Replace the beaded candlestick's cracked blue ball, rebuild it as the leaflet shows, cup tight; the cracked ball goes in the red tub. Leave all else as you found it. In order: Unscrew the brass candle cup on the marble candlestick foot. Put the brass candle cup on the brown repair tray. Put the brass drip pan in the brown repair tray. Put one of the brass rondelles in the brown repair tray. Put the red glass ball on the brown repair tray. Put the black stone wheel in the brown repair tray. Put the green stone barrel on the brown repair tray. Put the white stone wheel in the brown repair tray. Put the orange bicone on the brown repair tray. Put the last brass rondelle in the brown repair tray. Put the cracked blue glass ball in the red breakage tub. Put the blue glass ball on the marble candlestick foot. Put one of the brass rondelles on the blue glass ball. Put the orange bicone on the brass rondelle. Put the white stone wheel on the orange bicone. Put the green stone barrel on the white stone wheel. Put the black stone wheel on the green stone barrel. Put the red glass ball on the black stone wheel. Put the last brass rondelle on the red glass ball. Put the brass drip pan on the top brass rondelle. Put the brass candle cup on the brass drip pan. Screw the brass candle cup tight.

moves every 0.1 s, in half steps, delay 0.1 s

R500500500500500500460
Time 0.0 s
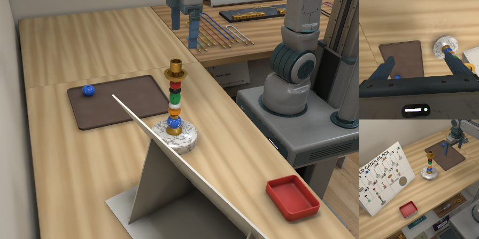C537 R509602478499600500534500406110e590542512

R499498494500512500460
R499496486500530500460
R495492472500556500469
R495488462500584500500
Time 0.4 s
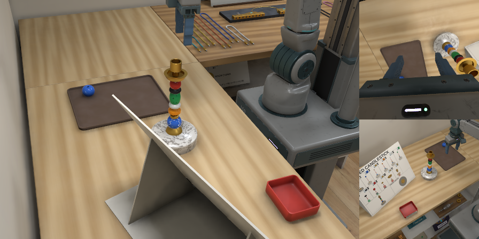C537 R509601476500600500520500402053e589542512

R493486454500600500500
R492486452500604500500
R492486452500604500500
R492486452500606500500
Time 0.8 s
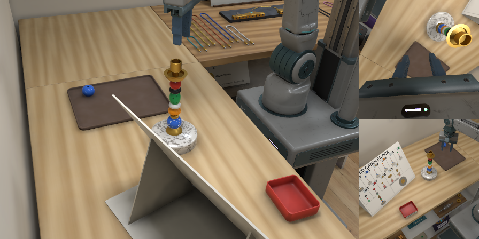C537 R507598467500600501449500414044e585543508

R492486452500606500500
R492486452500606500500
R492486452498606500500
R492486452498604500500
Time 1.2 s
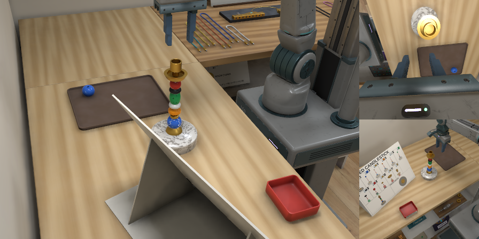C537 R505595456500600501403500475044e580544503

R492486452500604500500
R492486452500604500500
R494488460500590500500
R497490472500566500500
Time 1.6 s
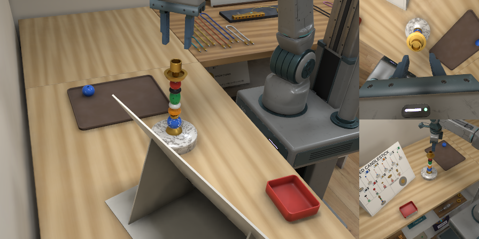C537 R504592446500600500412500548044e575546497

R498494482500538500500
R498498492500516500500
hold
R500500502
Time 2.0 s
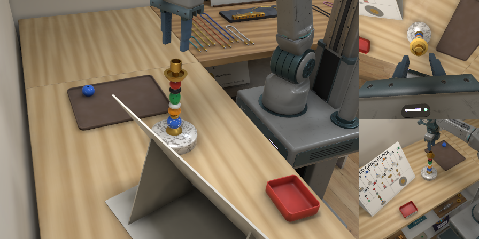C537 R503591443500600500427500568044e573547494

hold
R500506500
R500516500
R502528500
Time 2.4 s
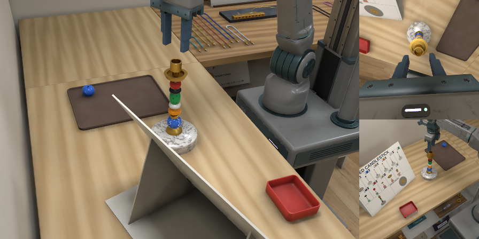C537 R503592443500600500427500568044e573547494

R502540501
R502546501
R502546500
R500538500
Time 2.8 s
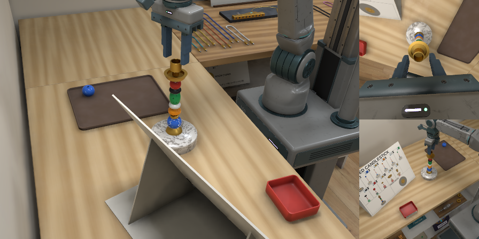C537 R504601443500600500427500568044e574547495

R500530500
R500518500
hold
R500500500
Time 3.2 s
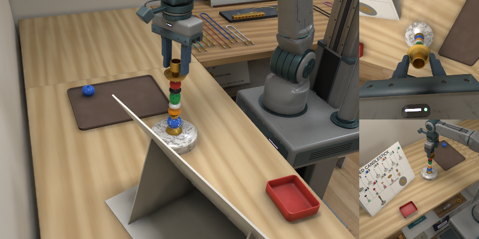C537 R504606443500600500427500568044e574547495

hold
R500500500500500500460
R500500500500500500460
R500500500500500500468
hold
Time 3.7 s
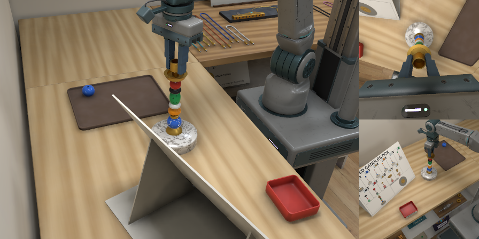C537 R504606443500600500427500568026e574547495

hold
R498500500500472500500
R498500500500428500500
R498502500500400500500
R498502500500392500500
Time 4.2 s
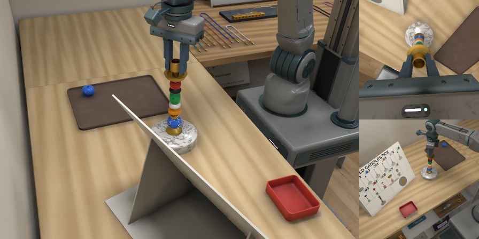C537 R504606443500600500408500540026e574547495

R498502500498390500500
R498502500498390500500
R498502500500392500500
R498502500500392500500
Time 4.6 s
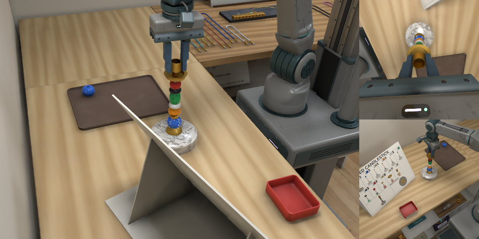C537 R504606443500600500408500461026e573547496

R498502500498392500500
R498502500498392500500
R498502500500390500500
R500502500500390500500
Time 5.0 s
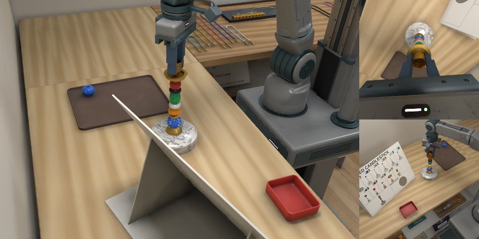C537 R503606443500600500464500407026e572547497

R500502500498392499500
R500502500498392499500
R500502500500392500500
R500502500500390500500
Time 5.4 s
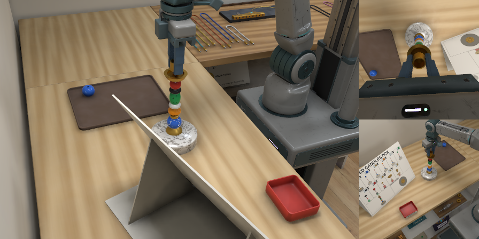C537 R503606443500600500543500409026e571547498

R500502500498390499500
R500502500498392499500
R500502500500392500500
R500500500500392500500
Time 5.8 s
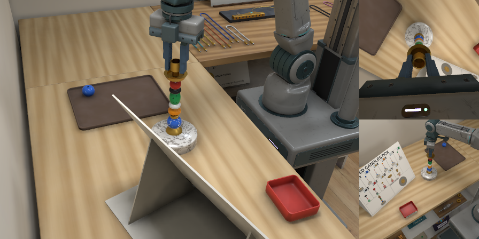C537 R504606443500600500595500468026e570547499

R500500500498392499500
R500500500498390499500
R500500502500390500500
R500500502500392500500
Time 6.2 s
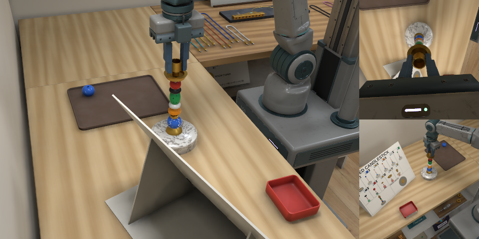C537 R504606443500600500588500547026e569547501

R500500502500392500500
R500500502498390500500
R500500502498390500500
R500500502500392500500
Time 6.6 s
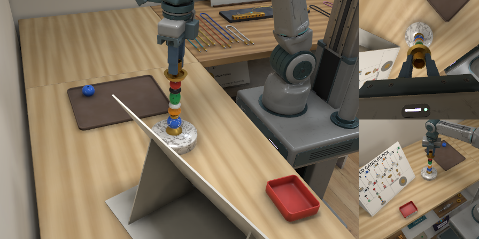C537 R504606443500600500527500596026e568547502

R500500502498392500500
R499500502498392499500
R499500502500420498500
R500500502500462500500
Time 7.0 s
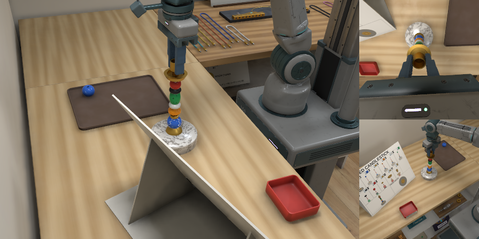C537 R504606443500600500452500588026e567547503

hold
hold
R500500502500500498515
hold
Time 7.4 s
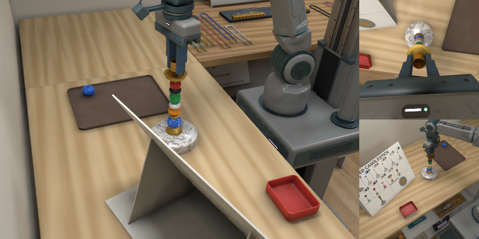C537 R504606443500600500444499583029e567547504

hold
R500500498
R500500498500512500500
R500500500500550500500
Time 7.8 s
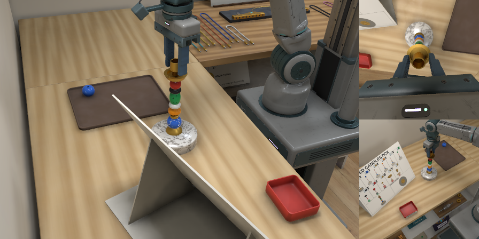C537 R504606443500600500445500583041e567548504

R500500500500588500500
R500500500500606500500
R500500500502608500500
R500498500502608500500
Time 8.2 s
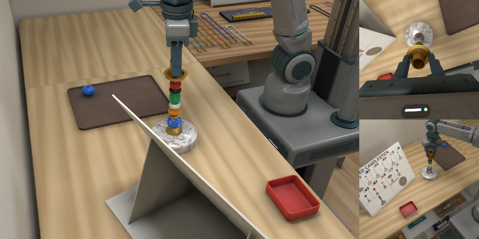C537 R504606443500600500505500600041e568547503

R500498500500608502500
R500500500500610502500
R500500500502610500500
R500500500501608498500
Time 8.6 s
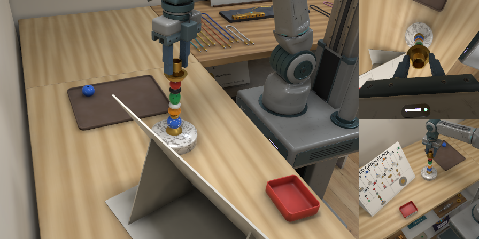C537 R504606443499600500576500565041e569547501

R500500500500608500500
R500500500500608500500
R500500500500610500500
R498500500502610500500
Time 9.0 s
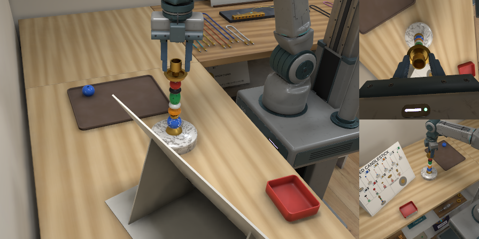C537 R504606443500600500600500491041e570547500

R500498500502608500500
R500500500500608500500
R500500500500608500500
R500500502500608500500
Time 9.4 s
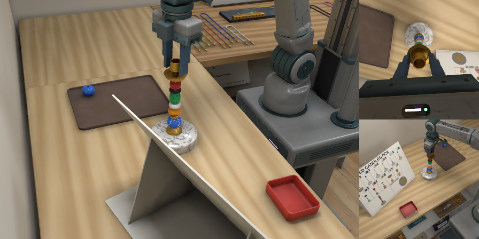C537 R504606443500600500562500422041e571547499

R500500500500610500500
R500500500500610500500
R500498500500608500500
R500500500500608500500
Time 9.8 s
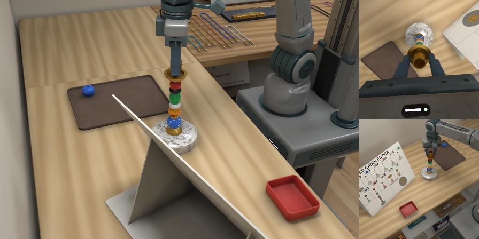C537 R504606443500600500486500401041e572547498

R500500500500608500500
R500500500500608500500
R500500500500610500500
R500500500500610500500
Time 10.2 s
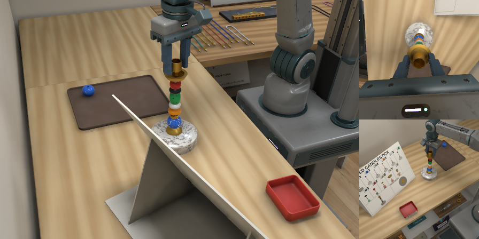C537 R504606443500600500419500441041e573547496

R500498500500608500500
R500498500500608500500
R500500500500608500500
R500500500500608500500
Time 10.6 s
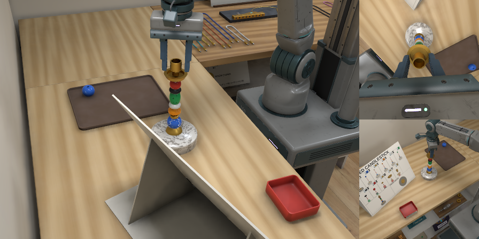C537 R504606443500600500402500518041e574547495

R500500500500598500500
R500500500500560500500
R500500500500522500500
hold
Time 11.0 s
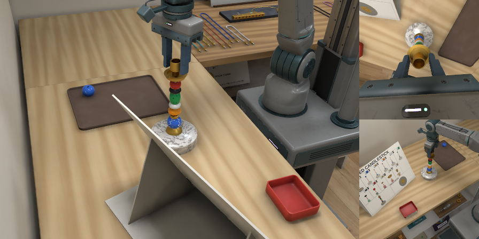C537 R504606443500600500427500568041e575547494

hold
R500500500500498500460
hold
hold
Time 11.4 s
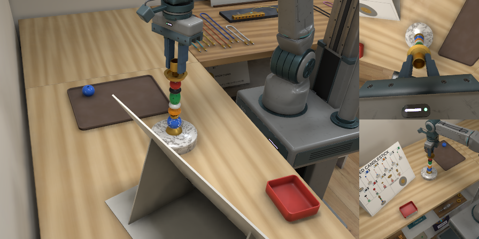C537 R504606443500600500427500568026e575547494

hold
R500500500500490500500
R500500500500452500500
R500500500500412500500
R500502500500394500500
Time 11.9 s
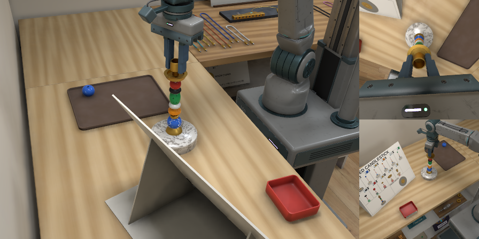C537 R504606443500600500417500556026e574547495

R500502500500392500500
R500502500500392500500
R500502500500392500500
R500502500500392500500
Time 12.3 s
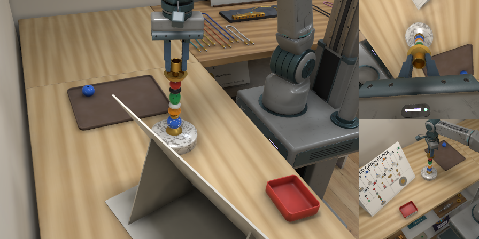C537 R504606443500600500402500481026e574547496

R500502500500390500500
R500502500500390500500
R500502500500392500500
R500502500500392498500
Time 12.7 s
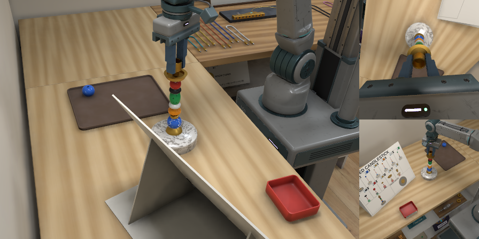C537 R504606443500600500446500416026e573547497

R500502500498392499500
R500502500498390500500
R500502500500390500500
R500502500500392498500
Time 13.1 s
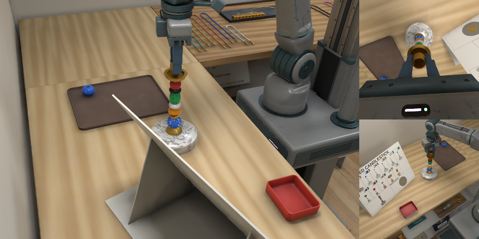C537 R504606443500600500523500403026e572547498

R500502500498392499500
R500502500498392499500
R500502500498390499500
R500502500498390499500
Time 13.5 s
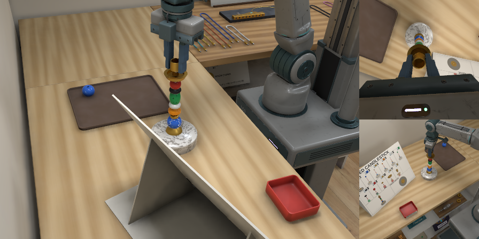C537 R504606443500600500586500449026e571547499

R500502500498392499500
R500502500498392499500
R500502500500392498500
R500500500500392498500
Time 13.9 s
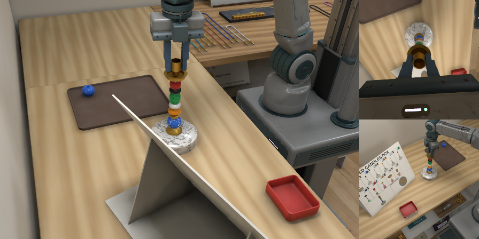C537 R504606443500600500596500527026e570547500

R500500500498392499500
R500500500498390499500
R500500500500390500500
R500500500500392500500
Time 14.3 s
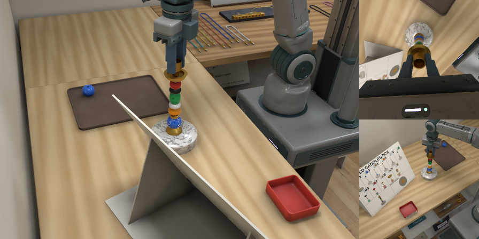C537 R504606443500600500547500588026e569547501

R500500500498392499500
R500500500498392500500
R500500500498402500500
R500500500498440499500
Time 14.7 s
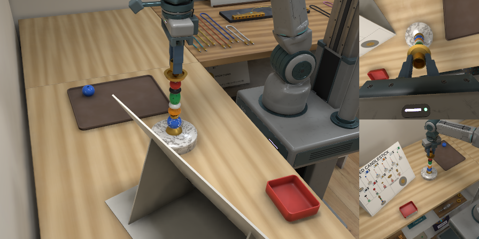C537 R504606443500600500469500595026e567547503

R500500500500478500500
hold
hold
R500500502498500499515
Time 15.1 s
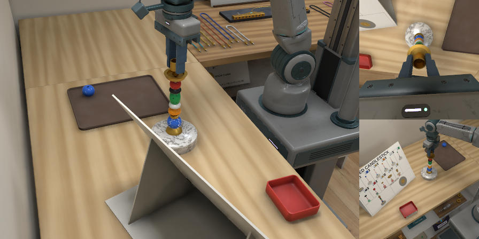C537 R504606443500600501444499583026e567547503

hold
R500500500500502500500
hold
R500500500500510500500
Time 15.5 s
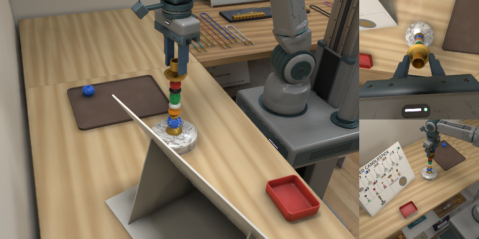C537 R504606443500600500445500583041e567547503

R499500502500548500500
R500500500500588500500
R501500498502606500500
R500500500502608500500
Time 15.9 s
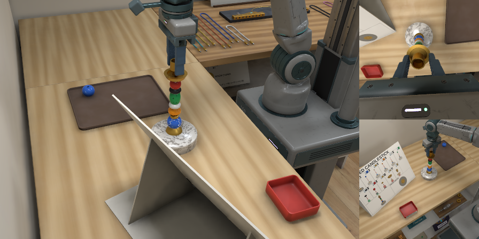C537 R504606443500600500476500597041e568547503

R498500500500608500500
R500500500500608500500
R500500500502610500500
R500500500502610500500
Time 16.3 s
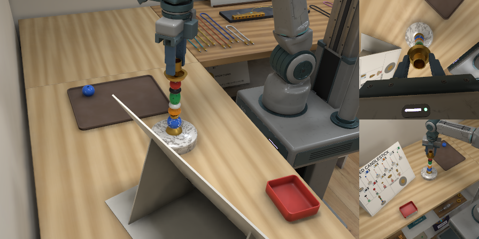C537 R504606443500600500553500585041e569547501

R500500500500608500500
R500500502500608500500
R500500500502608500500
R500500500502608500500
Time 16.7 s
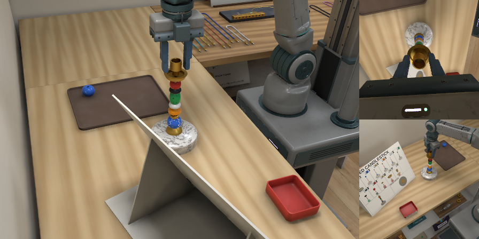C537 R504606443500600500598500520041e570547500

R500500500500608500500
R500500500500610500500
R500500500500610500500
R500500500500608500500
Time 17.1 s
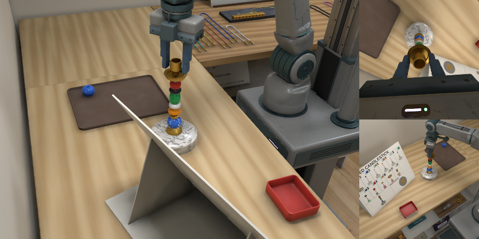C537 R504606443500600500582500443041e571547499

R500498500500608500500
R500500500500608500500
R500500500501608498500
R500500502500610498500
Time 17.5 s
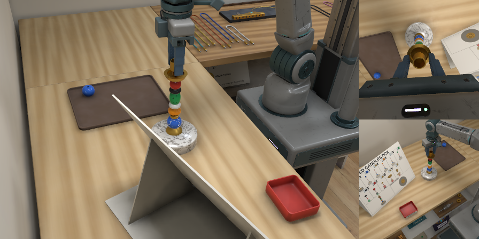C537 R504606443500600500516500401041e572547498

R500500500500610500500
R502500500502608500500
R500500500502608500500
R498500500500608500500
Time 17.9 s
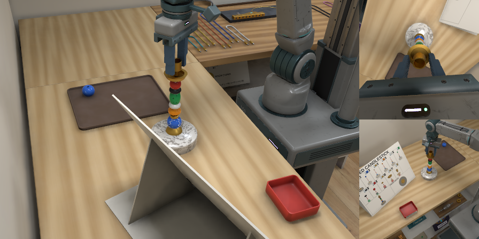C537 R504606443500600500440500420041e573547496

R500500500500608500500
R500500500500608500500
R500500500502610500500
R500500500502610500500
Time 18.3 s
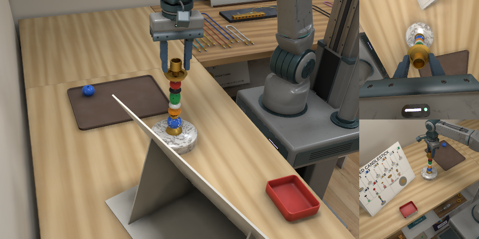C537 R504606443500600500401500488041e574547495

R500500500500608502500
R500500500500598502500
R500498502500560500500
R500500500
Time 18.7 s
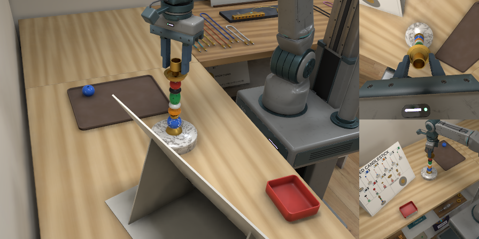C537 R504606443500600500421500561041e575547494

R500500500500502500500
hold
R500500500500500500460
hold
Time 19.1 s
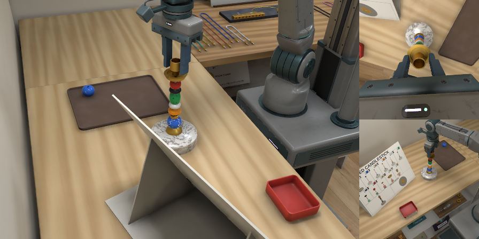C537 R504606443500600500427500569041e575547494

hold
hold
R500500500500490500500
R500500500500450500500
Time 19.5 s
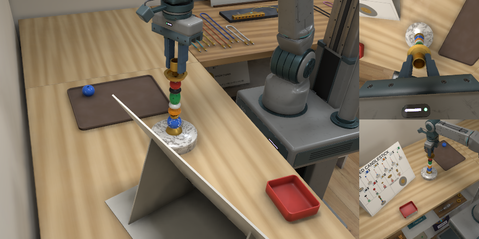C537 R504606443500600500427500568026e575547494

R500500500500412500500
R500502500500394500500
R500502500500392500500
R500502500500392500500
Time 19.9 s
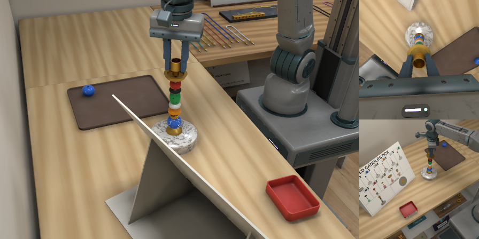C537 R504606443500600500401500511026e574547495

R500502500498392500500
R500502500498390500500
R500502500500390500500
R500502500500392500500
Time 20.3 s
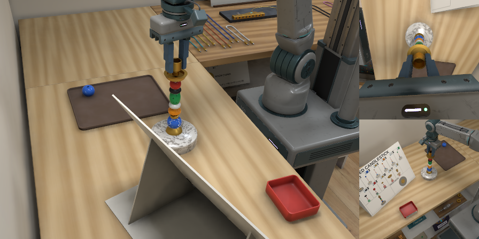C537 R504606443500600500423500436026e573547496

R500502500498392499500
R500502500498392499500
R500502500498392500500
R500502500498390500500
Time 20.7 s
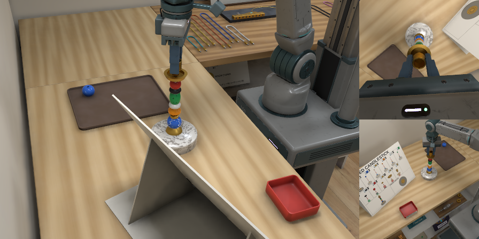C537 R504606443500600500493500400026e572547497

R500502500498390500500
R500502500498392500500
R500502500500392498500
R500502500500392498500
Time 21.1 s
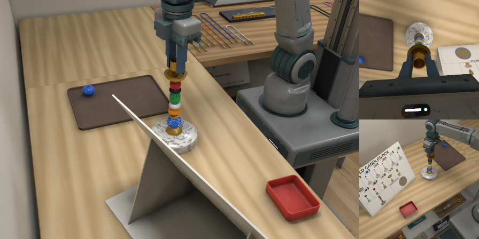C537 R504606443500600500567501426026e572547498

R500502500498392499500
R500502500498390499500
R500502500498390499500
R500502500498392499500
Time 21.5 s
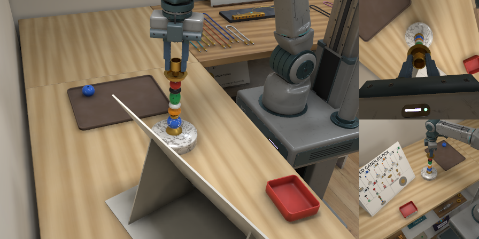C537 R504606443500600500600500497026e571547499

R500502500500392498500
R500500500500392500500
R500500500498392500500
R500500500500390498500
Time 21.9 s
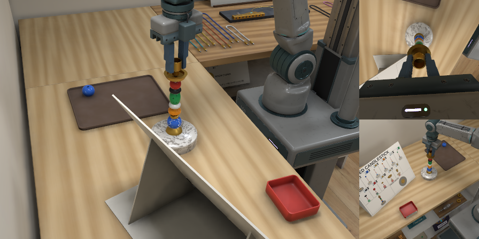C537 R504606443500600500571500570026e570547501

R500500500500390498500
R500500500498392500500
R500500500498392500500
R500500500498392500500
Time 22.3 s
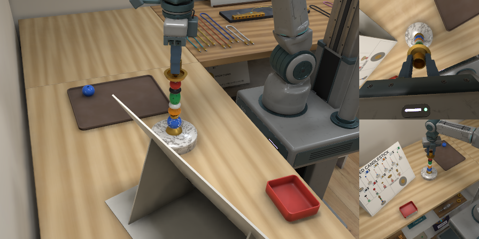C537 R504606443500600500499500600026e568547502

R500500500498402500500
R500500500498440499500
hold
hold
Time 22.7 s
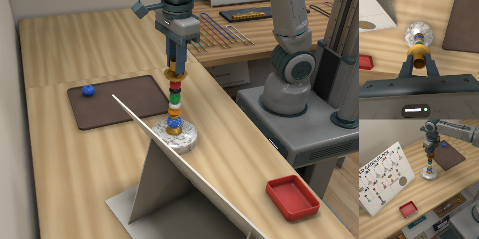C537 R504606443500600500445499584026e567547503

R500500500500500498515
hold
hold
R500500500498528500500
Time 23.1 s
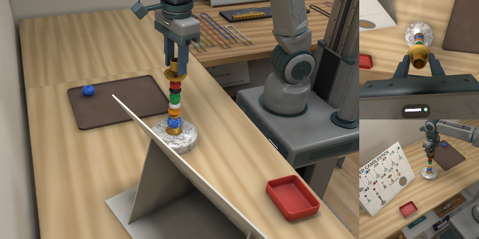C537 R504606443500600501445500584041e567547503

R500500500500570500500
R502500500500600500500
R500500500500608500500
R500500502502608500500
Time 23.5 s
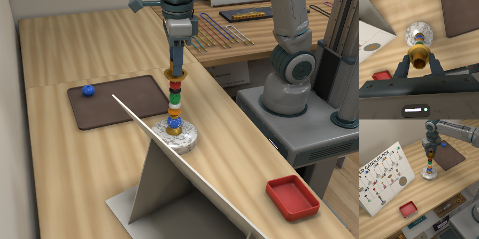C537 R504606443500600500496500600041e568547502

R500500500502608500500
R500500500500610500500
R500498500500610500500
R500498500502608500500
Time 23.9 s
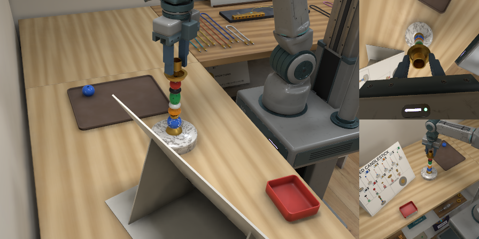C537 R504606443500600500570500572041e569547501

R498500500502608500500
R500500500500608500500
R500500500500608500500
R500500500502608500500
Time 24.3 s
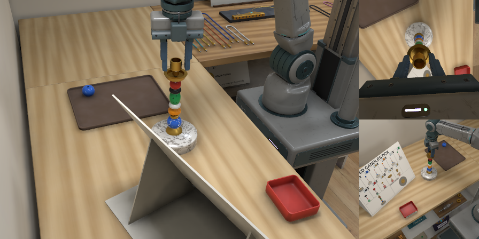C537 R504605443500600500600500500041e570547500

R500500500502610500500
R500500500500610500500
R500500500500608500500
R500500500500608500500
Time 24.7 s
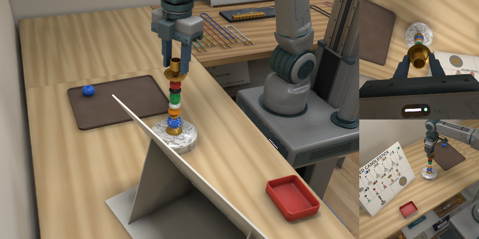C537 R504606443500600500569500427041e571547498

R500500500500608500500
R500500500500608500500
R500500500500608500500
R500500500500610500500
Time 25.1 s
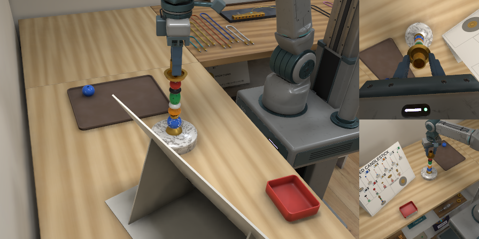C537 R504606443500600500496500400041e572547497

R500498500500610500500
R500498500500608500500
R500500500500608500500
R500500502500608500500
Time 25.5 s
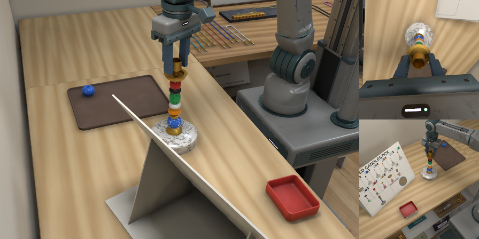C537 R504605443500600500425500434041e573547496

R500500500500608500500
R500500500500608500500
R500500500500610500500
R500500500500610500500
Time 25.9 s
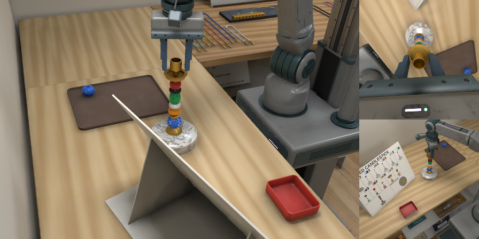C537 R504605443500600500400500508041e574547495

R500498500500608500500
R500500500500580500500
R500500500500538500500
hold
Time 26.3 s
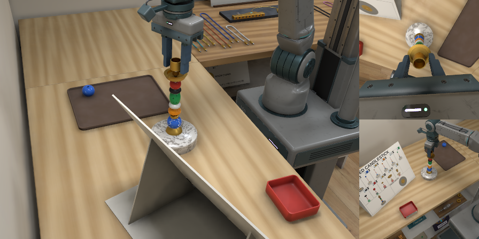C537 R504605443500600500427500568041e575547494

hold
R500500502500498500460
hold
hold
hold
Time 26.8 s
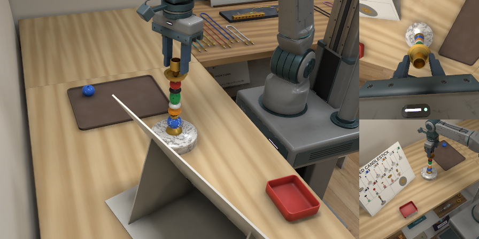C537 R504605443500600500427500569041e575547494

hold
hold
hold
R500500500500472500500
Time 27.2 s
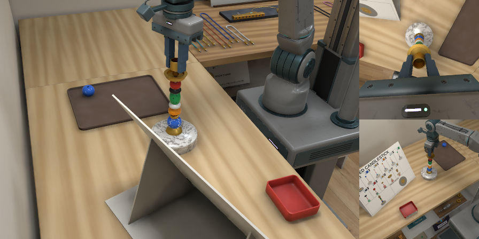C537 R504605443500600500427500569026e575547494

R500500500500430500500
R500500500500400500500
R498502500500392500500
R500502500500392500500
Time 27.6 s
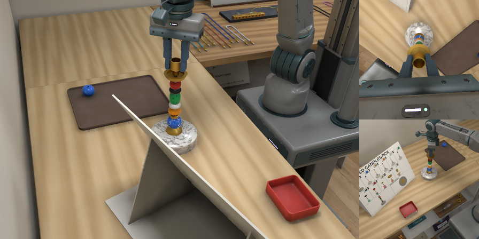C537 R504605443500600500402500521026e574547495

R500502500500392500500
R500502500500392500500
R500502500500390500500
R500502500500390500500
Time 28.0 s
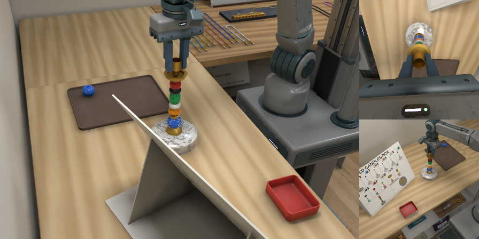C537 R504605443500600500417500445026e574547496

R500502500500392498500
R500502500500392498500
R500502502498392500500
R500502502498392500500
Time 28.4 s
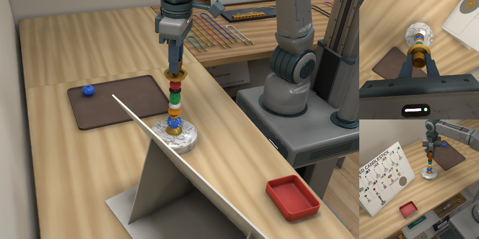C537 R504605443500600500483500402026e573547497

R500502502500390498500
R500502502500390498500
R500502502498392500500
R500502502500392498500
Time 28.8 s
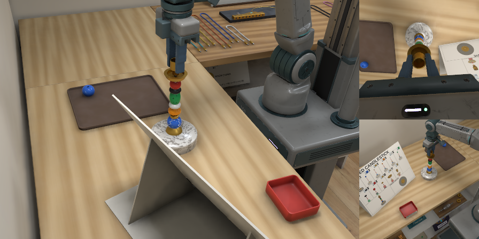C537 R504605443500600500559500419026e572547498

R500502502500392498500
R500500502500392498500
R500500502500392498500
R500500502498390499500
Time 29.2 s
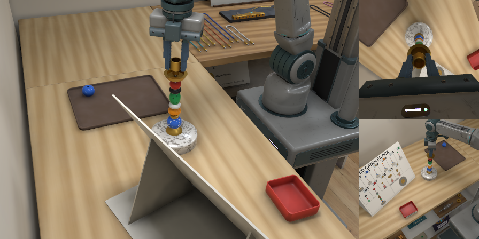C537 R504605443500600500599500487026e571547499

R499500502498390499500
R499500502500392498500
R499500502500392500500
R499500502500392500500
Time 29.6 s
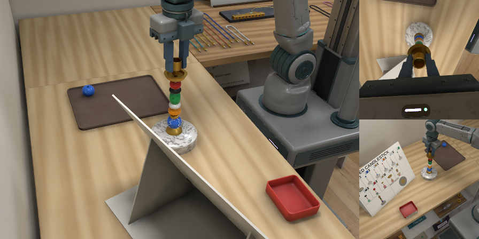C537 R504605443500600500578500562026e570547500

R499500502500392500500
R499500502500392500500
R499500502500390500500
R499500502498390500500
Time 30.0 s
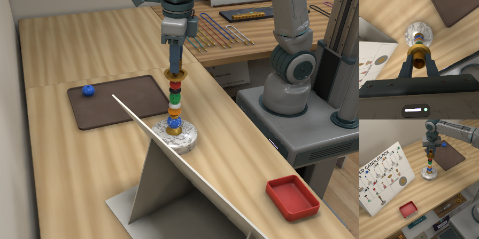C537 R504605443500600500509500600026e569547502

R499500502498392500500
R498500500500420498500
R498500500500462498500
hold
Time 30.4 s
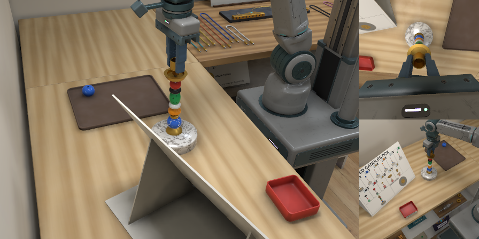C537 R504605443500600501446499584026e567547503

hold
R498500500498502500515
hold
hold
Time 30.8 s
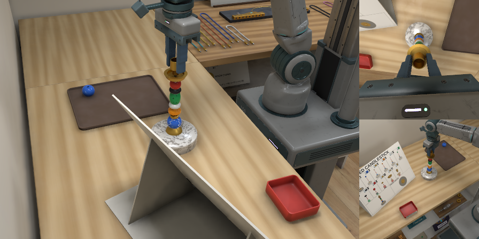C537 R503605443499600500445500583042e567547503

hold
R502500500500508500500
R502500500500540500500
R500500500500572500500
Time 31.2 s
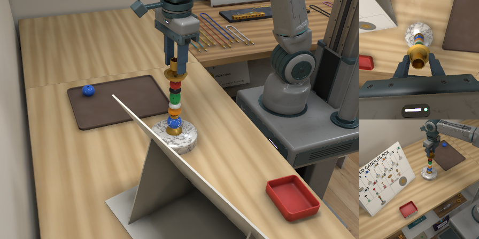C537 R503605443500600500450500587041e567547503

R500500500502586500500
R500500500502588500500
R500500500500588500500
R500498502500588500500
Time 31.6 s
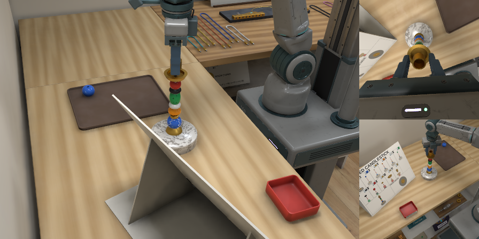C537 R503605443500600500511500599041e568547502

R500500502500588500500
R500500500500580500500
R500500500500548500500
R500500500500518500500
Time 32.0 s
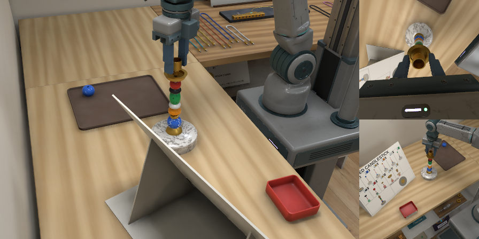C537 R504605443500600500565500576041e570547501

hold
hold
R500500500500498500460
hold
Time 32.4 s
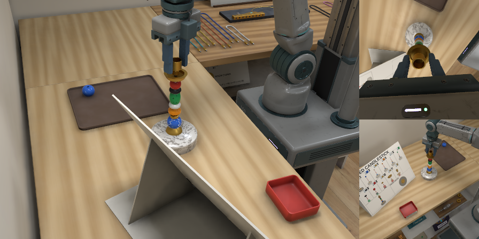C537 R504605443500600500567500574041e570547501

hold
hold
R500500500500492500500
R500500500500460500500
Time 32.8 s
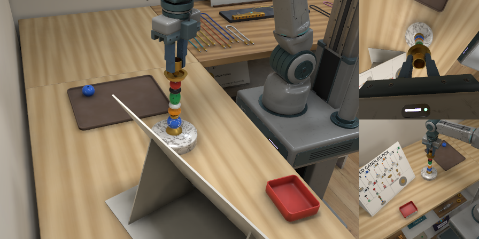C537 R504605443500600500567500575026e570547501

R500500500500428500500
R500500500500414500500
R500502500500412500500
R500502500500412500500
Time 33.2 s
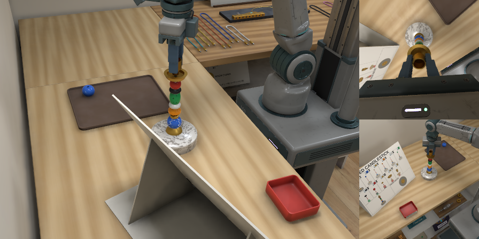C537 R504605443500600500521500598026e569547501

R500502500500412500500
R500502500498412500500
R500500502498420500500
R500500502500452500500
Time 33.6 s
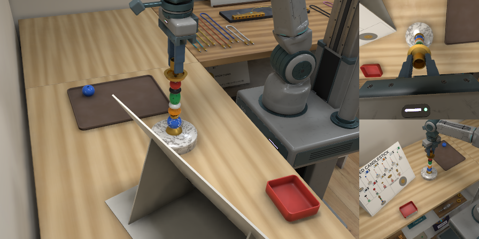C537 R504605443500600500458500591026e568547502

hold
hold
hold
R500496500
R500492500
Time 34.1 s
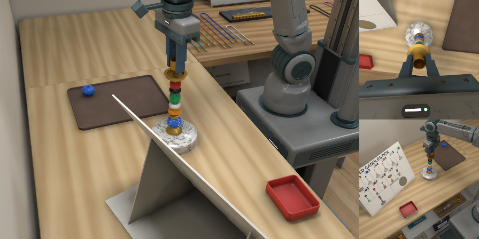C537 R504605443500600500446500584026e567547503

R500492500
hold
hold
hold
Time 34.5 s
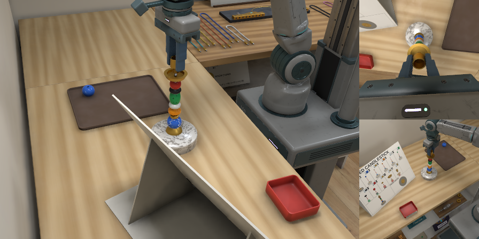C537 R504604443500600500446500584026e567547503

R500492500
R498480500500502500500
R494462501500512500500
R489454505500528500500
R480472509500556500500
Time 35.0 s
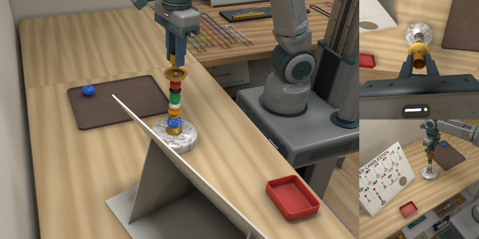C537 R503600443500600500449500586026e567547503

R470498512500580498500
R464516511501594498500
R462524513502600500500
R462528513502602501500
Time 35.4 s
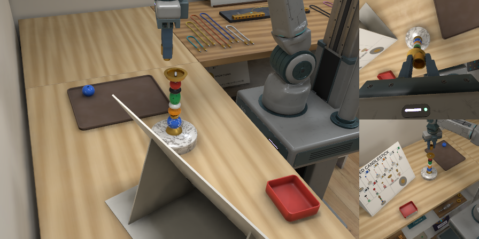C537 R497598445501600500500500600026e564549501

R464526513500602502500
R462526513500602500500
R462528513500602500500
R462528513500602500500
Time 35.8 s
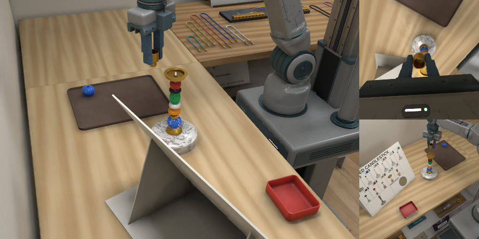C537 R489603448500600500569500573026e560551499

R464526513500602500500
R462526513502602500500
R462526513502602500500
R462528513500602500500
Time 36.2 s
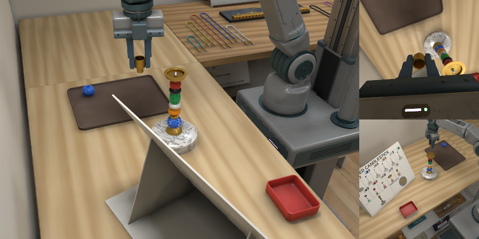C537 R481609451500600500600500505026e556553496

R462526513500602502500
R462526513500602500500
R462526513500602500500
R463528515500602500500
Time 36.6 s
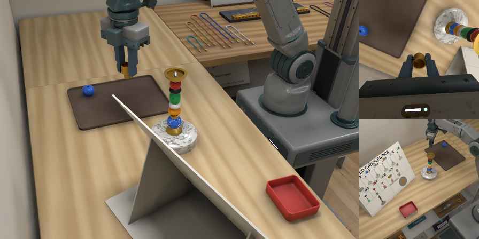C537 R473615453500600500576500435026e551557493

R464528513500600500500
R462526513500600500500
R462526513500602500500
R462526513500602500500
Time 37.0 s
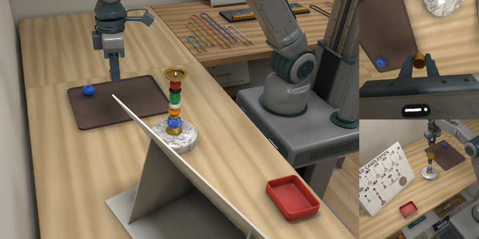C537 R465621457500600500511500401026e546561490

R462528513502602500500
R462528513502602500500
R462528513500602500500
R462534513500602502500
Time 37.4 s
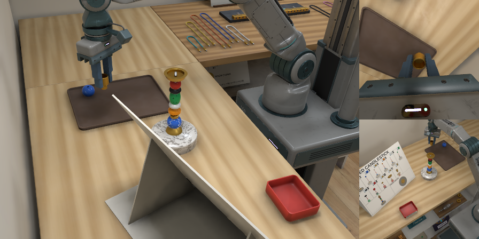C537 R457627459500600500439501420026e540567485

R464544513500598502500
R471566509500578500500
R480578509500556500500
R489570505500530500500
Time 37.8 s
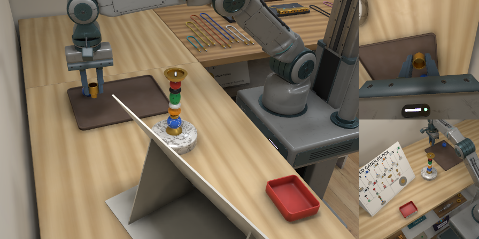C537 R449637462500600500403500477026e534574482

R498546500
R502520500
hold
hold
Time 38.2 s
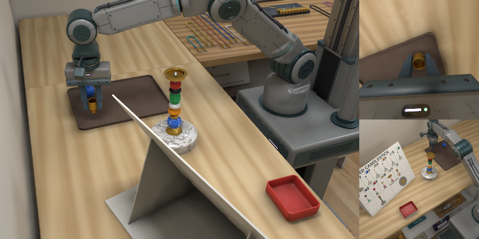C537 R448648462500600500400500490026e533576480

R500500500500500500500
hold
R500504500
R500512502
R502520501
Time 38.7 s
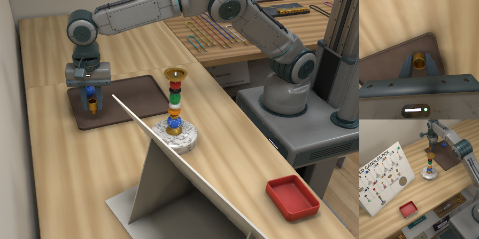C537 R448649462500600500400500490026e533576480

R500526500
R500524500
R500518500
R500510500
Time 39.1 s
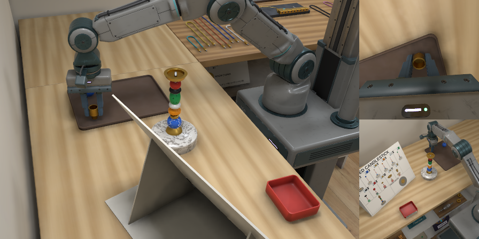C537 R448654463500600500400500490026e532577480

R500508500
R500506502
R500506502500502500500
hold
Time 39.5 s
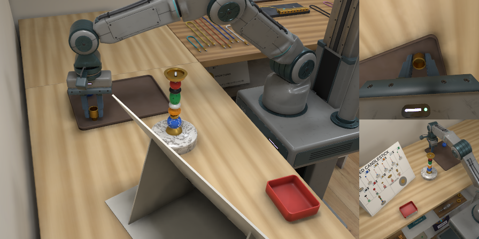C537 R448655462500600500400500490026e532577480

hold
R500504500500500500517
R500502500
R500498500
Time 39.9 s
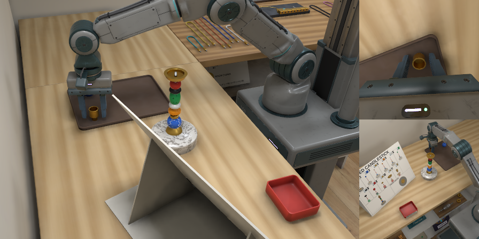C537 R448655462500600500400500491043e532577480

hold
hold
hold
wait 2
R500484500500500500529
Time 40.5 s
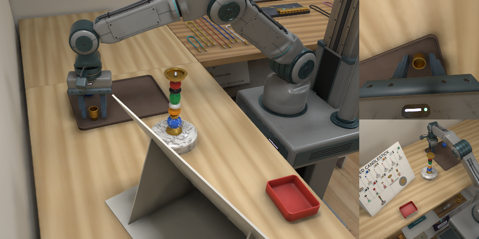C537 R448655463500600500400500491043e532577480

R500466500
R504438501500498498500
R508416500496498499500
R524404498485494498500
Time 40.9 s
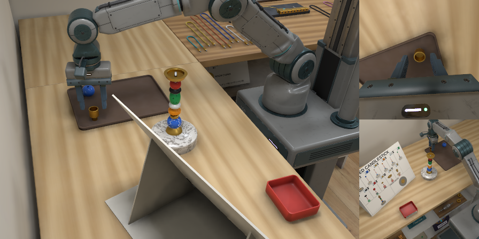C537 R448645463500600499401500490064e533576481

R543408498474490496500
R561418497461486493500
R575428496454482491500
R582434496452480489500
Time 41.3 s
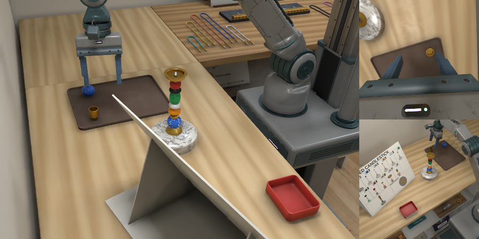C537 R459627462504597478402500482072e541565489

R583436496450480488500
R586434497451480483500
R586434499450480481500
R585436496452480481500
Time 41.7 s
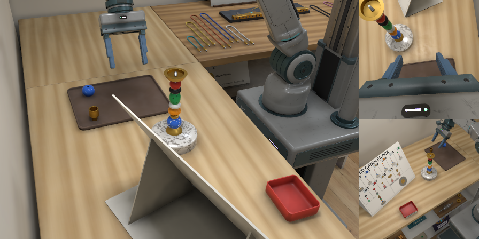C537 R477613461518583447406500467072e551555501

R586440491454482480500
R580458474465484482500
R568480457476488487500
R546500454488494493500
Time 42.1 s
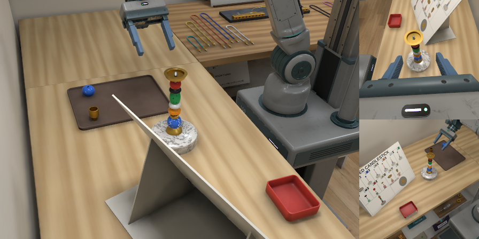C537 R494602457535561429410500456072e559550507

R527506467495498497500
R510506483
hold
hold
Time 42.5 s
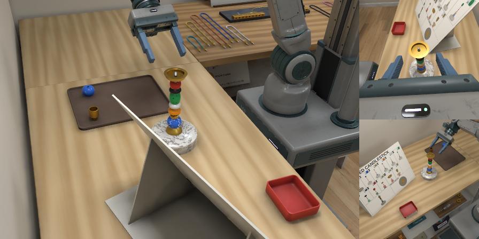C537 R499603451537558427411500454072e562549507

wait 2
R506506490
R511514479
R519520467
R523524461
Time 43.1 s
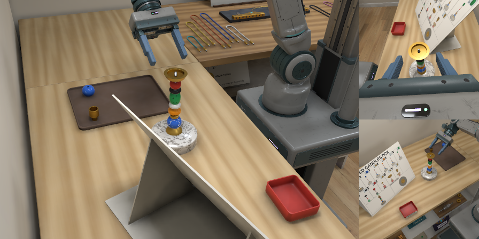C537 R501604449537558427411500454072e562549506

R520518464
R514508472
R507502486
hold
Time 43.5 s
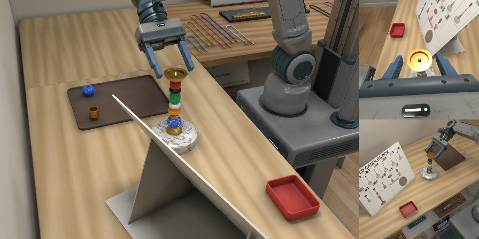C537 R504608441537558427411500454072e564548505

hold
hold
R500500500500500498474
hold
R500500500500500500500
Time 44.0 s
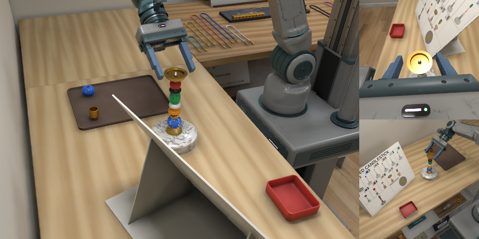C537 R505608441538557427411500454071e564548504

hold
R500496500
R500492500
R500482500
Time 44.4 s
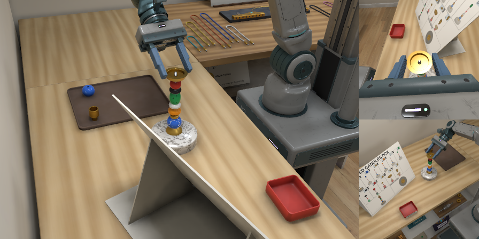C537 R505608441538557427411500454055e564548504

R500472500
R495462505
R488454509500504500500
R474472521498508500500
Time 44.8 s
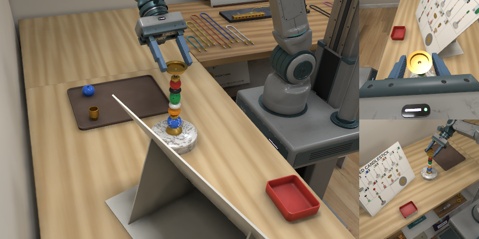C537 R505602441537558427411500454055e565548505

R459510533498512500500
R443544543500516498500
R436564549500518498500
R433570554500520500500
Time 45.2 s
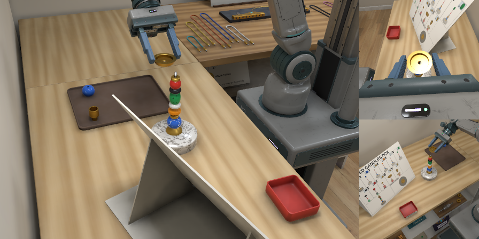C537 R496603447531557424408500462055e562549506

R433572555500520502500
R433572554500520502500
R433572554500520500500
R436574551500518500500
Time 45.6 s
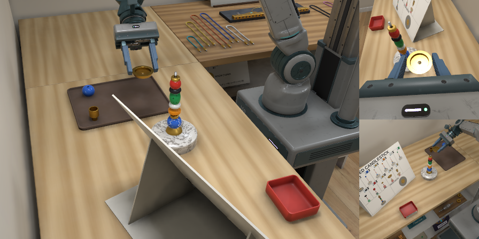C537 R482618459520557420403500476055e552554508

R440580548502518500500
R452586539502516500500
R467590527500510500500
R483580514500506502500
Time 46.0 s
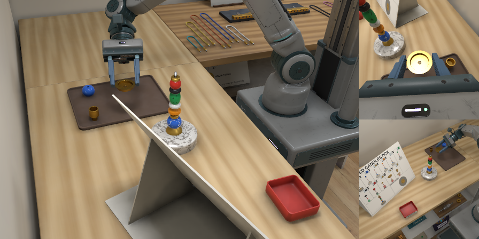C537 R469636469510557419401501488055e540561510

R493560506
R500534502
hold
hold
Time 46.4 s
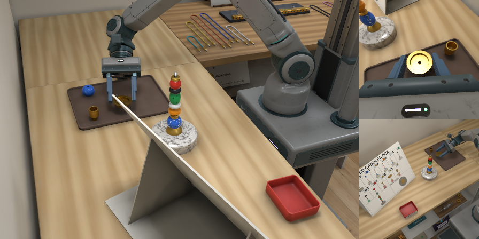C537 R467649471508557418400500491055e534566511

R500498500
hold
R500504498
R501512498
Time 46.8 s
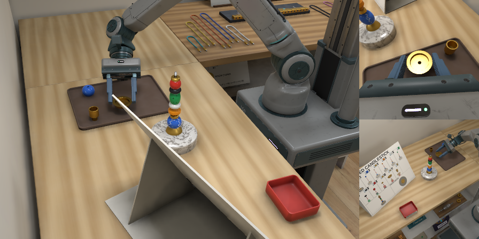C537 R467649471508558419400500491055e534566511

R501522496
R501528494
R501524494
R499514496
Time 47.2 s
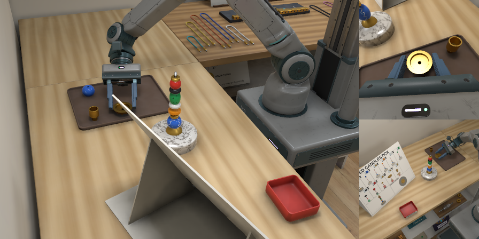C537 R467654470508557418400500491055e532567511

R500506500
R500504500
R500504500
hold
hold
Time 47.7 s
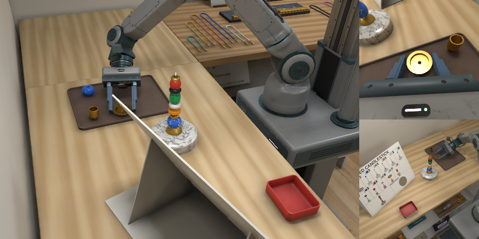C537 R467655469508557418400500491055e531568510

R500502500500500500517
R500500500
hold
hold
hold
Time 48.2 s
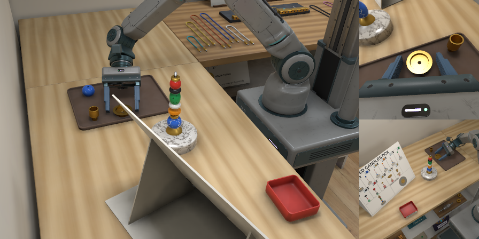C537 R467655469508557418400500491072e531568511

hold
R500486500
R502468500
R504440499500498500500
R508418498500496500500
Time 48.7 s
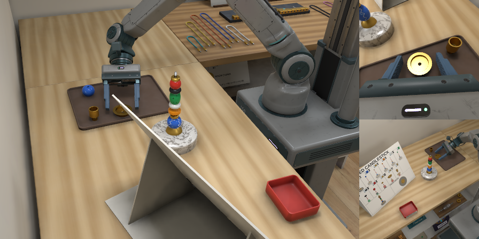C537 R467652469508557418400500491072e533567511

R519406495500492500500
R533404490500488500500
R546408485500482500500
R557414482500478500500
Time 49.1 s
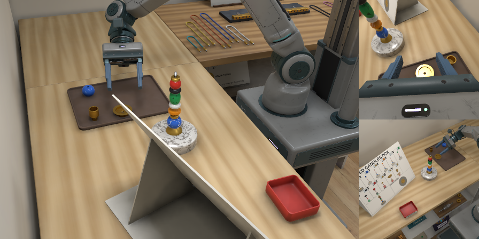C537 R471634468512557419401500485072e542560511

R561418481500474500500
R563418480500474498500
R564422476500474498500
R565430472500476500500
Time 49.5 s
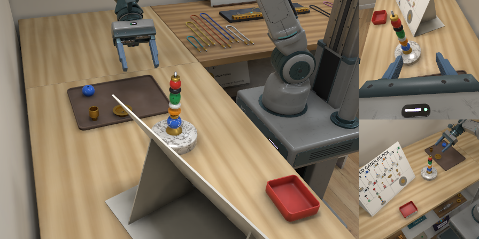C537 R484616464526558423405500468072e552554510

R562452458500480500500
R555478447498486499500
R538498452
R522506466500498500500
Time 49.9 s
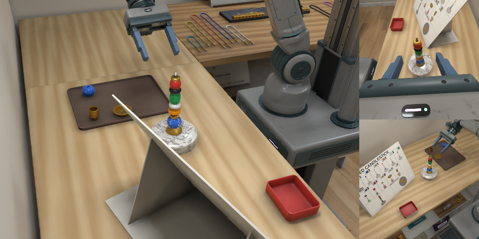C537 R497605456537558427411500455072e560550508

R508504484
R503502495
hold
hold
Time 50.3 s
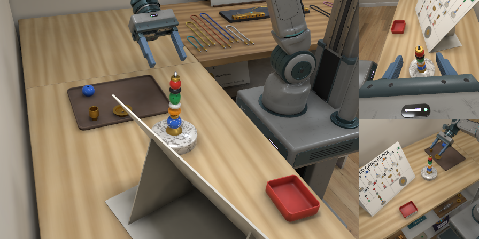C537 R500606451537558427411500454072e561549507

R504506491500500500466
R509512479
R518518465
R521522460
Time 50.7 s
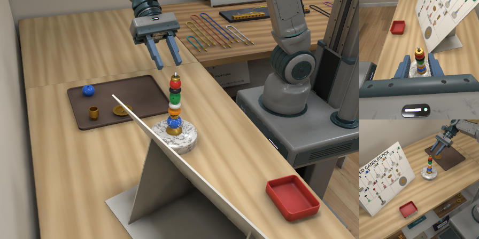C537 R501608448537558427411500454038e562549507

R518518465
R514510474
R507502488
R503500495
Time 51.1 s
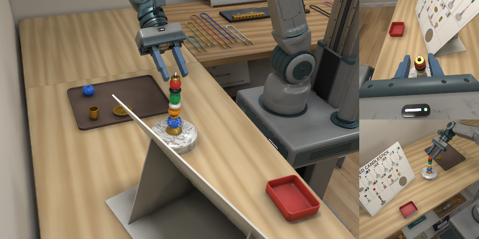C537 R505611441537558427411500454038e563549505

hold
hold
R500498500500500500474
hold
hold
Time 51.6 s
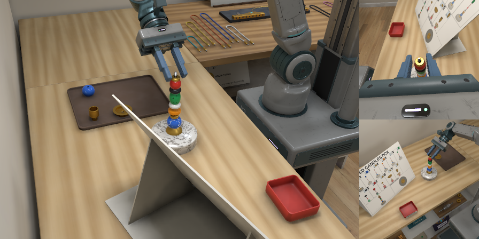C537 R505611441537558427411500454021e563549505

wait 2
R500494500
R500484500
R500468500
R499454502
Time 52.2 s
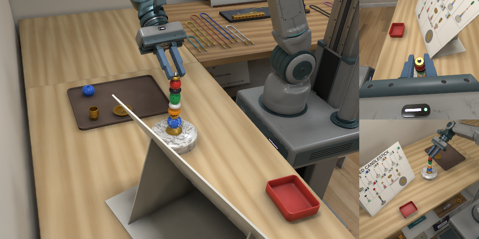C537 R505609441537558427411500454020e563548505

R495448512
R489452523500504500500
R480482546500508498500
R473514566498510499500
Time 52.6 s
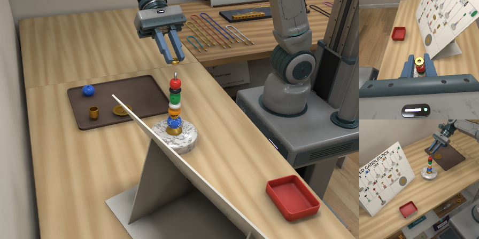C537 R504599443536558427411500455020e566548506

R466538580498512500500
R464548587500514500500
R464552589502514500500
R462552588502514500500
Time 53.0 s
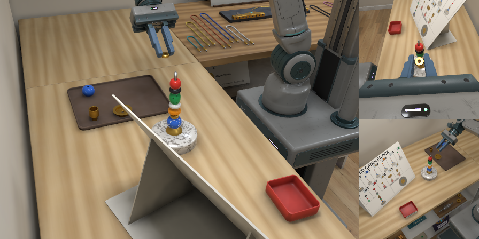C537 R497605459530557423407500464020e564548510

R464552587500514500500
R464552589500514500500
R464552589502514500500
R464550587502514500500e461520516
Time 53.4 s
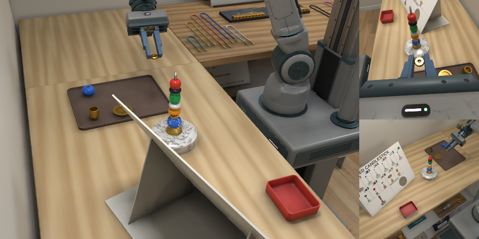C537 R489616478522557421404500473020e557551515

R464550587500514502500
R463552585500514502500
R467558582500512500500
R471566573500512500500
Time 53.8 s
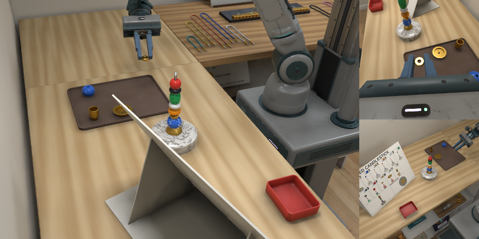C537 R482627497513557419401500484020e548555519

R478576553500510500500
R486580534
R494568516502502500500
R497548505
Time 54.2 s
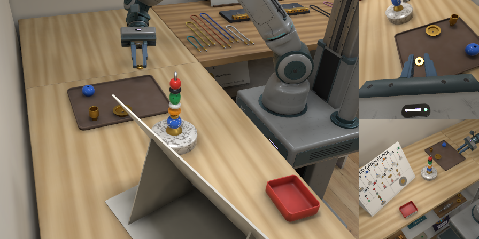C537 R477643509508557418401500490020e538563525

R502522500
hold
hold
hold
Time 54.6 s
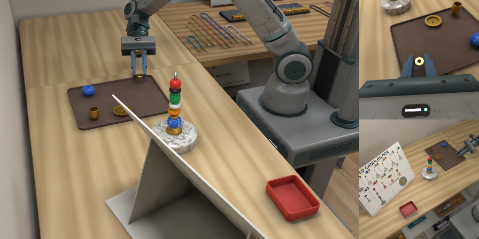C537 R476649510508557419400500490020e536565525

R500500500
R500506500
R500514502
R501522504
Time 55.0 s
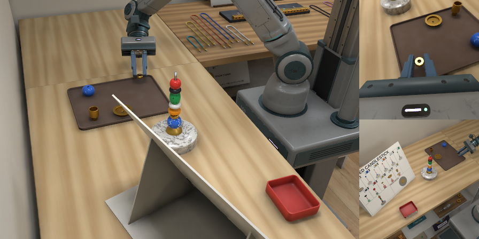C537 R476650510508557419400500490020e535565526

R501526506
R499524506
R499516504
R500508502
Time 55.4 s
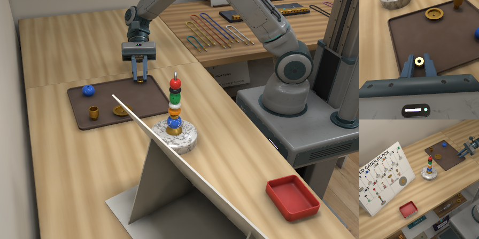C537 R477655511508557418400500490020e533568526

R502506500
R500504500
hold
hold
R500502500500500500518
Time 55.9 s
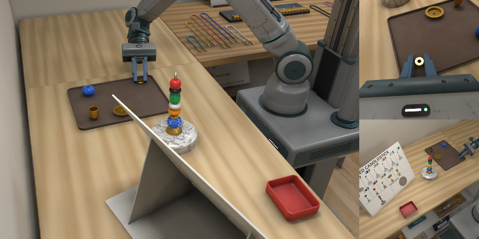C537 R477656511508557418400500490020e532568527

hold
hold
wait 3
R500484498500500500506
R500464498
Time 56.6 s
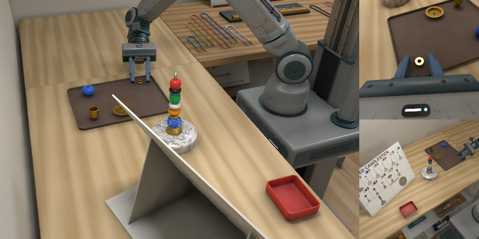C537 R477656511508557418400500490038e532568527

R501434496
R505412486500498500500
R512406466500492500500
R521414443500488500500
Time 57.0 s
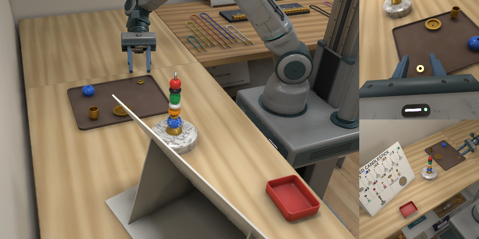C537 R477643510508557418401500490044e538563525

R527428423500484500500
R532440412500480500500
R531446410500480500500
R531446408500480500500
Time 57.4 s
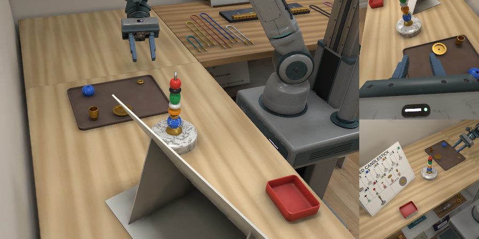C537 R482627495517558420402500479044e548556519

R533446409500480500500
R533448409500480498500
R533450409498482499500
R533456409498482500500
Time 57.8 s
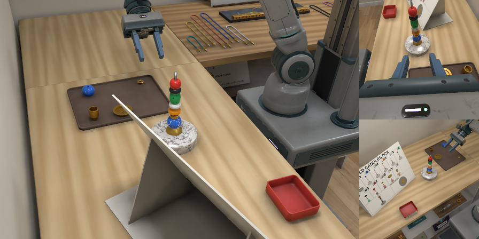C537 R489616475529558424407500464044e554552513

R537472408500486500500
R539490414500490500500
R531504435
R521508458
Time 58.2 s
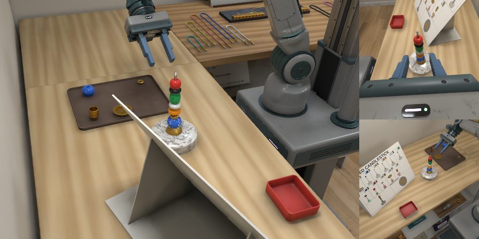C537 R497610456537558427411500454044e558550508

R510506481
hold
hold
hold
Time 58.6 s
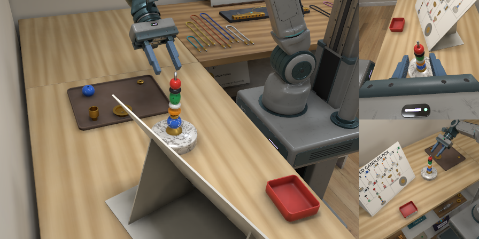C537 R500611450538557427411500454044e560550507

R500500500
R503504495
R507510486
R514516474
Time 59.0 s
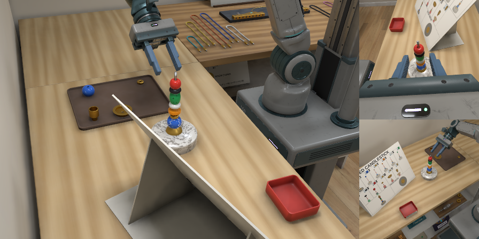C537 R500612450537557427411500454044e560550507

R522520462
R521518460
R517512469
R510506481
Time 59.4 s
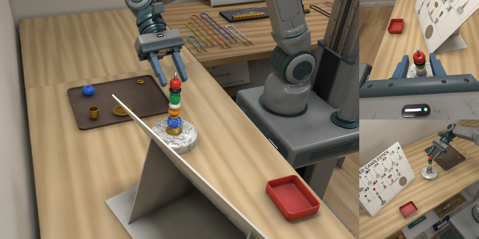C537 R504616442537557427411500454044e561550505

hold
hold
hold
hold
R500500500500500500474
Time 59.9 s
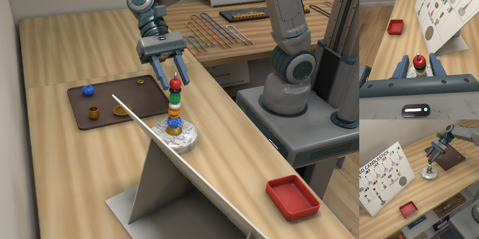C537 R505616441537557427411500454044e561549504

hold
hold
hold
R500498500
R500486500500500500492
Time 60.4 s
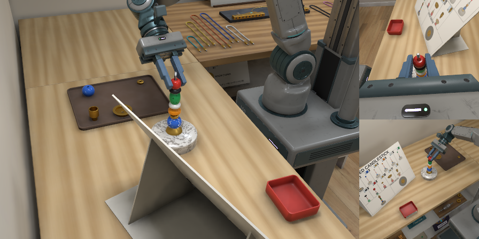C537 R505616441537557427411500454026e561549504

R500468500
R500444500
R499426502
R494428508500502500500
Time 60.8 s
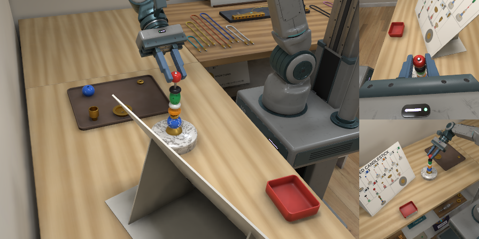C537 R505609440537558427411500454026e563549505

R484446518500504498500
R467482535500506498500
R455514550498510500500
R445538563498512500500
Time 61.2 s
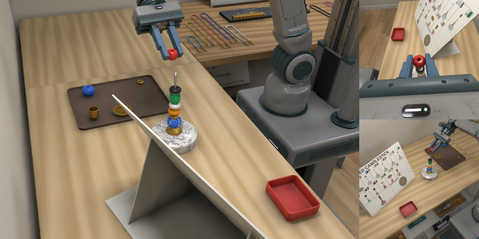C537 R501599445536558426410500457026e564548506

R441548568500514500500
R437552569502514500500
R437552571500514500500
R439552571500514500500
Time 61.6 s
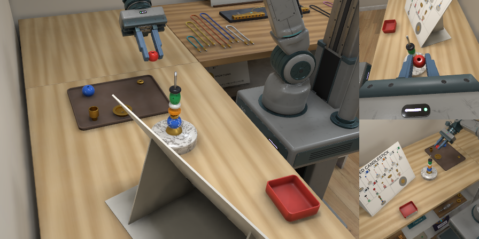C537 R489608459528557423406500466026e557551509

R439552571500516500500e455524509
R439552569500516502500
R439552569500514502500
R439552571502514500500
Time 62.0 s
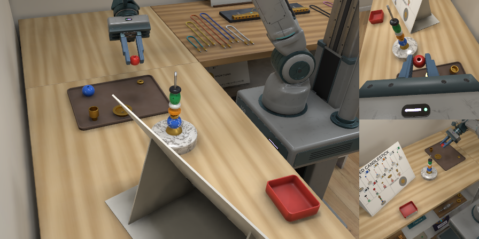C537 R476619474520557420403500476026e546556512

R441554570502514500500
R443560563500514500500
R450568558500512500500
R463576542500508500500
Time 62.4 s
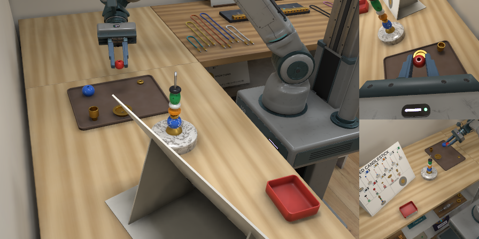C537 R463631488512557419401500486026e535565517

R478580526500506502500
R490566511
R499544504
R500520500
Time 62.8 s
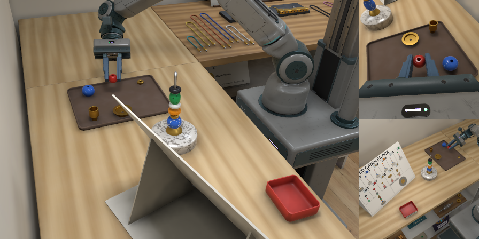C537 R457647495508557418400500490026e527573520

R500508500
hold
hold
R501506498
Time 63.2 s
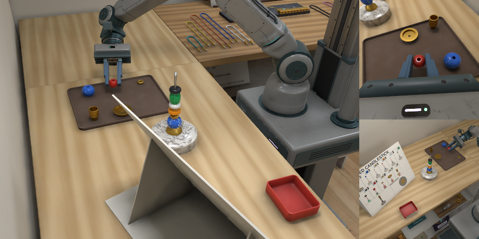C537 R457649495508558419400500490026e526574520

R501516498
R501524496
R501524498
R501518498
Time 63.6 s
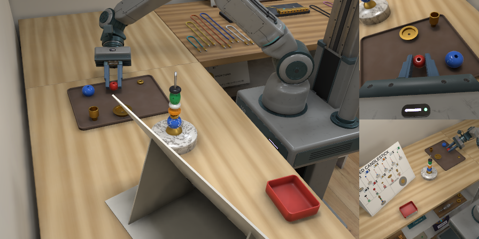C537 R458652495508558419400500490026e526575520

R500512500
R500506500
R500504500
hold
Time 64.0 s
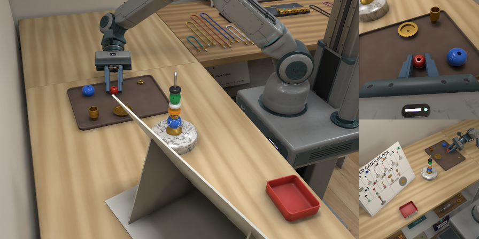C537 R458655494508558419400500490026e525576520

hold
hold
R500500500500500500519
hold
R500498500
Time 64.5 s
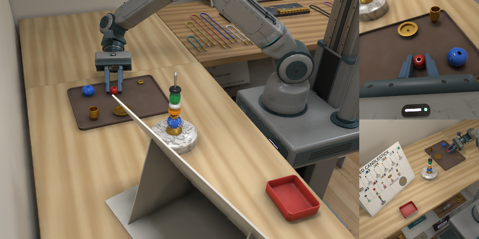C537 R458656494508558419400500490026e524576520

hold
hold
hold
R500486500
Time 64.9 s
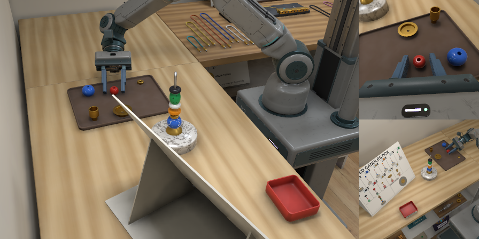C537 R458655494508558419400500490045e525576520

R502468500
R503440497
R508420492500498500500
R524412480500492500500
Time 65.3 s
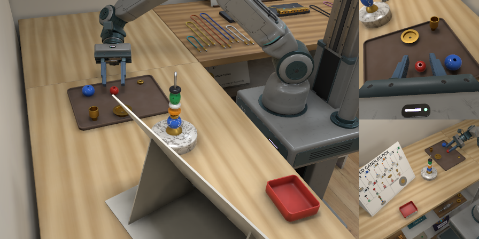C537 R458646494508558419400500490045e527573520

R538416464500488500500
R554430450500484498500
R564442441500480498500
R570450440500480500500
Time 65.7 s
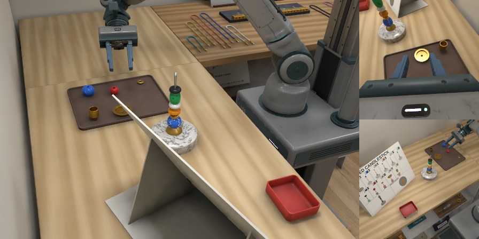C537 R467630485516558420402500481045e536564517

R569450438500480500500
R569450438500478500500
R567452438498478500500
R569456438500480500500
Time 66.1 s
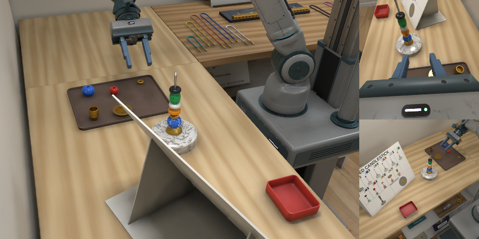C537 R482619472528558423406500466045e547556512

R567460436500482498500
R559478432500486498500
R551496432500490500500
R536506444
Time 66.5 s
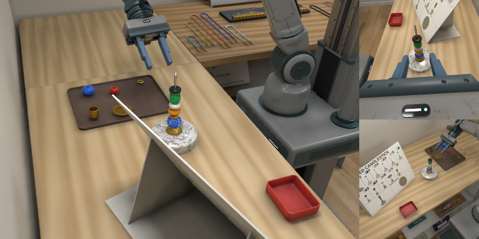C537 R496613458537558427411500455045e556551509

R522508464
R508506484
R503502495
hold
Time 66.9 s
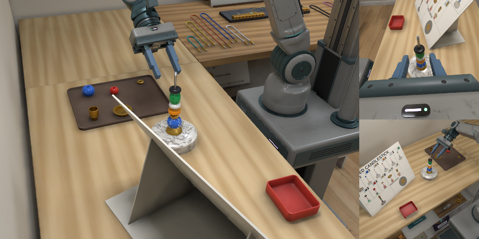C537 R500614451537558427411500454045e559550507

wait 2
R504506491
R511512479
R518518465
R521522460
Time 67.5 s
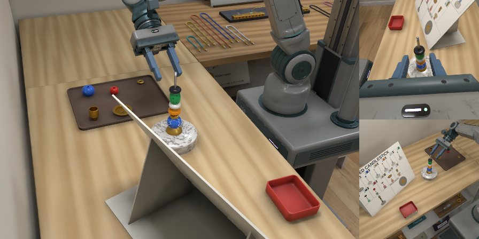C537 R501616449537558427411500454045e559550506

R518516465
R514508474
R507502486
R503500495
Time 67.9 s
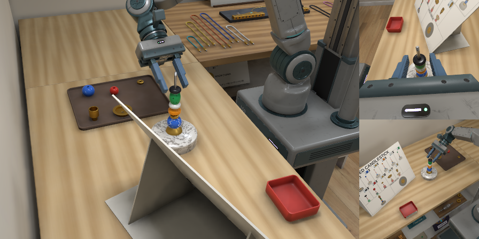C537 R505619441537558427411500454045e560550504

hold
hold
R500500500500500500476
hold
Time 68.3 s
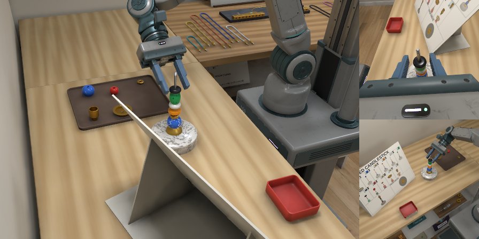C537 R505619441537558427411500454042e560550504

hold
hold
R500496500500500500491
R500486500
R500470500
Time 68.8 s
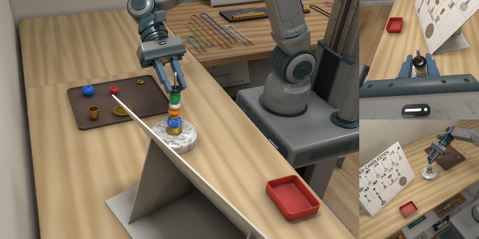C537 R505619441537558427411500454028e560550504

R500454500
R500442500
R498436500
R497438505
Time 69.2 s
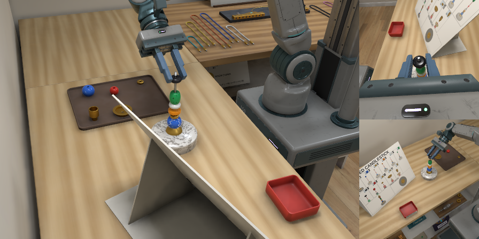C537 R505610441537558427411500454028e563549505

R494442516498502499500
R484466535498506499500
R475504556500510500500
R468536572500514500500
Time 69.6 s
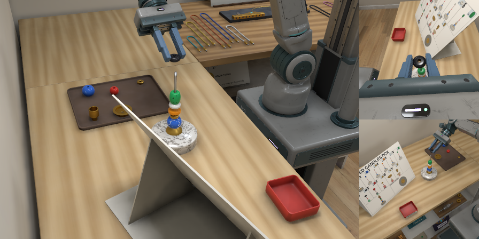C537 R503599444536557426410500456028e566547507

R464552581500516500500
R461558586500516500500
R459560586502516500500
R461560586502516500500
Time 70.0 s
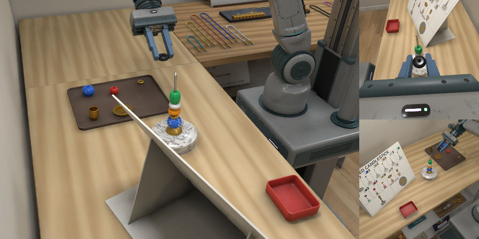C537 R496608461528557423406500466028e563548510

R461560586500516500500
R461560586500516500500e462518513
R461560586502516500500
R462562581502516500500
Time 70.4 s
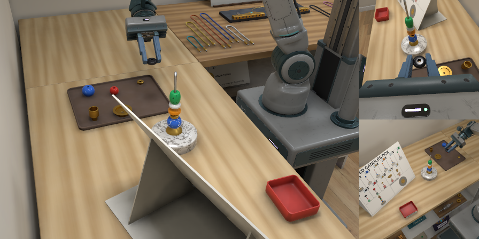C537 R487621480518557420402500478028e555551514

R466568578500514502500
R473576564500512502500
R480586544500508500500
R489580523502506500500
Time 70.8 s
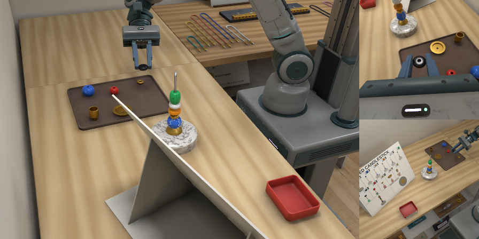C537 R480636496510557419401500488028e545557519

R496560509
R500534502
R500514500500500500500
hold
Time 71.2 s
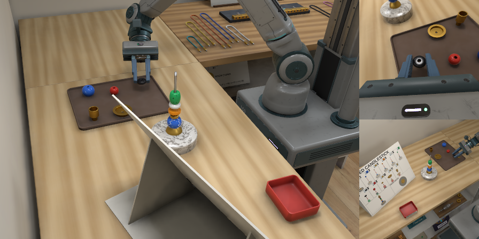C537 R479649499508558419400500491028e539562521

hold
R500508500
R500518500
R500524498
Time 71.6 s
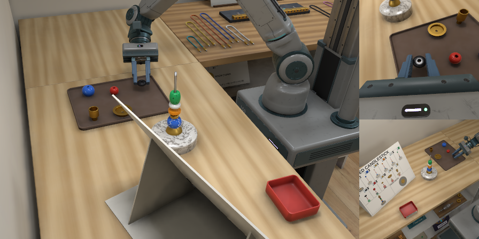C537 R479651499508558419400500490028e538563521

R500526498
R502520500
R500510502
R500506500
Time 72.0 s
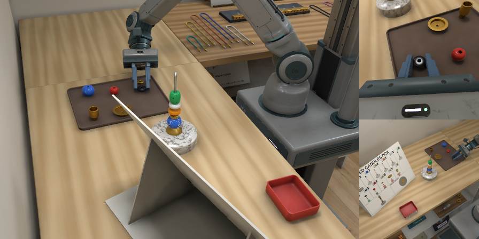C537 R479655499508557418400500491028e536565521

R500504500
hold
R500500500
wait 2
R500500500500500500518
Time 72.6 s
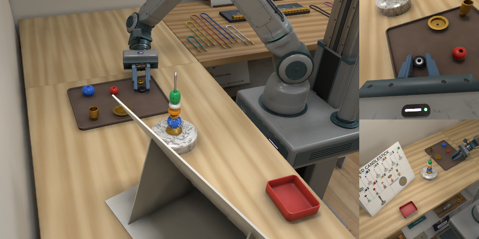C537 R479656499508557419400500491028e535565521

hold
hold
hold
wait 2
R500484500
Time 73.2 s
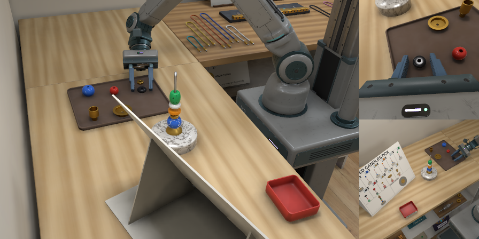C537 R479656499508557419400500491046e535565521

R500464500
R503438495500498500500
R505416488500496500500
R513410468500492500500
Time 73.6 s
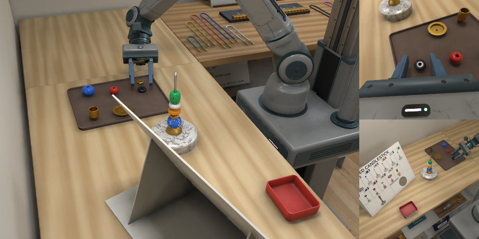C537 R479649499508557419400500490046e539562521

R522418447500486500500
R530434429498480500500
R535446417498476500500
R536452413500474500500
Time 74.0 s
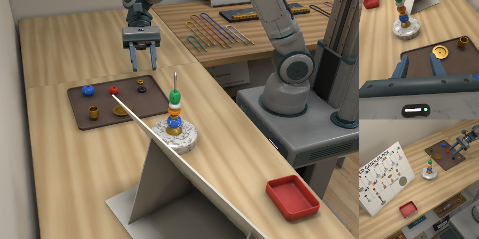C537 R483632488516558420402500481046e548555517

R536454411500474500500
R538458410500476500500
R540464412500478498500
R541480414500482498500
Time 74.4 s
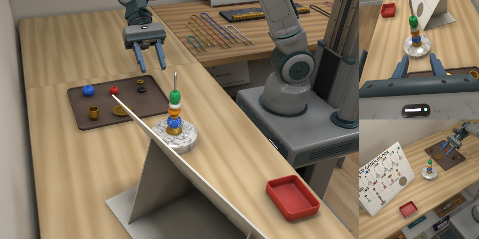C537 R491622469530558424407500463046e553553511

R538496419498488500500
R530506439
R520508462
R508506484
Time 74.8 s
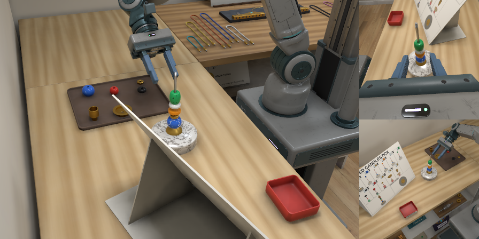C537 R499620453537557427411500454046e556551506

R503502495500500500500
hold
hold
R504506491
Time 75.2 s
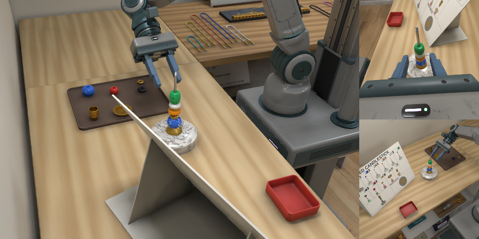C537 R500621451537557427411500454046e557551506

R509512479
R518520465
R521522460
R518516465
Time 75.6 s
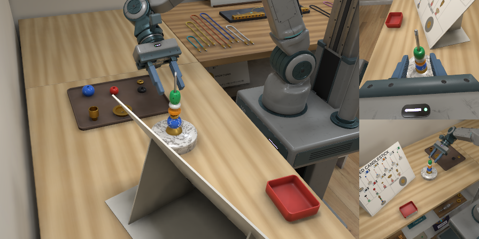C537 R503624445538557427411500454046e557551505

R514508474
R507504486
hold
hold
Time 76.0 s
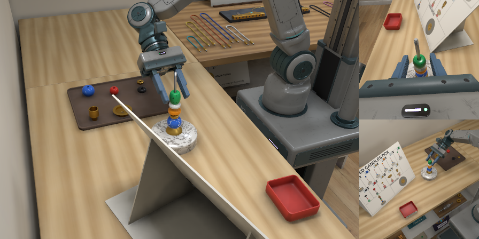C537 R505626440538557427411500454046e558551503

hold
R500498500500500500473
hold
hold
hold
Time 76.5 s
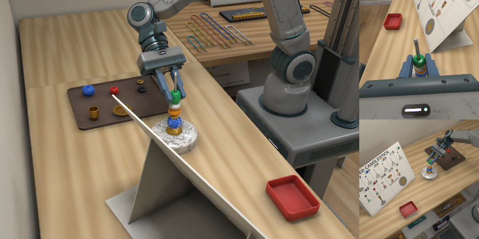C537 R505626440538557427411500454026e558551503

R500498500
R500484500500500500492
R500464500
R500438500
R500420500
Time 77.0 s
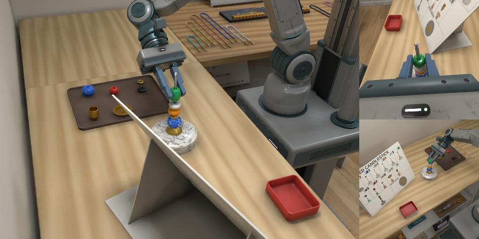C537 R505622440537557427411500454026e559550503

R500410500
R499410502
R492424508500502500500
R481446517500504500500
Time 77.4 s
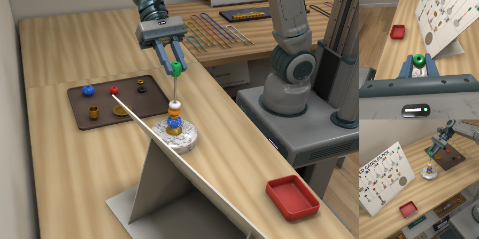C537 R505604441537558427411500454026e565548505

R464486531498508499500
R449522543498512499500
R435546555500514500500
R430556560500516500500
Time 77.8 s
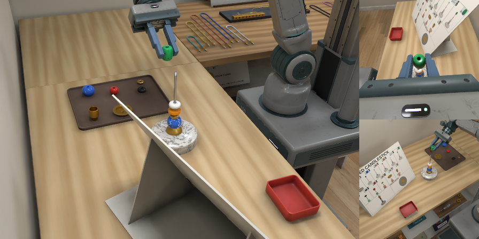C537 R498599447533557425409500459026e563549507

R431560562500516500500
R431562562500518500500
R431560562500518502500
R431560562500516502500e448530507
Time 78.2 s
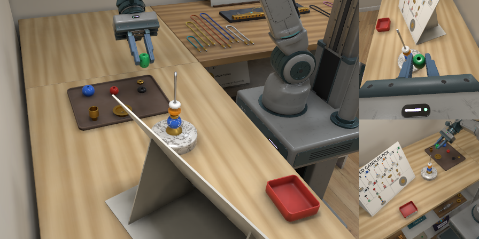C537 R483612460524557422404500470026e553553509

R431560562500516500500
R432562558502516500500
R436566557500516500500
R444572551500514500500
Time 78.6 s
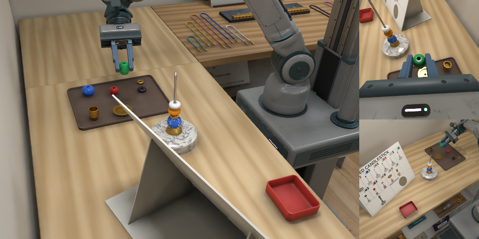C537 R468625473515557419402500482026e541560511

R458582539500510500500
R473584523500508502500
R488568511
R499546502
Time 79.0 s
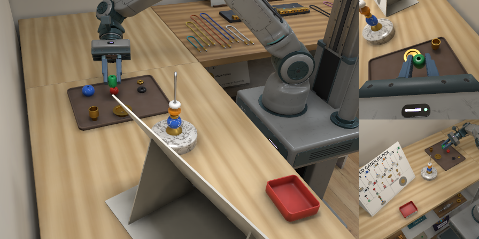C537 R459642482508557418401500490026e531569515

R500522500
hold
hold
hold
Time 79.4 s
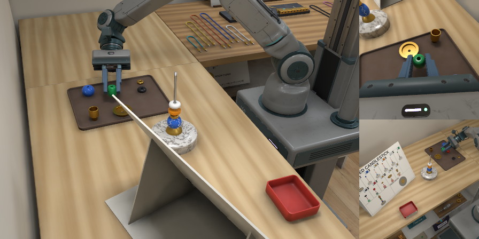C537 R458648482507557418400500491026e529571515

R500508500
R502518501
R500526502
R500526502
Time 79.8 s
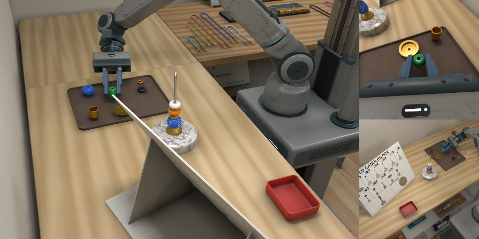C537 R459651482508557418400500490026e528572515

R500520500
R500510500
R500506500
R500504500
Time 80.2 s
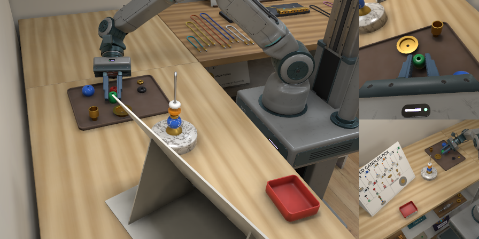C537 R458654482507557418400500491026e526573515

hold
hold
R500502500501500498518
R500500500
R500498500500500500500
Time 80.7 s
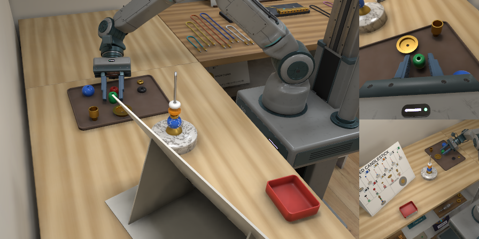C537 R458655482508557419400501491044e526574515

hold
hold
hold
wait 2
R500482500
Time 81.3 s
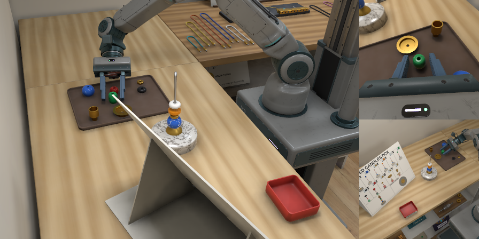C537 R458654482508557418400500491044e526574515

R502462500
R511432495500496500500
R523412486500492500500
R548412470500486500500
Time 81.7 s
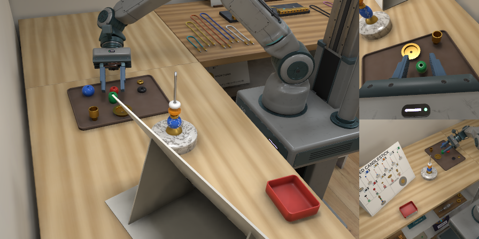C537 R460644482509557419401500489044e529570515

R571428456500478500500
R586446448500474500500
R594454446500472500500
R595460444500470500500
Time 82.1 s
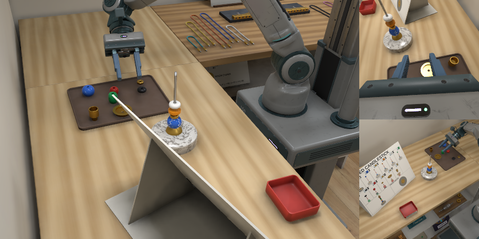C537 R476630472522558421404500473044e541560512

R592466440500472498500
R583480434500478498500
R572494431500484500500
R549506441500490500500
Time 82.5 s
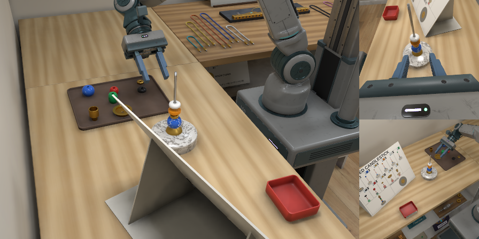C537 R494624459535558426410500457044e552554508

R529510458
R511506479
hold
hold
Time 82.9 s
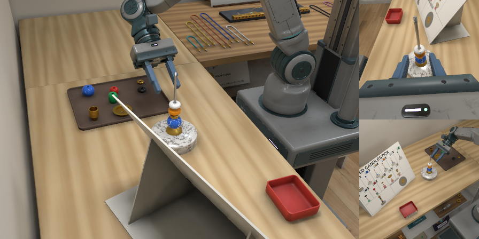C537 R500625451538558427411500454044e555552505

hold
hold
R504508491
R509514479
R519520467
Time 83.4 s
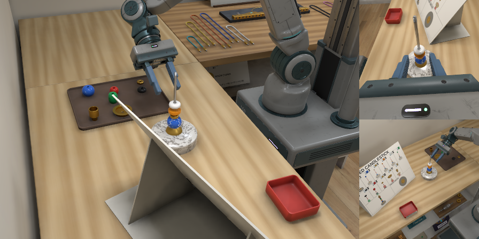C537 R500626450538558427411500454044e555552505

R521522460
R520516464
R514508474
R507502488
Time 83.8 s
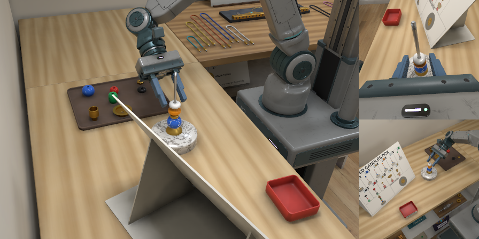C537 R504630442538558427411500454044e555552503

R501500496
R500500500
hold
R500500500500500500476
hold
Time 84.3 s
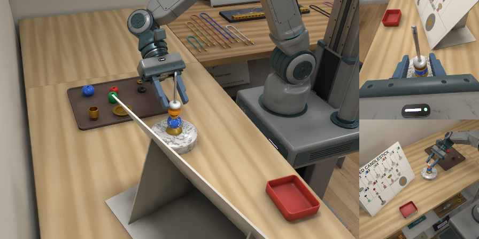C537 R505630441538558427411500454044e556552503

hold
hold
R500498500
R500488500500500500491
R500474500
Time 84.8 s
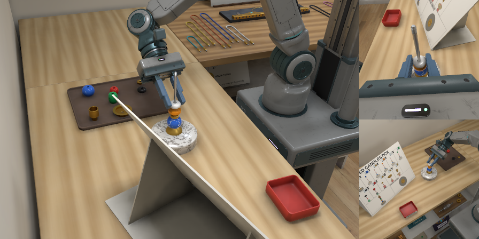C537 R505630441538558427411500454028e556552503

R500454500
R500438500
R500428500
R500426500
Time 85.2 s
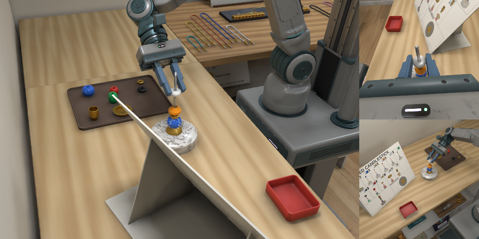C537 R505619441538558428411500454028e560550504

R500424500
R500426500
R498436507498502500500
R491454515498506500500
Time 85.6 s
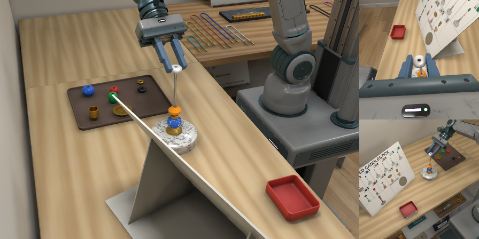C537 R505603441537558428411500454028e564548505

R485490530500510498500
R478526545500514498500
R473554556500516500500
R470568563500518502500
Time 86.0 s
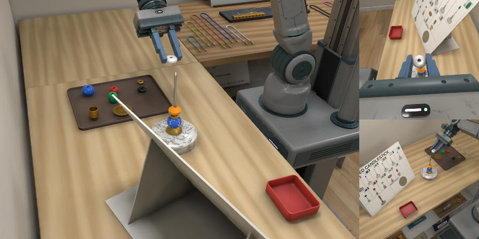C537 R501604448531557424408500462028e566547507

R471576565500520500500
R469576565500522500500
R469576565502522500500
R471576565502520500500
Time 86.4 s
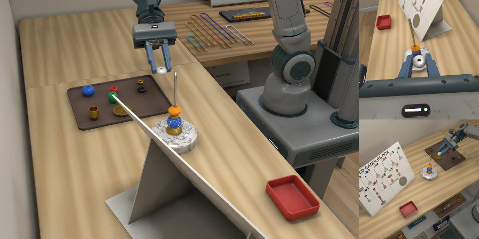C537 R494619462519557420403500476028e563548510

R473580558500518500500e464516503
R475584549500514502500
R483586533502510501500
R491584523502508500500
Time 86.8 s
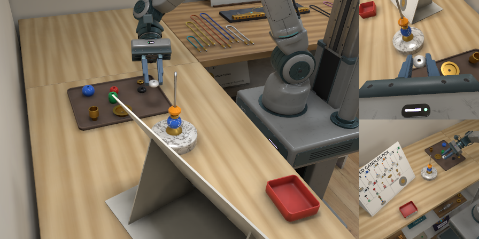C537 R489637474510557418401500488028e555552511

R497566511
R499544502
R500520500
hold
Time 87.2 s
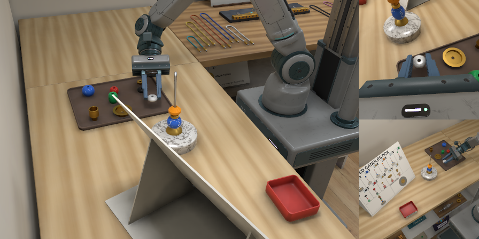C537 R488649476508557418400500490028e547556512

hold
hold
R500508500
R500518500
R500524500
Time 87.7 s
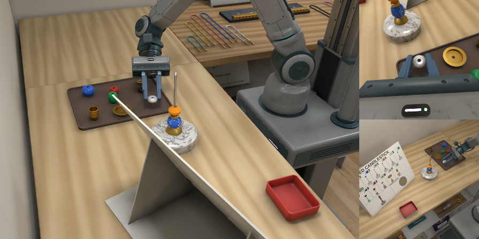C537 R488650476508557419400500490028e546557512

R500526500
R500520500
R500512500
R500506500
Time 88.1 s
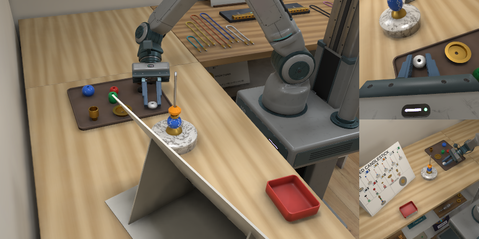C537 R488655476508557418400500490028e543559512

R500504500
R500502500
hold
hold
R500500500500500500518
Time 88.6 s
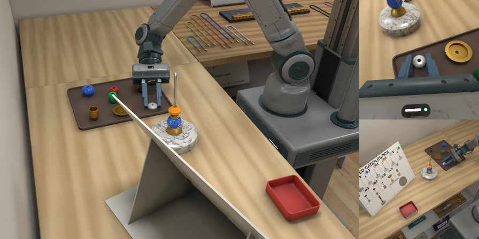C537 R488656476508557418400500490028e543559512

hold
hold
hold
hold
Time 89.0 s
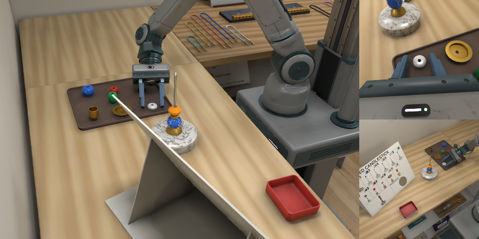C537 R488656476508557418400500490046e543559512

hold
R500484500500500500503
R500462500
R503432495500496500500
R505412488500492500500
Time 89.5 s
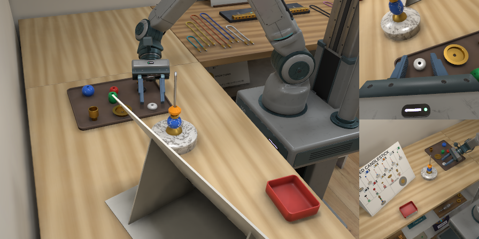C537 R488651476508557418400500490049e545557512

R512410472500482500500
R518422456500470500500
R520442448500464500500
R525462442500464500500
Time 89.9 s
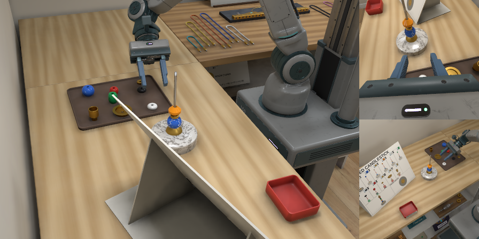C537 R491633469521558421403500474049e553553511

R532480430498470499500
R537494423498476499500
R532504437500486500500
R521508458
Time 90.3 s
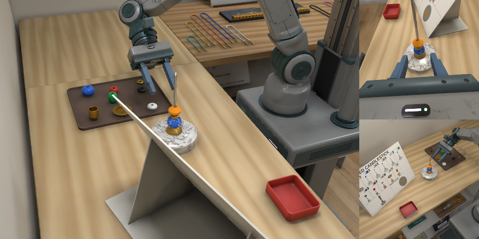C537 R498629454537557427411500455049e552554506

R512506481
hold
hold
R498500500
hold
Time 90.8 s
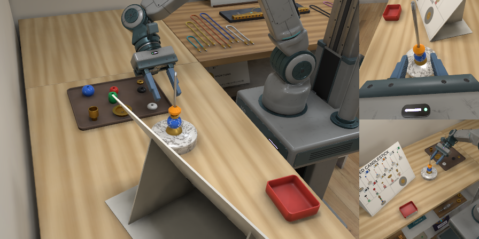C537 R500631450537558427411500454049e553553504

hold
R506506490
R511512479
R519520467
R521522460
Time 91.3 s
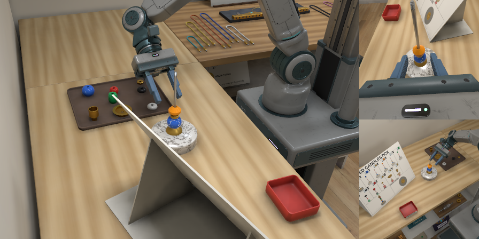C537 R501632448537557427411500454049e553553504

R520516464
R512508474
R505504488
hold
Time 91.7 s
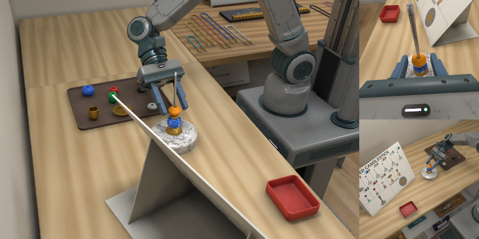C537 R505635441537558427411500454049e554553501

R502500500
hold
R500500500500500500474
hold
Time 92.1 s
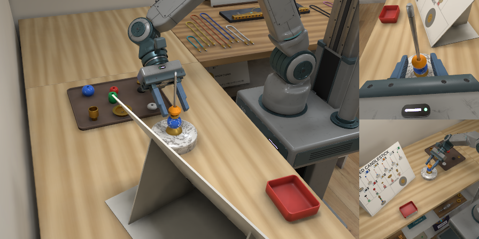C537 R505636440537558427411500454049e554553501

hold
hold
R500496500
R500482500
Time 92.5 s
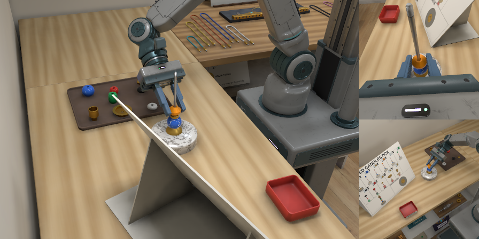C537 R505636440537558427411500454030e554554501

R500464500500500500490
R500442500
R500422500
R502412500
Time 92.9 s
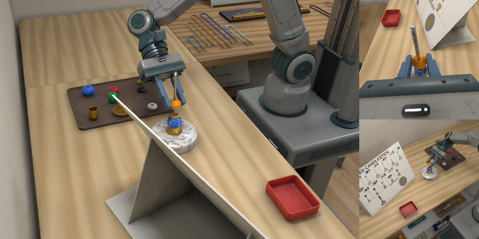C537 R505628440537558427411500455030e557552502

R500410500
R500410500
R499414502
R496428509
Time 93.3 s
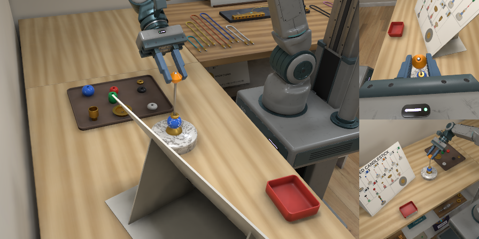C537 R505609440537558427411500455030e564549504

R489448521498504499500
R477490541498510499500
R467530560500514500500
R459558570500518500500
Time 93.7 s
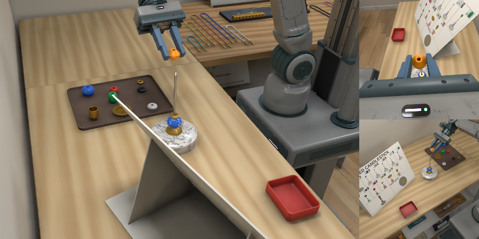C537 R503599445535557426409500458030e566547506

R457568576500518500500
R456570579500520500500
R456570579502520500500
R456570579502518501500
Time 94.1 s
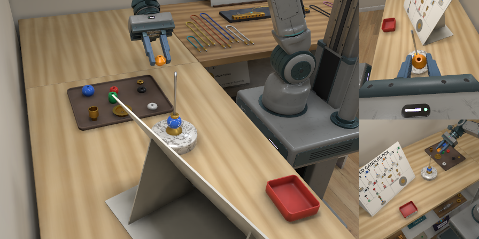C537 R494612461525557421404500470030e561549510

R456572579500518502500
R458576574500518500500
R463580567502518500500
R473588550502512500500
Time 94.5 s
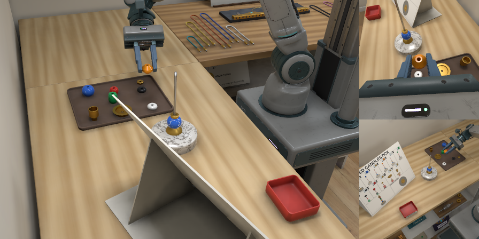C537 R484628478513557419401500484030e553553513

R483590533500508500500e450530504
R492574516
R499550504
R500524502
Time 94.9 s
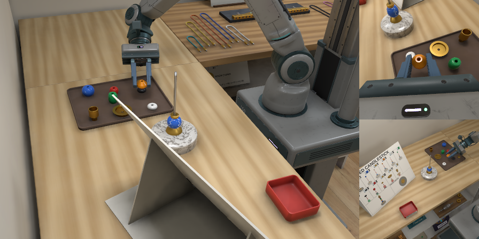C537 R480646486508557418400500490030e542559515

R500508500
hold
hold
R500508500
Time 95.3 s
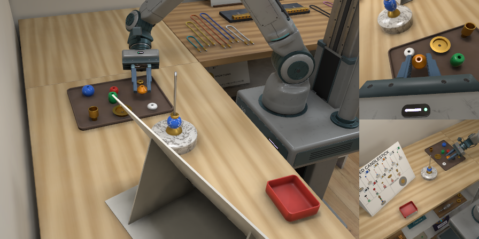C537 R480649486508557418400500490030e541560515

R500516500
R500524500
R500526500
R500520500
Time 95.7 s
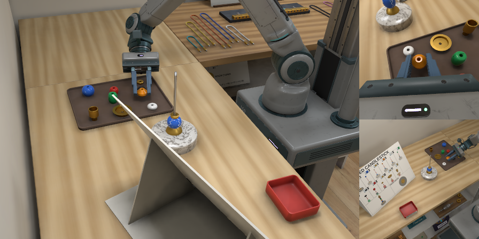C537 R480652486508557418401500490030e539562515

R500510500
R500506500
R500504500
R500504500
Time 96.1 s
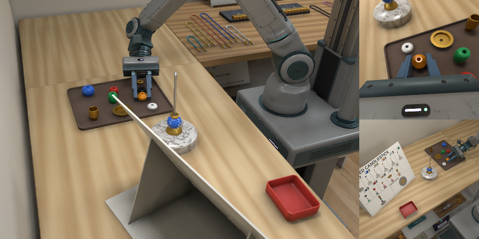C537 R480655486508557418400500490030e537563515

hold
R500500500
hold
R500500500500500500518
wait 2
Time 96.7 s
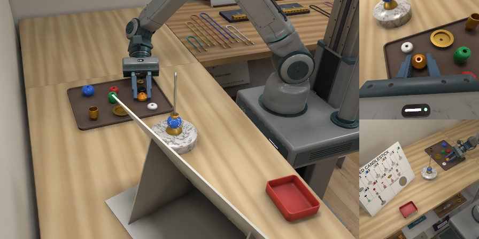C537 R480656486508557418400500490031e537563515

R500498500
hold
hold
hold
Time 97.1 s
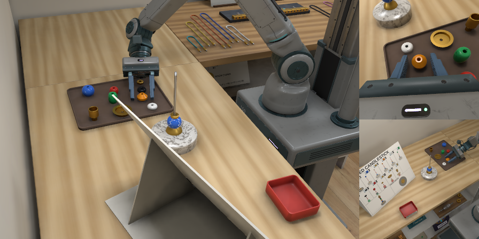C537 R480655486508557418400500490048e537563515

R500488500
R500470500
R503444497
R506424490500496500500
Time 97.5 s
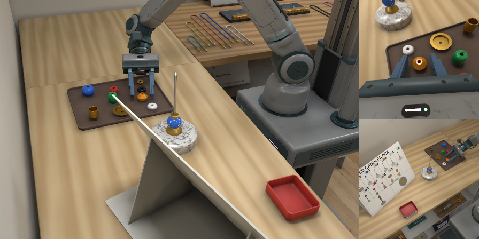C537 R480651486508557418400500490048e539562515

R518420471500486500500
R527428450500478500500
R538448435500472500500
R542464428500468500500
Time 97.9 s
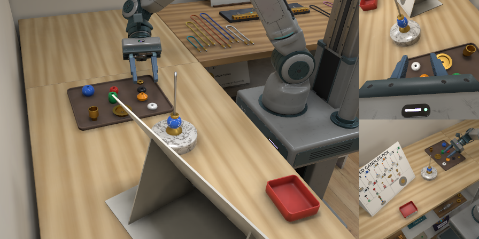C537 R484635478517557420402500479048e547556513

R545478423500468500500
R544486421500472500500
R544498421498478500500
R540508428498486500500
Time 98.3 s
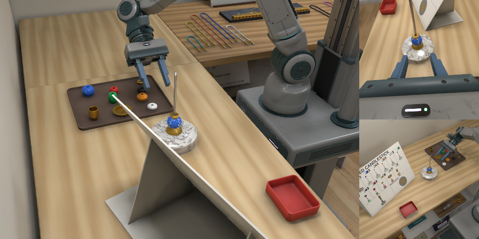C537 R494631461534558426409500458048e550554508

R530510447500494500500
R519508467
R508506484
hold
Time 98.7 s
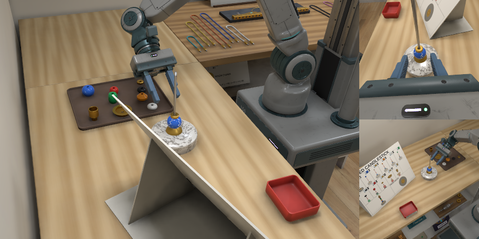C537 R500633451537558427411500454048e552554504

hold
hold
R504506491500500500490
R512512481
R519520467
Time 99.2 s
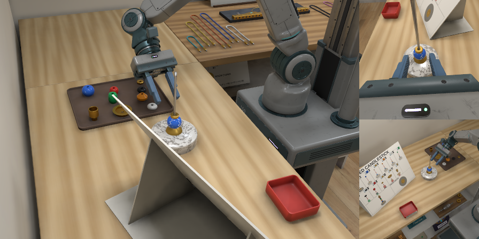C537 R500634450537558427411500454038e552554504

R521522460
R518516465
R514508474
R507502488
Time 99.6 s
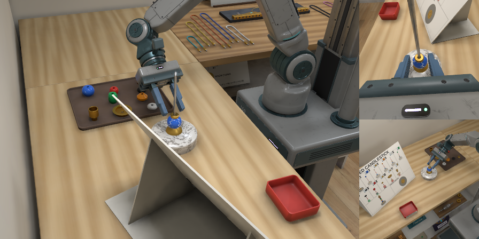C537 R504638443537558427411500454038e552554501

hold
R500500500
hold
R500500500500500500475
hold
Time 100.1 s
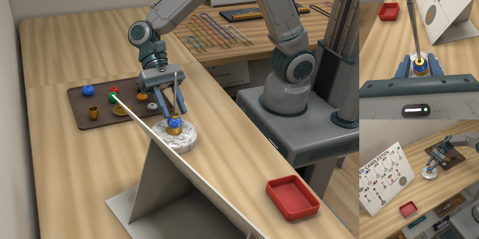C537 R505638441537558427411500454038e553554501

hold
hold
R500498500
R500488500
R500474500500500500490
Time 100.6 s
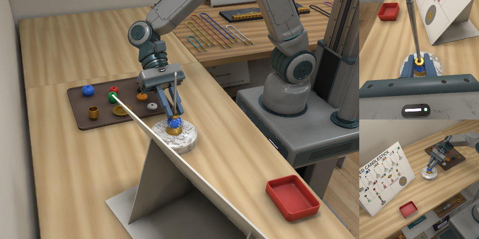C537 R505638441537558427411500454020e553554501

R500454500
R500438500
R500428500
R500424500
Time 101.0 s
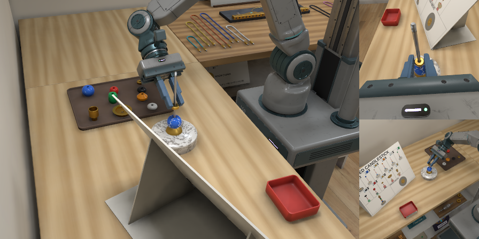C537 R505629441537558427411500454020e557552502

R500424500
R500426500
R500426500
R498426500
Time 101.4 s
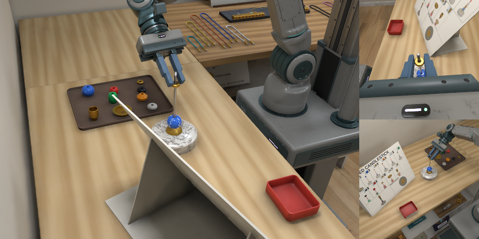C537 R505613441537558427411500454020e563549504

R494432510
R485446522498504499500
R470482544498508499500
R458516562500510500500
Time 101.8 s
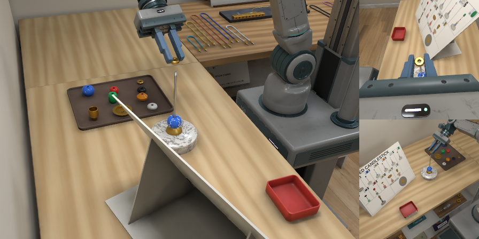C537 R503599443536558427411500455020e565548506

R450540574500512500500
R448550581500514500500
R446552583500514500500
R446552581500514500500
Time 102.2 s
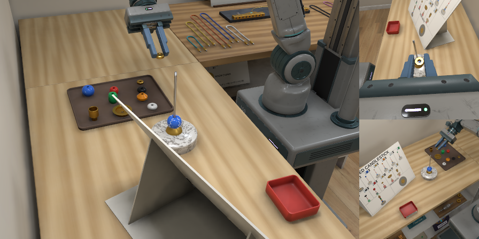C537 R493605458530557424407500463020e560549509

R446552581500514500500
R446550583502514500500
R446550583502514500500e452528514
R446552581500514502500
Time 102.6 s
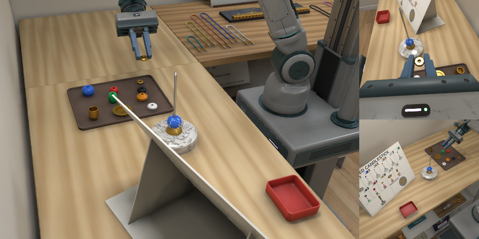C537 R482616476522557421404500473020e551554513

R448552581500514502500
R448552581500514500500
R449558576500514500500
R453566569500512500500
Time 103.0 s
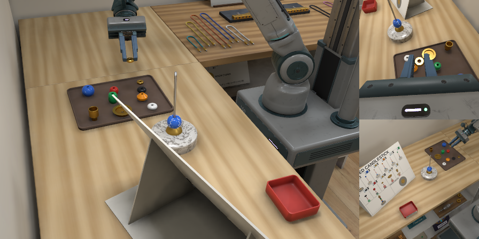C537 R470627494514557419401500483020e540561518

R467576551500508500500
R479582534500506500500
R489570515
R497548505
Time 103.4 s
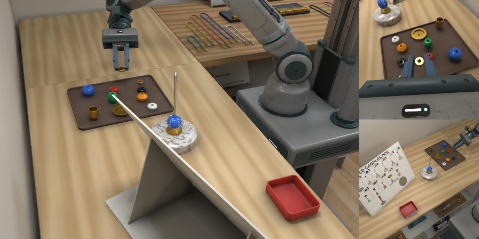C537 R463643505509557418401500490020e530570523

R500524500
hold
hold
hold
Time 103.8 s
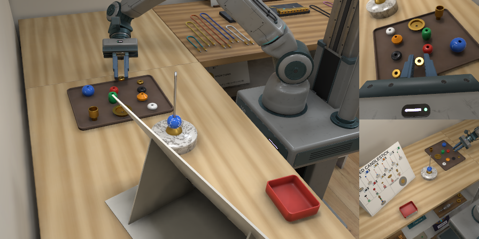C537 R462650506508557418400500490020e528573524

R500508500
R500516502
R501524504
R499526504
R499520504
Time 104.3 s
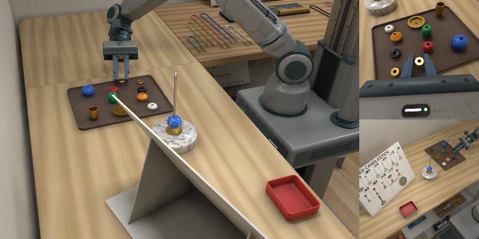C537 R462653506508557418400500490020e526574525

R500510502
R500506500
R500504500
hold
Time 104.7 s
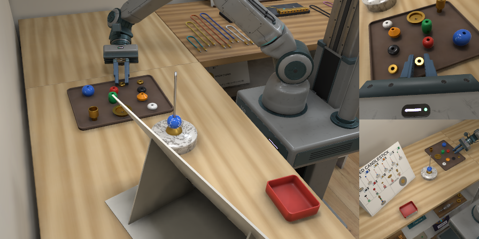C537 R462656507508557418400500490020e525576525

R500502500
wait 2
R500500500502500500518
hold
R500498500
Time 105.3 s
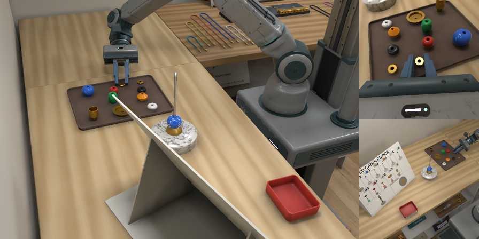C537 R462656507508558419400500490034e525576525

hold
hold
R500500500
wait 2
R500486500498500500515
R500468500
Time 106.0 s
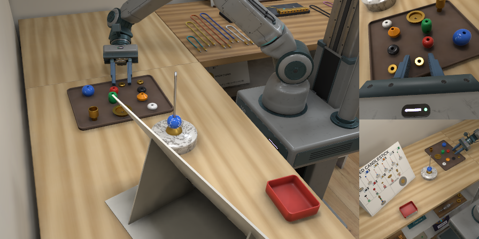C537 R462656507508558419400500490038e525575525

R503440497
R509420487500498500500
R523424468500492500500
R538444445500486500500
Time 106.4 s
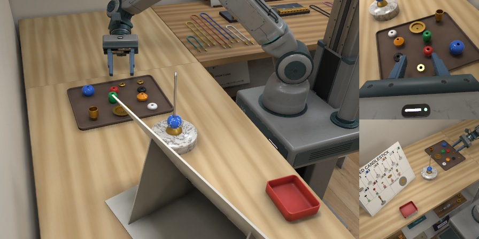C537 R463644506508557418401500490053e530570524

R550468426500482500500
R558486418500482500500
R561496415500480500500
R561498415500478500500
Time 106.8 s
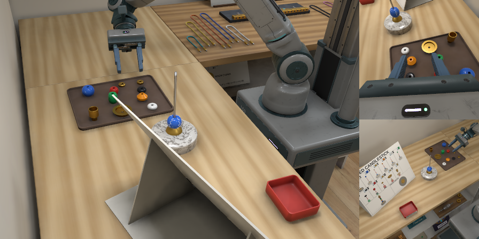C537 R473636491518557420402500478053e538563518

R561496415500478500500e527480460
R561498415500480500500
R560500415500482500500
R556502416500482500500
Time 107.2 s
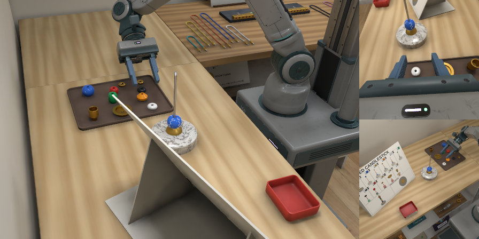C537 R486636473530557424407500464053e544558510

R552508419500486500500
R545514425500492498500
R532514445
R520512464
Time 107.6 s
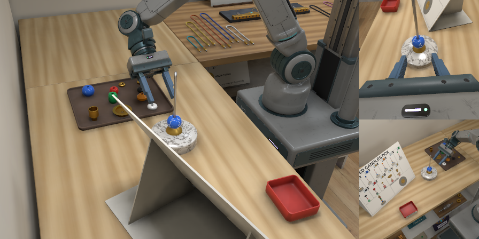C537 R497638456537557427411500454053e548556504

R510506483
hold
hold
hold
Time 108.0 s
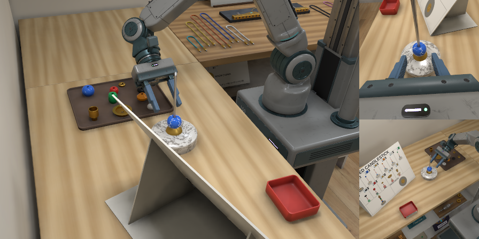C537 R500639451538557427411500454053e549556503

R504506491
R511512479
R518520465
R521522460
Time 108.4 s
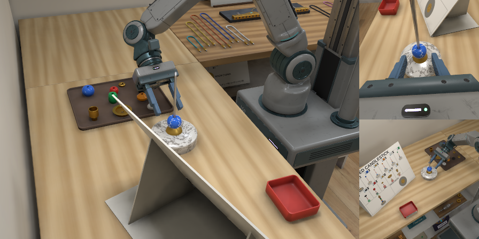C537 R501641448538557427411500454053e549556502

R518516465
R512508474
R507504488
hold
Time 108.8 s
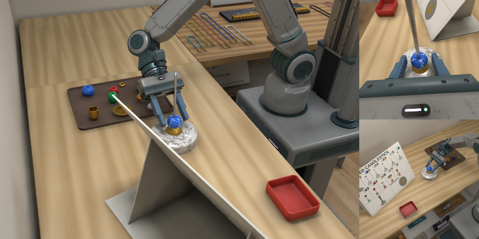C537 R505644441538557427411500454053e549556499

R500498500
hold
R500500500500500502475
hold
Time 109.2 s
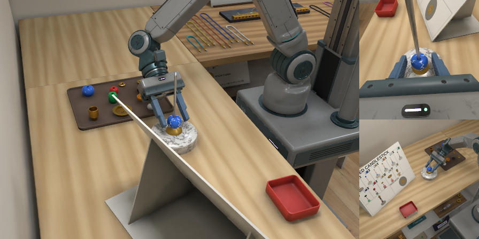C537 R505644441537557427411500454053e549556499

hold
hold
R500496500
R500484500500500500492
R500466500
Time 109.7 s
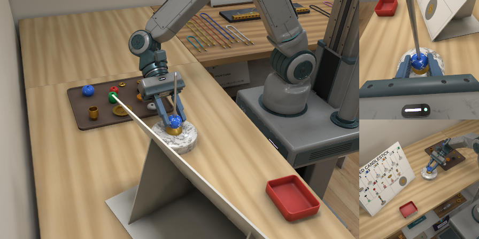C537 R505644441537557427411499454035e550556499

R500440500
R500420500
R500412500
R500412500500498498500
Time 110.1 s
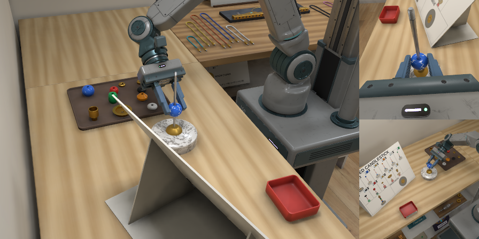C537 R505632441537558427411499454035e555552501

R500410498
R500410498
R500410500
R501412498
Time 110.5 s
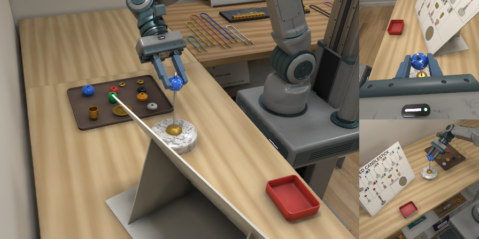C537 R505613441538557427411500454035e562549503

R510424491500496500500
R522444480502488501500
R539484459507478504500
R556520443510468506500
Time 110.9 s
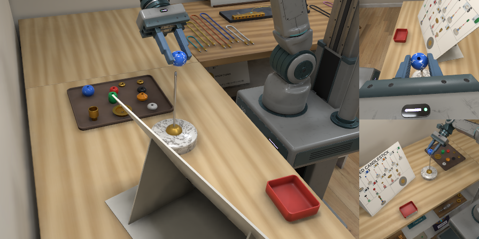C537 R507597439540558430413500451035e566547504

R568542432510462508500
R572548431509460510500
R572550431509460510500
R572552431509458510500
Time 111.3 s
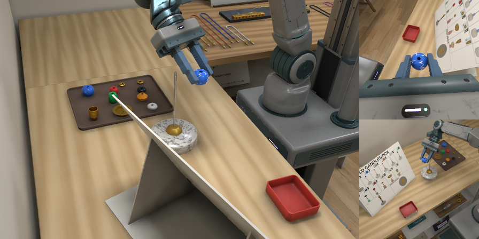C537 R520604425553566446429500430035e565549498

R570552431509458510500
R570550431507460513500
R570550431505460513500
R567552430503460514500
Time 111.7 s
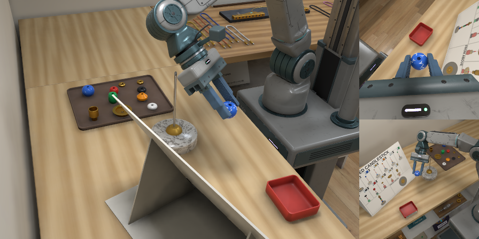C537 R535615410560573469454500411035e562553487

R566554432503462514500
R565556437503464514500
R558566451502470510500
R549576463501480506500
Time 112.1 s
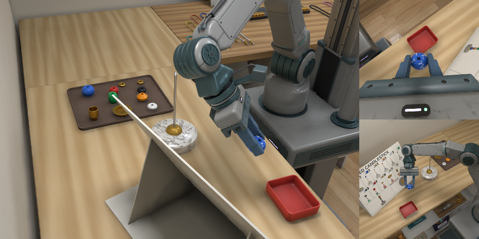C537 R550627396559580489481500402035e561559474

R533564482499490504500
R519544493
R506522501
hold
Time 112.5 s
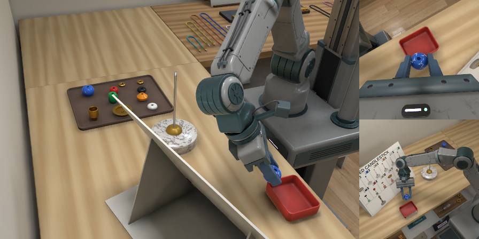C537 R557640390557582495491500400035e561563467

hold
hold
hold
R516500498
R533502498
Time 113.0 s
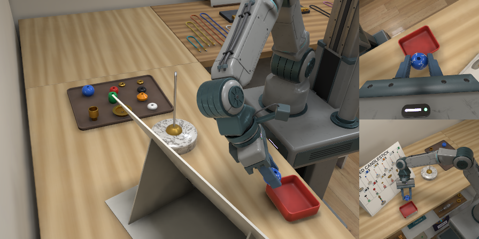C537 R557641390557582495491500400035e561563467

R553506497
R559512496
R547526497
R527542500
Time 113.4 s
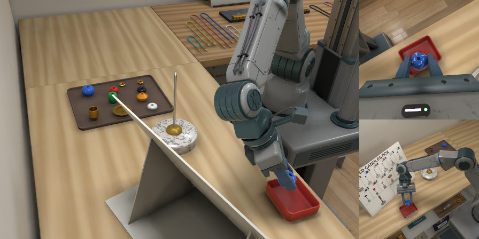C537 R567643390557582495491500400035e565561467

R510548500
R504542499
R500528500
R499516502
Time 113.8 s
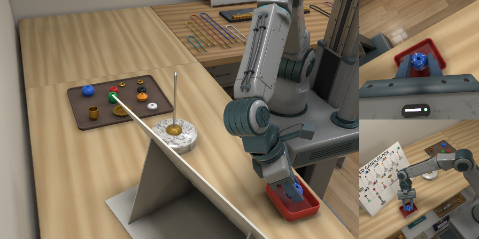C537 R571652389557582495491500400035e564563465

R499510502
R500508500
hold
hold
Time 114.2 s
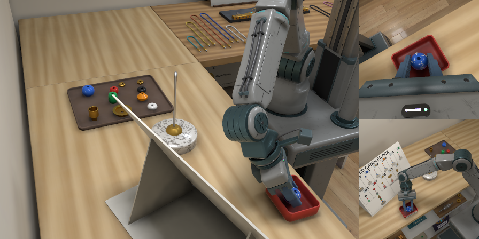C537 R571655390557582495491500400035e564564464

R500502500500500500510
R500500500500500500509
hold
hold
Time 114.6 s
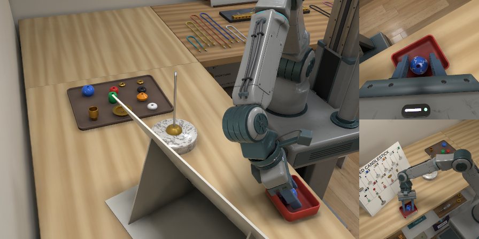C537 R571655389557582495491500400044e563564464

hold
hold
hold
hold
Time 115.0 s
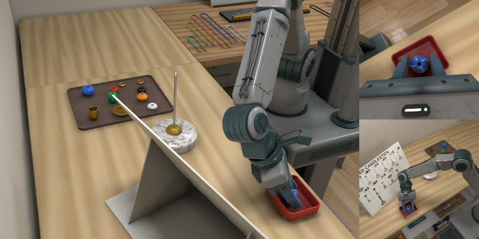C537 R571655389557582495491500400044e564564464

R500482500
R498464500
R490438500
R476422502
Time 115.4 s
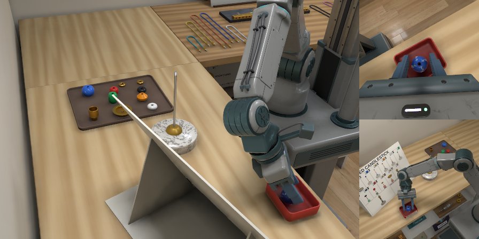C537 R570650390557582495491500400044e564563465

R448420505
R424430508500502500500
R411440514501506498500
R410444520501510496500
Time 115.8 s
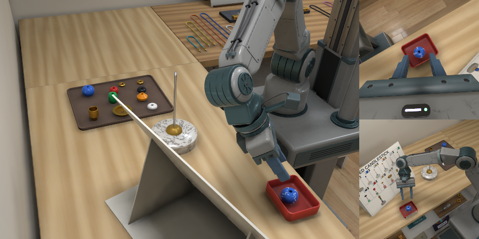C537 R558633391557582494490500401044e563561469

R408450527499516496500
R407454531499520494500
R408456537499522494500
R407462539499524494500
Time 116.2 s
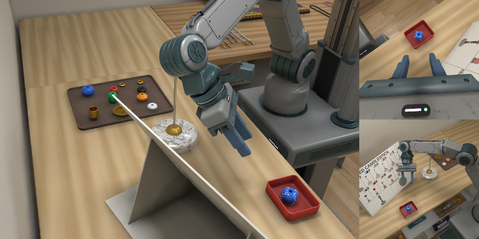C537 R538623397559580486477500403044e557561473

R408464545499526494500
R409470549498526492500
R410476553496526493500
R411484557497528495500
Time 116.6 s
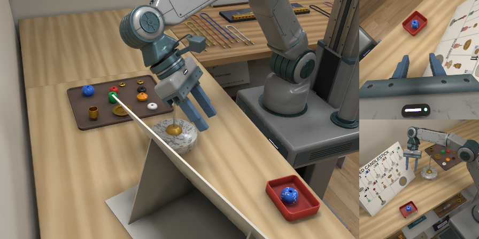C537 R519615407559577474459500409044e551562479

R412488563497528495500
R417494566496528493500e476506529
R418502569496528493500
R421506573497528495500
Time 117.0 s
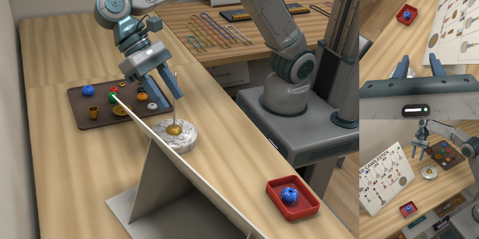C537 R500613421555573460441500419044e545563486

R424512576497528497500
R428516577495528495500
R431520579495528495500
R432524583495526495500
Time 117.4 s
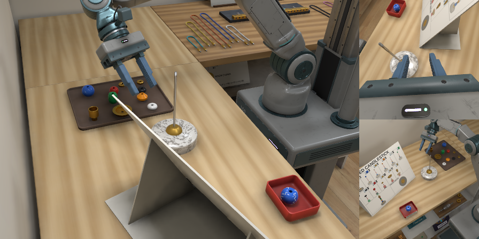C537 R484616437548570447426500433044e540564494

R434524582495526497500
R431524581495528497500
R431522581495528497500
R431524581495526497500
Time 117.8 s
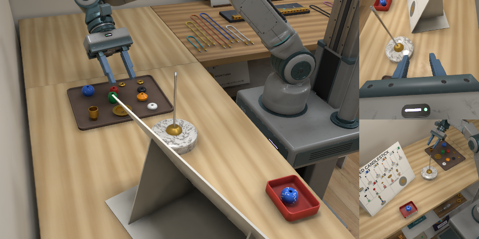C537 R470621454538566435414500449044e534567502

R431524581493526498500
R432524583493528498500
R432524583493528498500
R432524583493526498500
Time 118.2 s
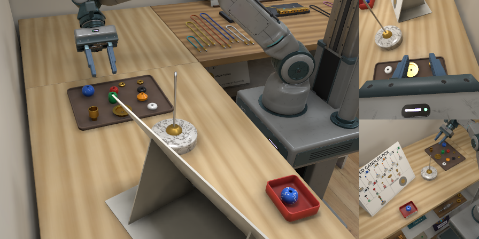C537 R455626472525562426405500468044e527573511

R431528581494526499500
R436538575494526499500
R451556559496520499500
R465572542498514499500
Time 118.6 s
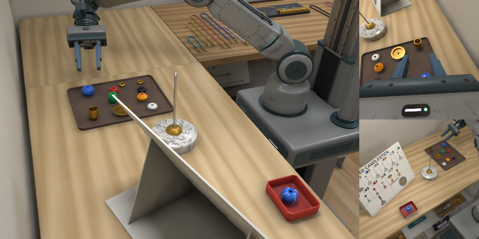C537 R441633489512558420401500486044e520582521

R482564521498508500500
R493546506
R500522500
R500508500
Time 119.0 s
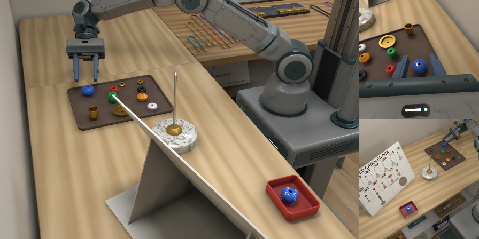C537 R438645493508557418400500490044e516588525

hold
hold
R500500500500500500509
hold
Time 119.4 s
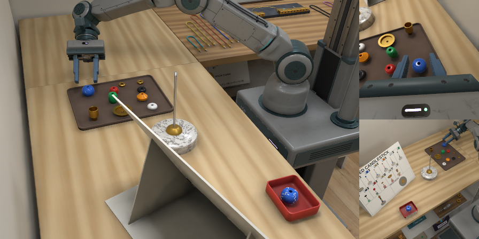C537 R438646493508557418400500490044e516588525

hold
hold
R500502500
R501512498
R503524495
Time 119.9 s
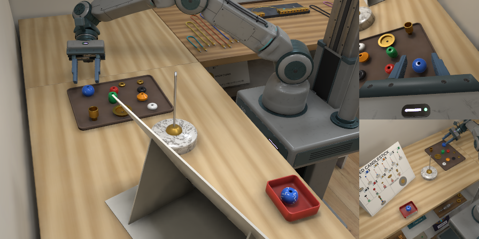C537 R438646493508557418400500490053e516589525

R503532495
R503536495
R501530498
R502518500
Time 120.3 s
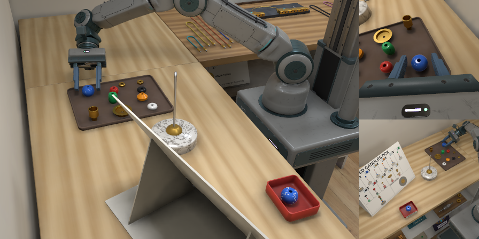C537 R438653492508557418400500490053e515590524

R502508500
R500502500
hold
hold
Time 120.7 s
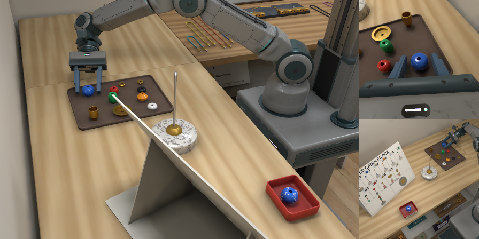C537 R438655492508557418400500490053e515591524

R500500500500500500475
hold
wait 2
R500498500500500500492
R500484500
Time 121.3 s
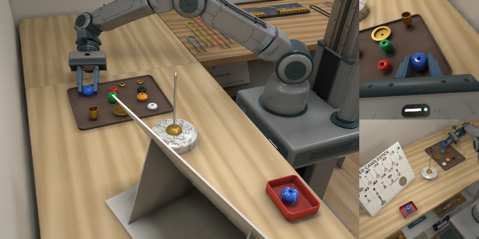C537 R438655492508557418400500490035e515591524

R502464500
R504432499
R509410496500498500500e522464488
R527402485500494500500
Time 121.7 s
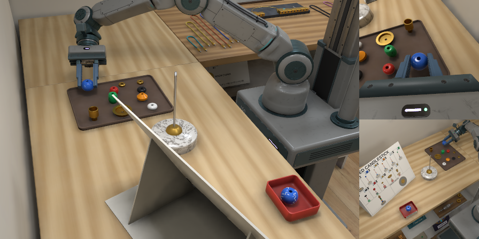C537 R439647492508557418400500490035e516588524

R547408472500490500500
R565422463500488500500
R580436458500484500500
R588444454500482500500
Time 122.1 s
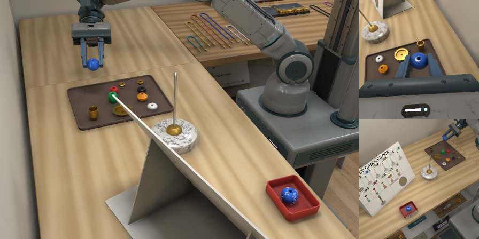C537 R448628487512558419401500485035e525575520

R588446454500482500500
R587446452500482498500
R585446452500482498500
R586446454500482500500
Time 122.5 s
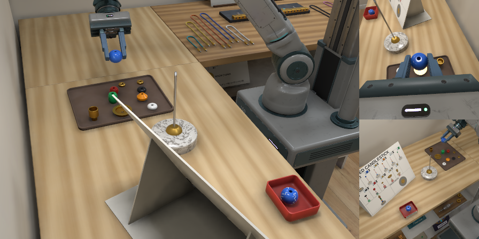C537 R466616477522557421404500472035e538562516

R588446454500482500500
R587448452500482500500
R582452449500484500500
R574466443500488498500
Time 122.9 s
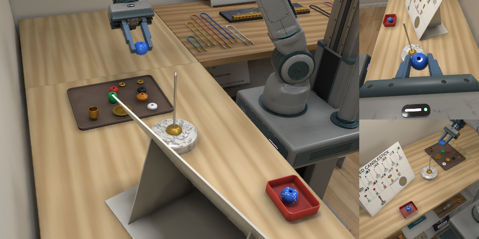C537 R485605466532558425408500460035e552554512

R565482437500492498500
R544496446500496500500
R525502461500498500500
R510502481
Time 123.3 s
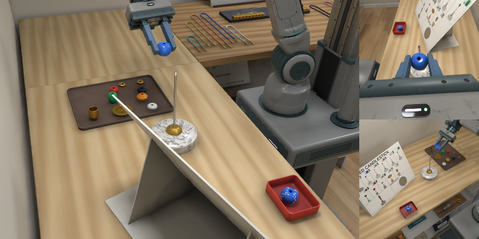C537 R499601454537557427411500454035e561549509

hold
hold
hold
R505500488
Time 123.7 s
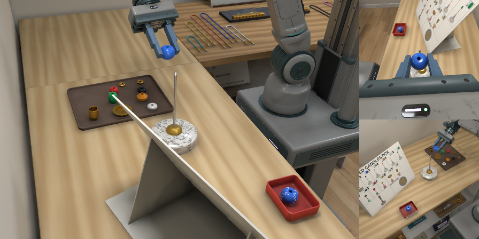C537 R500601451538557427411500454035e562549509

R511500477
R519500460
R523500451
R521508460
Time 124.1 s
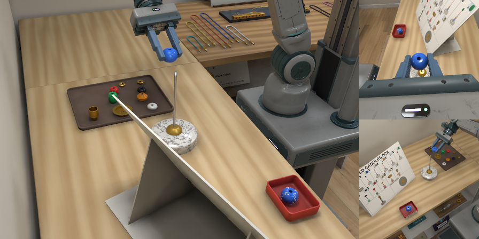C537 R502601447538557427411500454035e563548508

R513516478
R504514493
R500508498
R500506500
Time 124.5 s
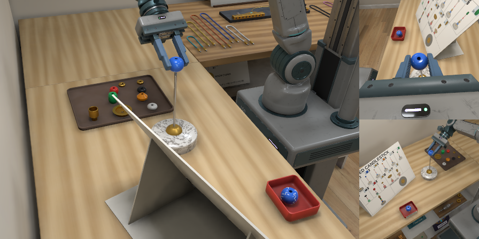C537 R505603441538557427411500454035e565548507

R500506500
R500506500
hold
hold
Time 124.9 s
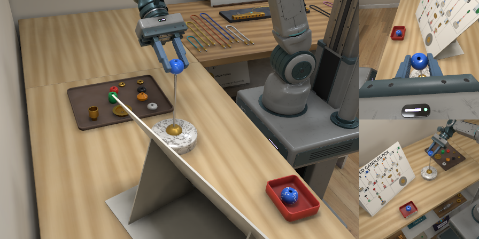C537 R505605441538557427411500454035e564548507

R500500502
hold
hold
R500516500
R500536500
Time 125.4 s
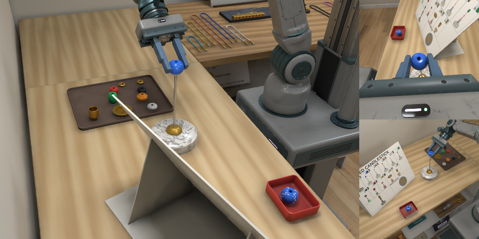C537 R505605441537557427411500454035e564548507

R498560500
R498576500
R500586500
R500586500
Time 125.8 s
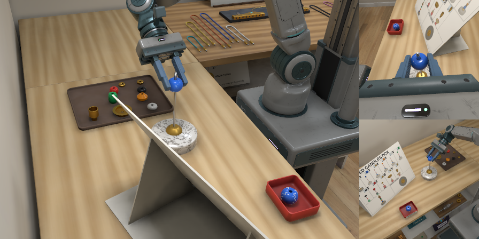C537 R505619441538557427411500454035e560550506

R500586502
R500584502
R500572500
R498556500
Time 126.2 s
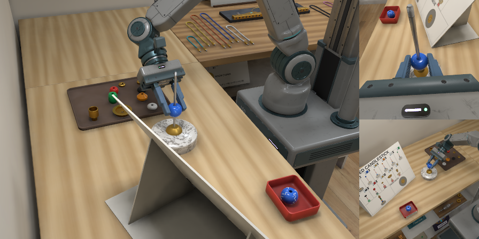C537 R505637441538557427411500454035e553554504

R500532500
R500514502
R500506502
R498504500
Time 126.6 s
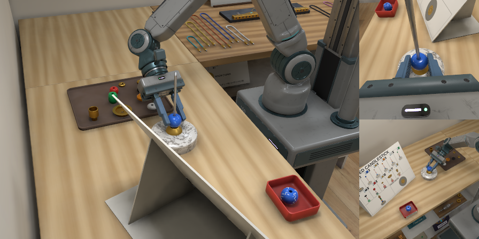C537 R505643441538557427411500454035e549556503

R498502500
hold
hold
R500500500500500500514
hold
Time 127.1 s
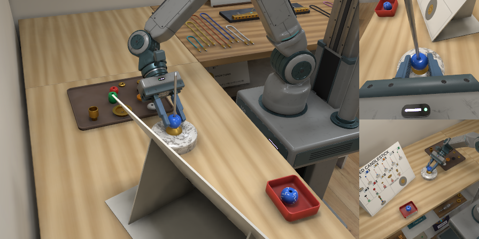C537 R505644441538557427411500454035e548556503

hold
hold
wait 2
R493496514
R483492533
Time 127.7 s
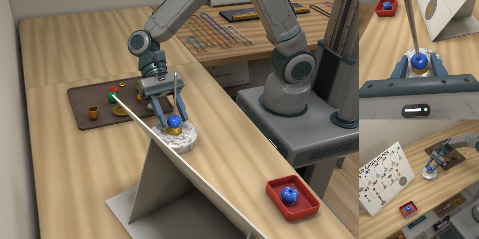C537 R505644441538557427411500454049e548556503

R469480557500502500500
R458470574500504500500
R449472587500508500500
R442482590500514500500
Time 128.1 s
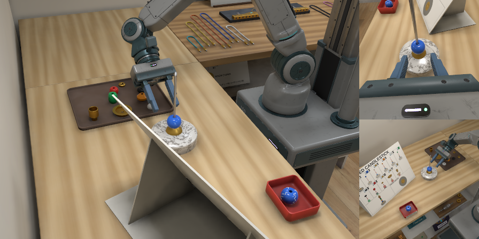C537 R497639454536557426410500456049e548556507

R438488591500518500500
R438490591500518500500
R438492591500518500500
R438494589500518500500
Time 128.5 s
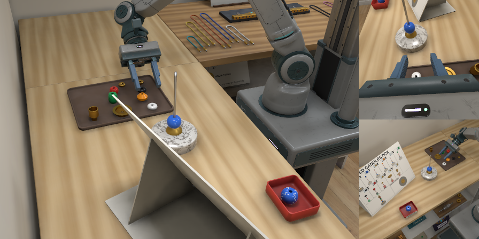C537 R484637474526557422405500468049e545558514

R438492589500518500500
R438492591500518500500
R440498591500520500500
R442508584500518500500
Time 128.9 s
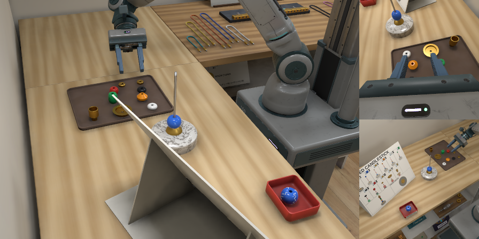C537 R471635493516557420402500481049e539562521

R455534567500514500500
R468556547500510500500
R483556525
R494542508
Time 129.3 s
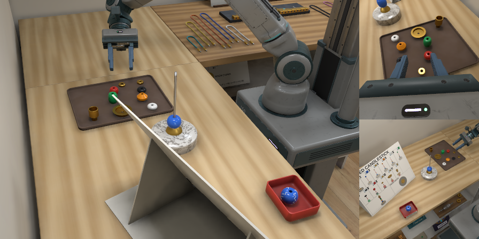C537 R462643506509557418401501490049e532569528

R500524500
hold
hold
hold
hold
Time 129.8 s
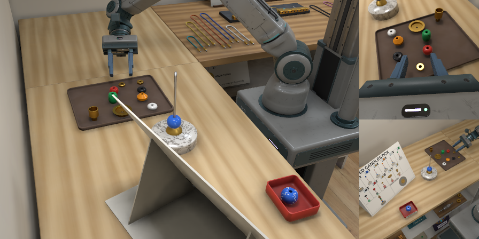C537 R462647507508557418400500490049e530572529

R500512500500500500489
R500524500
R500534500
R500534500e486512495
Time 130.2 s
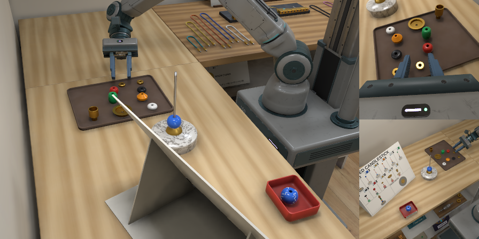C537 R462651507508557418400500490038e529573529

R500528500
R500518500
R500508500
hold
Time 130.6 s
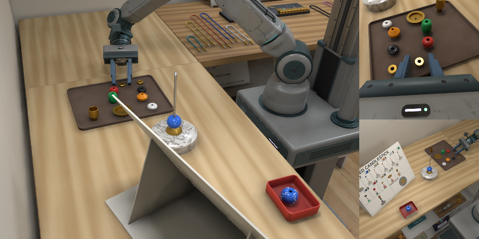C537 R462656507508557418400500490038e526575528

hold
hold
R500500500500500500475
hold
hold
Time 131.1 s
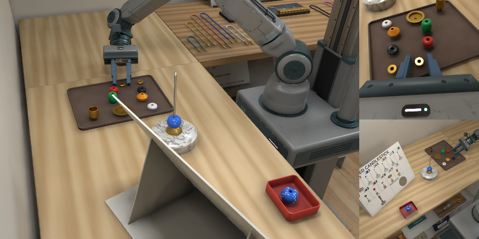C537 R462656507508557418400500490021e526575528

hold
R500498500
R500484500500500500490
R500466500
R501436498
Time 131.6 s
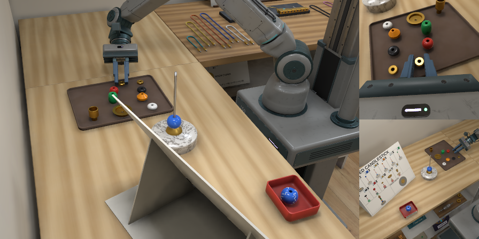C537 R462654507508557418400500490020e527574528

R504412493
R517404477500496500500
R529410460500490500500
R541422441500486500500
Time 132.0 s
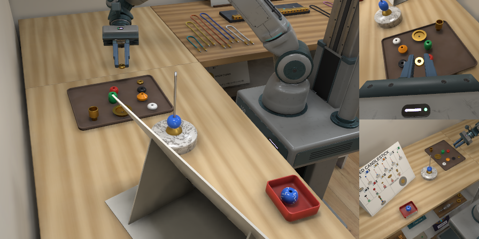C537 R465636504509557419401500488020e533567526

R549434430500484500500
R554442425500482500500
R553444423500482500500
R553444423500482498500
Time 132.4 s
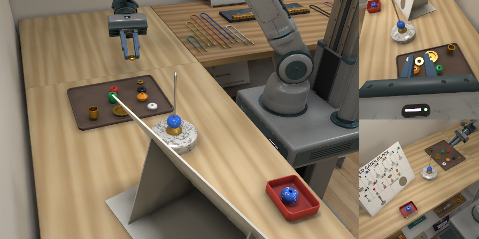C537 R475622488519558421403500477020e543559520

R553446423498482499500
R553446423498482500500
R554446425500484500500
R555448423500484500500
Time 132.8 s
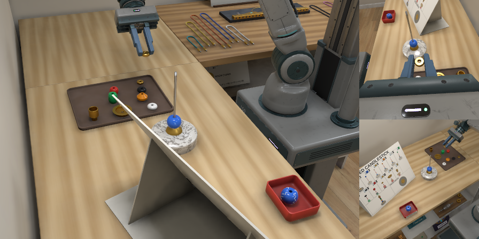C537 R486610472529557423407500464020e552553514

R553454423500484500500
R551468422500488500500
R545482425500492500500
R533494440
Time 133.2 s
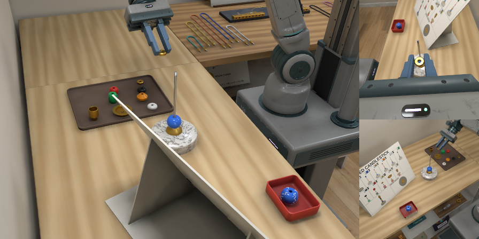C537 R498602455537558427411500455020e560549510

R522502462
R510504481
hold
hold
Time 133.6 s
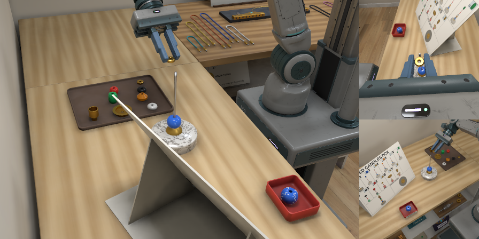C537 R502602448537558427411500454020e563548508

hold
R509498485
R515500470
R517508467
R512514474
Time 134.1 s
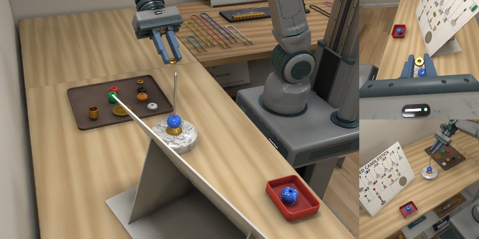C537 R503602445537558427411500454020e564548508

R507514486
R503510495
R500506500
R499506502
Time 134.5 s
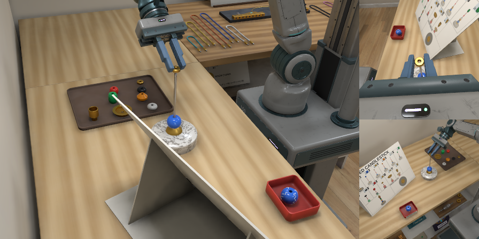C537 R505605441537558427411500454020e564548507

R500506502
R500504500
R500502500
hold
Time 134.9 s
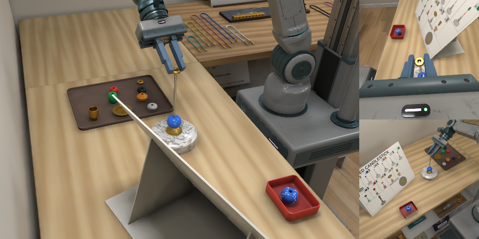C537 R505606441537558427411500454020e564548507

hold
hold
R500512500
R500526500
R500546500
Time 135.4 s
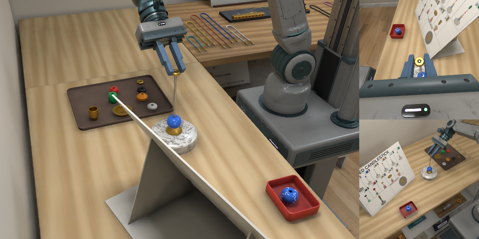C537 R505608441537558427411500454020e564548507

R500562502
R500570500
R498572500
R498572500
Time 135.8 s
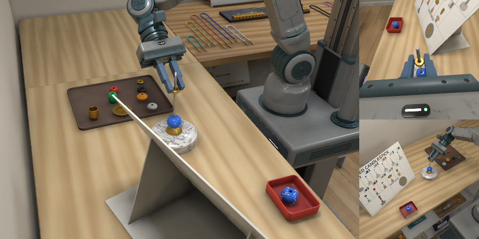C537 R505621441537557427411500454020e560550506

R500570502
R500558502
R500542500
R500526500
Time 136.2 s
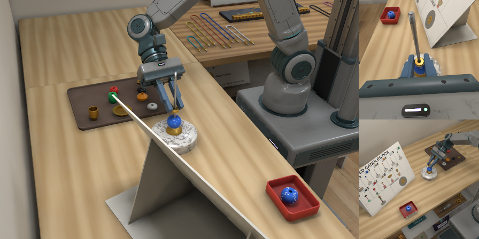C537 R505635441537557427411500454020e554553504

R500512502
R500506502
hold
R498502500
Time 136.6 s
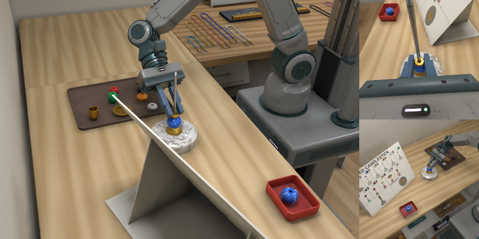C537 R505638441537557427411500454020e552554504

hold
hold
R500500502500500500528
hold
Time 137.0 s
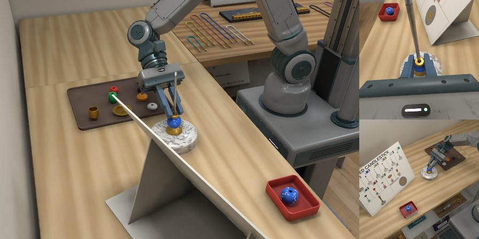C537 R505638441538558427411500454025e551554504

hold
hold
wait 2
R493496512
R484492529
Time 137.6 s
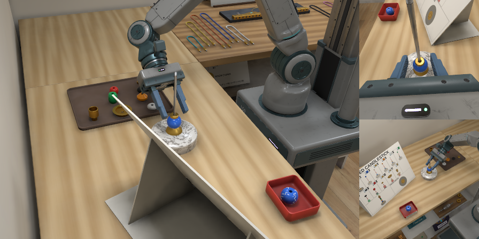C537 R505638441538557427411500454048e552554504

R473482550500502500500
R463474569500506500500
R455476583500512500500
R450486589500520500500
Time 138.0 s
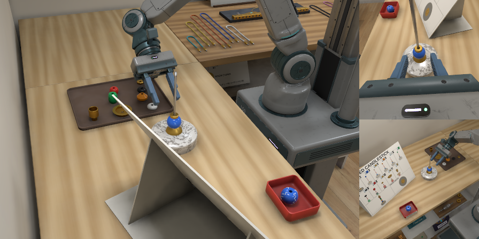C537 R498633453535558426410500457048e551554507

R448496589500528500500
R448502591500530500500
R450510589500530500500
R452522582500528500500
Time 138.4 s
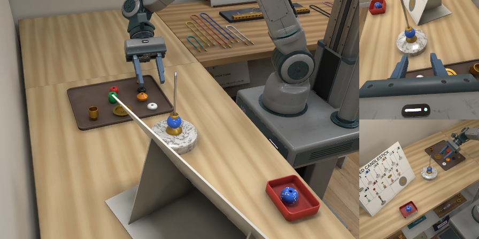C537 R487633473520558421403500476048e551554514

R464544564500522500500
R476562543500514500500
R486558520500508500500
R496540507
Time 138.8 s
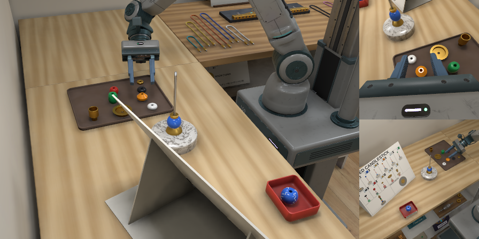C537 R480643485509557418401500490048e545557519

R500520502
hold
hold
hold
R502512500
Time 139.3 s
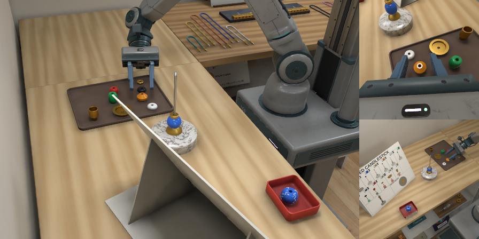C537 R480647485508557418400500490048e543559519

R502524500
R500534500
R500534502
R502528501
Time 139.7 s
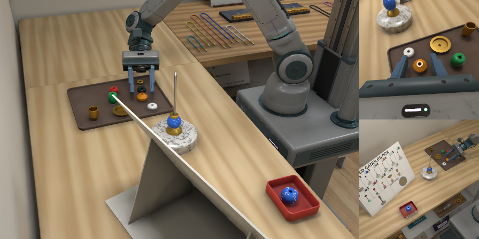C537 R480651485508557418400500490048e540560520

R502518500
R500508500
hold
hold
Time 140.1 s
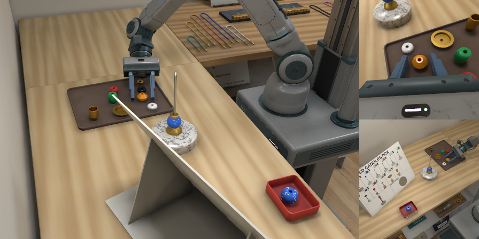C537 R480655485508557418400500490048e538562520

hold
R500500500500500500474
hold
hold
hold
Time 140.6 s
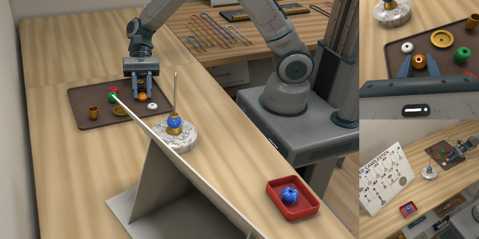C537 R480655486508557418400500490030e538562520

R500492500
R500476500
R500450498500500500490
R501422496
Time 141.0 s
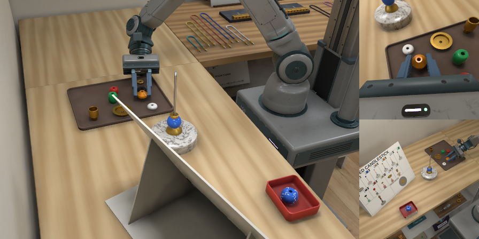C537 R480652486508557418400500491030e539561520

R508404490500496500500
R513398478500490500500
R520402462500484500500
R527408450500478500500
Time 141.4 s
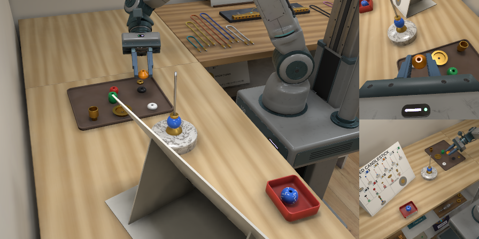C537 R482632482511558419401500486030e549555518

R533414442498474499500
R535416440498474499500
R536418438500474500500
R538422437500476500500
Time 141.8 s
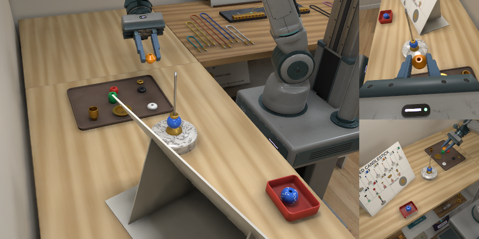C537 R489613470526558423405500468030e556551514

R539436433498478500500
R540458426498484499500
R537478431500490498500
R527494450500496500500
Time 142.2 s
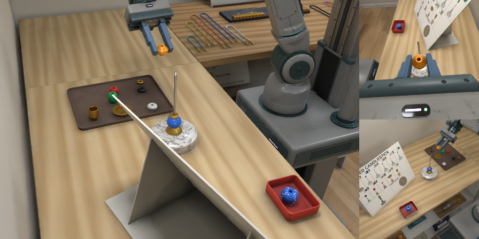C537 R497602455537557427411500455030e560549511

R516502471
R505502488
hold
hold
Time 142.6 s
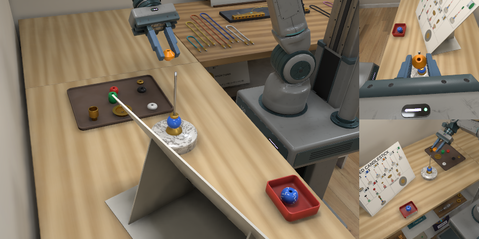C537 R500602449538557427411500454030e562548509

R504500493
R510500481
R519500467
R521500460
R519508467
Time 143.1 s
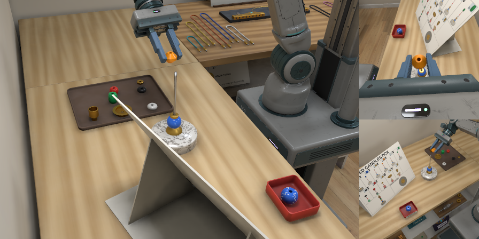C537 R502602446538557427411500454030e563548508

R510516481
R502514493
R500510498
R500506500
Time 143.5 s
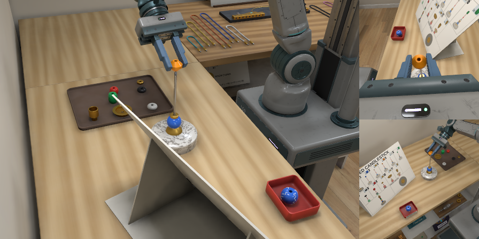C537 R505604441538557427411500454030e564548507

R500506502
R500504502
R500504500
hold
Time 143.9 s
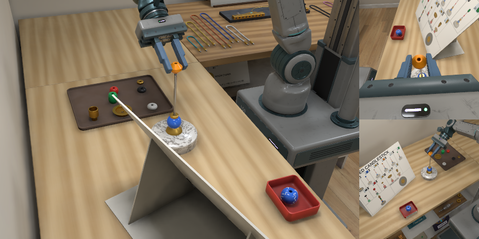C537 R505605441538557427411500454030e564548507

hold
hold
R500516500
R500536500
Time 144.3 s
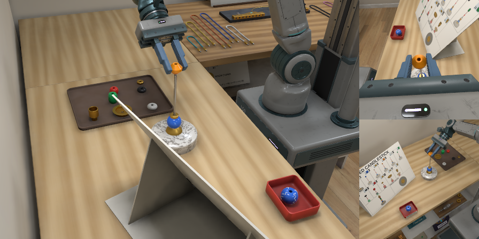C537 R505606441538557427411500454030e564548507

R500560500
R500576502
R500586500
R498584500
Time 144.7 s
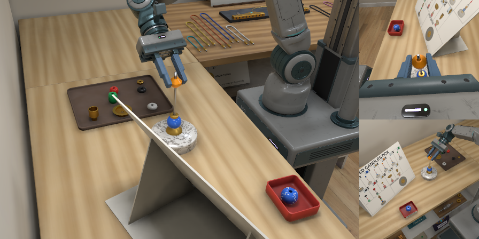C537 R505617441538557427411500454030e560550506

R500572502
R500556502
R500532500
R498514500
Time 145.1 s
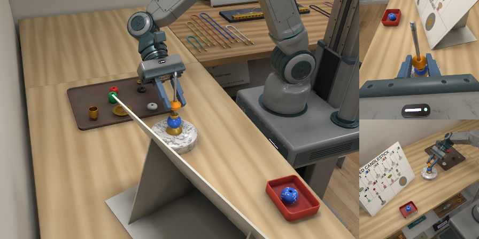C537 R505633441538557427411500454030e554553505

R500506502
R500504502
R500502500
hold
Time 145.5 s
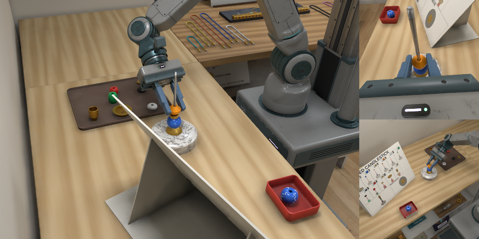C537 R505635441538557427411500454030e553553505

hold
R500500500500500500515
hold
hold
hold
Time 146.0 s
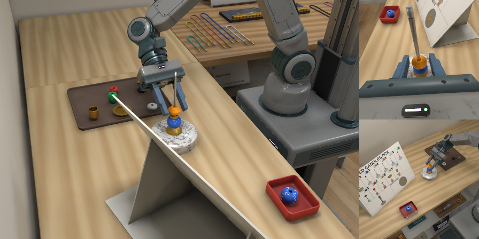C537 R505635441538557427411500454045e553553504

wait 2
R493496514
R483492533
R471482557500504500500
R461474576500510500500
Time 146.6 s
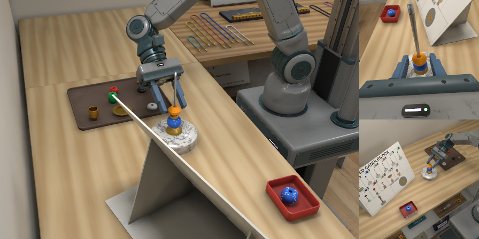C537 R503634444538557427411500454045e552553505

R457482585500520500500
R459498586500530500500
R463514583500534500500
R465526576500536500500
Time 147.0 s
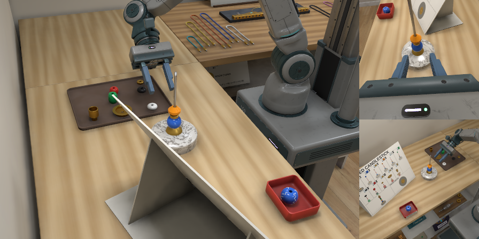C537 R495631461527557423406500467045e554552511

R470550563500530500500
R478568546500522500500
R488564528502512500500e471518501
R496546509
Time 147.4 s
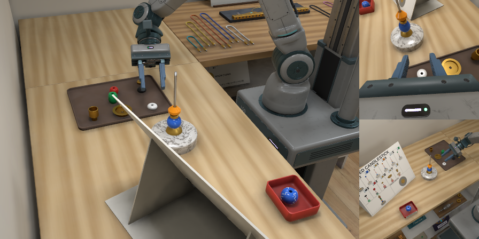C537 R489641475510557418401500488045e551553516

R500524500
R500508500
hold
hold
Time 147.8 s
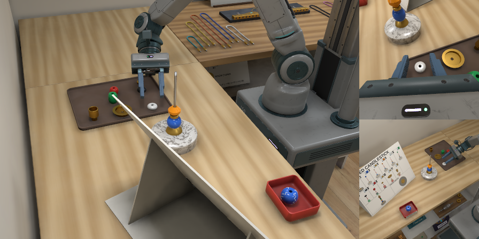C537 R488647476508557419400500490045e548555515

R500512500
R500524500
R500534500
R501536498
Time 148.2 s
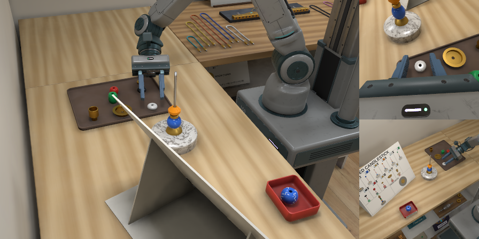C537 R488650476508558419401500490045e547556515

R502528500
R500518500
hold
R500502500
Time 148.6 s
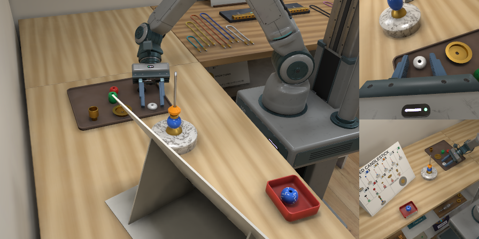C537 R488656476508557419401500490045e543559515

hold
hold
R500500500500502500475
hold
hold
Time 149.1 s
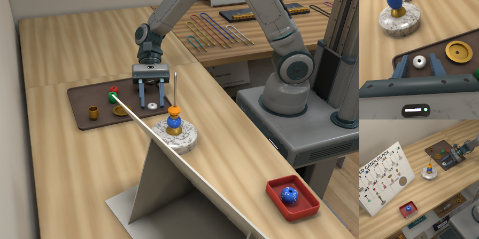C537 R488656476508558419400500491044e543559515

hold
R500496500
R500486500500500500491
R500470500
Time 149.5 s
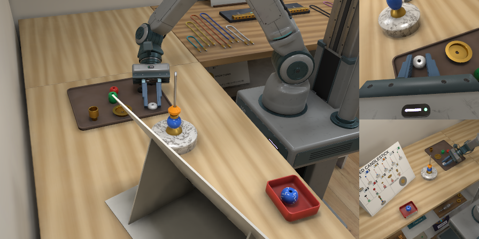C537 R488656476508558419400500491028e543558515

R500444500500498500500
R501420498
R504406491498494500500
R508402482498490500500
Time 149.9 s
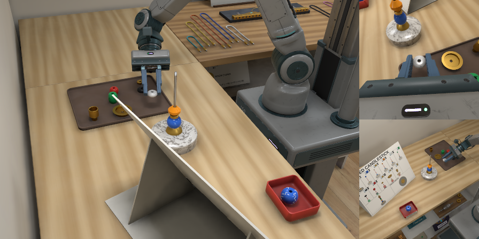C537 R488642475508558419401500490028e550554515

R510404473500482500500
R516406465500478500500
R517410459500474500500
R518412456498472500500
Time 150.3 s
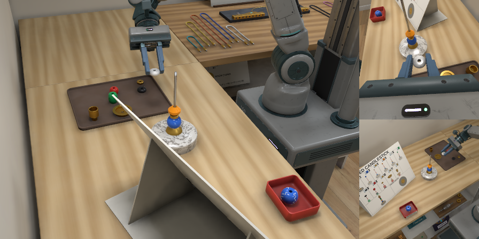C537 R491622469519558421403500477028e558550514

R522416454498472499500
R523422451498474499500
R529442441500480500500
R531468435500488500500
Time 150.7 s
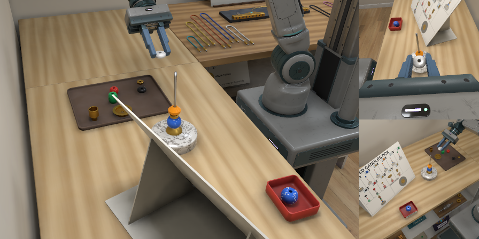C537 R496604459534558426409500458028e560549511

R528488446498494500500
R518500465
R508502484
R503500495500500500500
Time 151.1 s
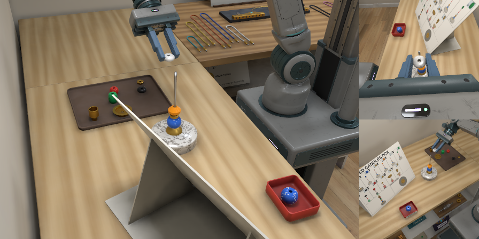C537 R501602449537557427411500454028e562549508

hold
hold
R504500493
R510500483
R515500470
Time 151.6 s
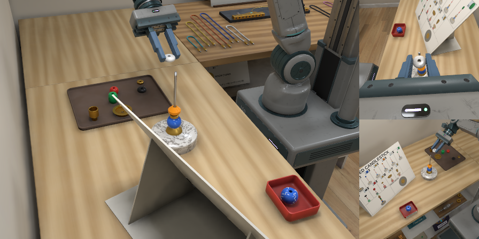C537 R501602448537557427411500454028e563548508

R518502463
R514510472
R509514485
R503514495
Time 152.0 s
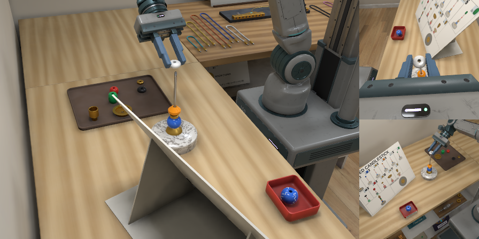C537 R504603442537557427411500454028e564548507

R501510498
R500506500
R500506502
hold
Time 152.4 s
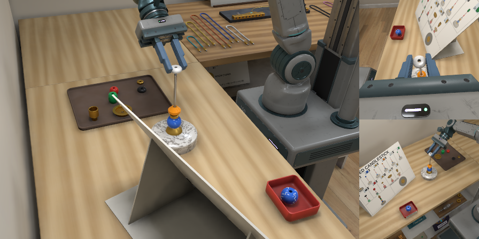C537 R505605441537557427411500454028e564548507

R500504500
hold
hold
hold
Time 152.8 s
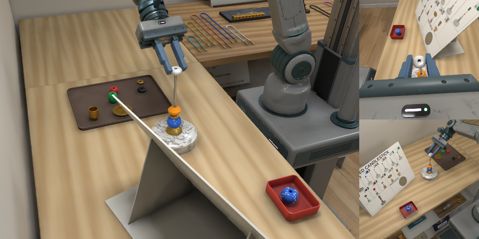C537 R505606441537557427411500454028e564548507

R500512500
R500526500
R498546500
R498560500
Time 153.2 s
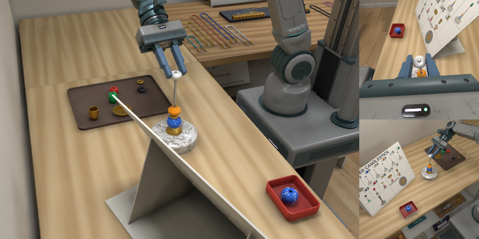C537 R505610441537557427411500454028e563548506

R500570500
R500570502
R500558502
R500542500
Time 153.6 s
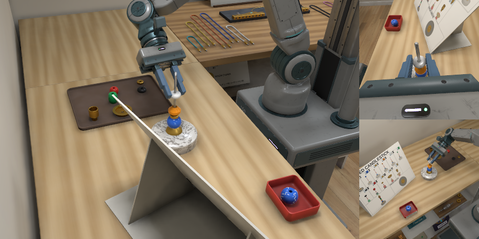C537 R505625441537557427411500454028e558551505

R500524500
R500514500
R500506500
R500504500
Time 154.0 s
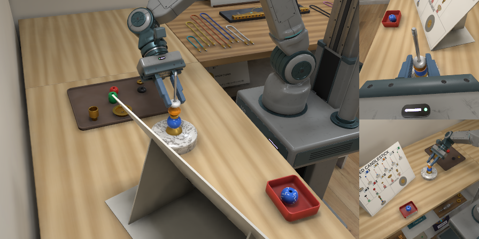C537 R505630441537557427411500454028e556552505

hold
hold
hold
R500500500500500500517
hold
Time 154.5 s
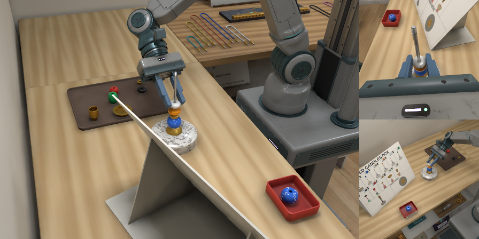C537 R505630441537557427411500454028e555552505

hold
hold
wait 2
R493496514
R485492530
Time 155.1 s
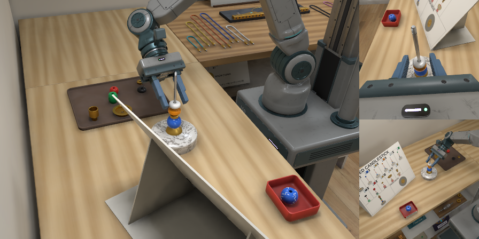C537 R505630441537557427411500454045e555552505

R469482551500502500500
R457476566500504500500
R438484573500510500500
R425498570500516498500
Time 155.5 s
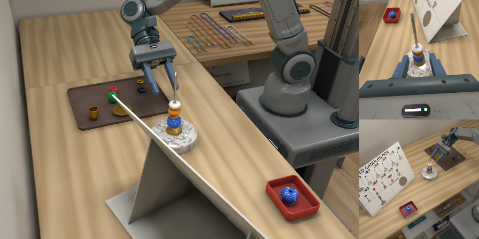C537 R497626453535558426410499456045e554552508

R417510566500520498500
R414514562500522500500
R414516562500524502500
R414518562500524500500
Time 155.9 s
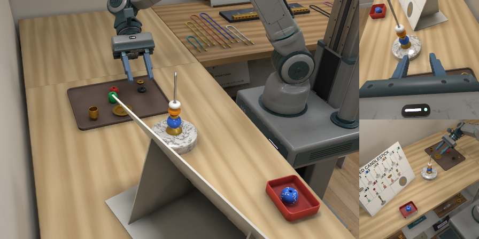C537 R479628467524557422405500470045e546557512

R416524562500524500500
R421534556500522500500
R441552543500518500500
R460568528500512500500
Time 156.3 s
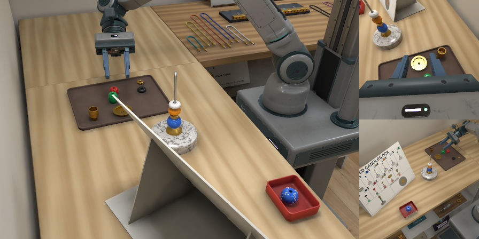C537 R462634480512557419401500486045e536564517

R481562515500506502500
R493542506
R500520500
hold
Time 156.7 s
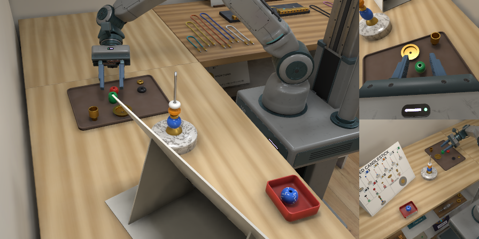C537 R458645482508557418400500490045e530570519

hold
hold
hold
R502512501
R502524501
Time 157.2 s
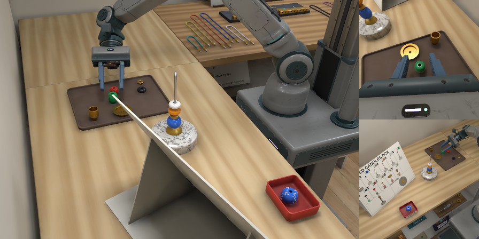C537 R458646482508557419400500490045e530570519

R500534500
R500536500
R500530500
R500518500
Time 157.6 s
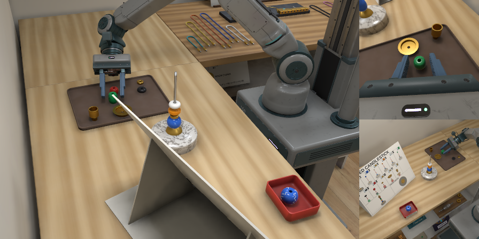C537 R458653482508557418400500490045e528572519

R502508500
hold
R500500500
hold
R500500500500500500474
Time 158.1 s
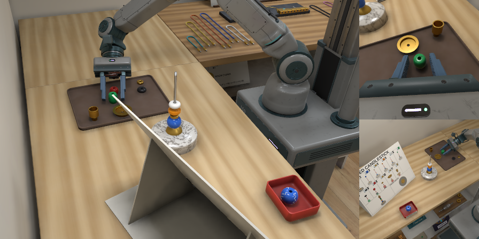C537 R459654482508557418400500490045e527573519

hold
hold
hold
R500498500
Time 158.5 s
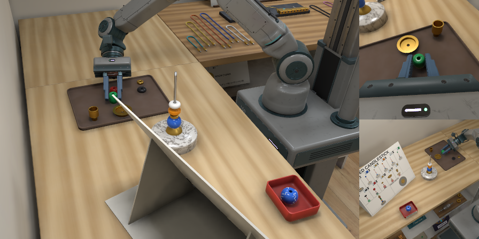C537 R459654482508557418400500490026e527573519

R500484500500500500492
R500466500
R502440500
R505416497
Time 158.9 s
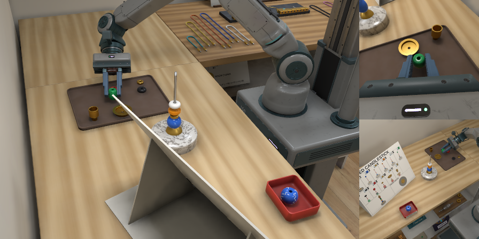C537 R459650482508557419400500490026e528572519

R516404490500496500500
R530404480500490500500
R548414470500484498500
R561422462500480498500
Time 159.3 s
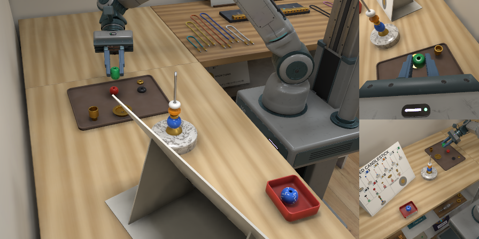C537 R463630480511558419401500486026e536564518

R566428459500480500500
R568432459500478500500
R572432458498478500500
R570434458498478499500
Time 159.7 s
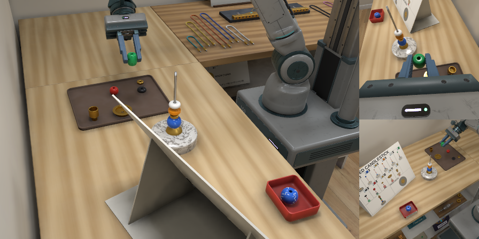C537 R478615471524558422404500471026e546557515

R570434456500478498500
R567442453500480500500
R562460444500486500500
R555478439500490500500
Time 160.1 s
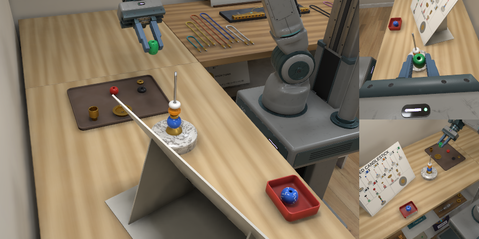C537 R492602461535558426410500457026e556551512

R539492447
R522500464
R510502483
hold
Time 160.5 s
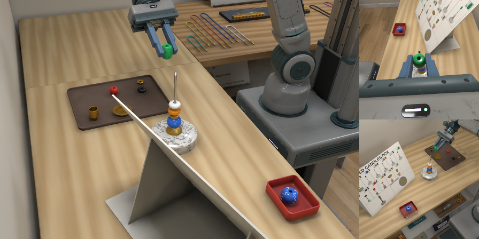C537 R500600451537558427411500454026e562549509

hold
hold
R504500491
R511500479
R520500462
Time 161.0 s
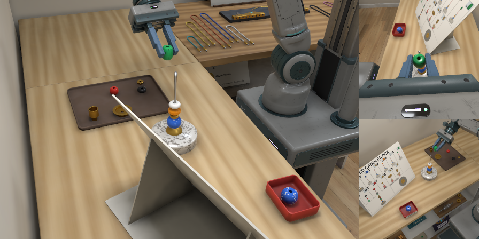C537 R500601450537558427411500454026e562549509

R524502455
R518508465
R512514481
R504514493
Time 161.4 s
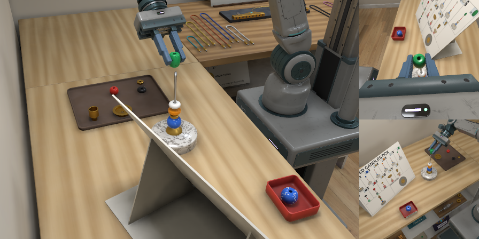C537 R504601442537558427411500454026e565548508

R500510498
R500508500
R500506500
R500504500
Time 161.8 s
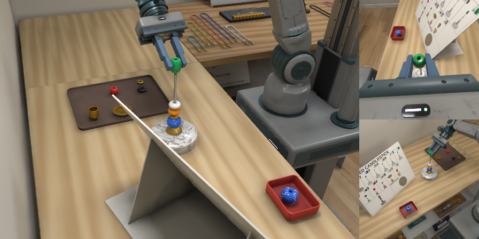C537 R505604441537558427411500454026e564548507

R500504500
hold
hold
hold
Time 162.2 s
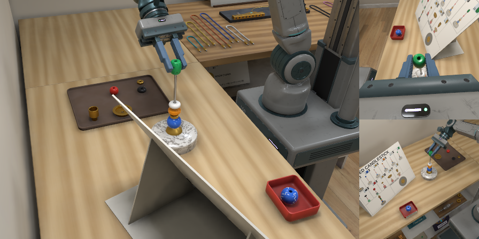C537 R505605441537558427411500454026e564548507

R500516502
R500536502
R498560500
R498576500
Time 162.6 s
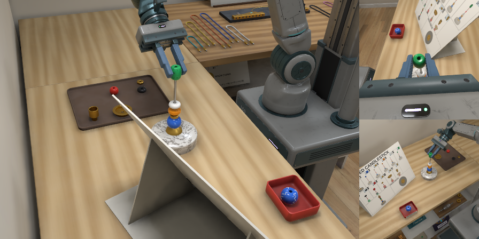C537 R505610441537557427411500454026e563548507

R500572502
R500556502
R500532502
R498516500
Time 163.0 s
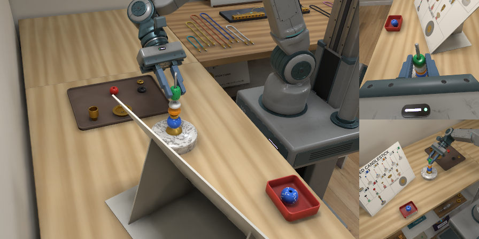C537 R505624441537557427411500454026e558551506

R498506500
R500504502
hold
hold
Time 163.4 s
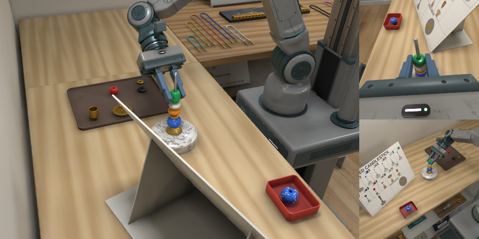C537 R505625441537557427411500454026e557551506

hold
R498500500500500500519
hold
hold
hold
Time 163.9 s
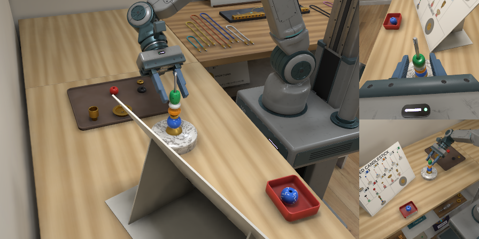C537 R505625441537557427411500454045e557551506

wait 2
R493496514
R485490532
R473482556
R461478576500504500500
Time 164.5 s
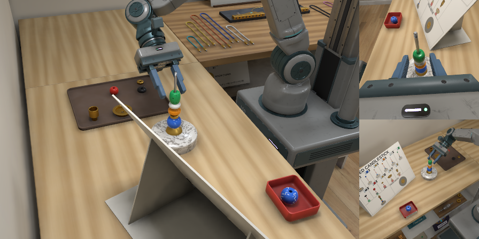C537 R502624445537557427411500454045e557551507

R456492591500512500500
R458508597500518500500
R458522597500520498500
R457528595500522498500
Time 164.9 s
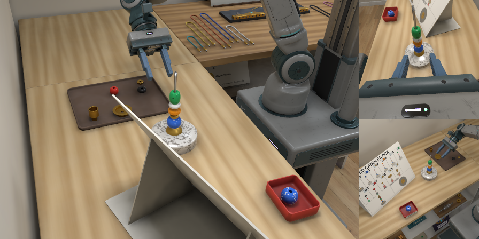C537 R493623465530557424407500463045e555552512

R457530595500522500500
R460530596500522502500
R459534594502522500500
R462542588502522500500
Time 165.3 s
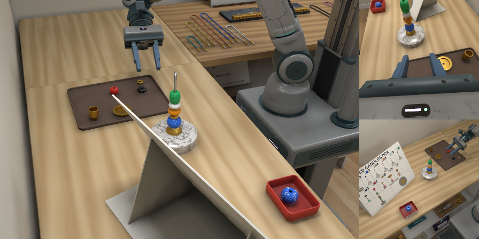C537 R485630485517557420402500479045e551554518

R472562569500518500500e463524517
R480574546500512500500e460528512
R489566521
R498546509
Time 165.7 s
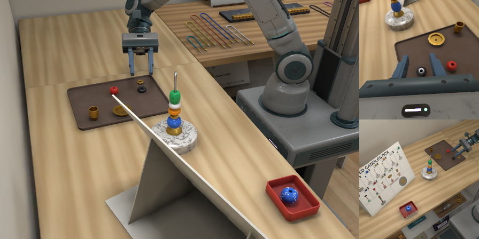C537 R479643498508557418400500490045e543559523

R500522502
hold
hold
hold
R500512498
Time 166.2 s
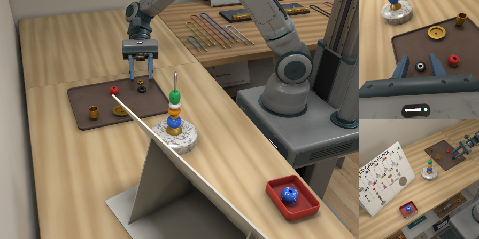C537 R479647499508557418400500490045e540561524

R501524498
R501534498
R500536500
R500530500
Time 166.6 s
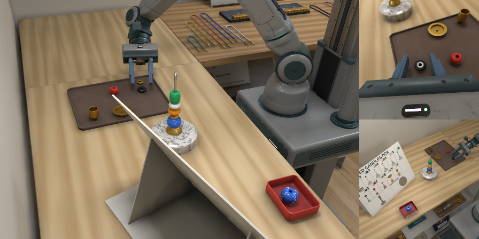C537 R479652499508557419400500490045e538563524

R500518500
hold
hold
hold
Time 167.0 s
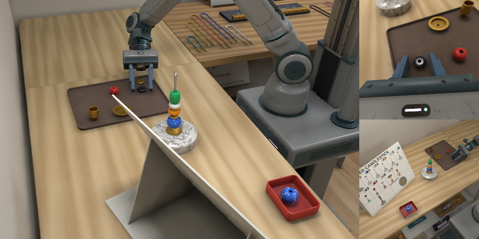C537 R479656499508557418400500490045e536565524

R500500500500500500475
hold
hold
hold
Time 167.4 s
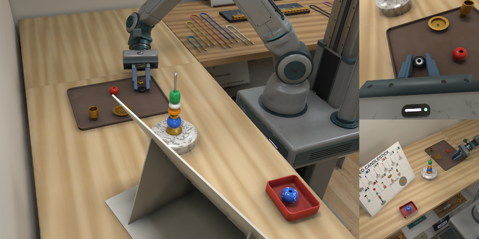C537 R479656499508557418400500490028e536565524

R500492500
R500478500500500500492
R500452500
R501424498
R507406486500496500500
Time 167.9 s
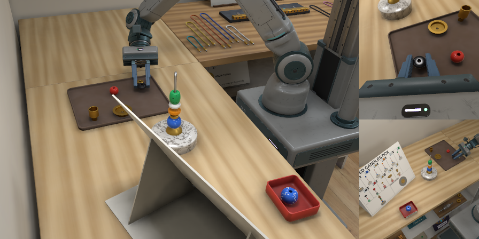C537 R479651499508557418400500490028e539563524

R513402470500492500500
R519410452500488500500
R526420438498484500500
R530428429498480500500
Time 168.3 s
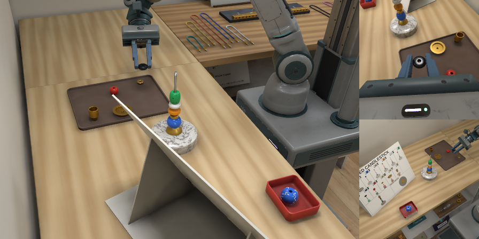C537 R481631493512558419401500485028e549555520

R533432424500478500500
R532432422500478500500
R532432422500478498500
R533436424500480498500
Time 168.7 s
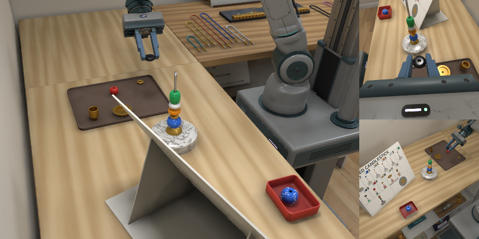C537 R488616477524558422405500470028e556551515

R534438422498480500500
R536450421498484500500
R536470421500488500500
R534486430
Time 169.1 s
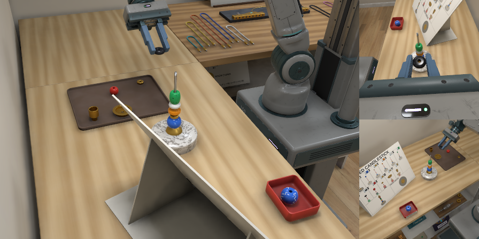C537 R495603460535558426410500457028e560550511

R526498448498498500500
R516502471
hold
hold
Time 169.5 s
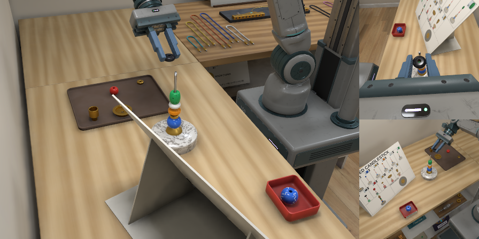C537 R501602449537557427411500454028e563549508

hold
hold
R504500493
R508500484
R515502470
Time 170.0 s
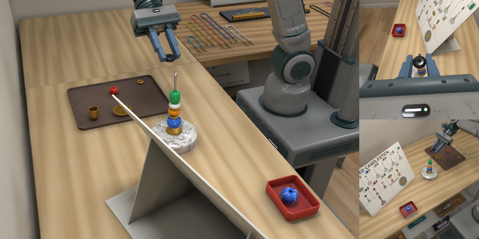C537 R501602448537557427411500455028e563548508

R518504465
R514508472
R507514486
R503514495
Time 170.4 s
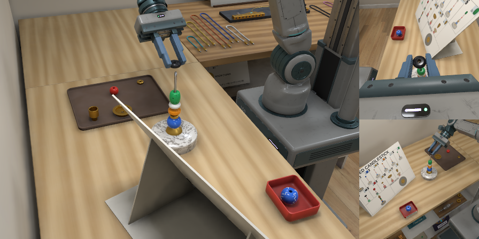C537 R504603442537557427411500454028e565548507

R501510498
R500506500
R500506500
hold
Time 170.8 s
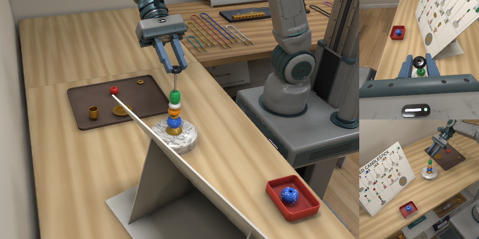C537 R505605441537557427411500454028e564548507

R500504500
hold
hold
hold
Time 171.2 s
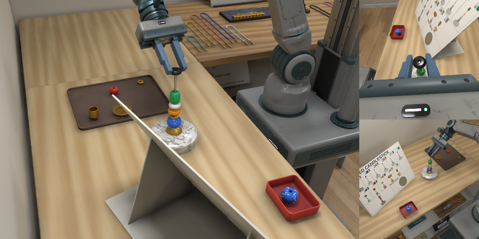C537 R505606441537557427411500454028e564548507

R500508500
R500518500
R500536500
R500546500
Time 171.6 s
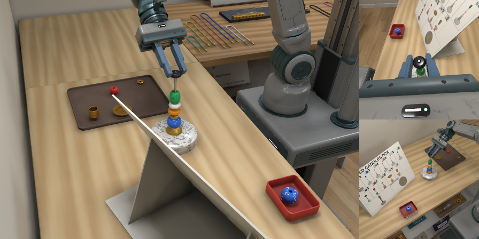C537 R505609441537557427411500454028e563548507

R500544500
R500534502502500500500
R500520502
R498510500
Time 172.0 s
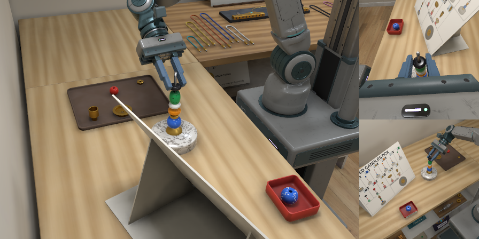C537 R505617441537557427411500454028e561550506

R498506500
hold
R500502502
hold
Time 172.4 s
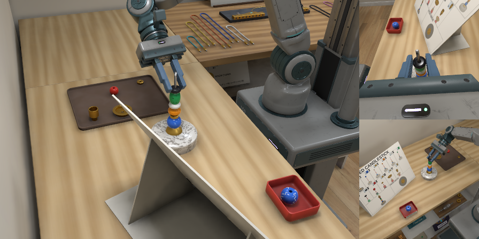C537 R505619441537558427411500454028e560550506

hold
R498500500500500500517
hold
hold
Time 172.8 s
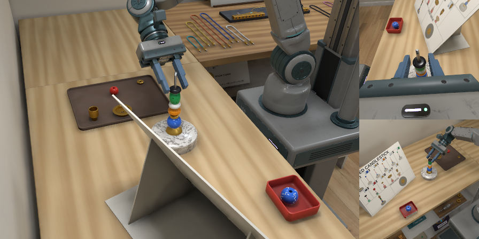C537 R505619441537558427411500454045e560550506

hold
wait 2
R495496514
R487492530
R470484553
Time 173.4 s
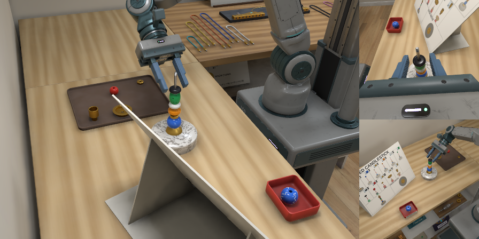C537 R504618443537558427411500454045e560550506

R457480568500502500500
R443494578500510500500
R435512578500514500500
R430526575500516500500
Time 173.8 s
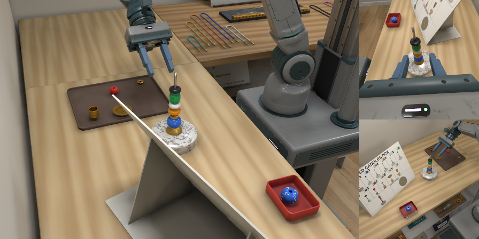C537 R494616457534558426409500459045e556551509

R429534571500518500500
R429536571500520500500
R429536571500520500500
R427536573500520500500
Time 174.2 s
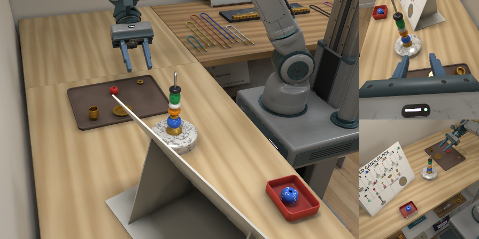C537 R479623473524558422404500471045e547556514

R429536571500520500500
R432542568500518500500
R437550563500518500500
R452566549500514502500
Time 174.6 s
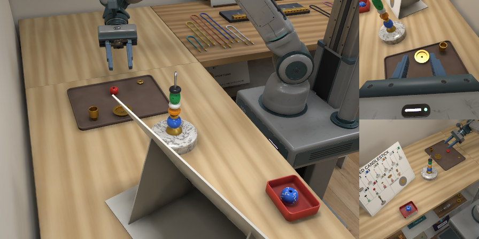C537 R464632488513557419401501484045e537564520

R469574532500510502500
R485564514
R495544505
R500522500
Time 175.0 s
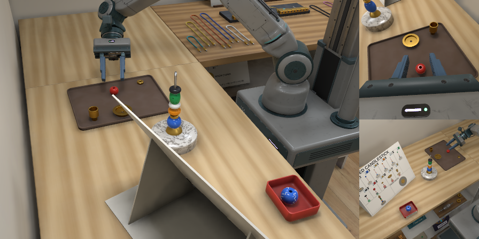C537 R458645494508557418400500490045e529571523

hold
hold
hold
hold
R500512500
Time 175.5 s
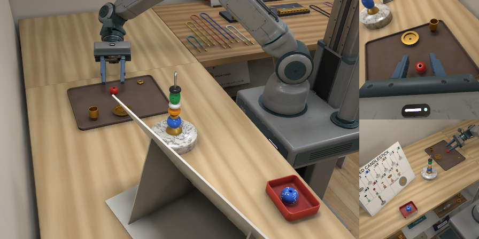C537 R458647494508558419400500490045e528572524

R500524502
R500532502
R500534502
R500528500
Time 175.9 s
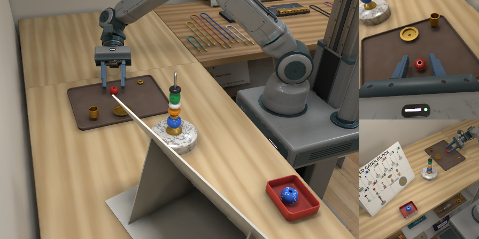C537 R458652494508557419400500490045e527574524

R500518500
R502508500
hold
R500500500
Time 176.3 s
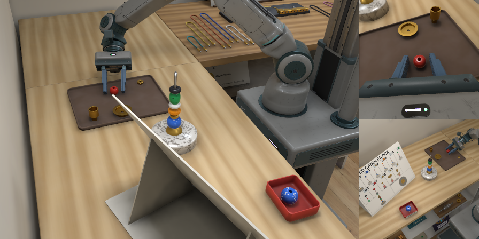C537 R458656494508557419400500490045e525575524

hold
R500500500500500500474
hold
hold
hold
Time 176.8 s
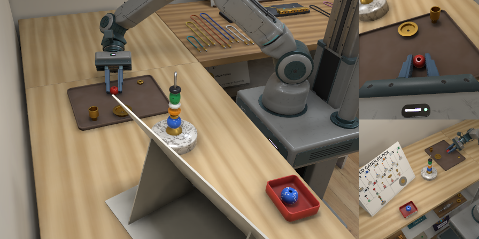C537 R458656494508557418400500490026e525575524

R500498500
R500484500500500500492
R500462500
R503432497
R508408492500498500500
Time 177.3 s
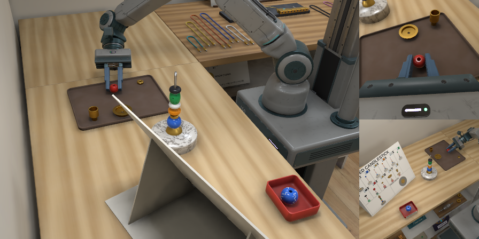C537 R458652494508557419400500491026e527574524

R522398480500492500500
R537404464500488500500
R554416450500484500500
R563428439500482498500
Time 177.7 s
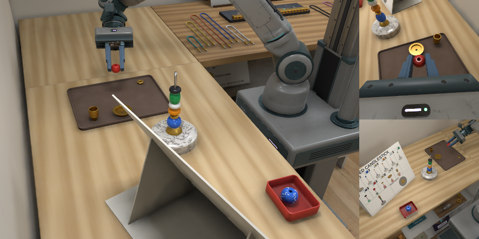C537 R462632490511558419401500486026e535565521

R567434436498480499500
R569436436498478500500
R571436437500478500500
R571436435500480500500
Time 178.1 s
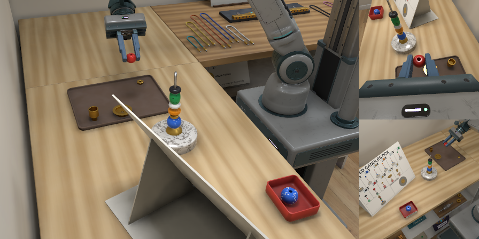C537 R476617477523557421404500472026e546557516

R568438434500480500500
R566444434500482498500
R561460429500486498500
R557476428500490500500
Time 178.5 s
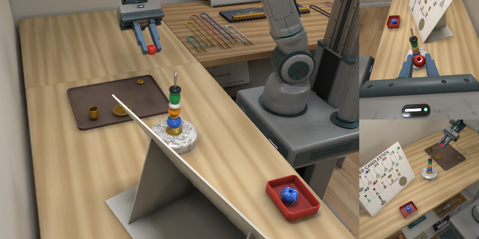C537 R491604463534558426409500459026e556551512

R541492441500494500500
R525500459
R509504479
hold
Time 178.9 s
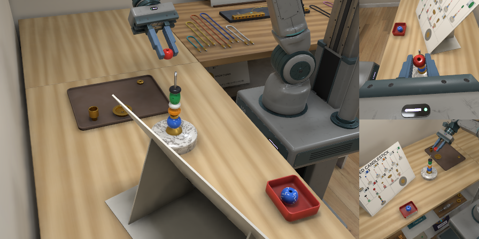C537 R500602450538558427411500454026e562549509

hold
hold
R504498493
R510498481
R517500469
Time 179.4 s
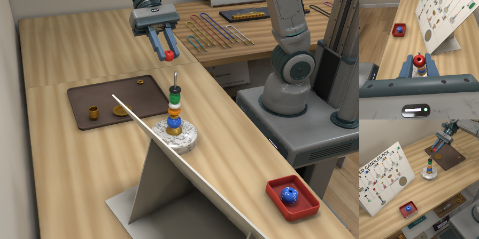C537 R501602449538557427411500454026e562549509

R520502462
R517508469
R510514483
R503514495
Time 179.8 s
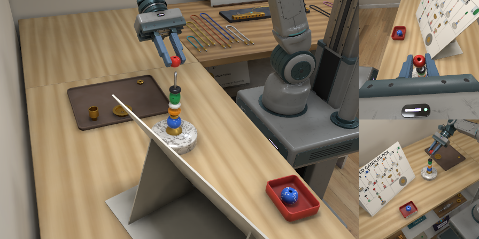C537 R505602442538558427411500454026e564548507

R500510500
R500508500
R500506500
R500504500
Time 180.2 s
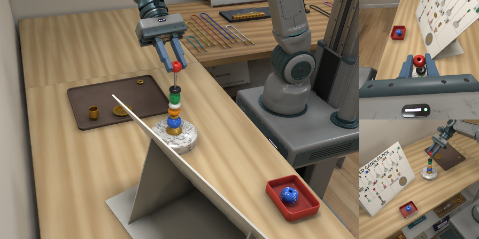C537 R505605441538557427411500454026e564548507

R500504500
hold
hold
hold
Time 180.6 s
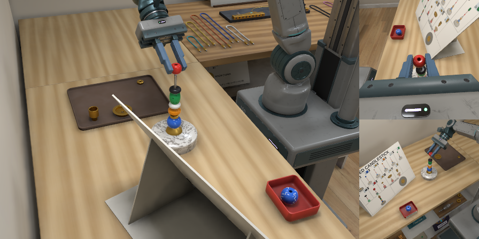C537 R505606441538557427411500454026e564548507

R500514500
R500528500
R500538500
R500540502
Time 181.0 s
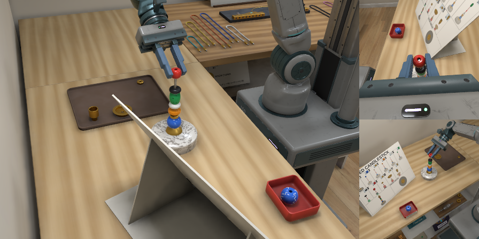C537 R505610441538557427411500454026e563549507

R500528502
R498516500
R500506500
R500504502
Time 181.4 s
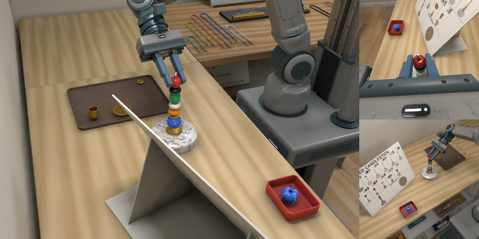C537 R505615441538557427411500454026e561549507

hold
hold
R500500500500500500515
hold
hold
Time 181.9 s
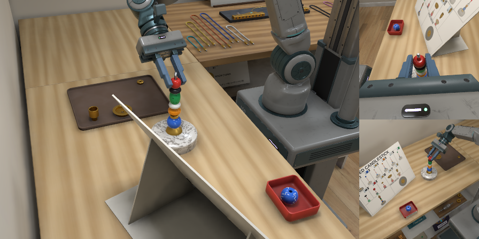C537 R505615441537557427411500454039e561549507

hold
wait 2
R492496516
R482490535
R470482561500502500500
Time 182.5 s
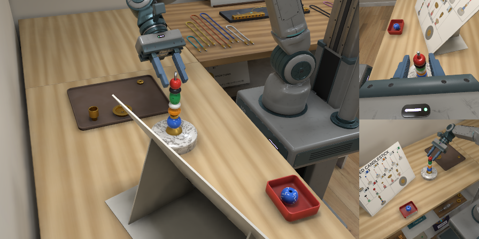C537 R504615443538557427411500454041e561549507

R462480579500504500500
R459498592500510500500
R458520599500514500500
R460534598500516500500
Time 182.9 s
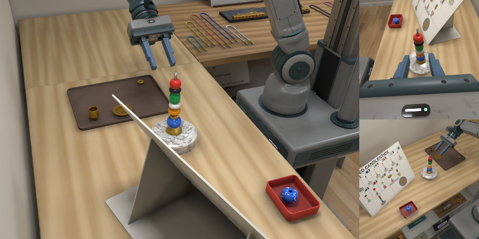C537 R496613461533558425409500459041e559550511

R462540598500518500500
R464540597500518500500
R462540598500518500500
R460540598500518500500
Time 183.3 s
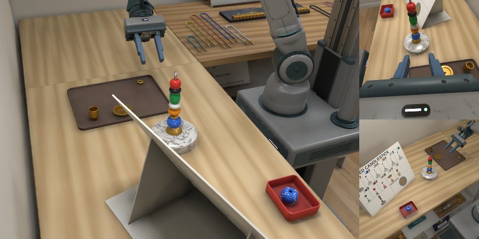C537 R488621482524557421404500471041e554552517

R462542598500520500500
R464544595502518500500
R466552589502516500500e461528526
R474568570500514500500
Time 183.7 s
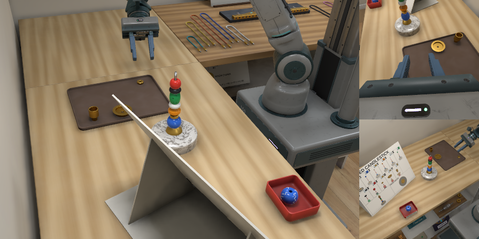C537 R480631502513557419401500484041e547557524

R483580547500510500500
R490570525
R496548509
R500524500
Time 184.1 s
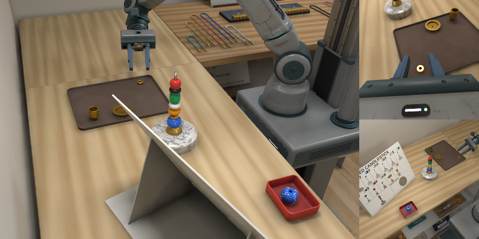C537 R476645511508557418400500490041e539563529

hold
hold
hold
R502512500500500500497
R502524500
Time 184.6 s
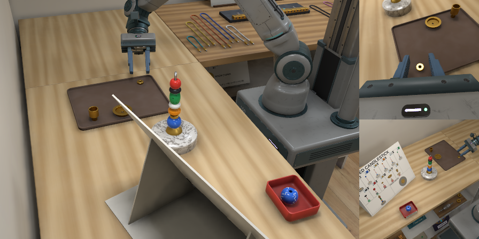C537 R476647511508557418400500490041e537564529

R500534500
R502536501
R502528500
R500518500
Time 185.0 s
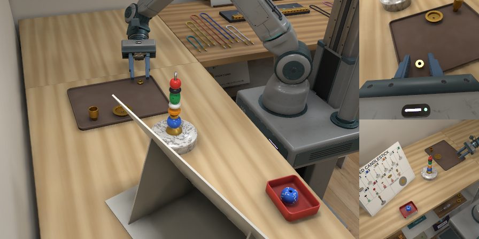C537 R477654511508557418401500490038e535567530

hold
hold
R500500500
hold
R500500500500500500475
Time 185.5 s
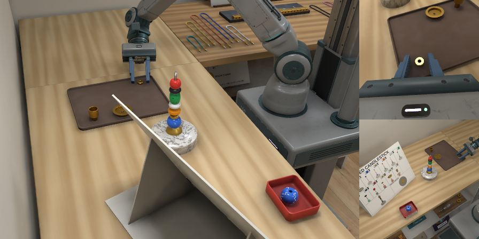C537 R477656511508557418400500490038e534568530

hold
hold
hold
R500498500
R500484500500500500490
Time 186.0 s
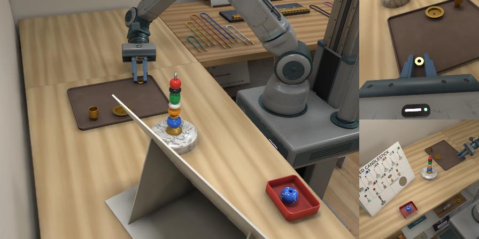C537 R477656511508557418400500490020e534568530

R500466500
R501438498
R504416493
R509406477500496500500
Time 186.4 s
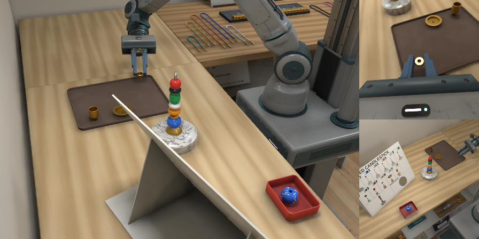C537 R477646511508557418400500490020e537565529

R514408457500490500500
R522420437500486500500
R528434423500484500500
R533442416498482500500
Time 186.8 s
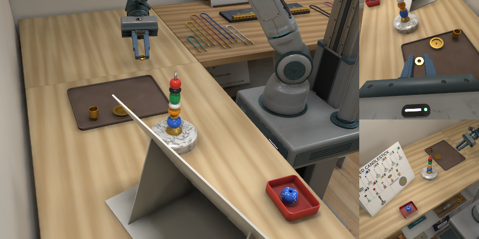C537 R481628501514558420401500483020e546557524

R532444414498482500500
R530444414500484500500
R531444416500484500500
R531444416500482500500
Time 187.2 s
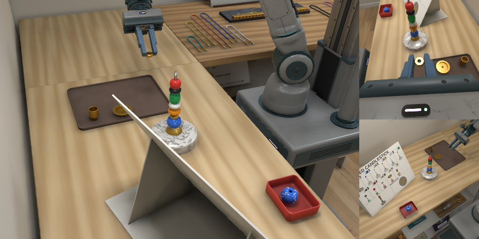C537 R487616482524558422404500471020e554552518

R531446416498482499500
R532448414498484499500
R533454416500486500500
R535468417500488500500
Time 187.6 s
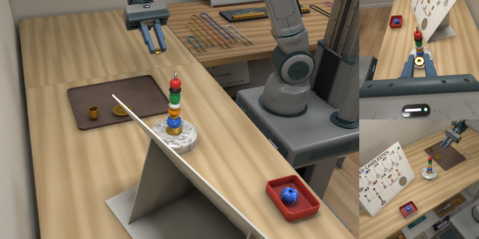C537 R494605464534557425409500459020e559550513

R536484421498492500500
R528496439498496500500
R520502462
R508502482
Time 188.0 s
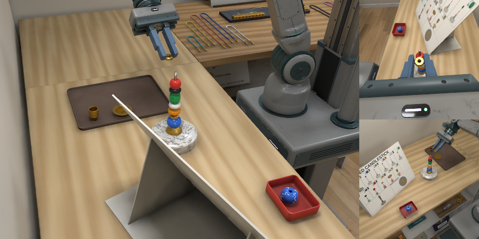C537 R501602449538557427411500454020e562549509

R503502495
R500500500
hold
hold
hold
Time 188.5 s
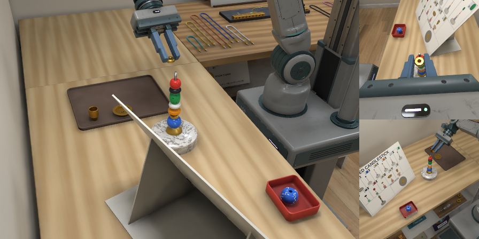C537 R501602448537557427411500454020e563549508

R504500493
R509500485
R514500474
R515502470
R512510474
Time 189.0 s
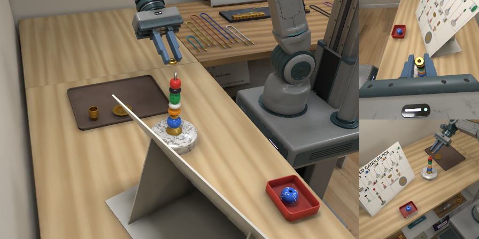C537 R503602445537557427411500454020e564548508

R507516486
R503514495
R500508500
R500506500
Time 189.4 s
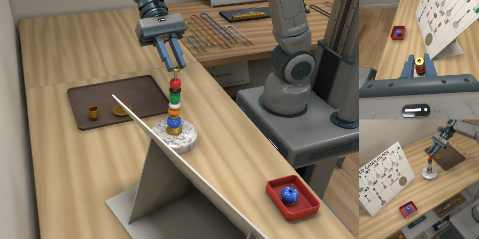C537 R505605441537557427411500454020e564548507

R500506500
R500506500
hold
hold
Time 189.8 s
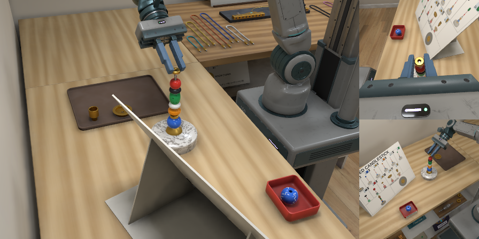C537 R505606441537557427411500454020e564548507

hold
R500512500
R500522500
R500520500
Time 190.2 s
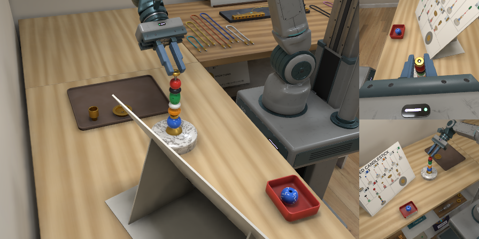C537 R505608441537557427411500454020e563548507

R500510500
R500506500
R500504500
R500502500
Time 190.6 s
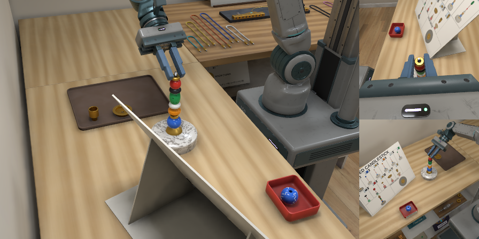C537 R505610441537557427411500454020e563549507

hold
hold
R500500502500500500540
R500500502500500500540
R500500500500500500532
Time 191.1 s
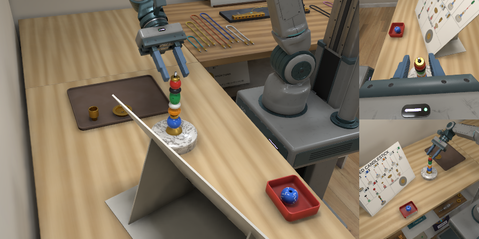C537 R505611441537557427411500454056e563549507

hold
hold
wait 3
R493496514
R483492533
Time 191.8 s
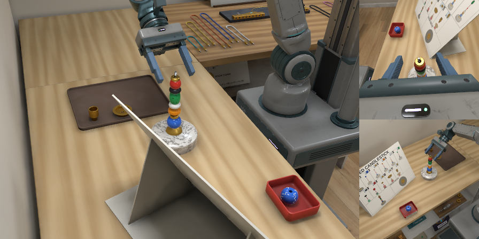C537 R505611441537557427411500454073e563549507

R468484555500502500500
R457484570500506500500
R448508573500512500500
R444538567500518500500
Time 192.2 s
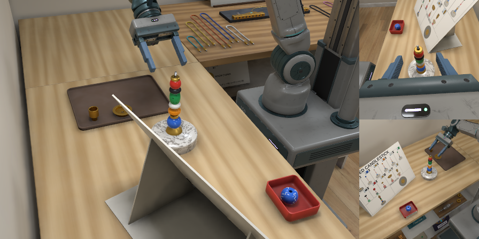C537 R499608452536557426410500456073e560549509

R437558561500524500500
R433566555500526500500
R427570547502528500500
R422570536502526500500
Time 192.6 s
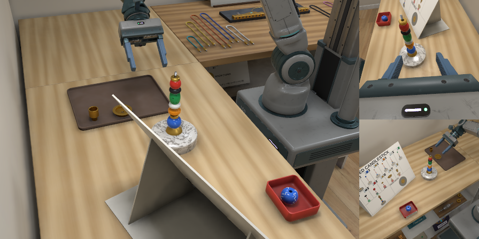C537 R486618465524557421404500471073e553553512

R427562520500522500500
R435558506500520500500
R456566496500514502500
R476578496
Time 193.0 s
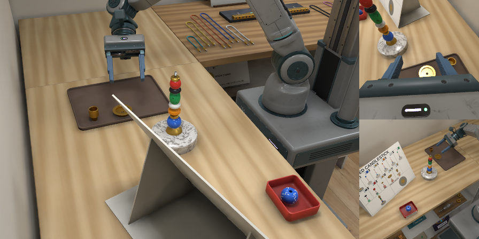C537 R470632470511557419401500487073e542559514

R489570498500502500500
R498548499
R502522500
hold
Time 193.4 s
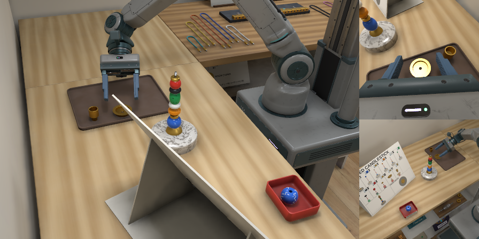C537 R467646469508557418400500490073e535565514

hold
hold
R500512500
R500524500
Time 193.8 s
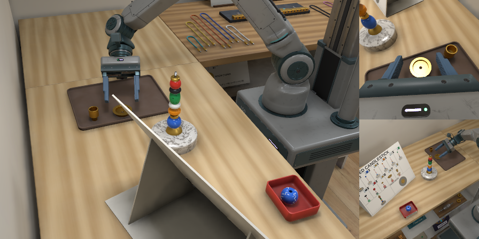C537 R467647469508557418400500490073e535565514

R498534499
R500534498
R500528500
R500518500
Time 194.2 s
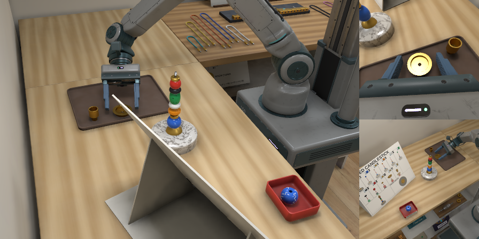C537 R467654469508557418400500490073e532568514

R500508500
hold
hold
R500500500500500500474
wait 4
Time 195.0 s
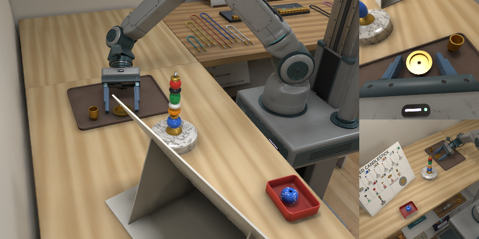C537 R467656469508557418400500490073e531569514

hold
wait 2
R500498502
R500484502
R500466500
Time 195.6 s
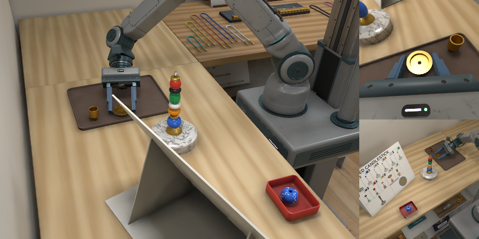C537 R467656469508557418400500490055e531569514

R502438500
R506416499
R516402496500494500500
R527400491500488500500
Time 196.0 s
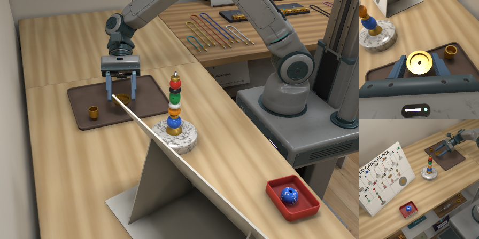C537 R467644469508557418400500490055e537564514

R542404488500482500500
R554408487500478500500
R562412485500474500500
R564416484498472499500
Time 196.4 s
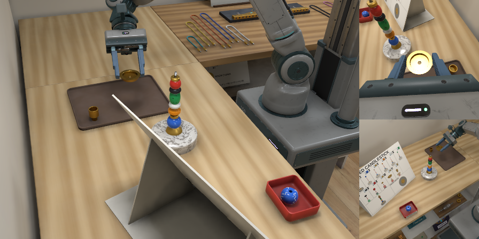C537 R476623467517558420402500479055e547556513

R566418482498472499500
R564424476500474500500
R562444460500480500500
R557466447500486500500
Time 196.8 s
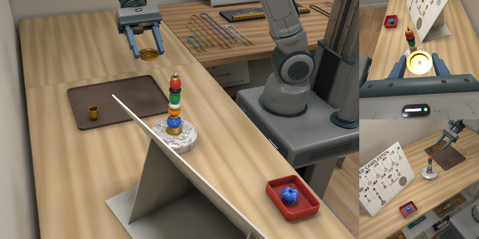C537 R489606463532558425408500460055e555552512

R540486453
R524498465
R510502483
hold
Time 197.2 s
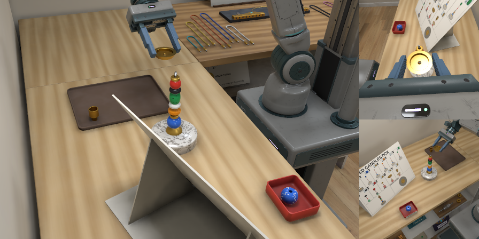C537 R499602453537558427411500454055e561549510

R498500500
hold
hold
hold
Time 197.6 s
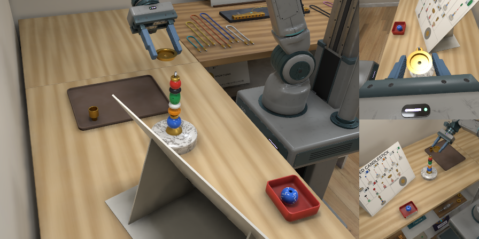C537 R499602453537558427411500454055e561549510

R507500488
R514500474
R524500455
R528500446
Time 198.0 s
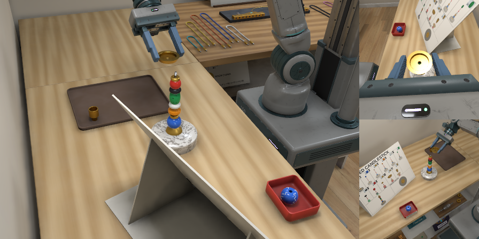C537 R501602449537558427411500455055e562549509

R522508455
R512514474
R504514491
R503510497
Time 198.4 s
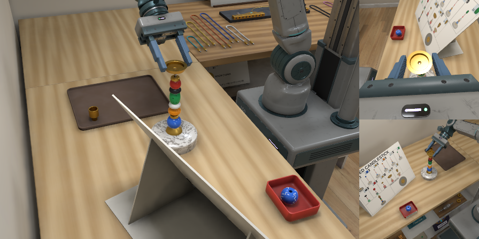C537 R505604441537558427411500455055e564548507

R502506500
R500504502
R499504502
R498504500
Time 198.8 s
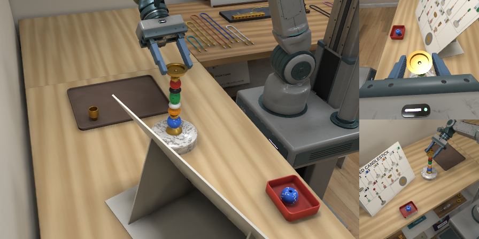C537 R505606441537558427411500454055e564548507

hold
hold
hold
R500504502
R500508502
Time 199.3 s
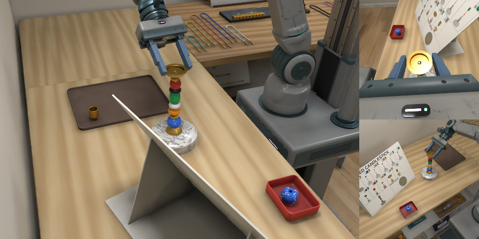C537 R505606441537558427411500454055e564548507

R500508500
R500506500
R500506500
hold
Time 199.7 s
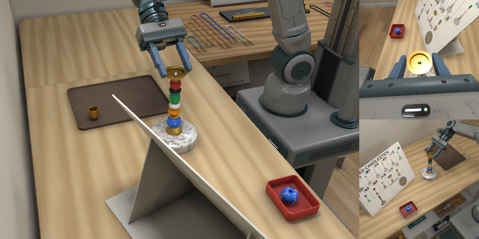C537 R505608441537558427411500455055e564548507

R500502500
hold
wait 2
R500500500500500500513
hold
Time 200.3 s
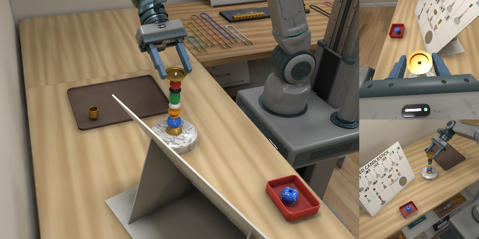C537 R505608441537558427411500455055e563548507

hold
hold
hold
hold
R494496516
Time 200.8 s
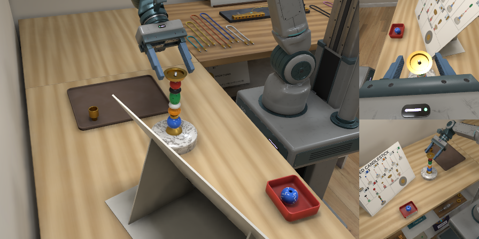C537 R505608441537558427411500455068e563549507

R485490532
R469480549
R458476554504502501500
R450492533514504505500
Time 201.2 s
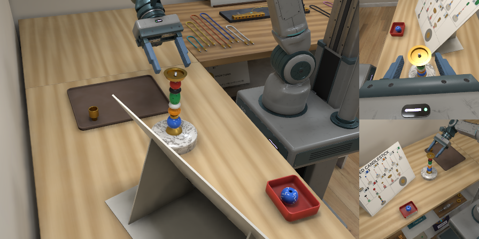C537 R501606447537558427411500455068e562549508

R444514506523508511500
R426534491535514516500
R408546496544520518500
R402552505548522519500
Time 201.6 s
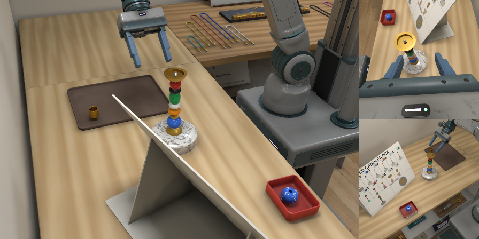C537 R489608451528571436408500460068e557551506

R401554516550522519500
R401550526551520516500
R403550534553520514500
R408556537552520512500
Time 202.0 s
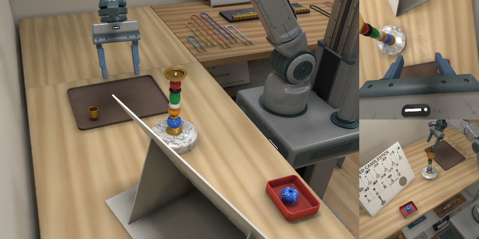C537 R468619454510592463403501475068e546559498

R416562537548520511500
R437576530537516507500
R462586520524510504500
R482572511
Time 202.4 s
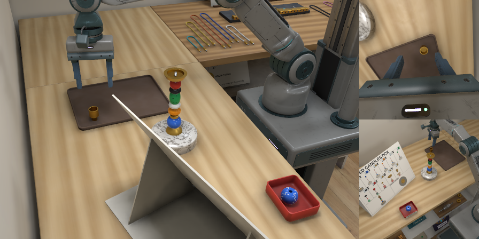C537 R450632461501600495401500489068e534571488

R495548503504500501500
R500524502
hold
hold
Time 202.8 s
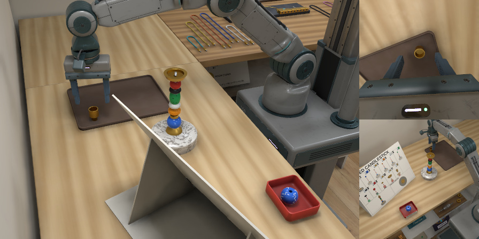C537 R448643463500600500400500490068e532575485

hold
R500516500500500500475
R500534500
R500546498
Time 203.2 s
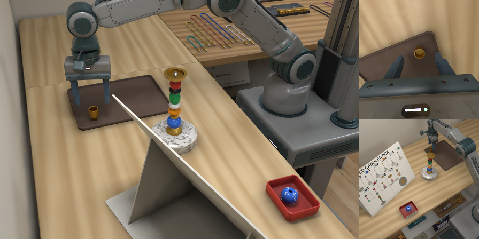C537 R448644463500600500400500490054e532575485

R500546500
R500534500
R498520500
hold
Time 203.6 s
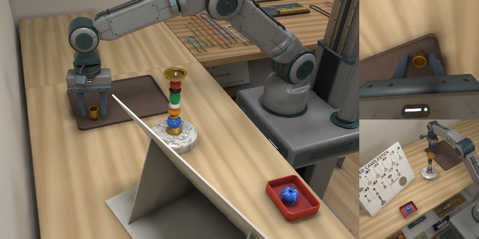C537 R448653462500600500400500490043e531576484

hold
hold
R500500500500500500474
hold
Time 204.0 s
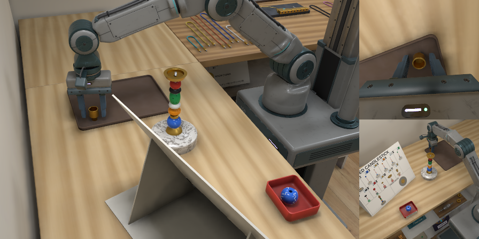C537 R448654462500600500400500490043e530577484

hold
hold
R500496500
R500482500
R500462500
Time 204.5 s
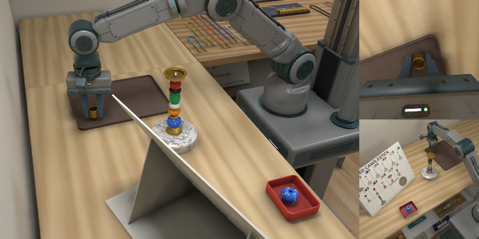C537 R448654462500600500400500490026e530577484

R500432502
R502406500500496500500
R508394498500478500500
R517398494500456500500
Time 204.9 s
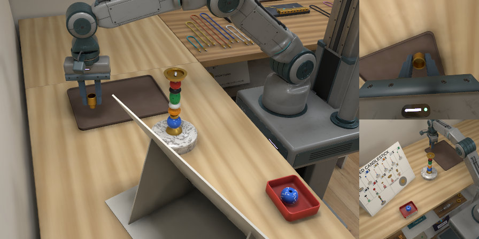C537 R448641462500600500401500489026e532574485

R529420491500428500500
R536446487500406500500
R538464487500396500500
R538472487500394500500
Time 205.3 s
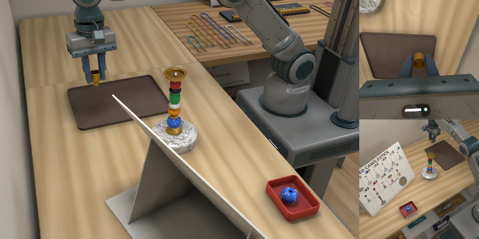C537 R453624461499600500418500443026e537569488

R540474486500394498500
R540474486500394498500
R540474486500394500500
R540474488500394500500
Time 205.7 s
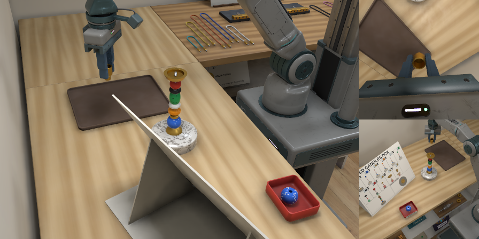C537 R462618457500600500483500402026e542563492

R540474488500394500500
R538474487500394500500
R538474487500394500500
R540474486500394498500
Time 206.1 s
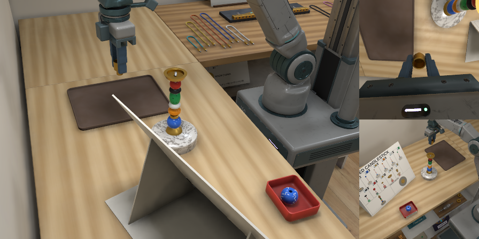C537 R470612455499600500558500418026e548558495

R540474486500394500500
R540474486498394500500
R540474486500394500500
R538474489500394500500
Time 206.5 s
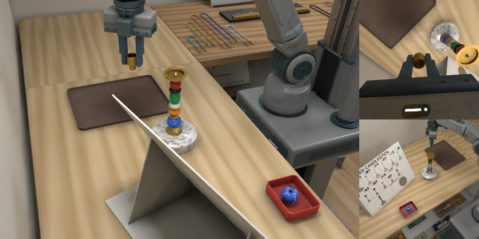C537 R479607452500600500599500483026e553555499

R538474487500394500500
R538472489500394500500
R540474486500394500500
R540474486500394498500
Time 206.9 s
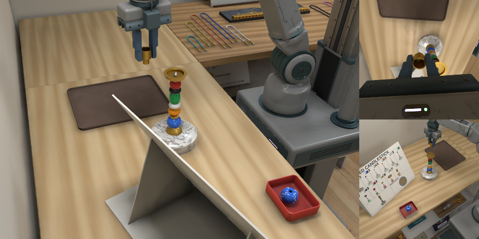C537 R487601449500600500581500558026e557552501

R540474486498394499500
R538474487498394500500
R540472488498394500500
R538476487500396500500
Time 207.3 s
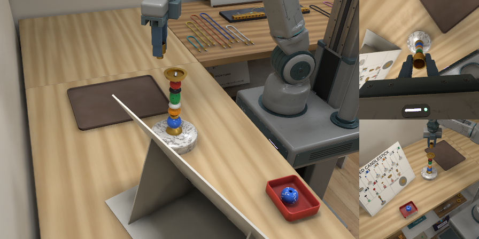C537 R495596446500600500516500599026e561550503

R534488488500406500500
R529500491500422500500
R519516495500450500500
R508528498500478500500
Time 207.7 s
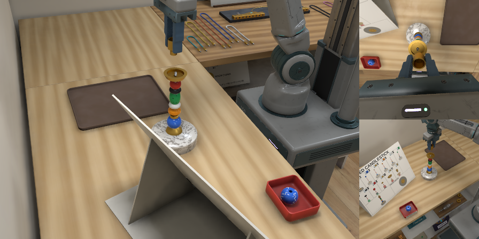C537 R503593443500600500449500586026e564549505

R501522498
R502506500498498500500
R500500500
hold
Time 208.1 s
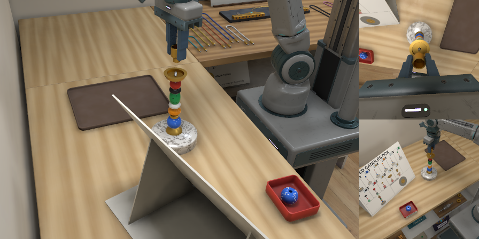C537 R504597443500600500441500581026e565548506

hold
hold
R500510500
R500522500
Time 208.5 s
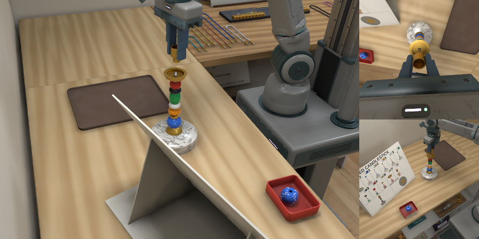C537 R504597443500600500441500580026e565548506

R498528500
R498528500
R498522500
R500512500
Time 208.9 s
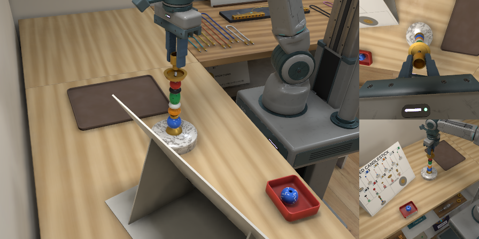C537 R504603443500600500441500581026e565548506

R500506500
R500506500
R500506500
R500506502
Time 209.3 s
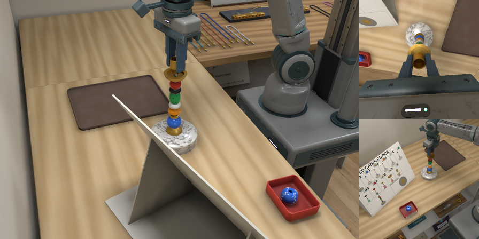C537 R503605443500600500441500581026e565548506

hold
hold
R500504500502546500500
R500504500501590498500
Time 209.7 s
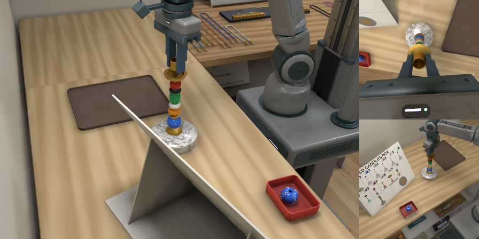C537 R504605443499600500444500583026e565548506

R500504500500608498500
R500504500502610500500
R500504500502610500500
R500504500500610498500
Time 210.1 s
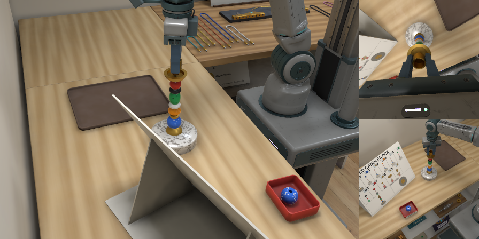C537 R504605443499600500519500598026e566548504

R500504500500610498500
R500504500501610498500
R500504500501610498500
R500504500501612498500
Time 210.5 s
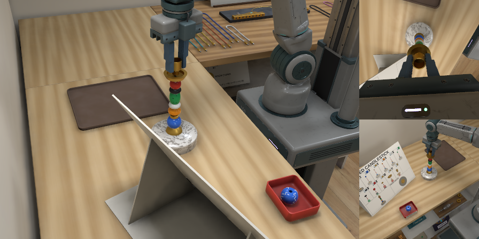C537 R504605443499600500584501554026e568547503

R500504500501612498500
R500504500500610498500
R500504500500610498500
R500504500501610498500
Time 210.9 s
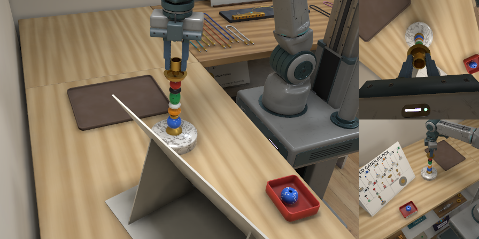C537 R504605443499600500597501476026e570547501

R500504500501610498500
R500504500500610498500
R498504500500610498500
R498504500500610498500
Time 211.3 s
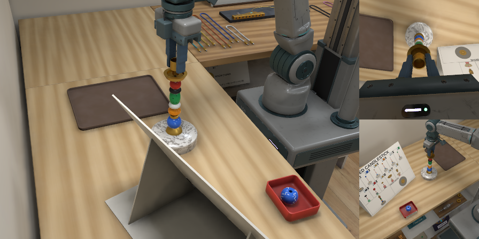C537 R504605443499600500550500414026e571547500

R498504500500612498500
R498504500500612498500
R500506500500610498500
R500506500500610500500
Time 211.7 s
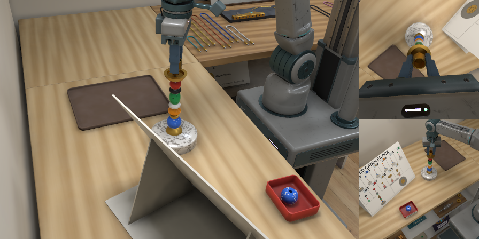C537 R504605443500600500472500404026e571547498

R498506500500610500500
R498506500500610498500
R498506500500612500500
R498506500500612500500
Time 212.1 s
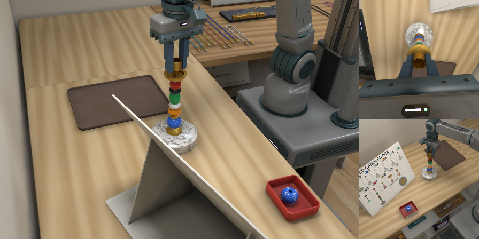C537 R504605443500600500411500454026e572547497

R498506500500610498500
R500506500502610500500
R500506500502610500500
R500506500500604498500
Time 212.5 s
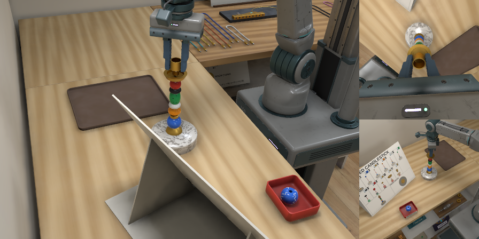C537 R504605443499600500406499533026e573547496

R500506500500566500500
hold
R500506500500504498500
hold
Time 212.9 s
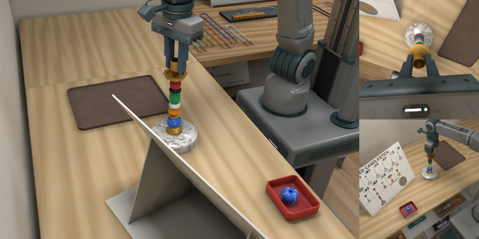C537 R504606443499600500425500566026e574547495

hold
R500506500500500500515
hold
hold
hold
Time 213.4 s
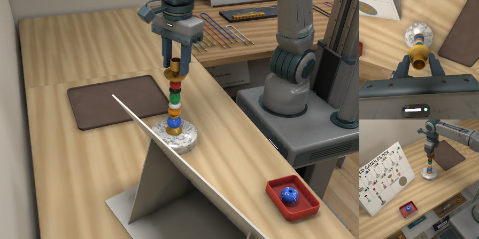C537 R504606443499600500425500566041e574547495

R500498500500494498500
R498498500500456500500
R498500500500414500500
R500500502500394500500
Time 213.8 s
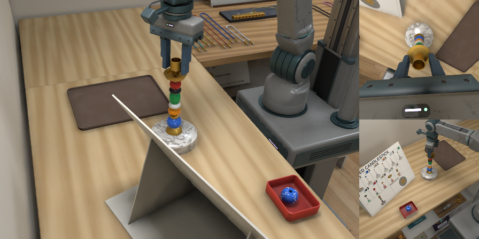C537 R503606443500600500413500549041e574547496

R500500500500392500500
R500500500500392500500
R500500500500392500500
R500500500500390500500
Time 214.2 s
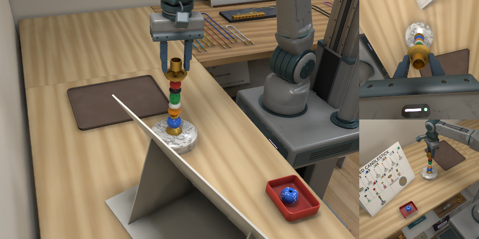C537 R503606443500600500404500471041e573547496

R500500500500390500500
R500500500500392500500
R500500500500392498500
R500500500500390498500
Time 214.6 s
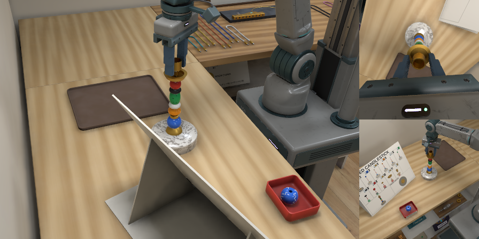C537 R504606443500600500455500411041e572547498

R500500500498392500500
R500500500498392500500
R500498502500390500500
R500500500500390500500
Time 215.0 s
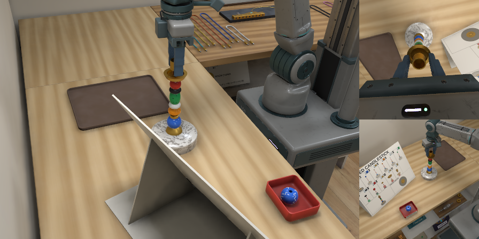C537 R504606443500600500534500406041e571547499

R500500500500392500500
R500500500500392500500
R500500500500392500500
R500500500498392500500
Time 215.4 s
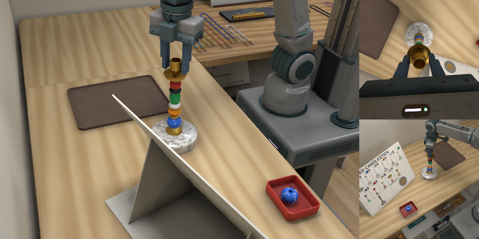C537 R503606443500600500591500459041e570547500

R500500502498390500500
R500498502500390500500
R500498500500392500500
R500500498498392500500e491500513
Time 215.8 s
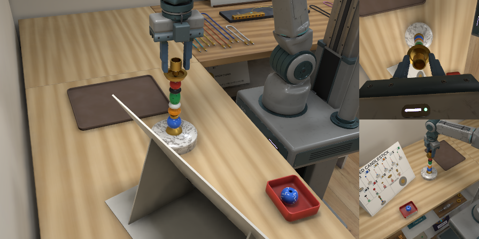C537 R504606443500600500593500538041e569547501

R500500500498392500500
R500500502500392502500
R500500500500390502500
R500500500500390500500
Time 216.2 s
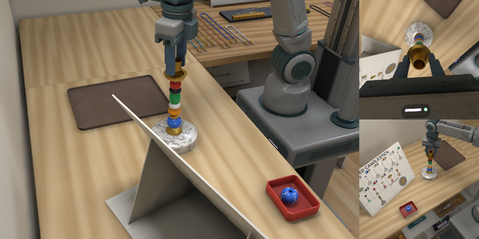C537 R504606443500600500537500593041e567547503

R499498502500392500500
R500500500498392500500
R502500500498398500500
R500500500500436500500
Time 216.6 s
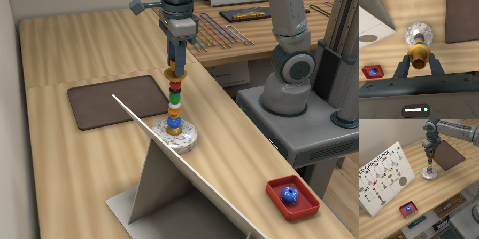C537 R504606443500600500459500591041e566548505

R500500500500476500500
hold
hold
R500498500500502500460
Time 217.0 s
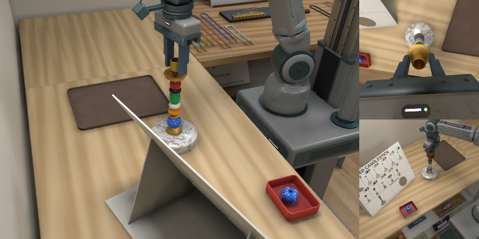C537 R504606443500600500442500581041e565548506

hold
hold
hold
R500500500500506500500
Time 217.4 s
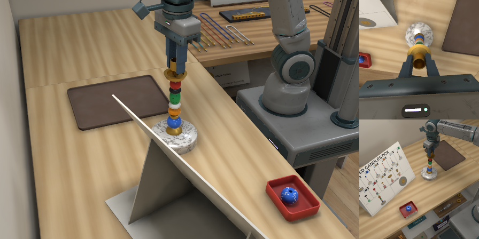C537 R504606443500600500442500582026e565548505

R500502500500544500500
R500502500500586500500
R500502500501606498500
R500504500501608498500
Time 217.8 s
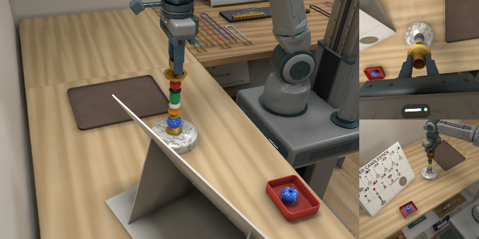C537 R504606443499600500481500598026e566548505

R500504502500608500500
R500504502500610500500
R500504502501610498500
R500504502501608498500
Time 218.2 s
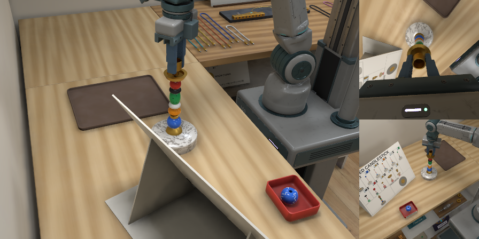C537 R504606443499600500558501582026e568547503

R500504502502608500500
R500504502502610500500
R500504502501610498500
R500504502501608498500
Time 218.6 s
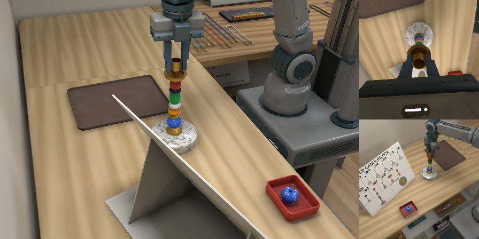C537 R504606443499600500599501515026e569547502

R500504500501608498500
R500504500501610498500
R502504500500610498500
R502504500500608498500
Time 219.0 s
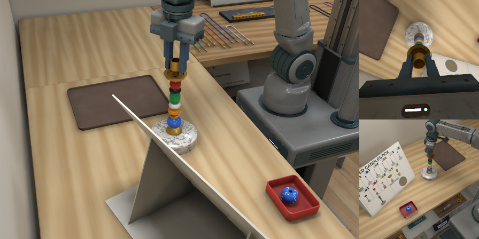C537 R504606443499600500579501439026e570547500

R502504500500608498500
R502504500500610498500
R500504500500610498500
R500504500500608498500
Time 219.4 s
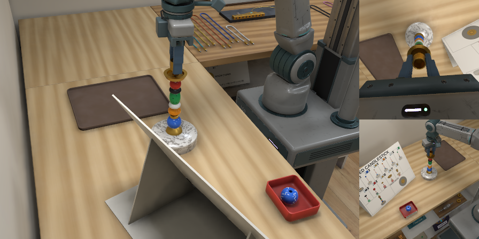C537 R504606443499600500510500401026e571547499

R500504500500608498500
R500504500500610498500
R500504500500610498500
R500504500500608498500
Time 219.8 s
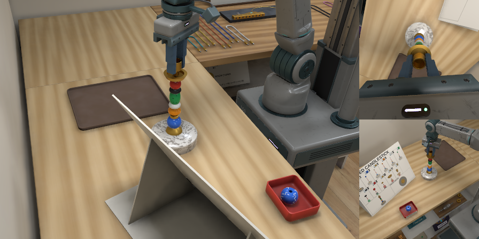C537 R504606443499600500435500424026e572547498

R500504498500608498500
R500504498500608500500
R500504498500610500500
R500504500500610500500
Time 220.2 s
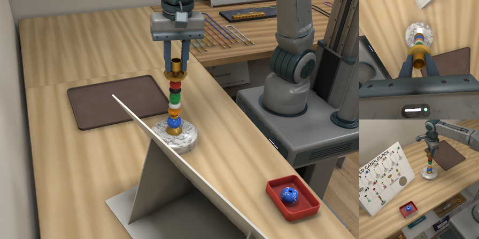C537 R504606443500600500400500494026e573547496

R500504500500608500500
R500504500500602500500
R500504500500564500500
R500504500500524500500
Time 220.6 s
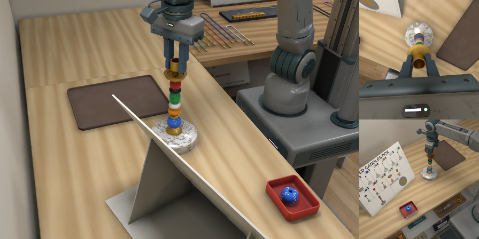C537 R504606443500600500423500564026e574547495

hold
hold
R500504500500498500515
hold
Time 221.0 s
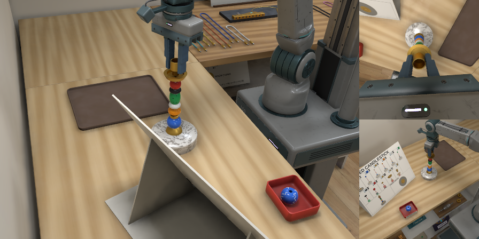C537 R504606443500600500426500567026e574547495

hold
hold
R500500500500492500500
R500500500500456500500
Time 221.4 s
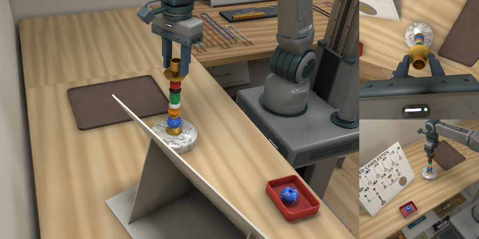C537 R504606443500600500425500567041e574547495

R500500500500414500500
R500500500500394500500
R498500500500392500500
R500500500500392498500
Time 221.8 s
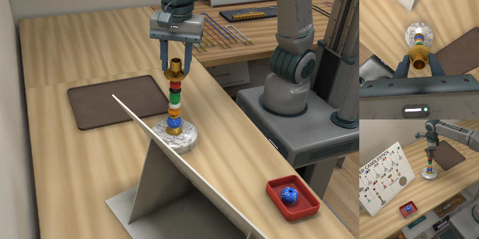C537 R504607443500600500401499511041e573547496

R500500500498392499500
R500500500498390500500
R500498500500390500500
R500498500500392500500
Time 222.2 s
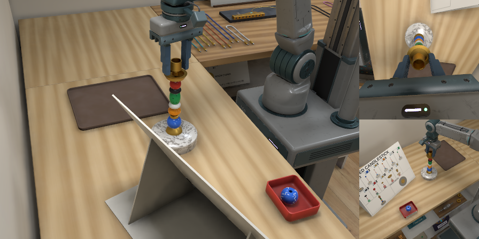C537 R504606443500600500424500436041e573547497

R500500500500392500500
R500500502500392500500
R500500500500392500500
R498500500498390500500
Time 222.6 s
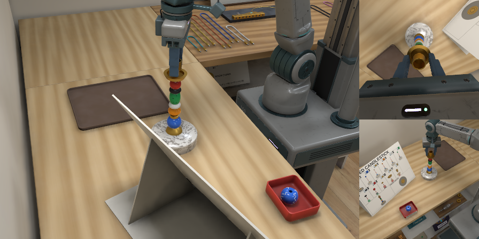C537 R504606443500600500493500400041e572547498

R500500500498390500500
R500500500500392500500e490502511
R500500500500392500500
R499500502500392500500
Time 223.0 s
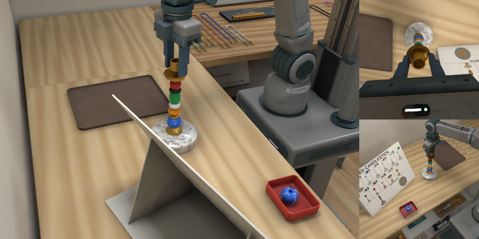C537 R504606443500600500567500426041e570547500

R502498500500392500500
R500500500500390500500
R498500500500390500500
R500500500498392500500
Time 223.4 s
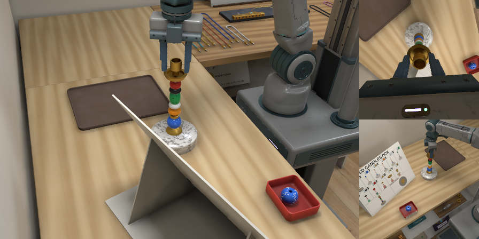C537 R503606443500600500600500498041e569547501

R502498500498392500500
R500498502500392500500
R500500500500392500500
R500500500498390500500
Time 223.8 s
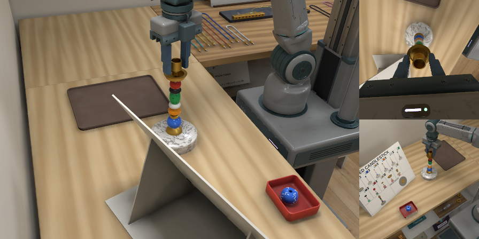C537 R504606443500600500571500570041e568547502

R500500500498390500500
R500500502498392500500
R500500500500392500500
R500500500500392502500
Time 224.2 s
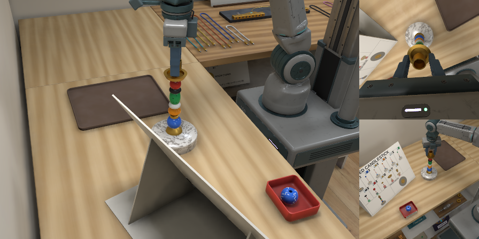C537 R504606443500600500498500600041e566548504

R500500500498398500500
R500500502498436500500
R500498500500476500500
R500498500
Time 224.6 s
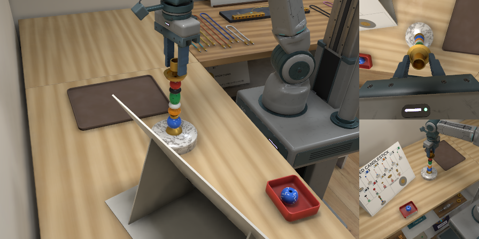C537 R504606443500600500443500582041e565548505

hold
R500500502500502500460
R500500500
hold
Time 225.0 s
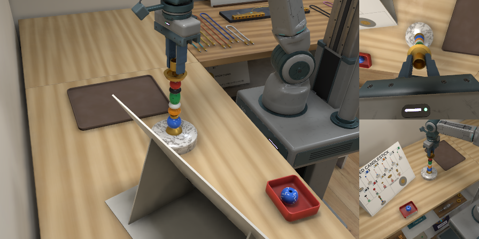C537 R504606443500600500443500582027e565548505

hold
R500500500500508500500
R500502500500544500500
R500502500500584500500
R500502500500604500500
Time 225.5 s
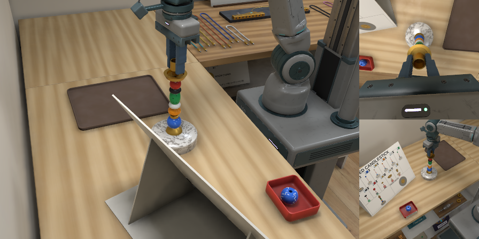C537 R504606443500600500454500589026e565548505

R500504500500610500500
R500504500502610500500
R500504500502608500500
R500504500500608500500
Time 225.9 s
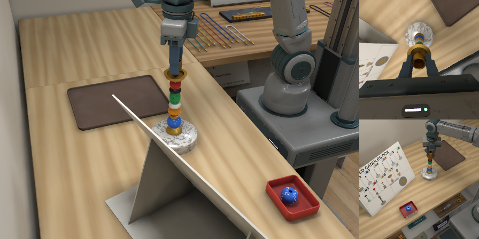C537 R504606443500600500531500595026e567547503

R500504500501608498500
R500504500501608498500
R500504500502610500500
R500504500502610500500
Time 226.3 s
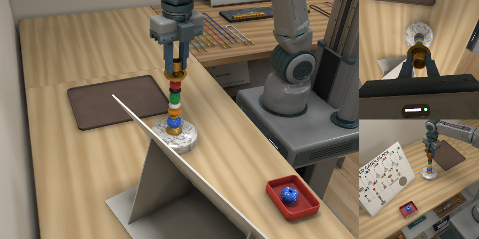C537 R504606443500600500590501544026e569547502

R500504500500608498500
R502504500500608498500
R502504500501610498500
R502504500501610498500
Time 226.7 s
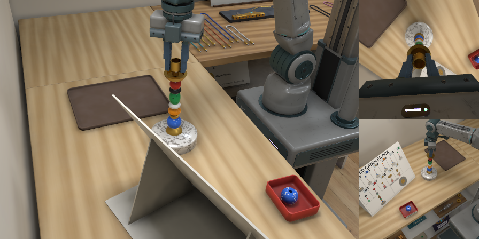C537 R504606443499600500594501465026e570547500

R502504500500608498500
R502504500500608498500
R502504500500608498500
R502504500500608498500
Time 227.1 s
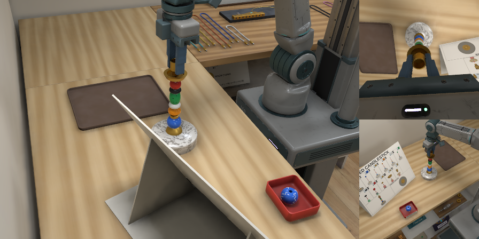C537 R504606443499600500539500408026e571547499

R502504500500608498500
R502504500500610498500
R501504498500610498500
R501504498500608498500
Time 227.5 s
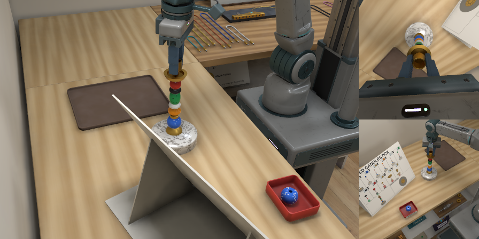C537 R504606443499600500461500408026e572547498

R501504498500608498500
R501504498500608498500
R501504498500608498500
R501504498500610500500
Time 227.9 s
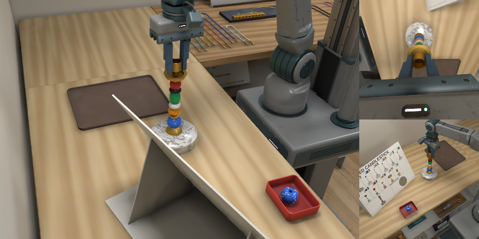C537 R504606443499600500406500465026e573547497

R501504498500610500500
R500504498500608498500
R500504498500600500500
R500504498500564500500
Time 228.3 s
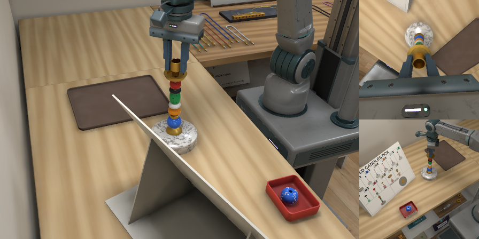C537 R504606443500600500410500543026e574547495

hold
R500504498500504500500
hold
hold
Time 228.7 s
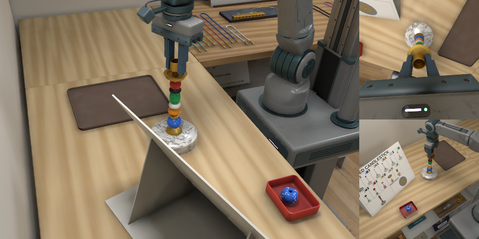C537 R504606443500600500426500567026e574547495

R500504498500498500515
hold
hold
hold
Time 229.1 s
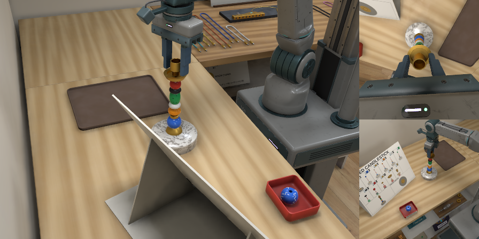C537 R504607443500600500426500567041e574547495

R500500500500492500500
R500500500500456500500
R500500500498414500500
R500500500498394500500
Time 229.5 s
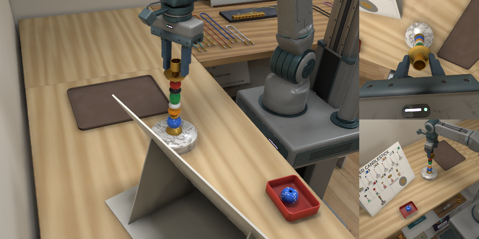C537 R504607442500600500418500557041e574547495

R500500502500392500500
R500500500500392500500
R500500500500392500500
R500500500500390500500
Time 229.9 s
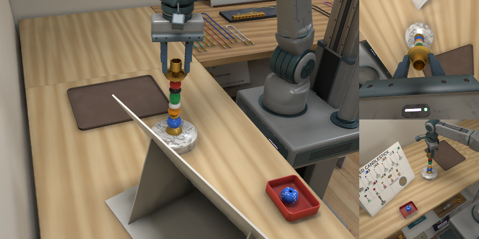C537 R504607442500600500402500481041e573547496

R500500500500390500500
R500500500500392500500
R500500500500392500500
R500500502500392500500
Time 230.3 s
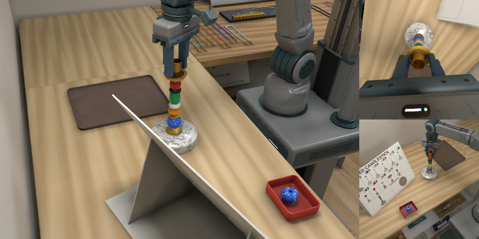C537 R504607442499600500446500416041e572547497

R500500500500390500500
R500500500500390500500e488500511
R500500500500392500500
R500500502500392500500
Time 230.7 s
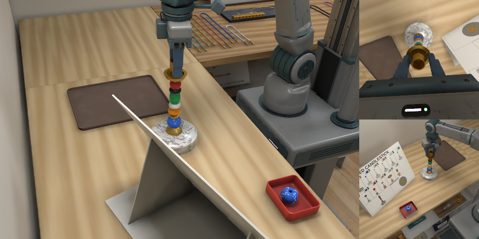C537 R504607442499600500524500403041e571547499

R502500500500392500500
R500500500500392500500
R498500500500390500500
R500500500500390500500
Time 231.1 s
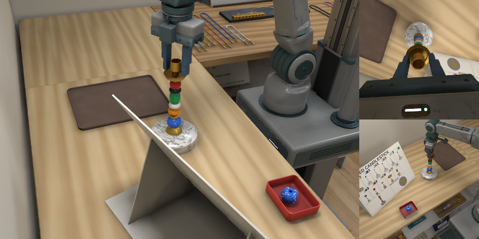C537 R504607442500600500586500450041e570547501

R500500500500392500500
R500498500500392500500
R500498500498392500500
R500500500498392500500
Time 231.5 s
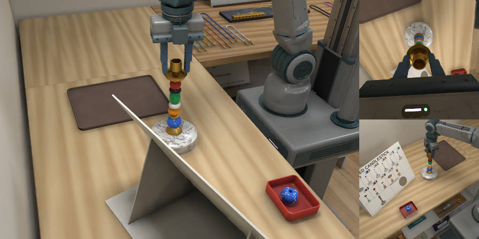C537 R504607442500600500596500528041e568547502

R500500502500390500500
R500500502500390500500
R500500500498392500500
R500500500498392500500
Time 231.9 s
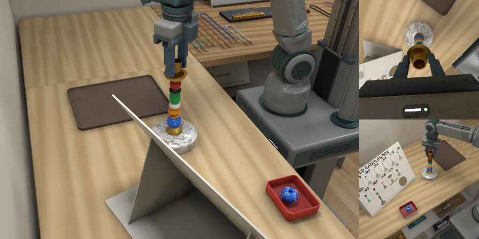C537 R504607443500600500546500589041e567547503

R500500500500392500500
R500500500500390500500
R500500500498398500500
R500500500498436500500
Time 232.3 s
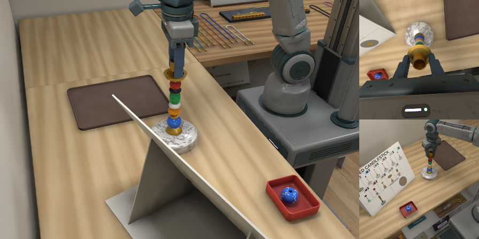C537 R504607442500600500468500595041e565548505

hold
R500500500
R500498500500500500500
hold
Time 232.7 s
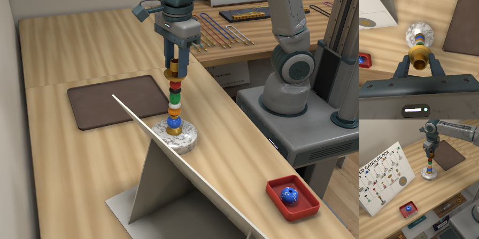C537 R504607442500600500443500582041e565548506

R500500500500500500460
hold
hold
hold
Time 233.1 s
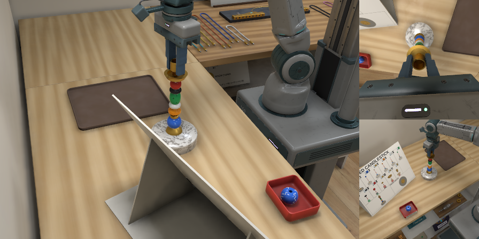C537 R504607443500600500442500582027e565548506

R500500500500508500500
R500500500500544500500
R500502500500586500500
R500502502502606500500
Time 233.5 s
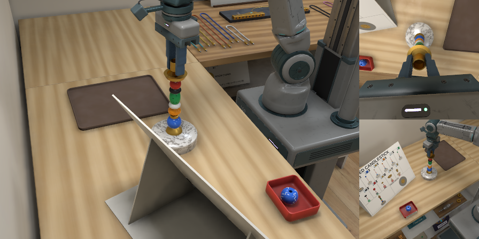C537 R504607443500600500454500589027e565548505

R499502502502608500500
R500502502502608500500
R500502502502608500500
R500502502502608500500
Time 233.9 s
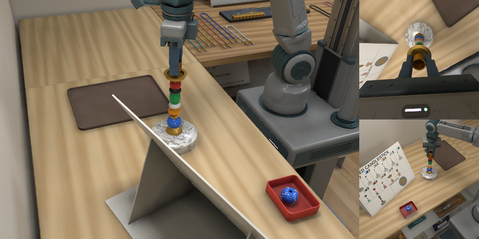C537 R504607443500600500531500595027e567547503

R500502502502610500500
R500502502502610500500
R500502502502608500500
R500504502500608498500
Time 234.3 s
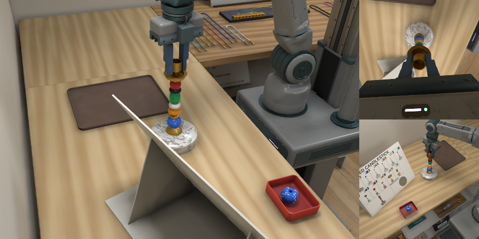C537 R504607443499600500590501543027e569547502

R500504502500610498500
R500504502501610498500
R502504501501608498500
R502504501501608498500
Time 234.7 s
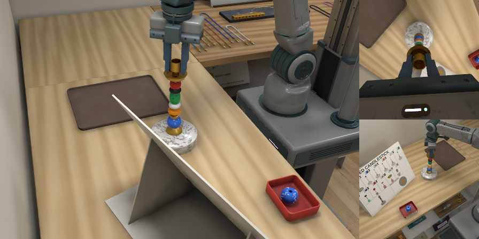C537 R504607443499600500594500465027e570547501

R502504500501608498500
R502504500501608498500
R500504500500610498500
R500504500500610498500
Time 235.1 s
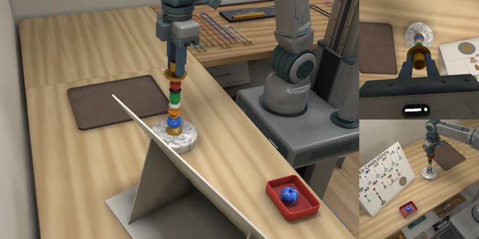C537 R504607443499600500540500408027e571547499

R500504500500608498500
R500504500500608498500
R500504500500610498500
R500504500500610498500
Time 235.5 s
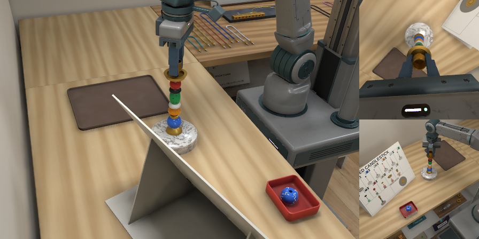C537 R504607443499600500461500408027e572547498

R500504500500608500500
R500504500500608500500
R500504500500608498500
R500504500500608500500
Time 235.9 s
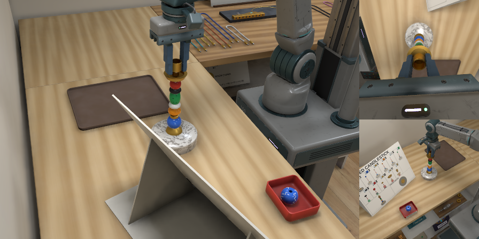C537 R504607443500600500407500464027e573547497

R500504500502610500500
R500504500501610498500
R500504500500602500500
R500504500500564500500
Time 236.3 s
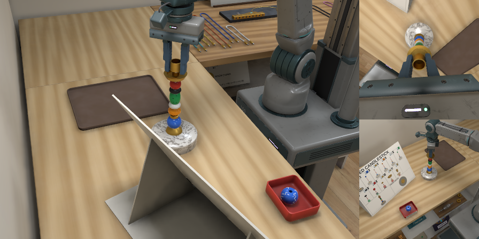C537 R504607443500600500410500543027e574547496

hold
hold
hold
R500504500500500498515
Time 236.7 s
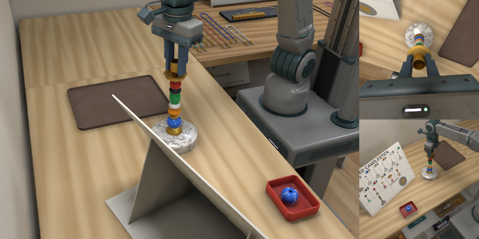C537 R504607443499600500426500567027e574547495

hold
hold
hold
R500500500500480500500
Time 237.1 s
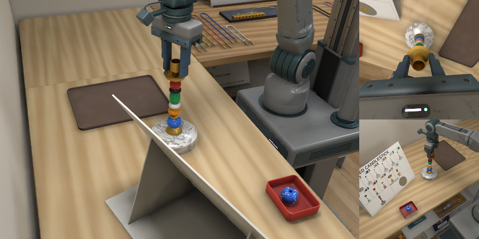C537 R504608443500600500426500567042e574547495

R500498500500446500500
R500498500500424500500
R500498502500416500500
R500498502500416500500
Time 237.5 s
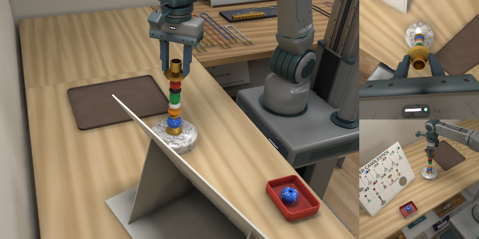C537 R504607443500600500405500532042e573547495

R500498502500416500500
R500498500498414500500
R500498500498414500500
R500498500500434500500
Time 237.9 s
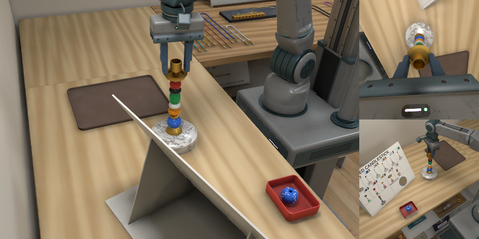C537 R504607443500600500405500469042e573547496

R500500500500468500500
hold
hold
hold
R500500500500500500460
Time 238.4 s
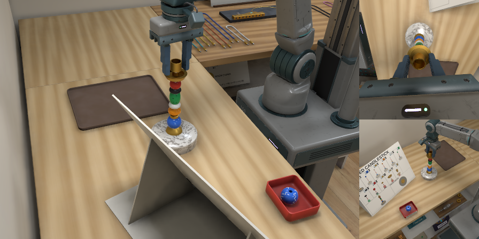C537 R504607443500600500414500449042e573547497

hold
hold
hold
R500500500500520500500
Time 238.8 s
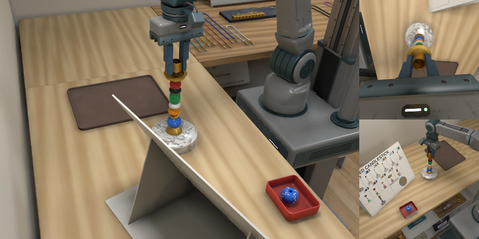C537 R504607443500600500414500449026e573547497

R500500500500554500500
R500500500500576500500
R500502500500584500500
R500502500500584500500
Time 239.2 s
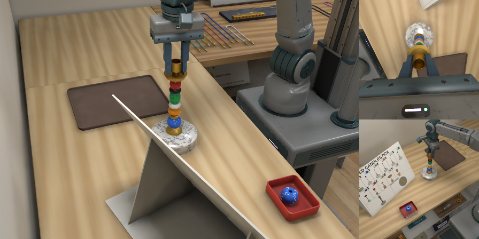C537 R504607443500600500402500480026e573547496

R500502500502584500500
R500502500502584500500
R498502500500586500500
R499502502500568500500
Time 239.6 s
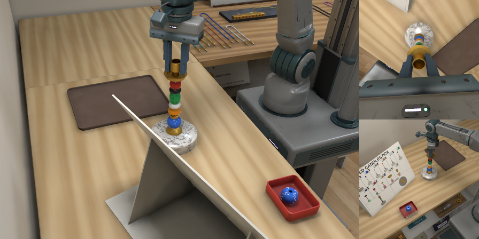C537 R504607443500600500409500541027e574547496

R500502502500536500500
hold
hold
R498502500500500498524
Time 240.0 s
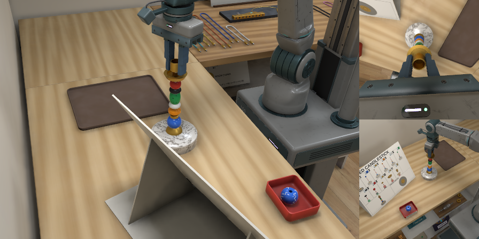C537 R504607443499600500425500567027e574547495

hold
hold
hold
R502496500
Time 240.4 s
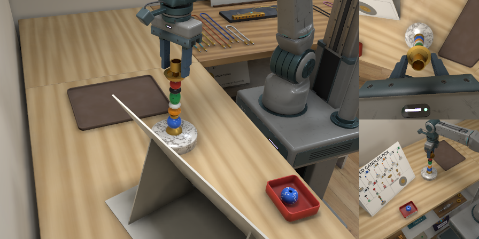C537 R503607443500600500426500567051e574547495

R500486500
R500470500
R505448503
R513430509
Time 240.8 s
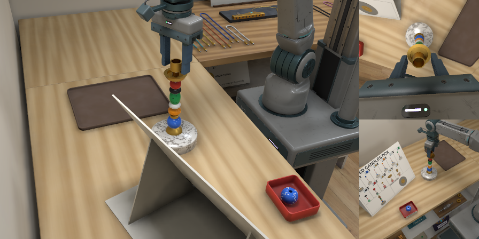C537 R503604443500600500426500567051e574547495

R533432525
R553448539
R565464548
R565476548
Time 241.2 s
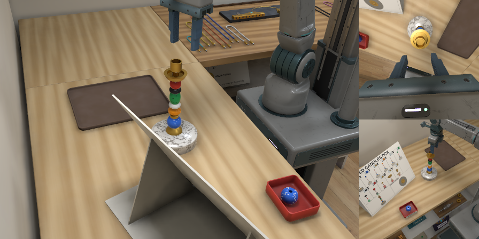C537 R510591448500600499426500567051e580544500

R551486539502500500500
R533492525
R515496511
hold
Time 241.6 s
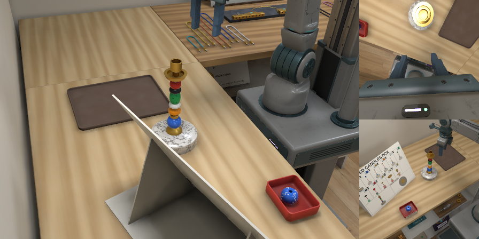C537 R521587456500600500426500567051e590542509

hold
hold
hold
hold
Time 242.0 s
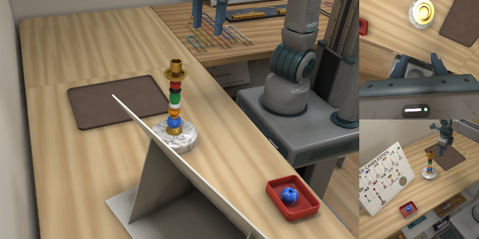C537 R522587456500600500426500567051e590542509

hold
hold
hold
hold
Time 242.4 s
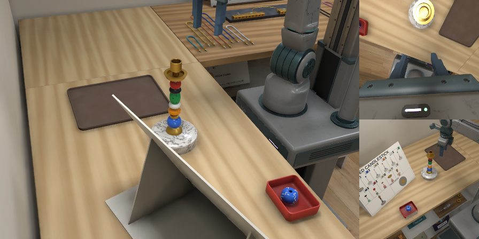C537 R522587456500600500426500567051e590542509

done
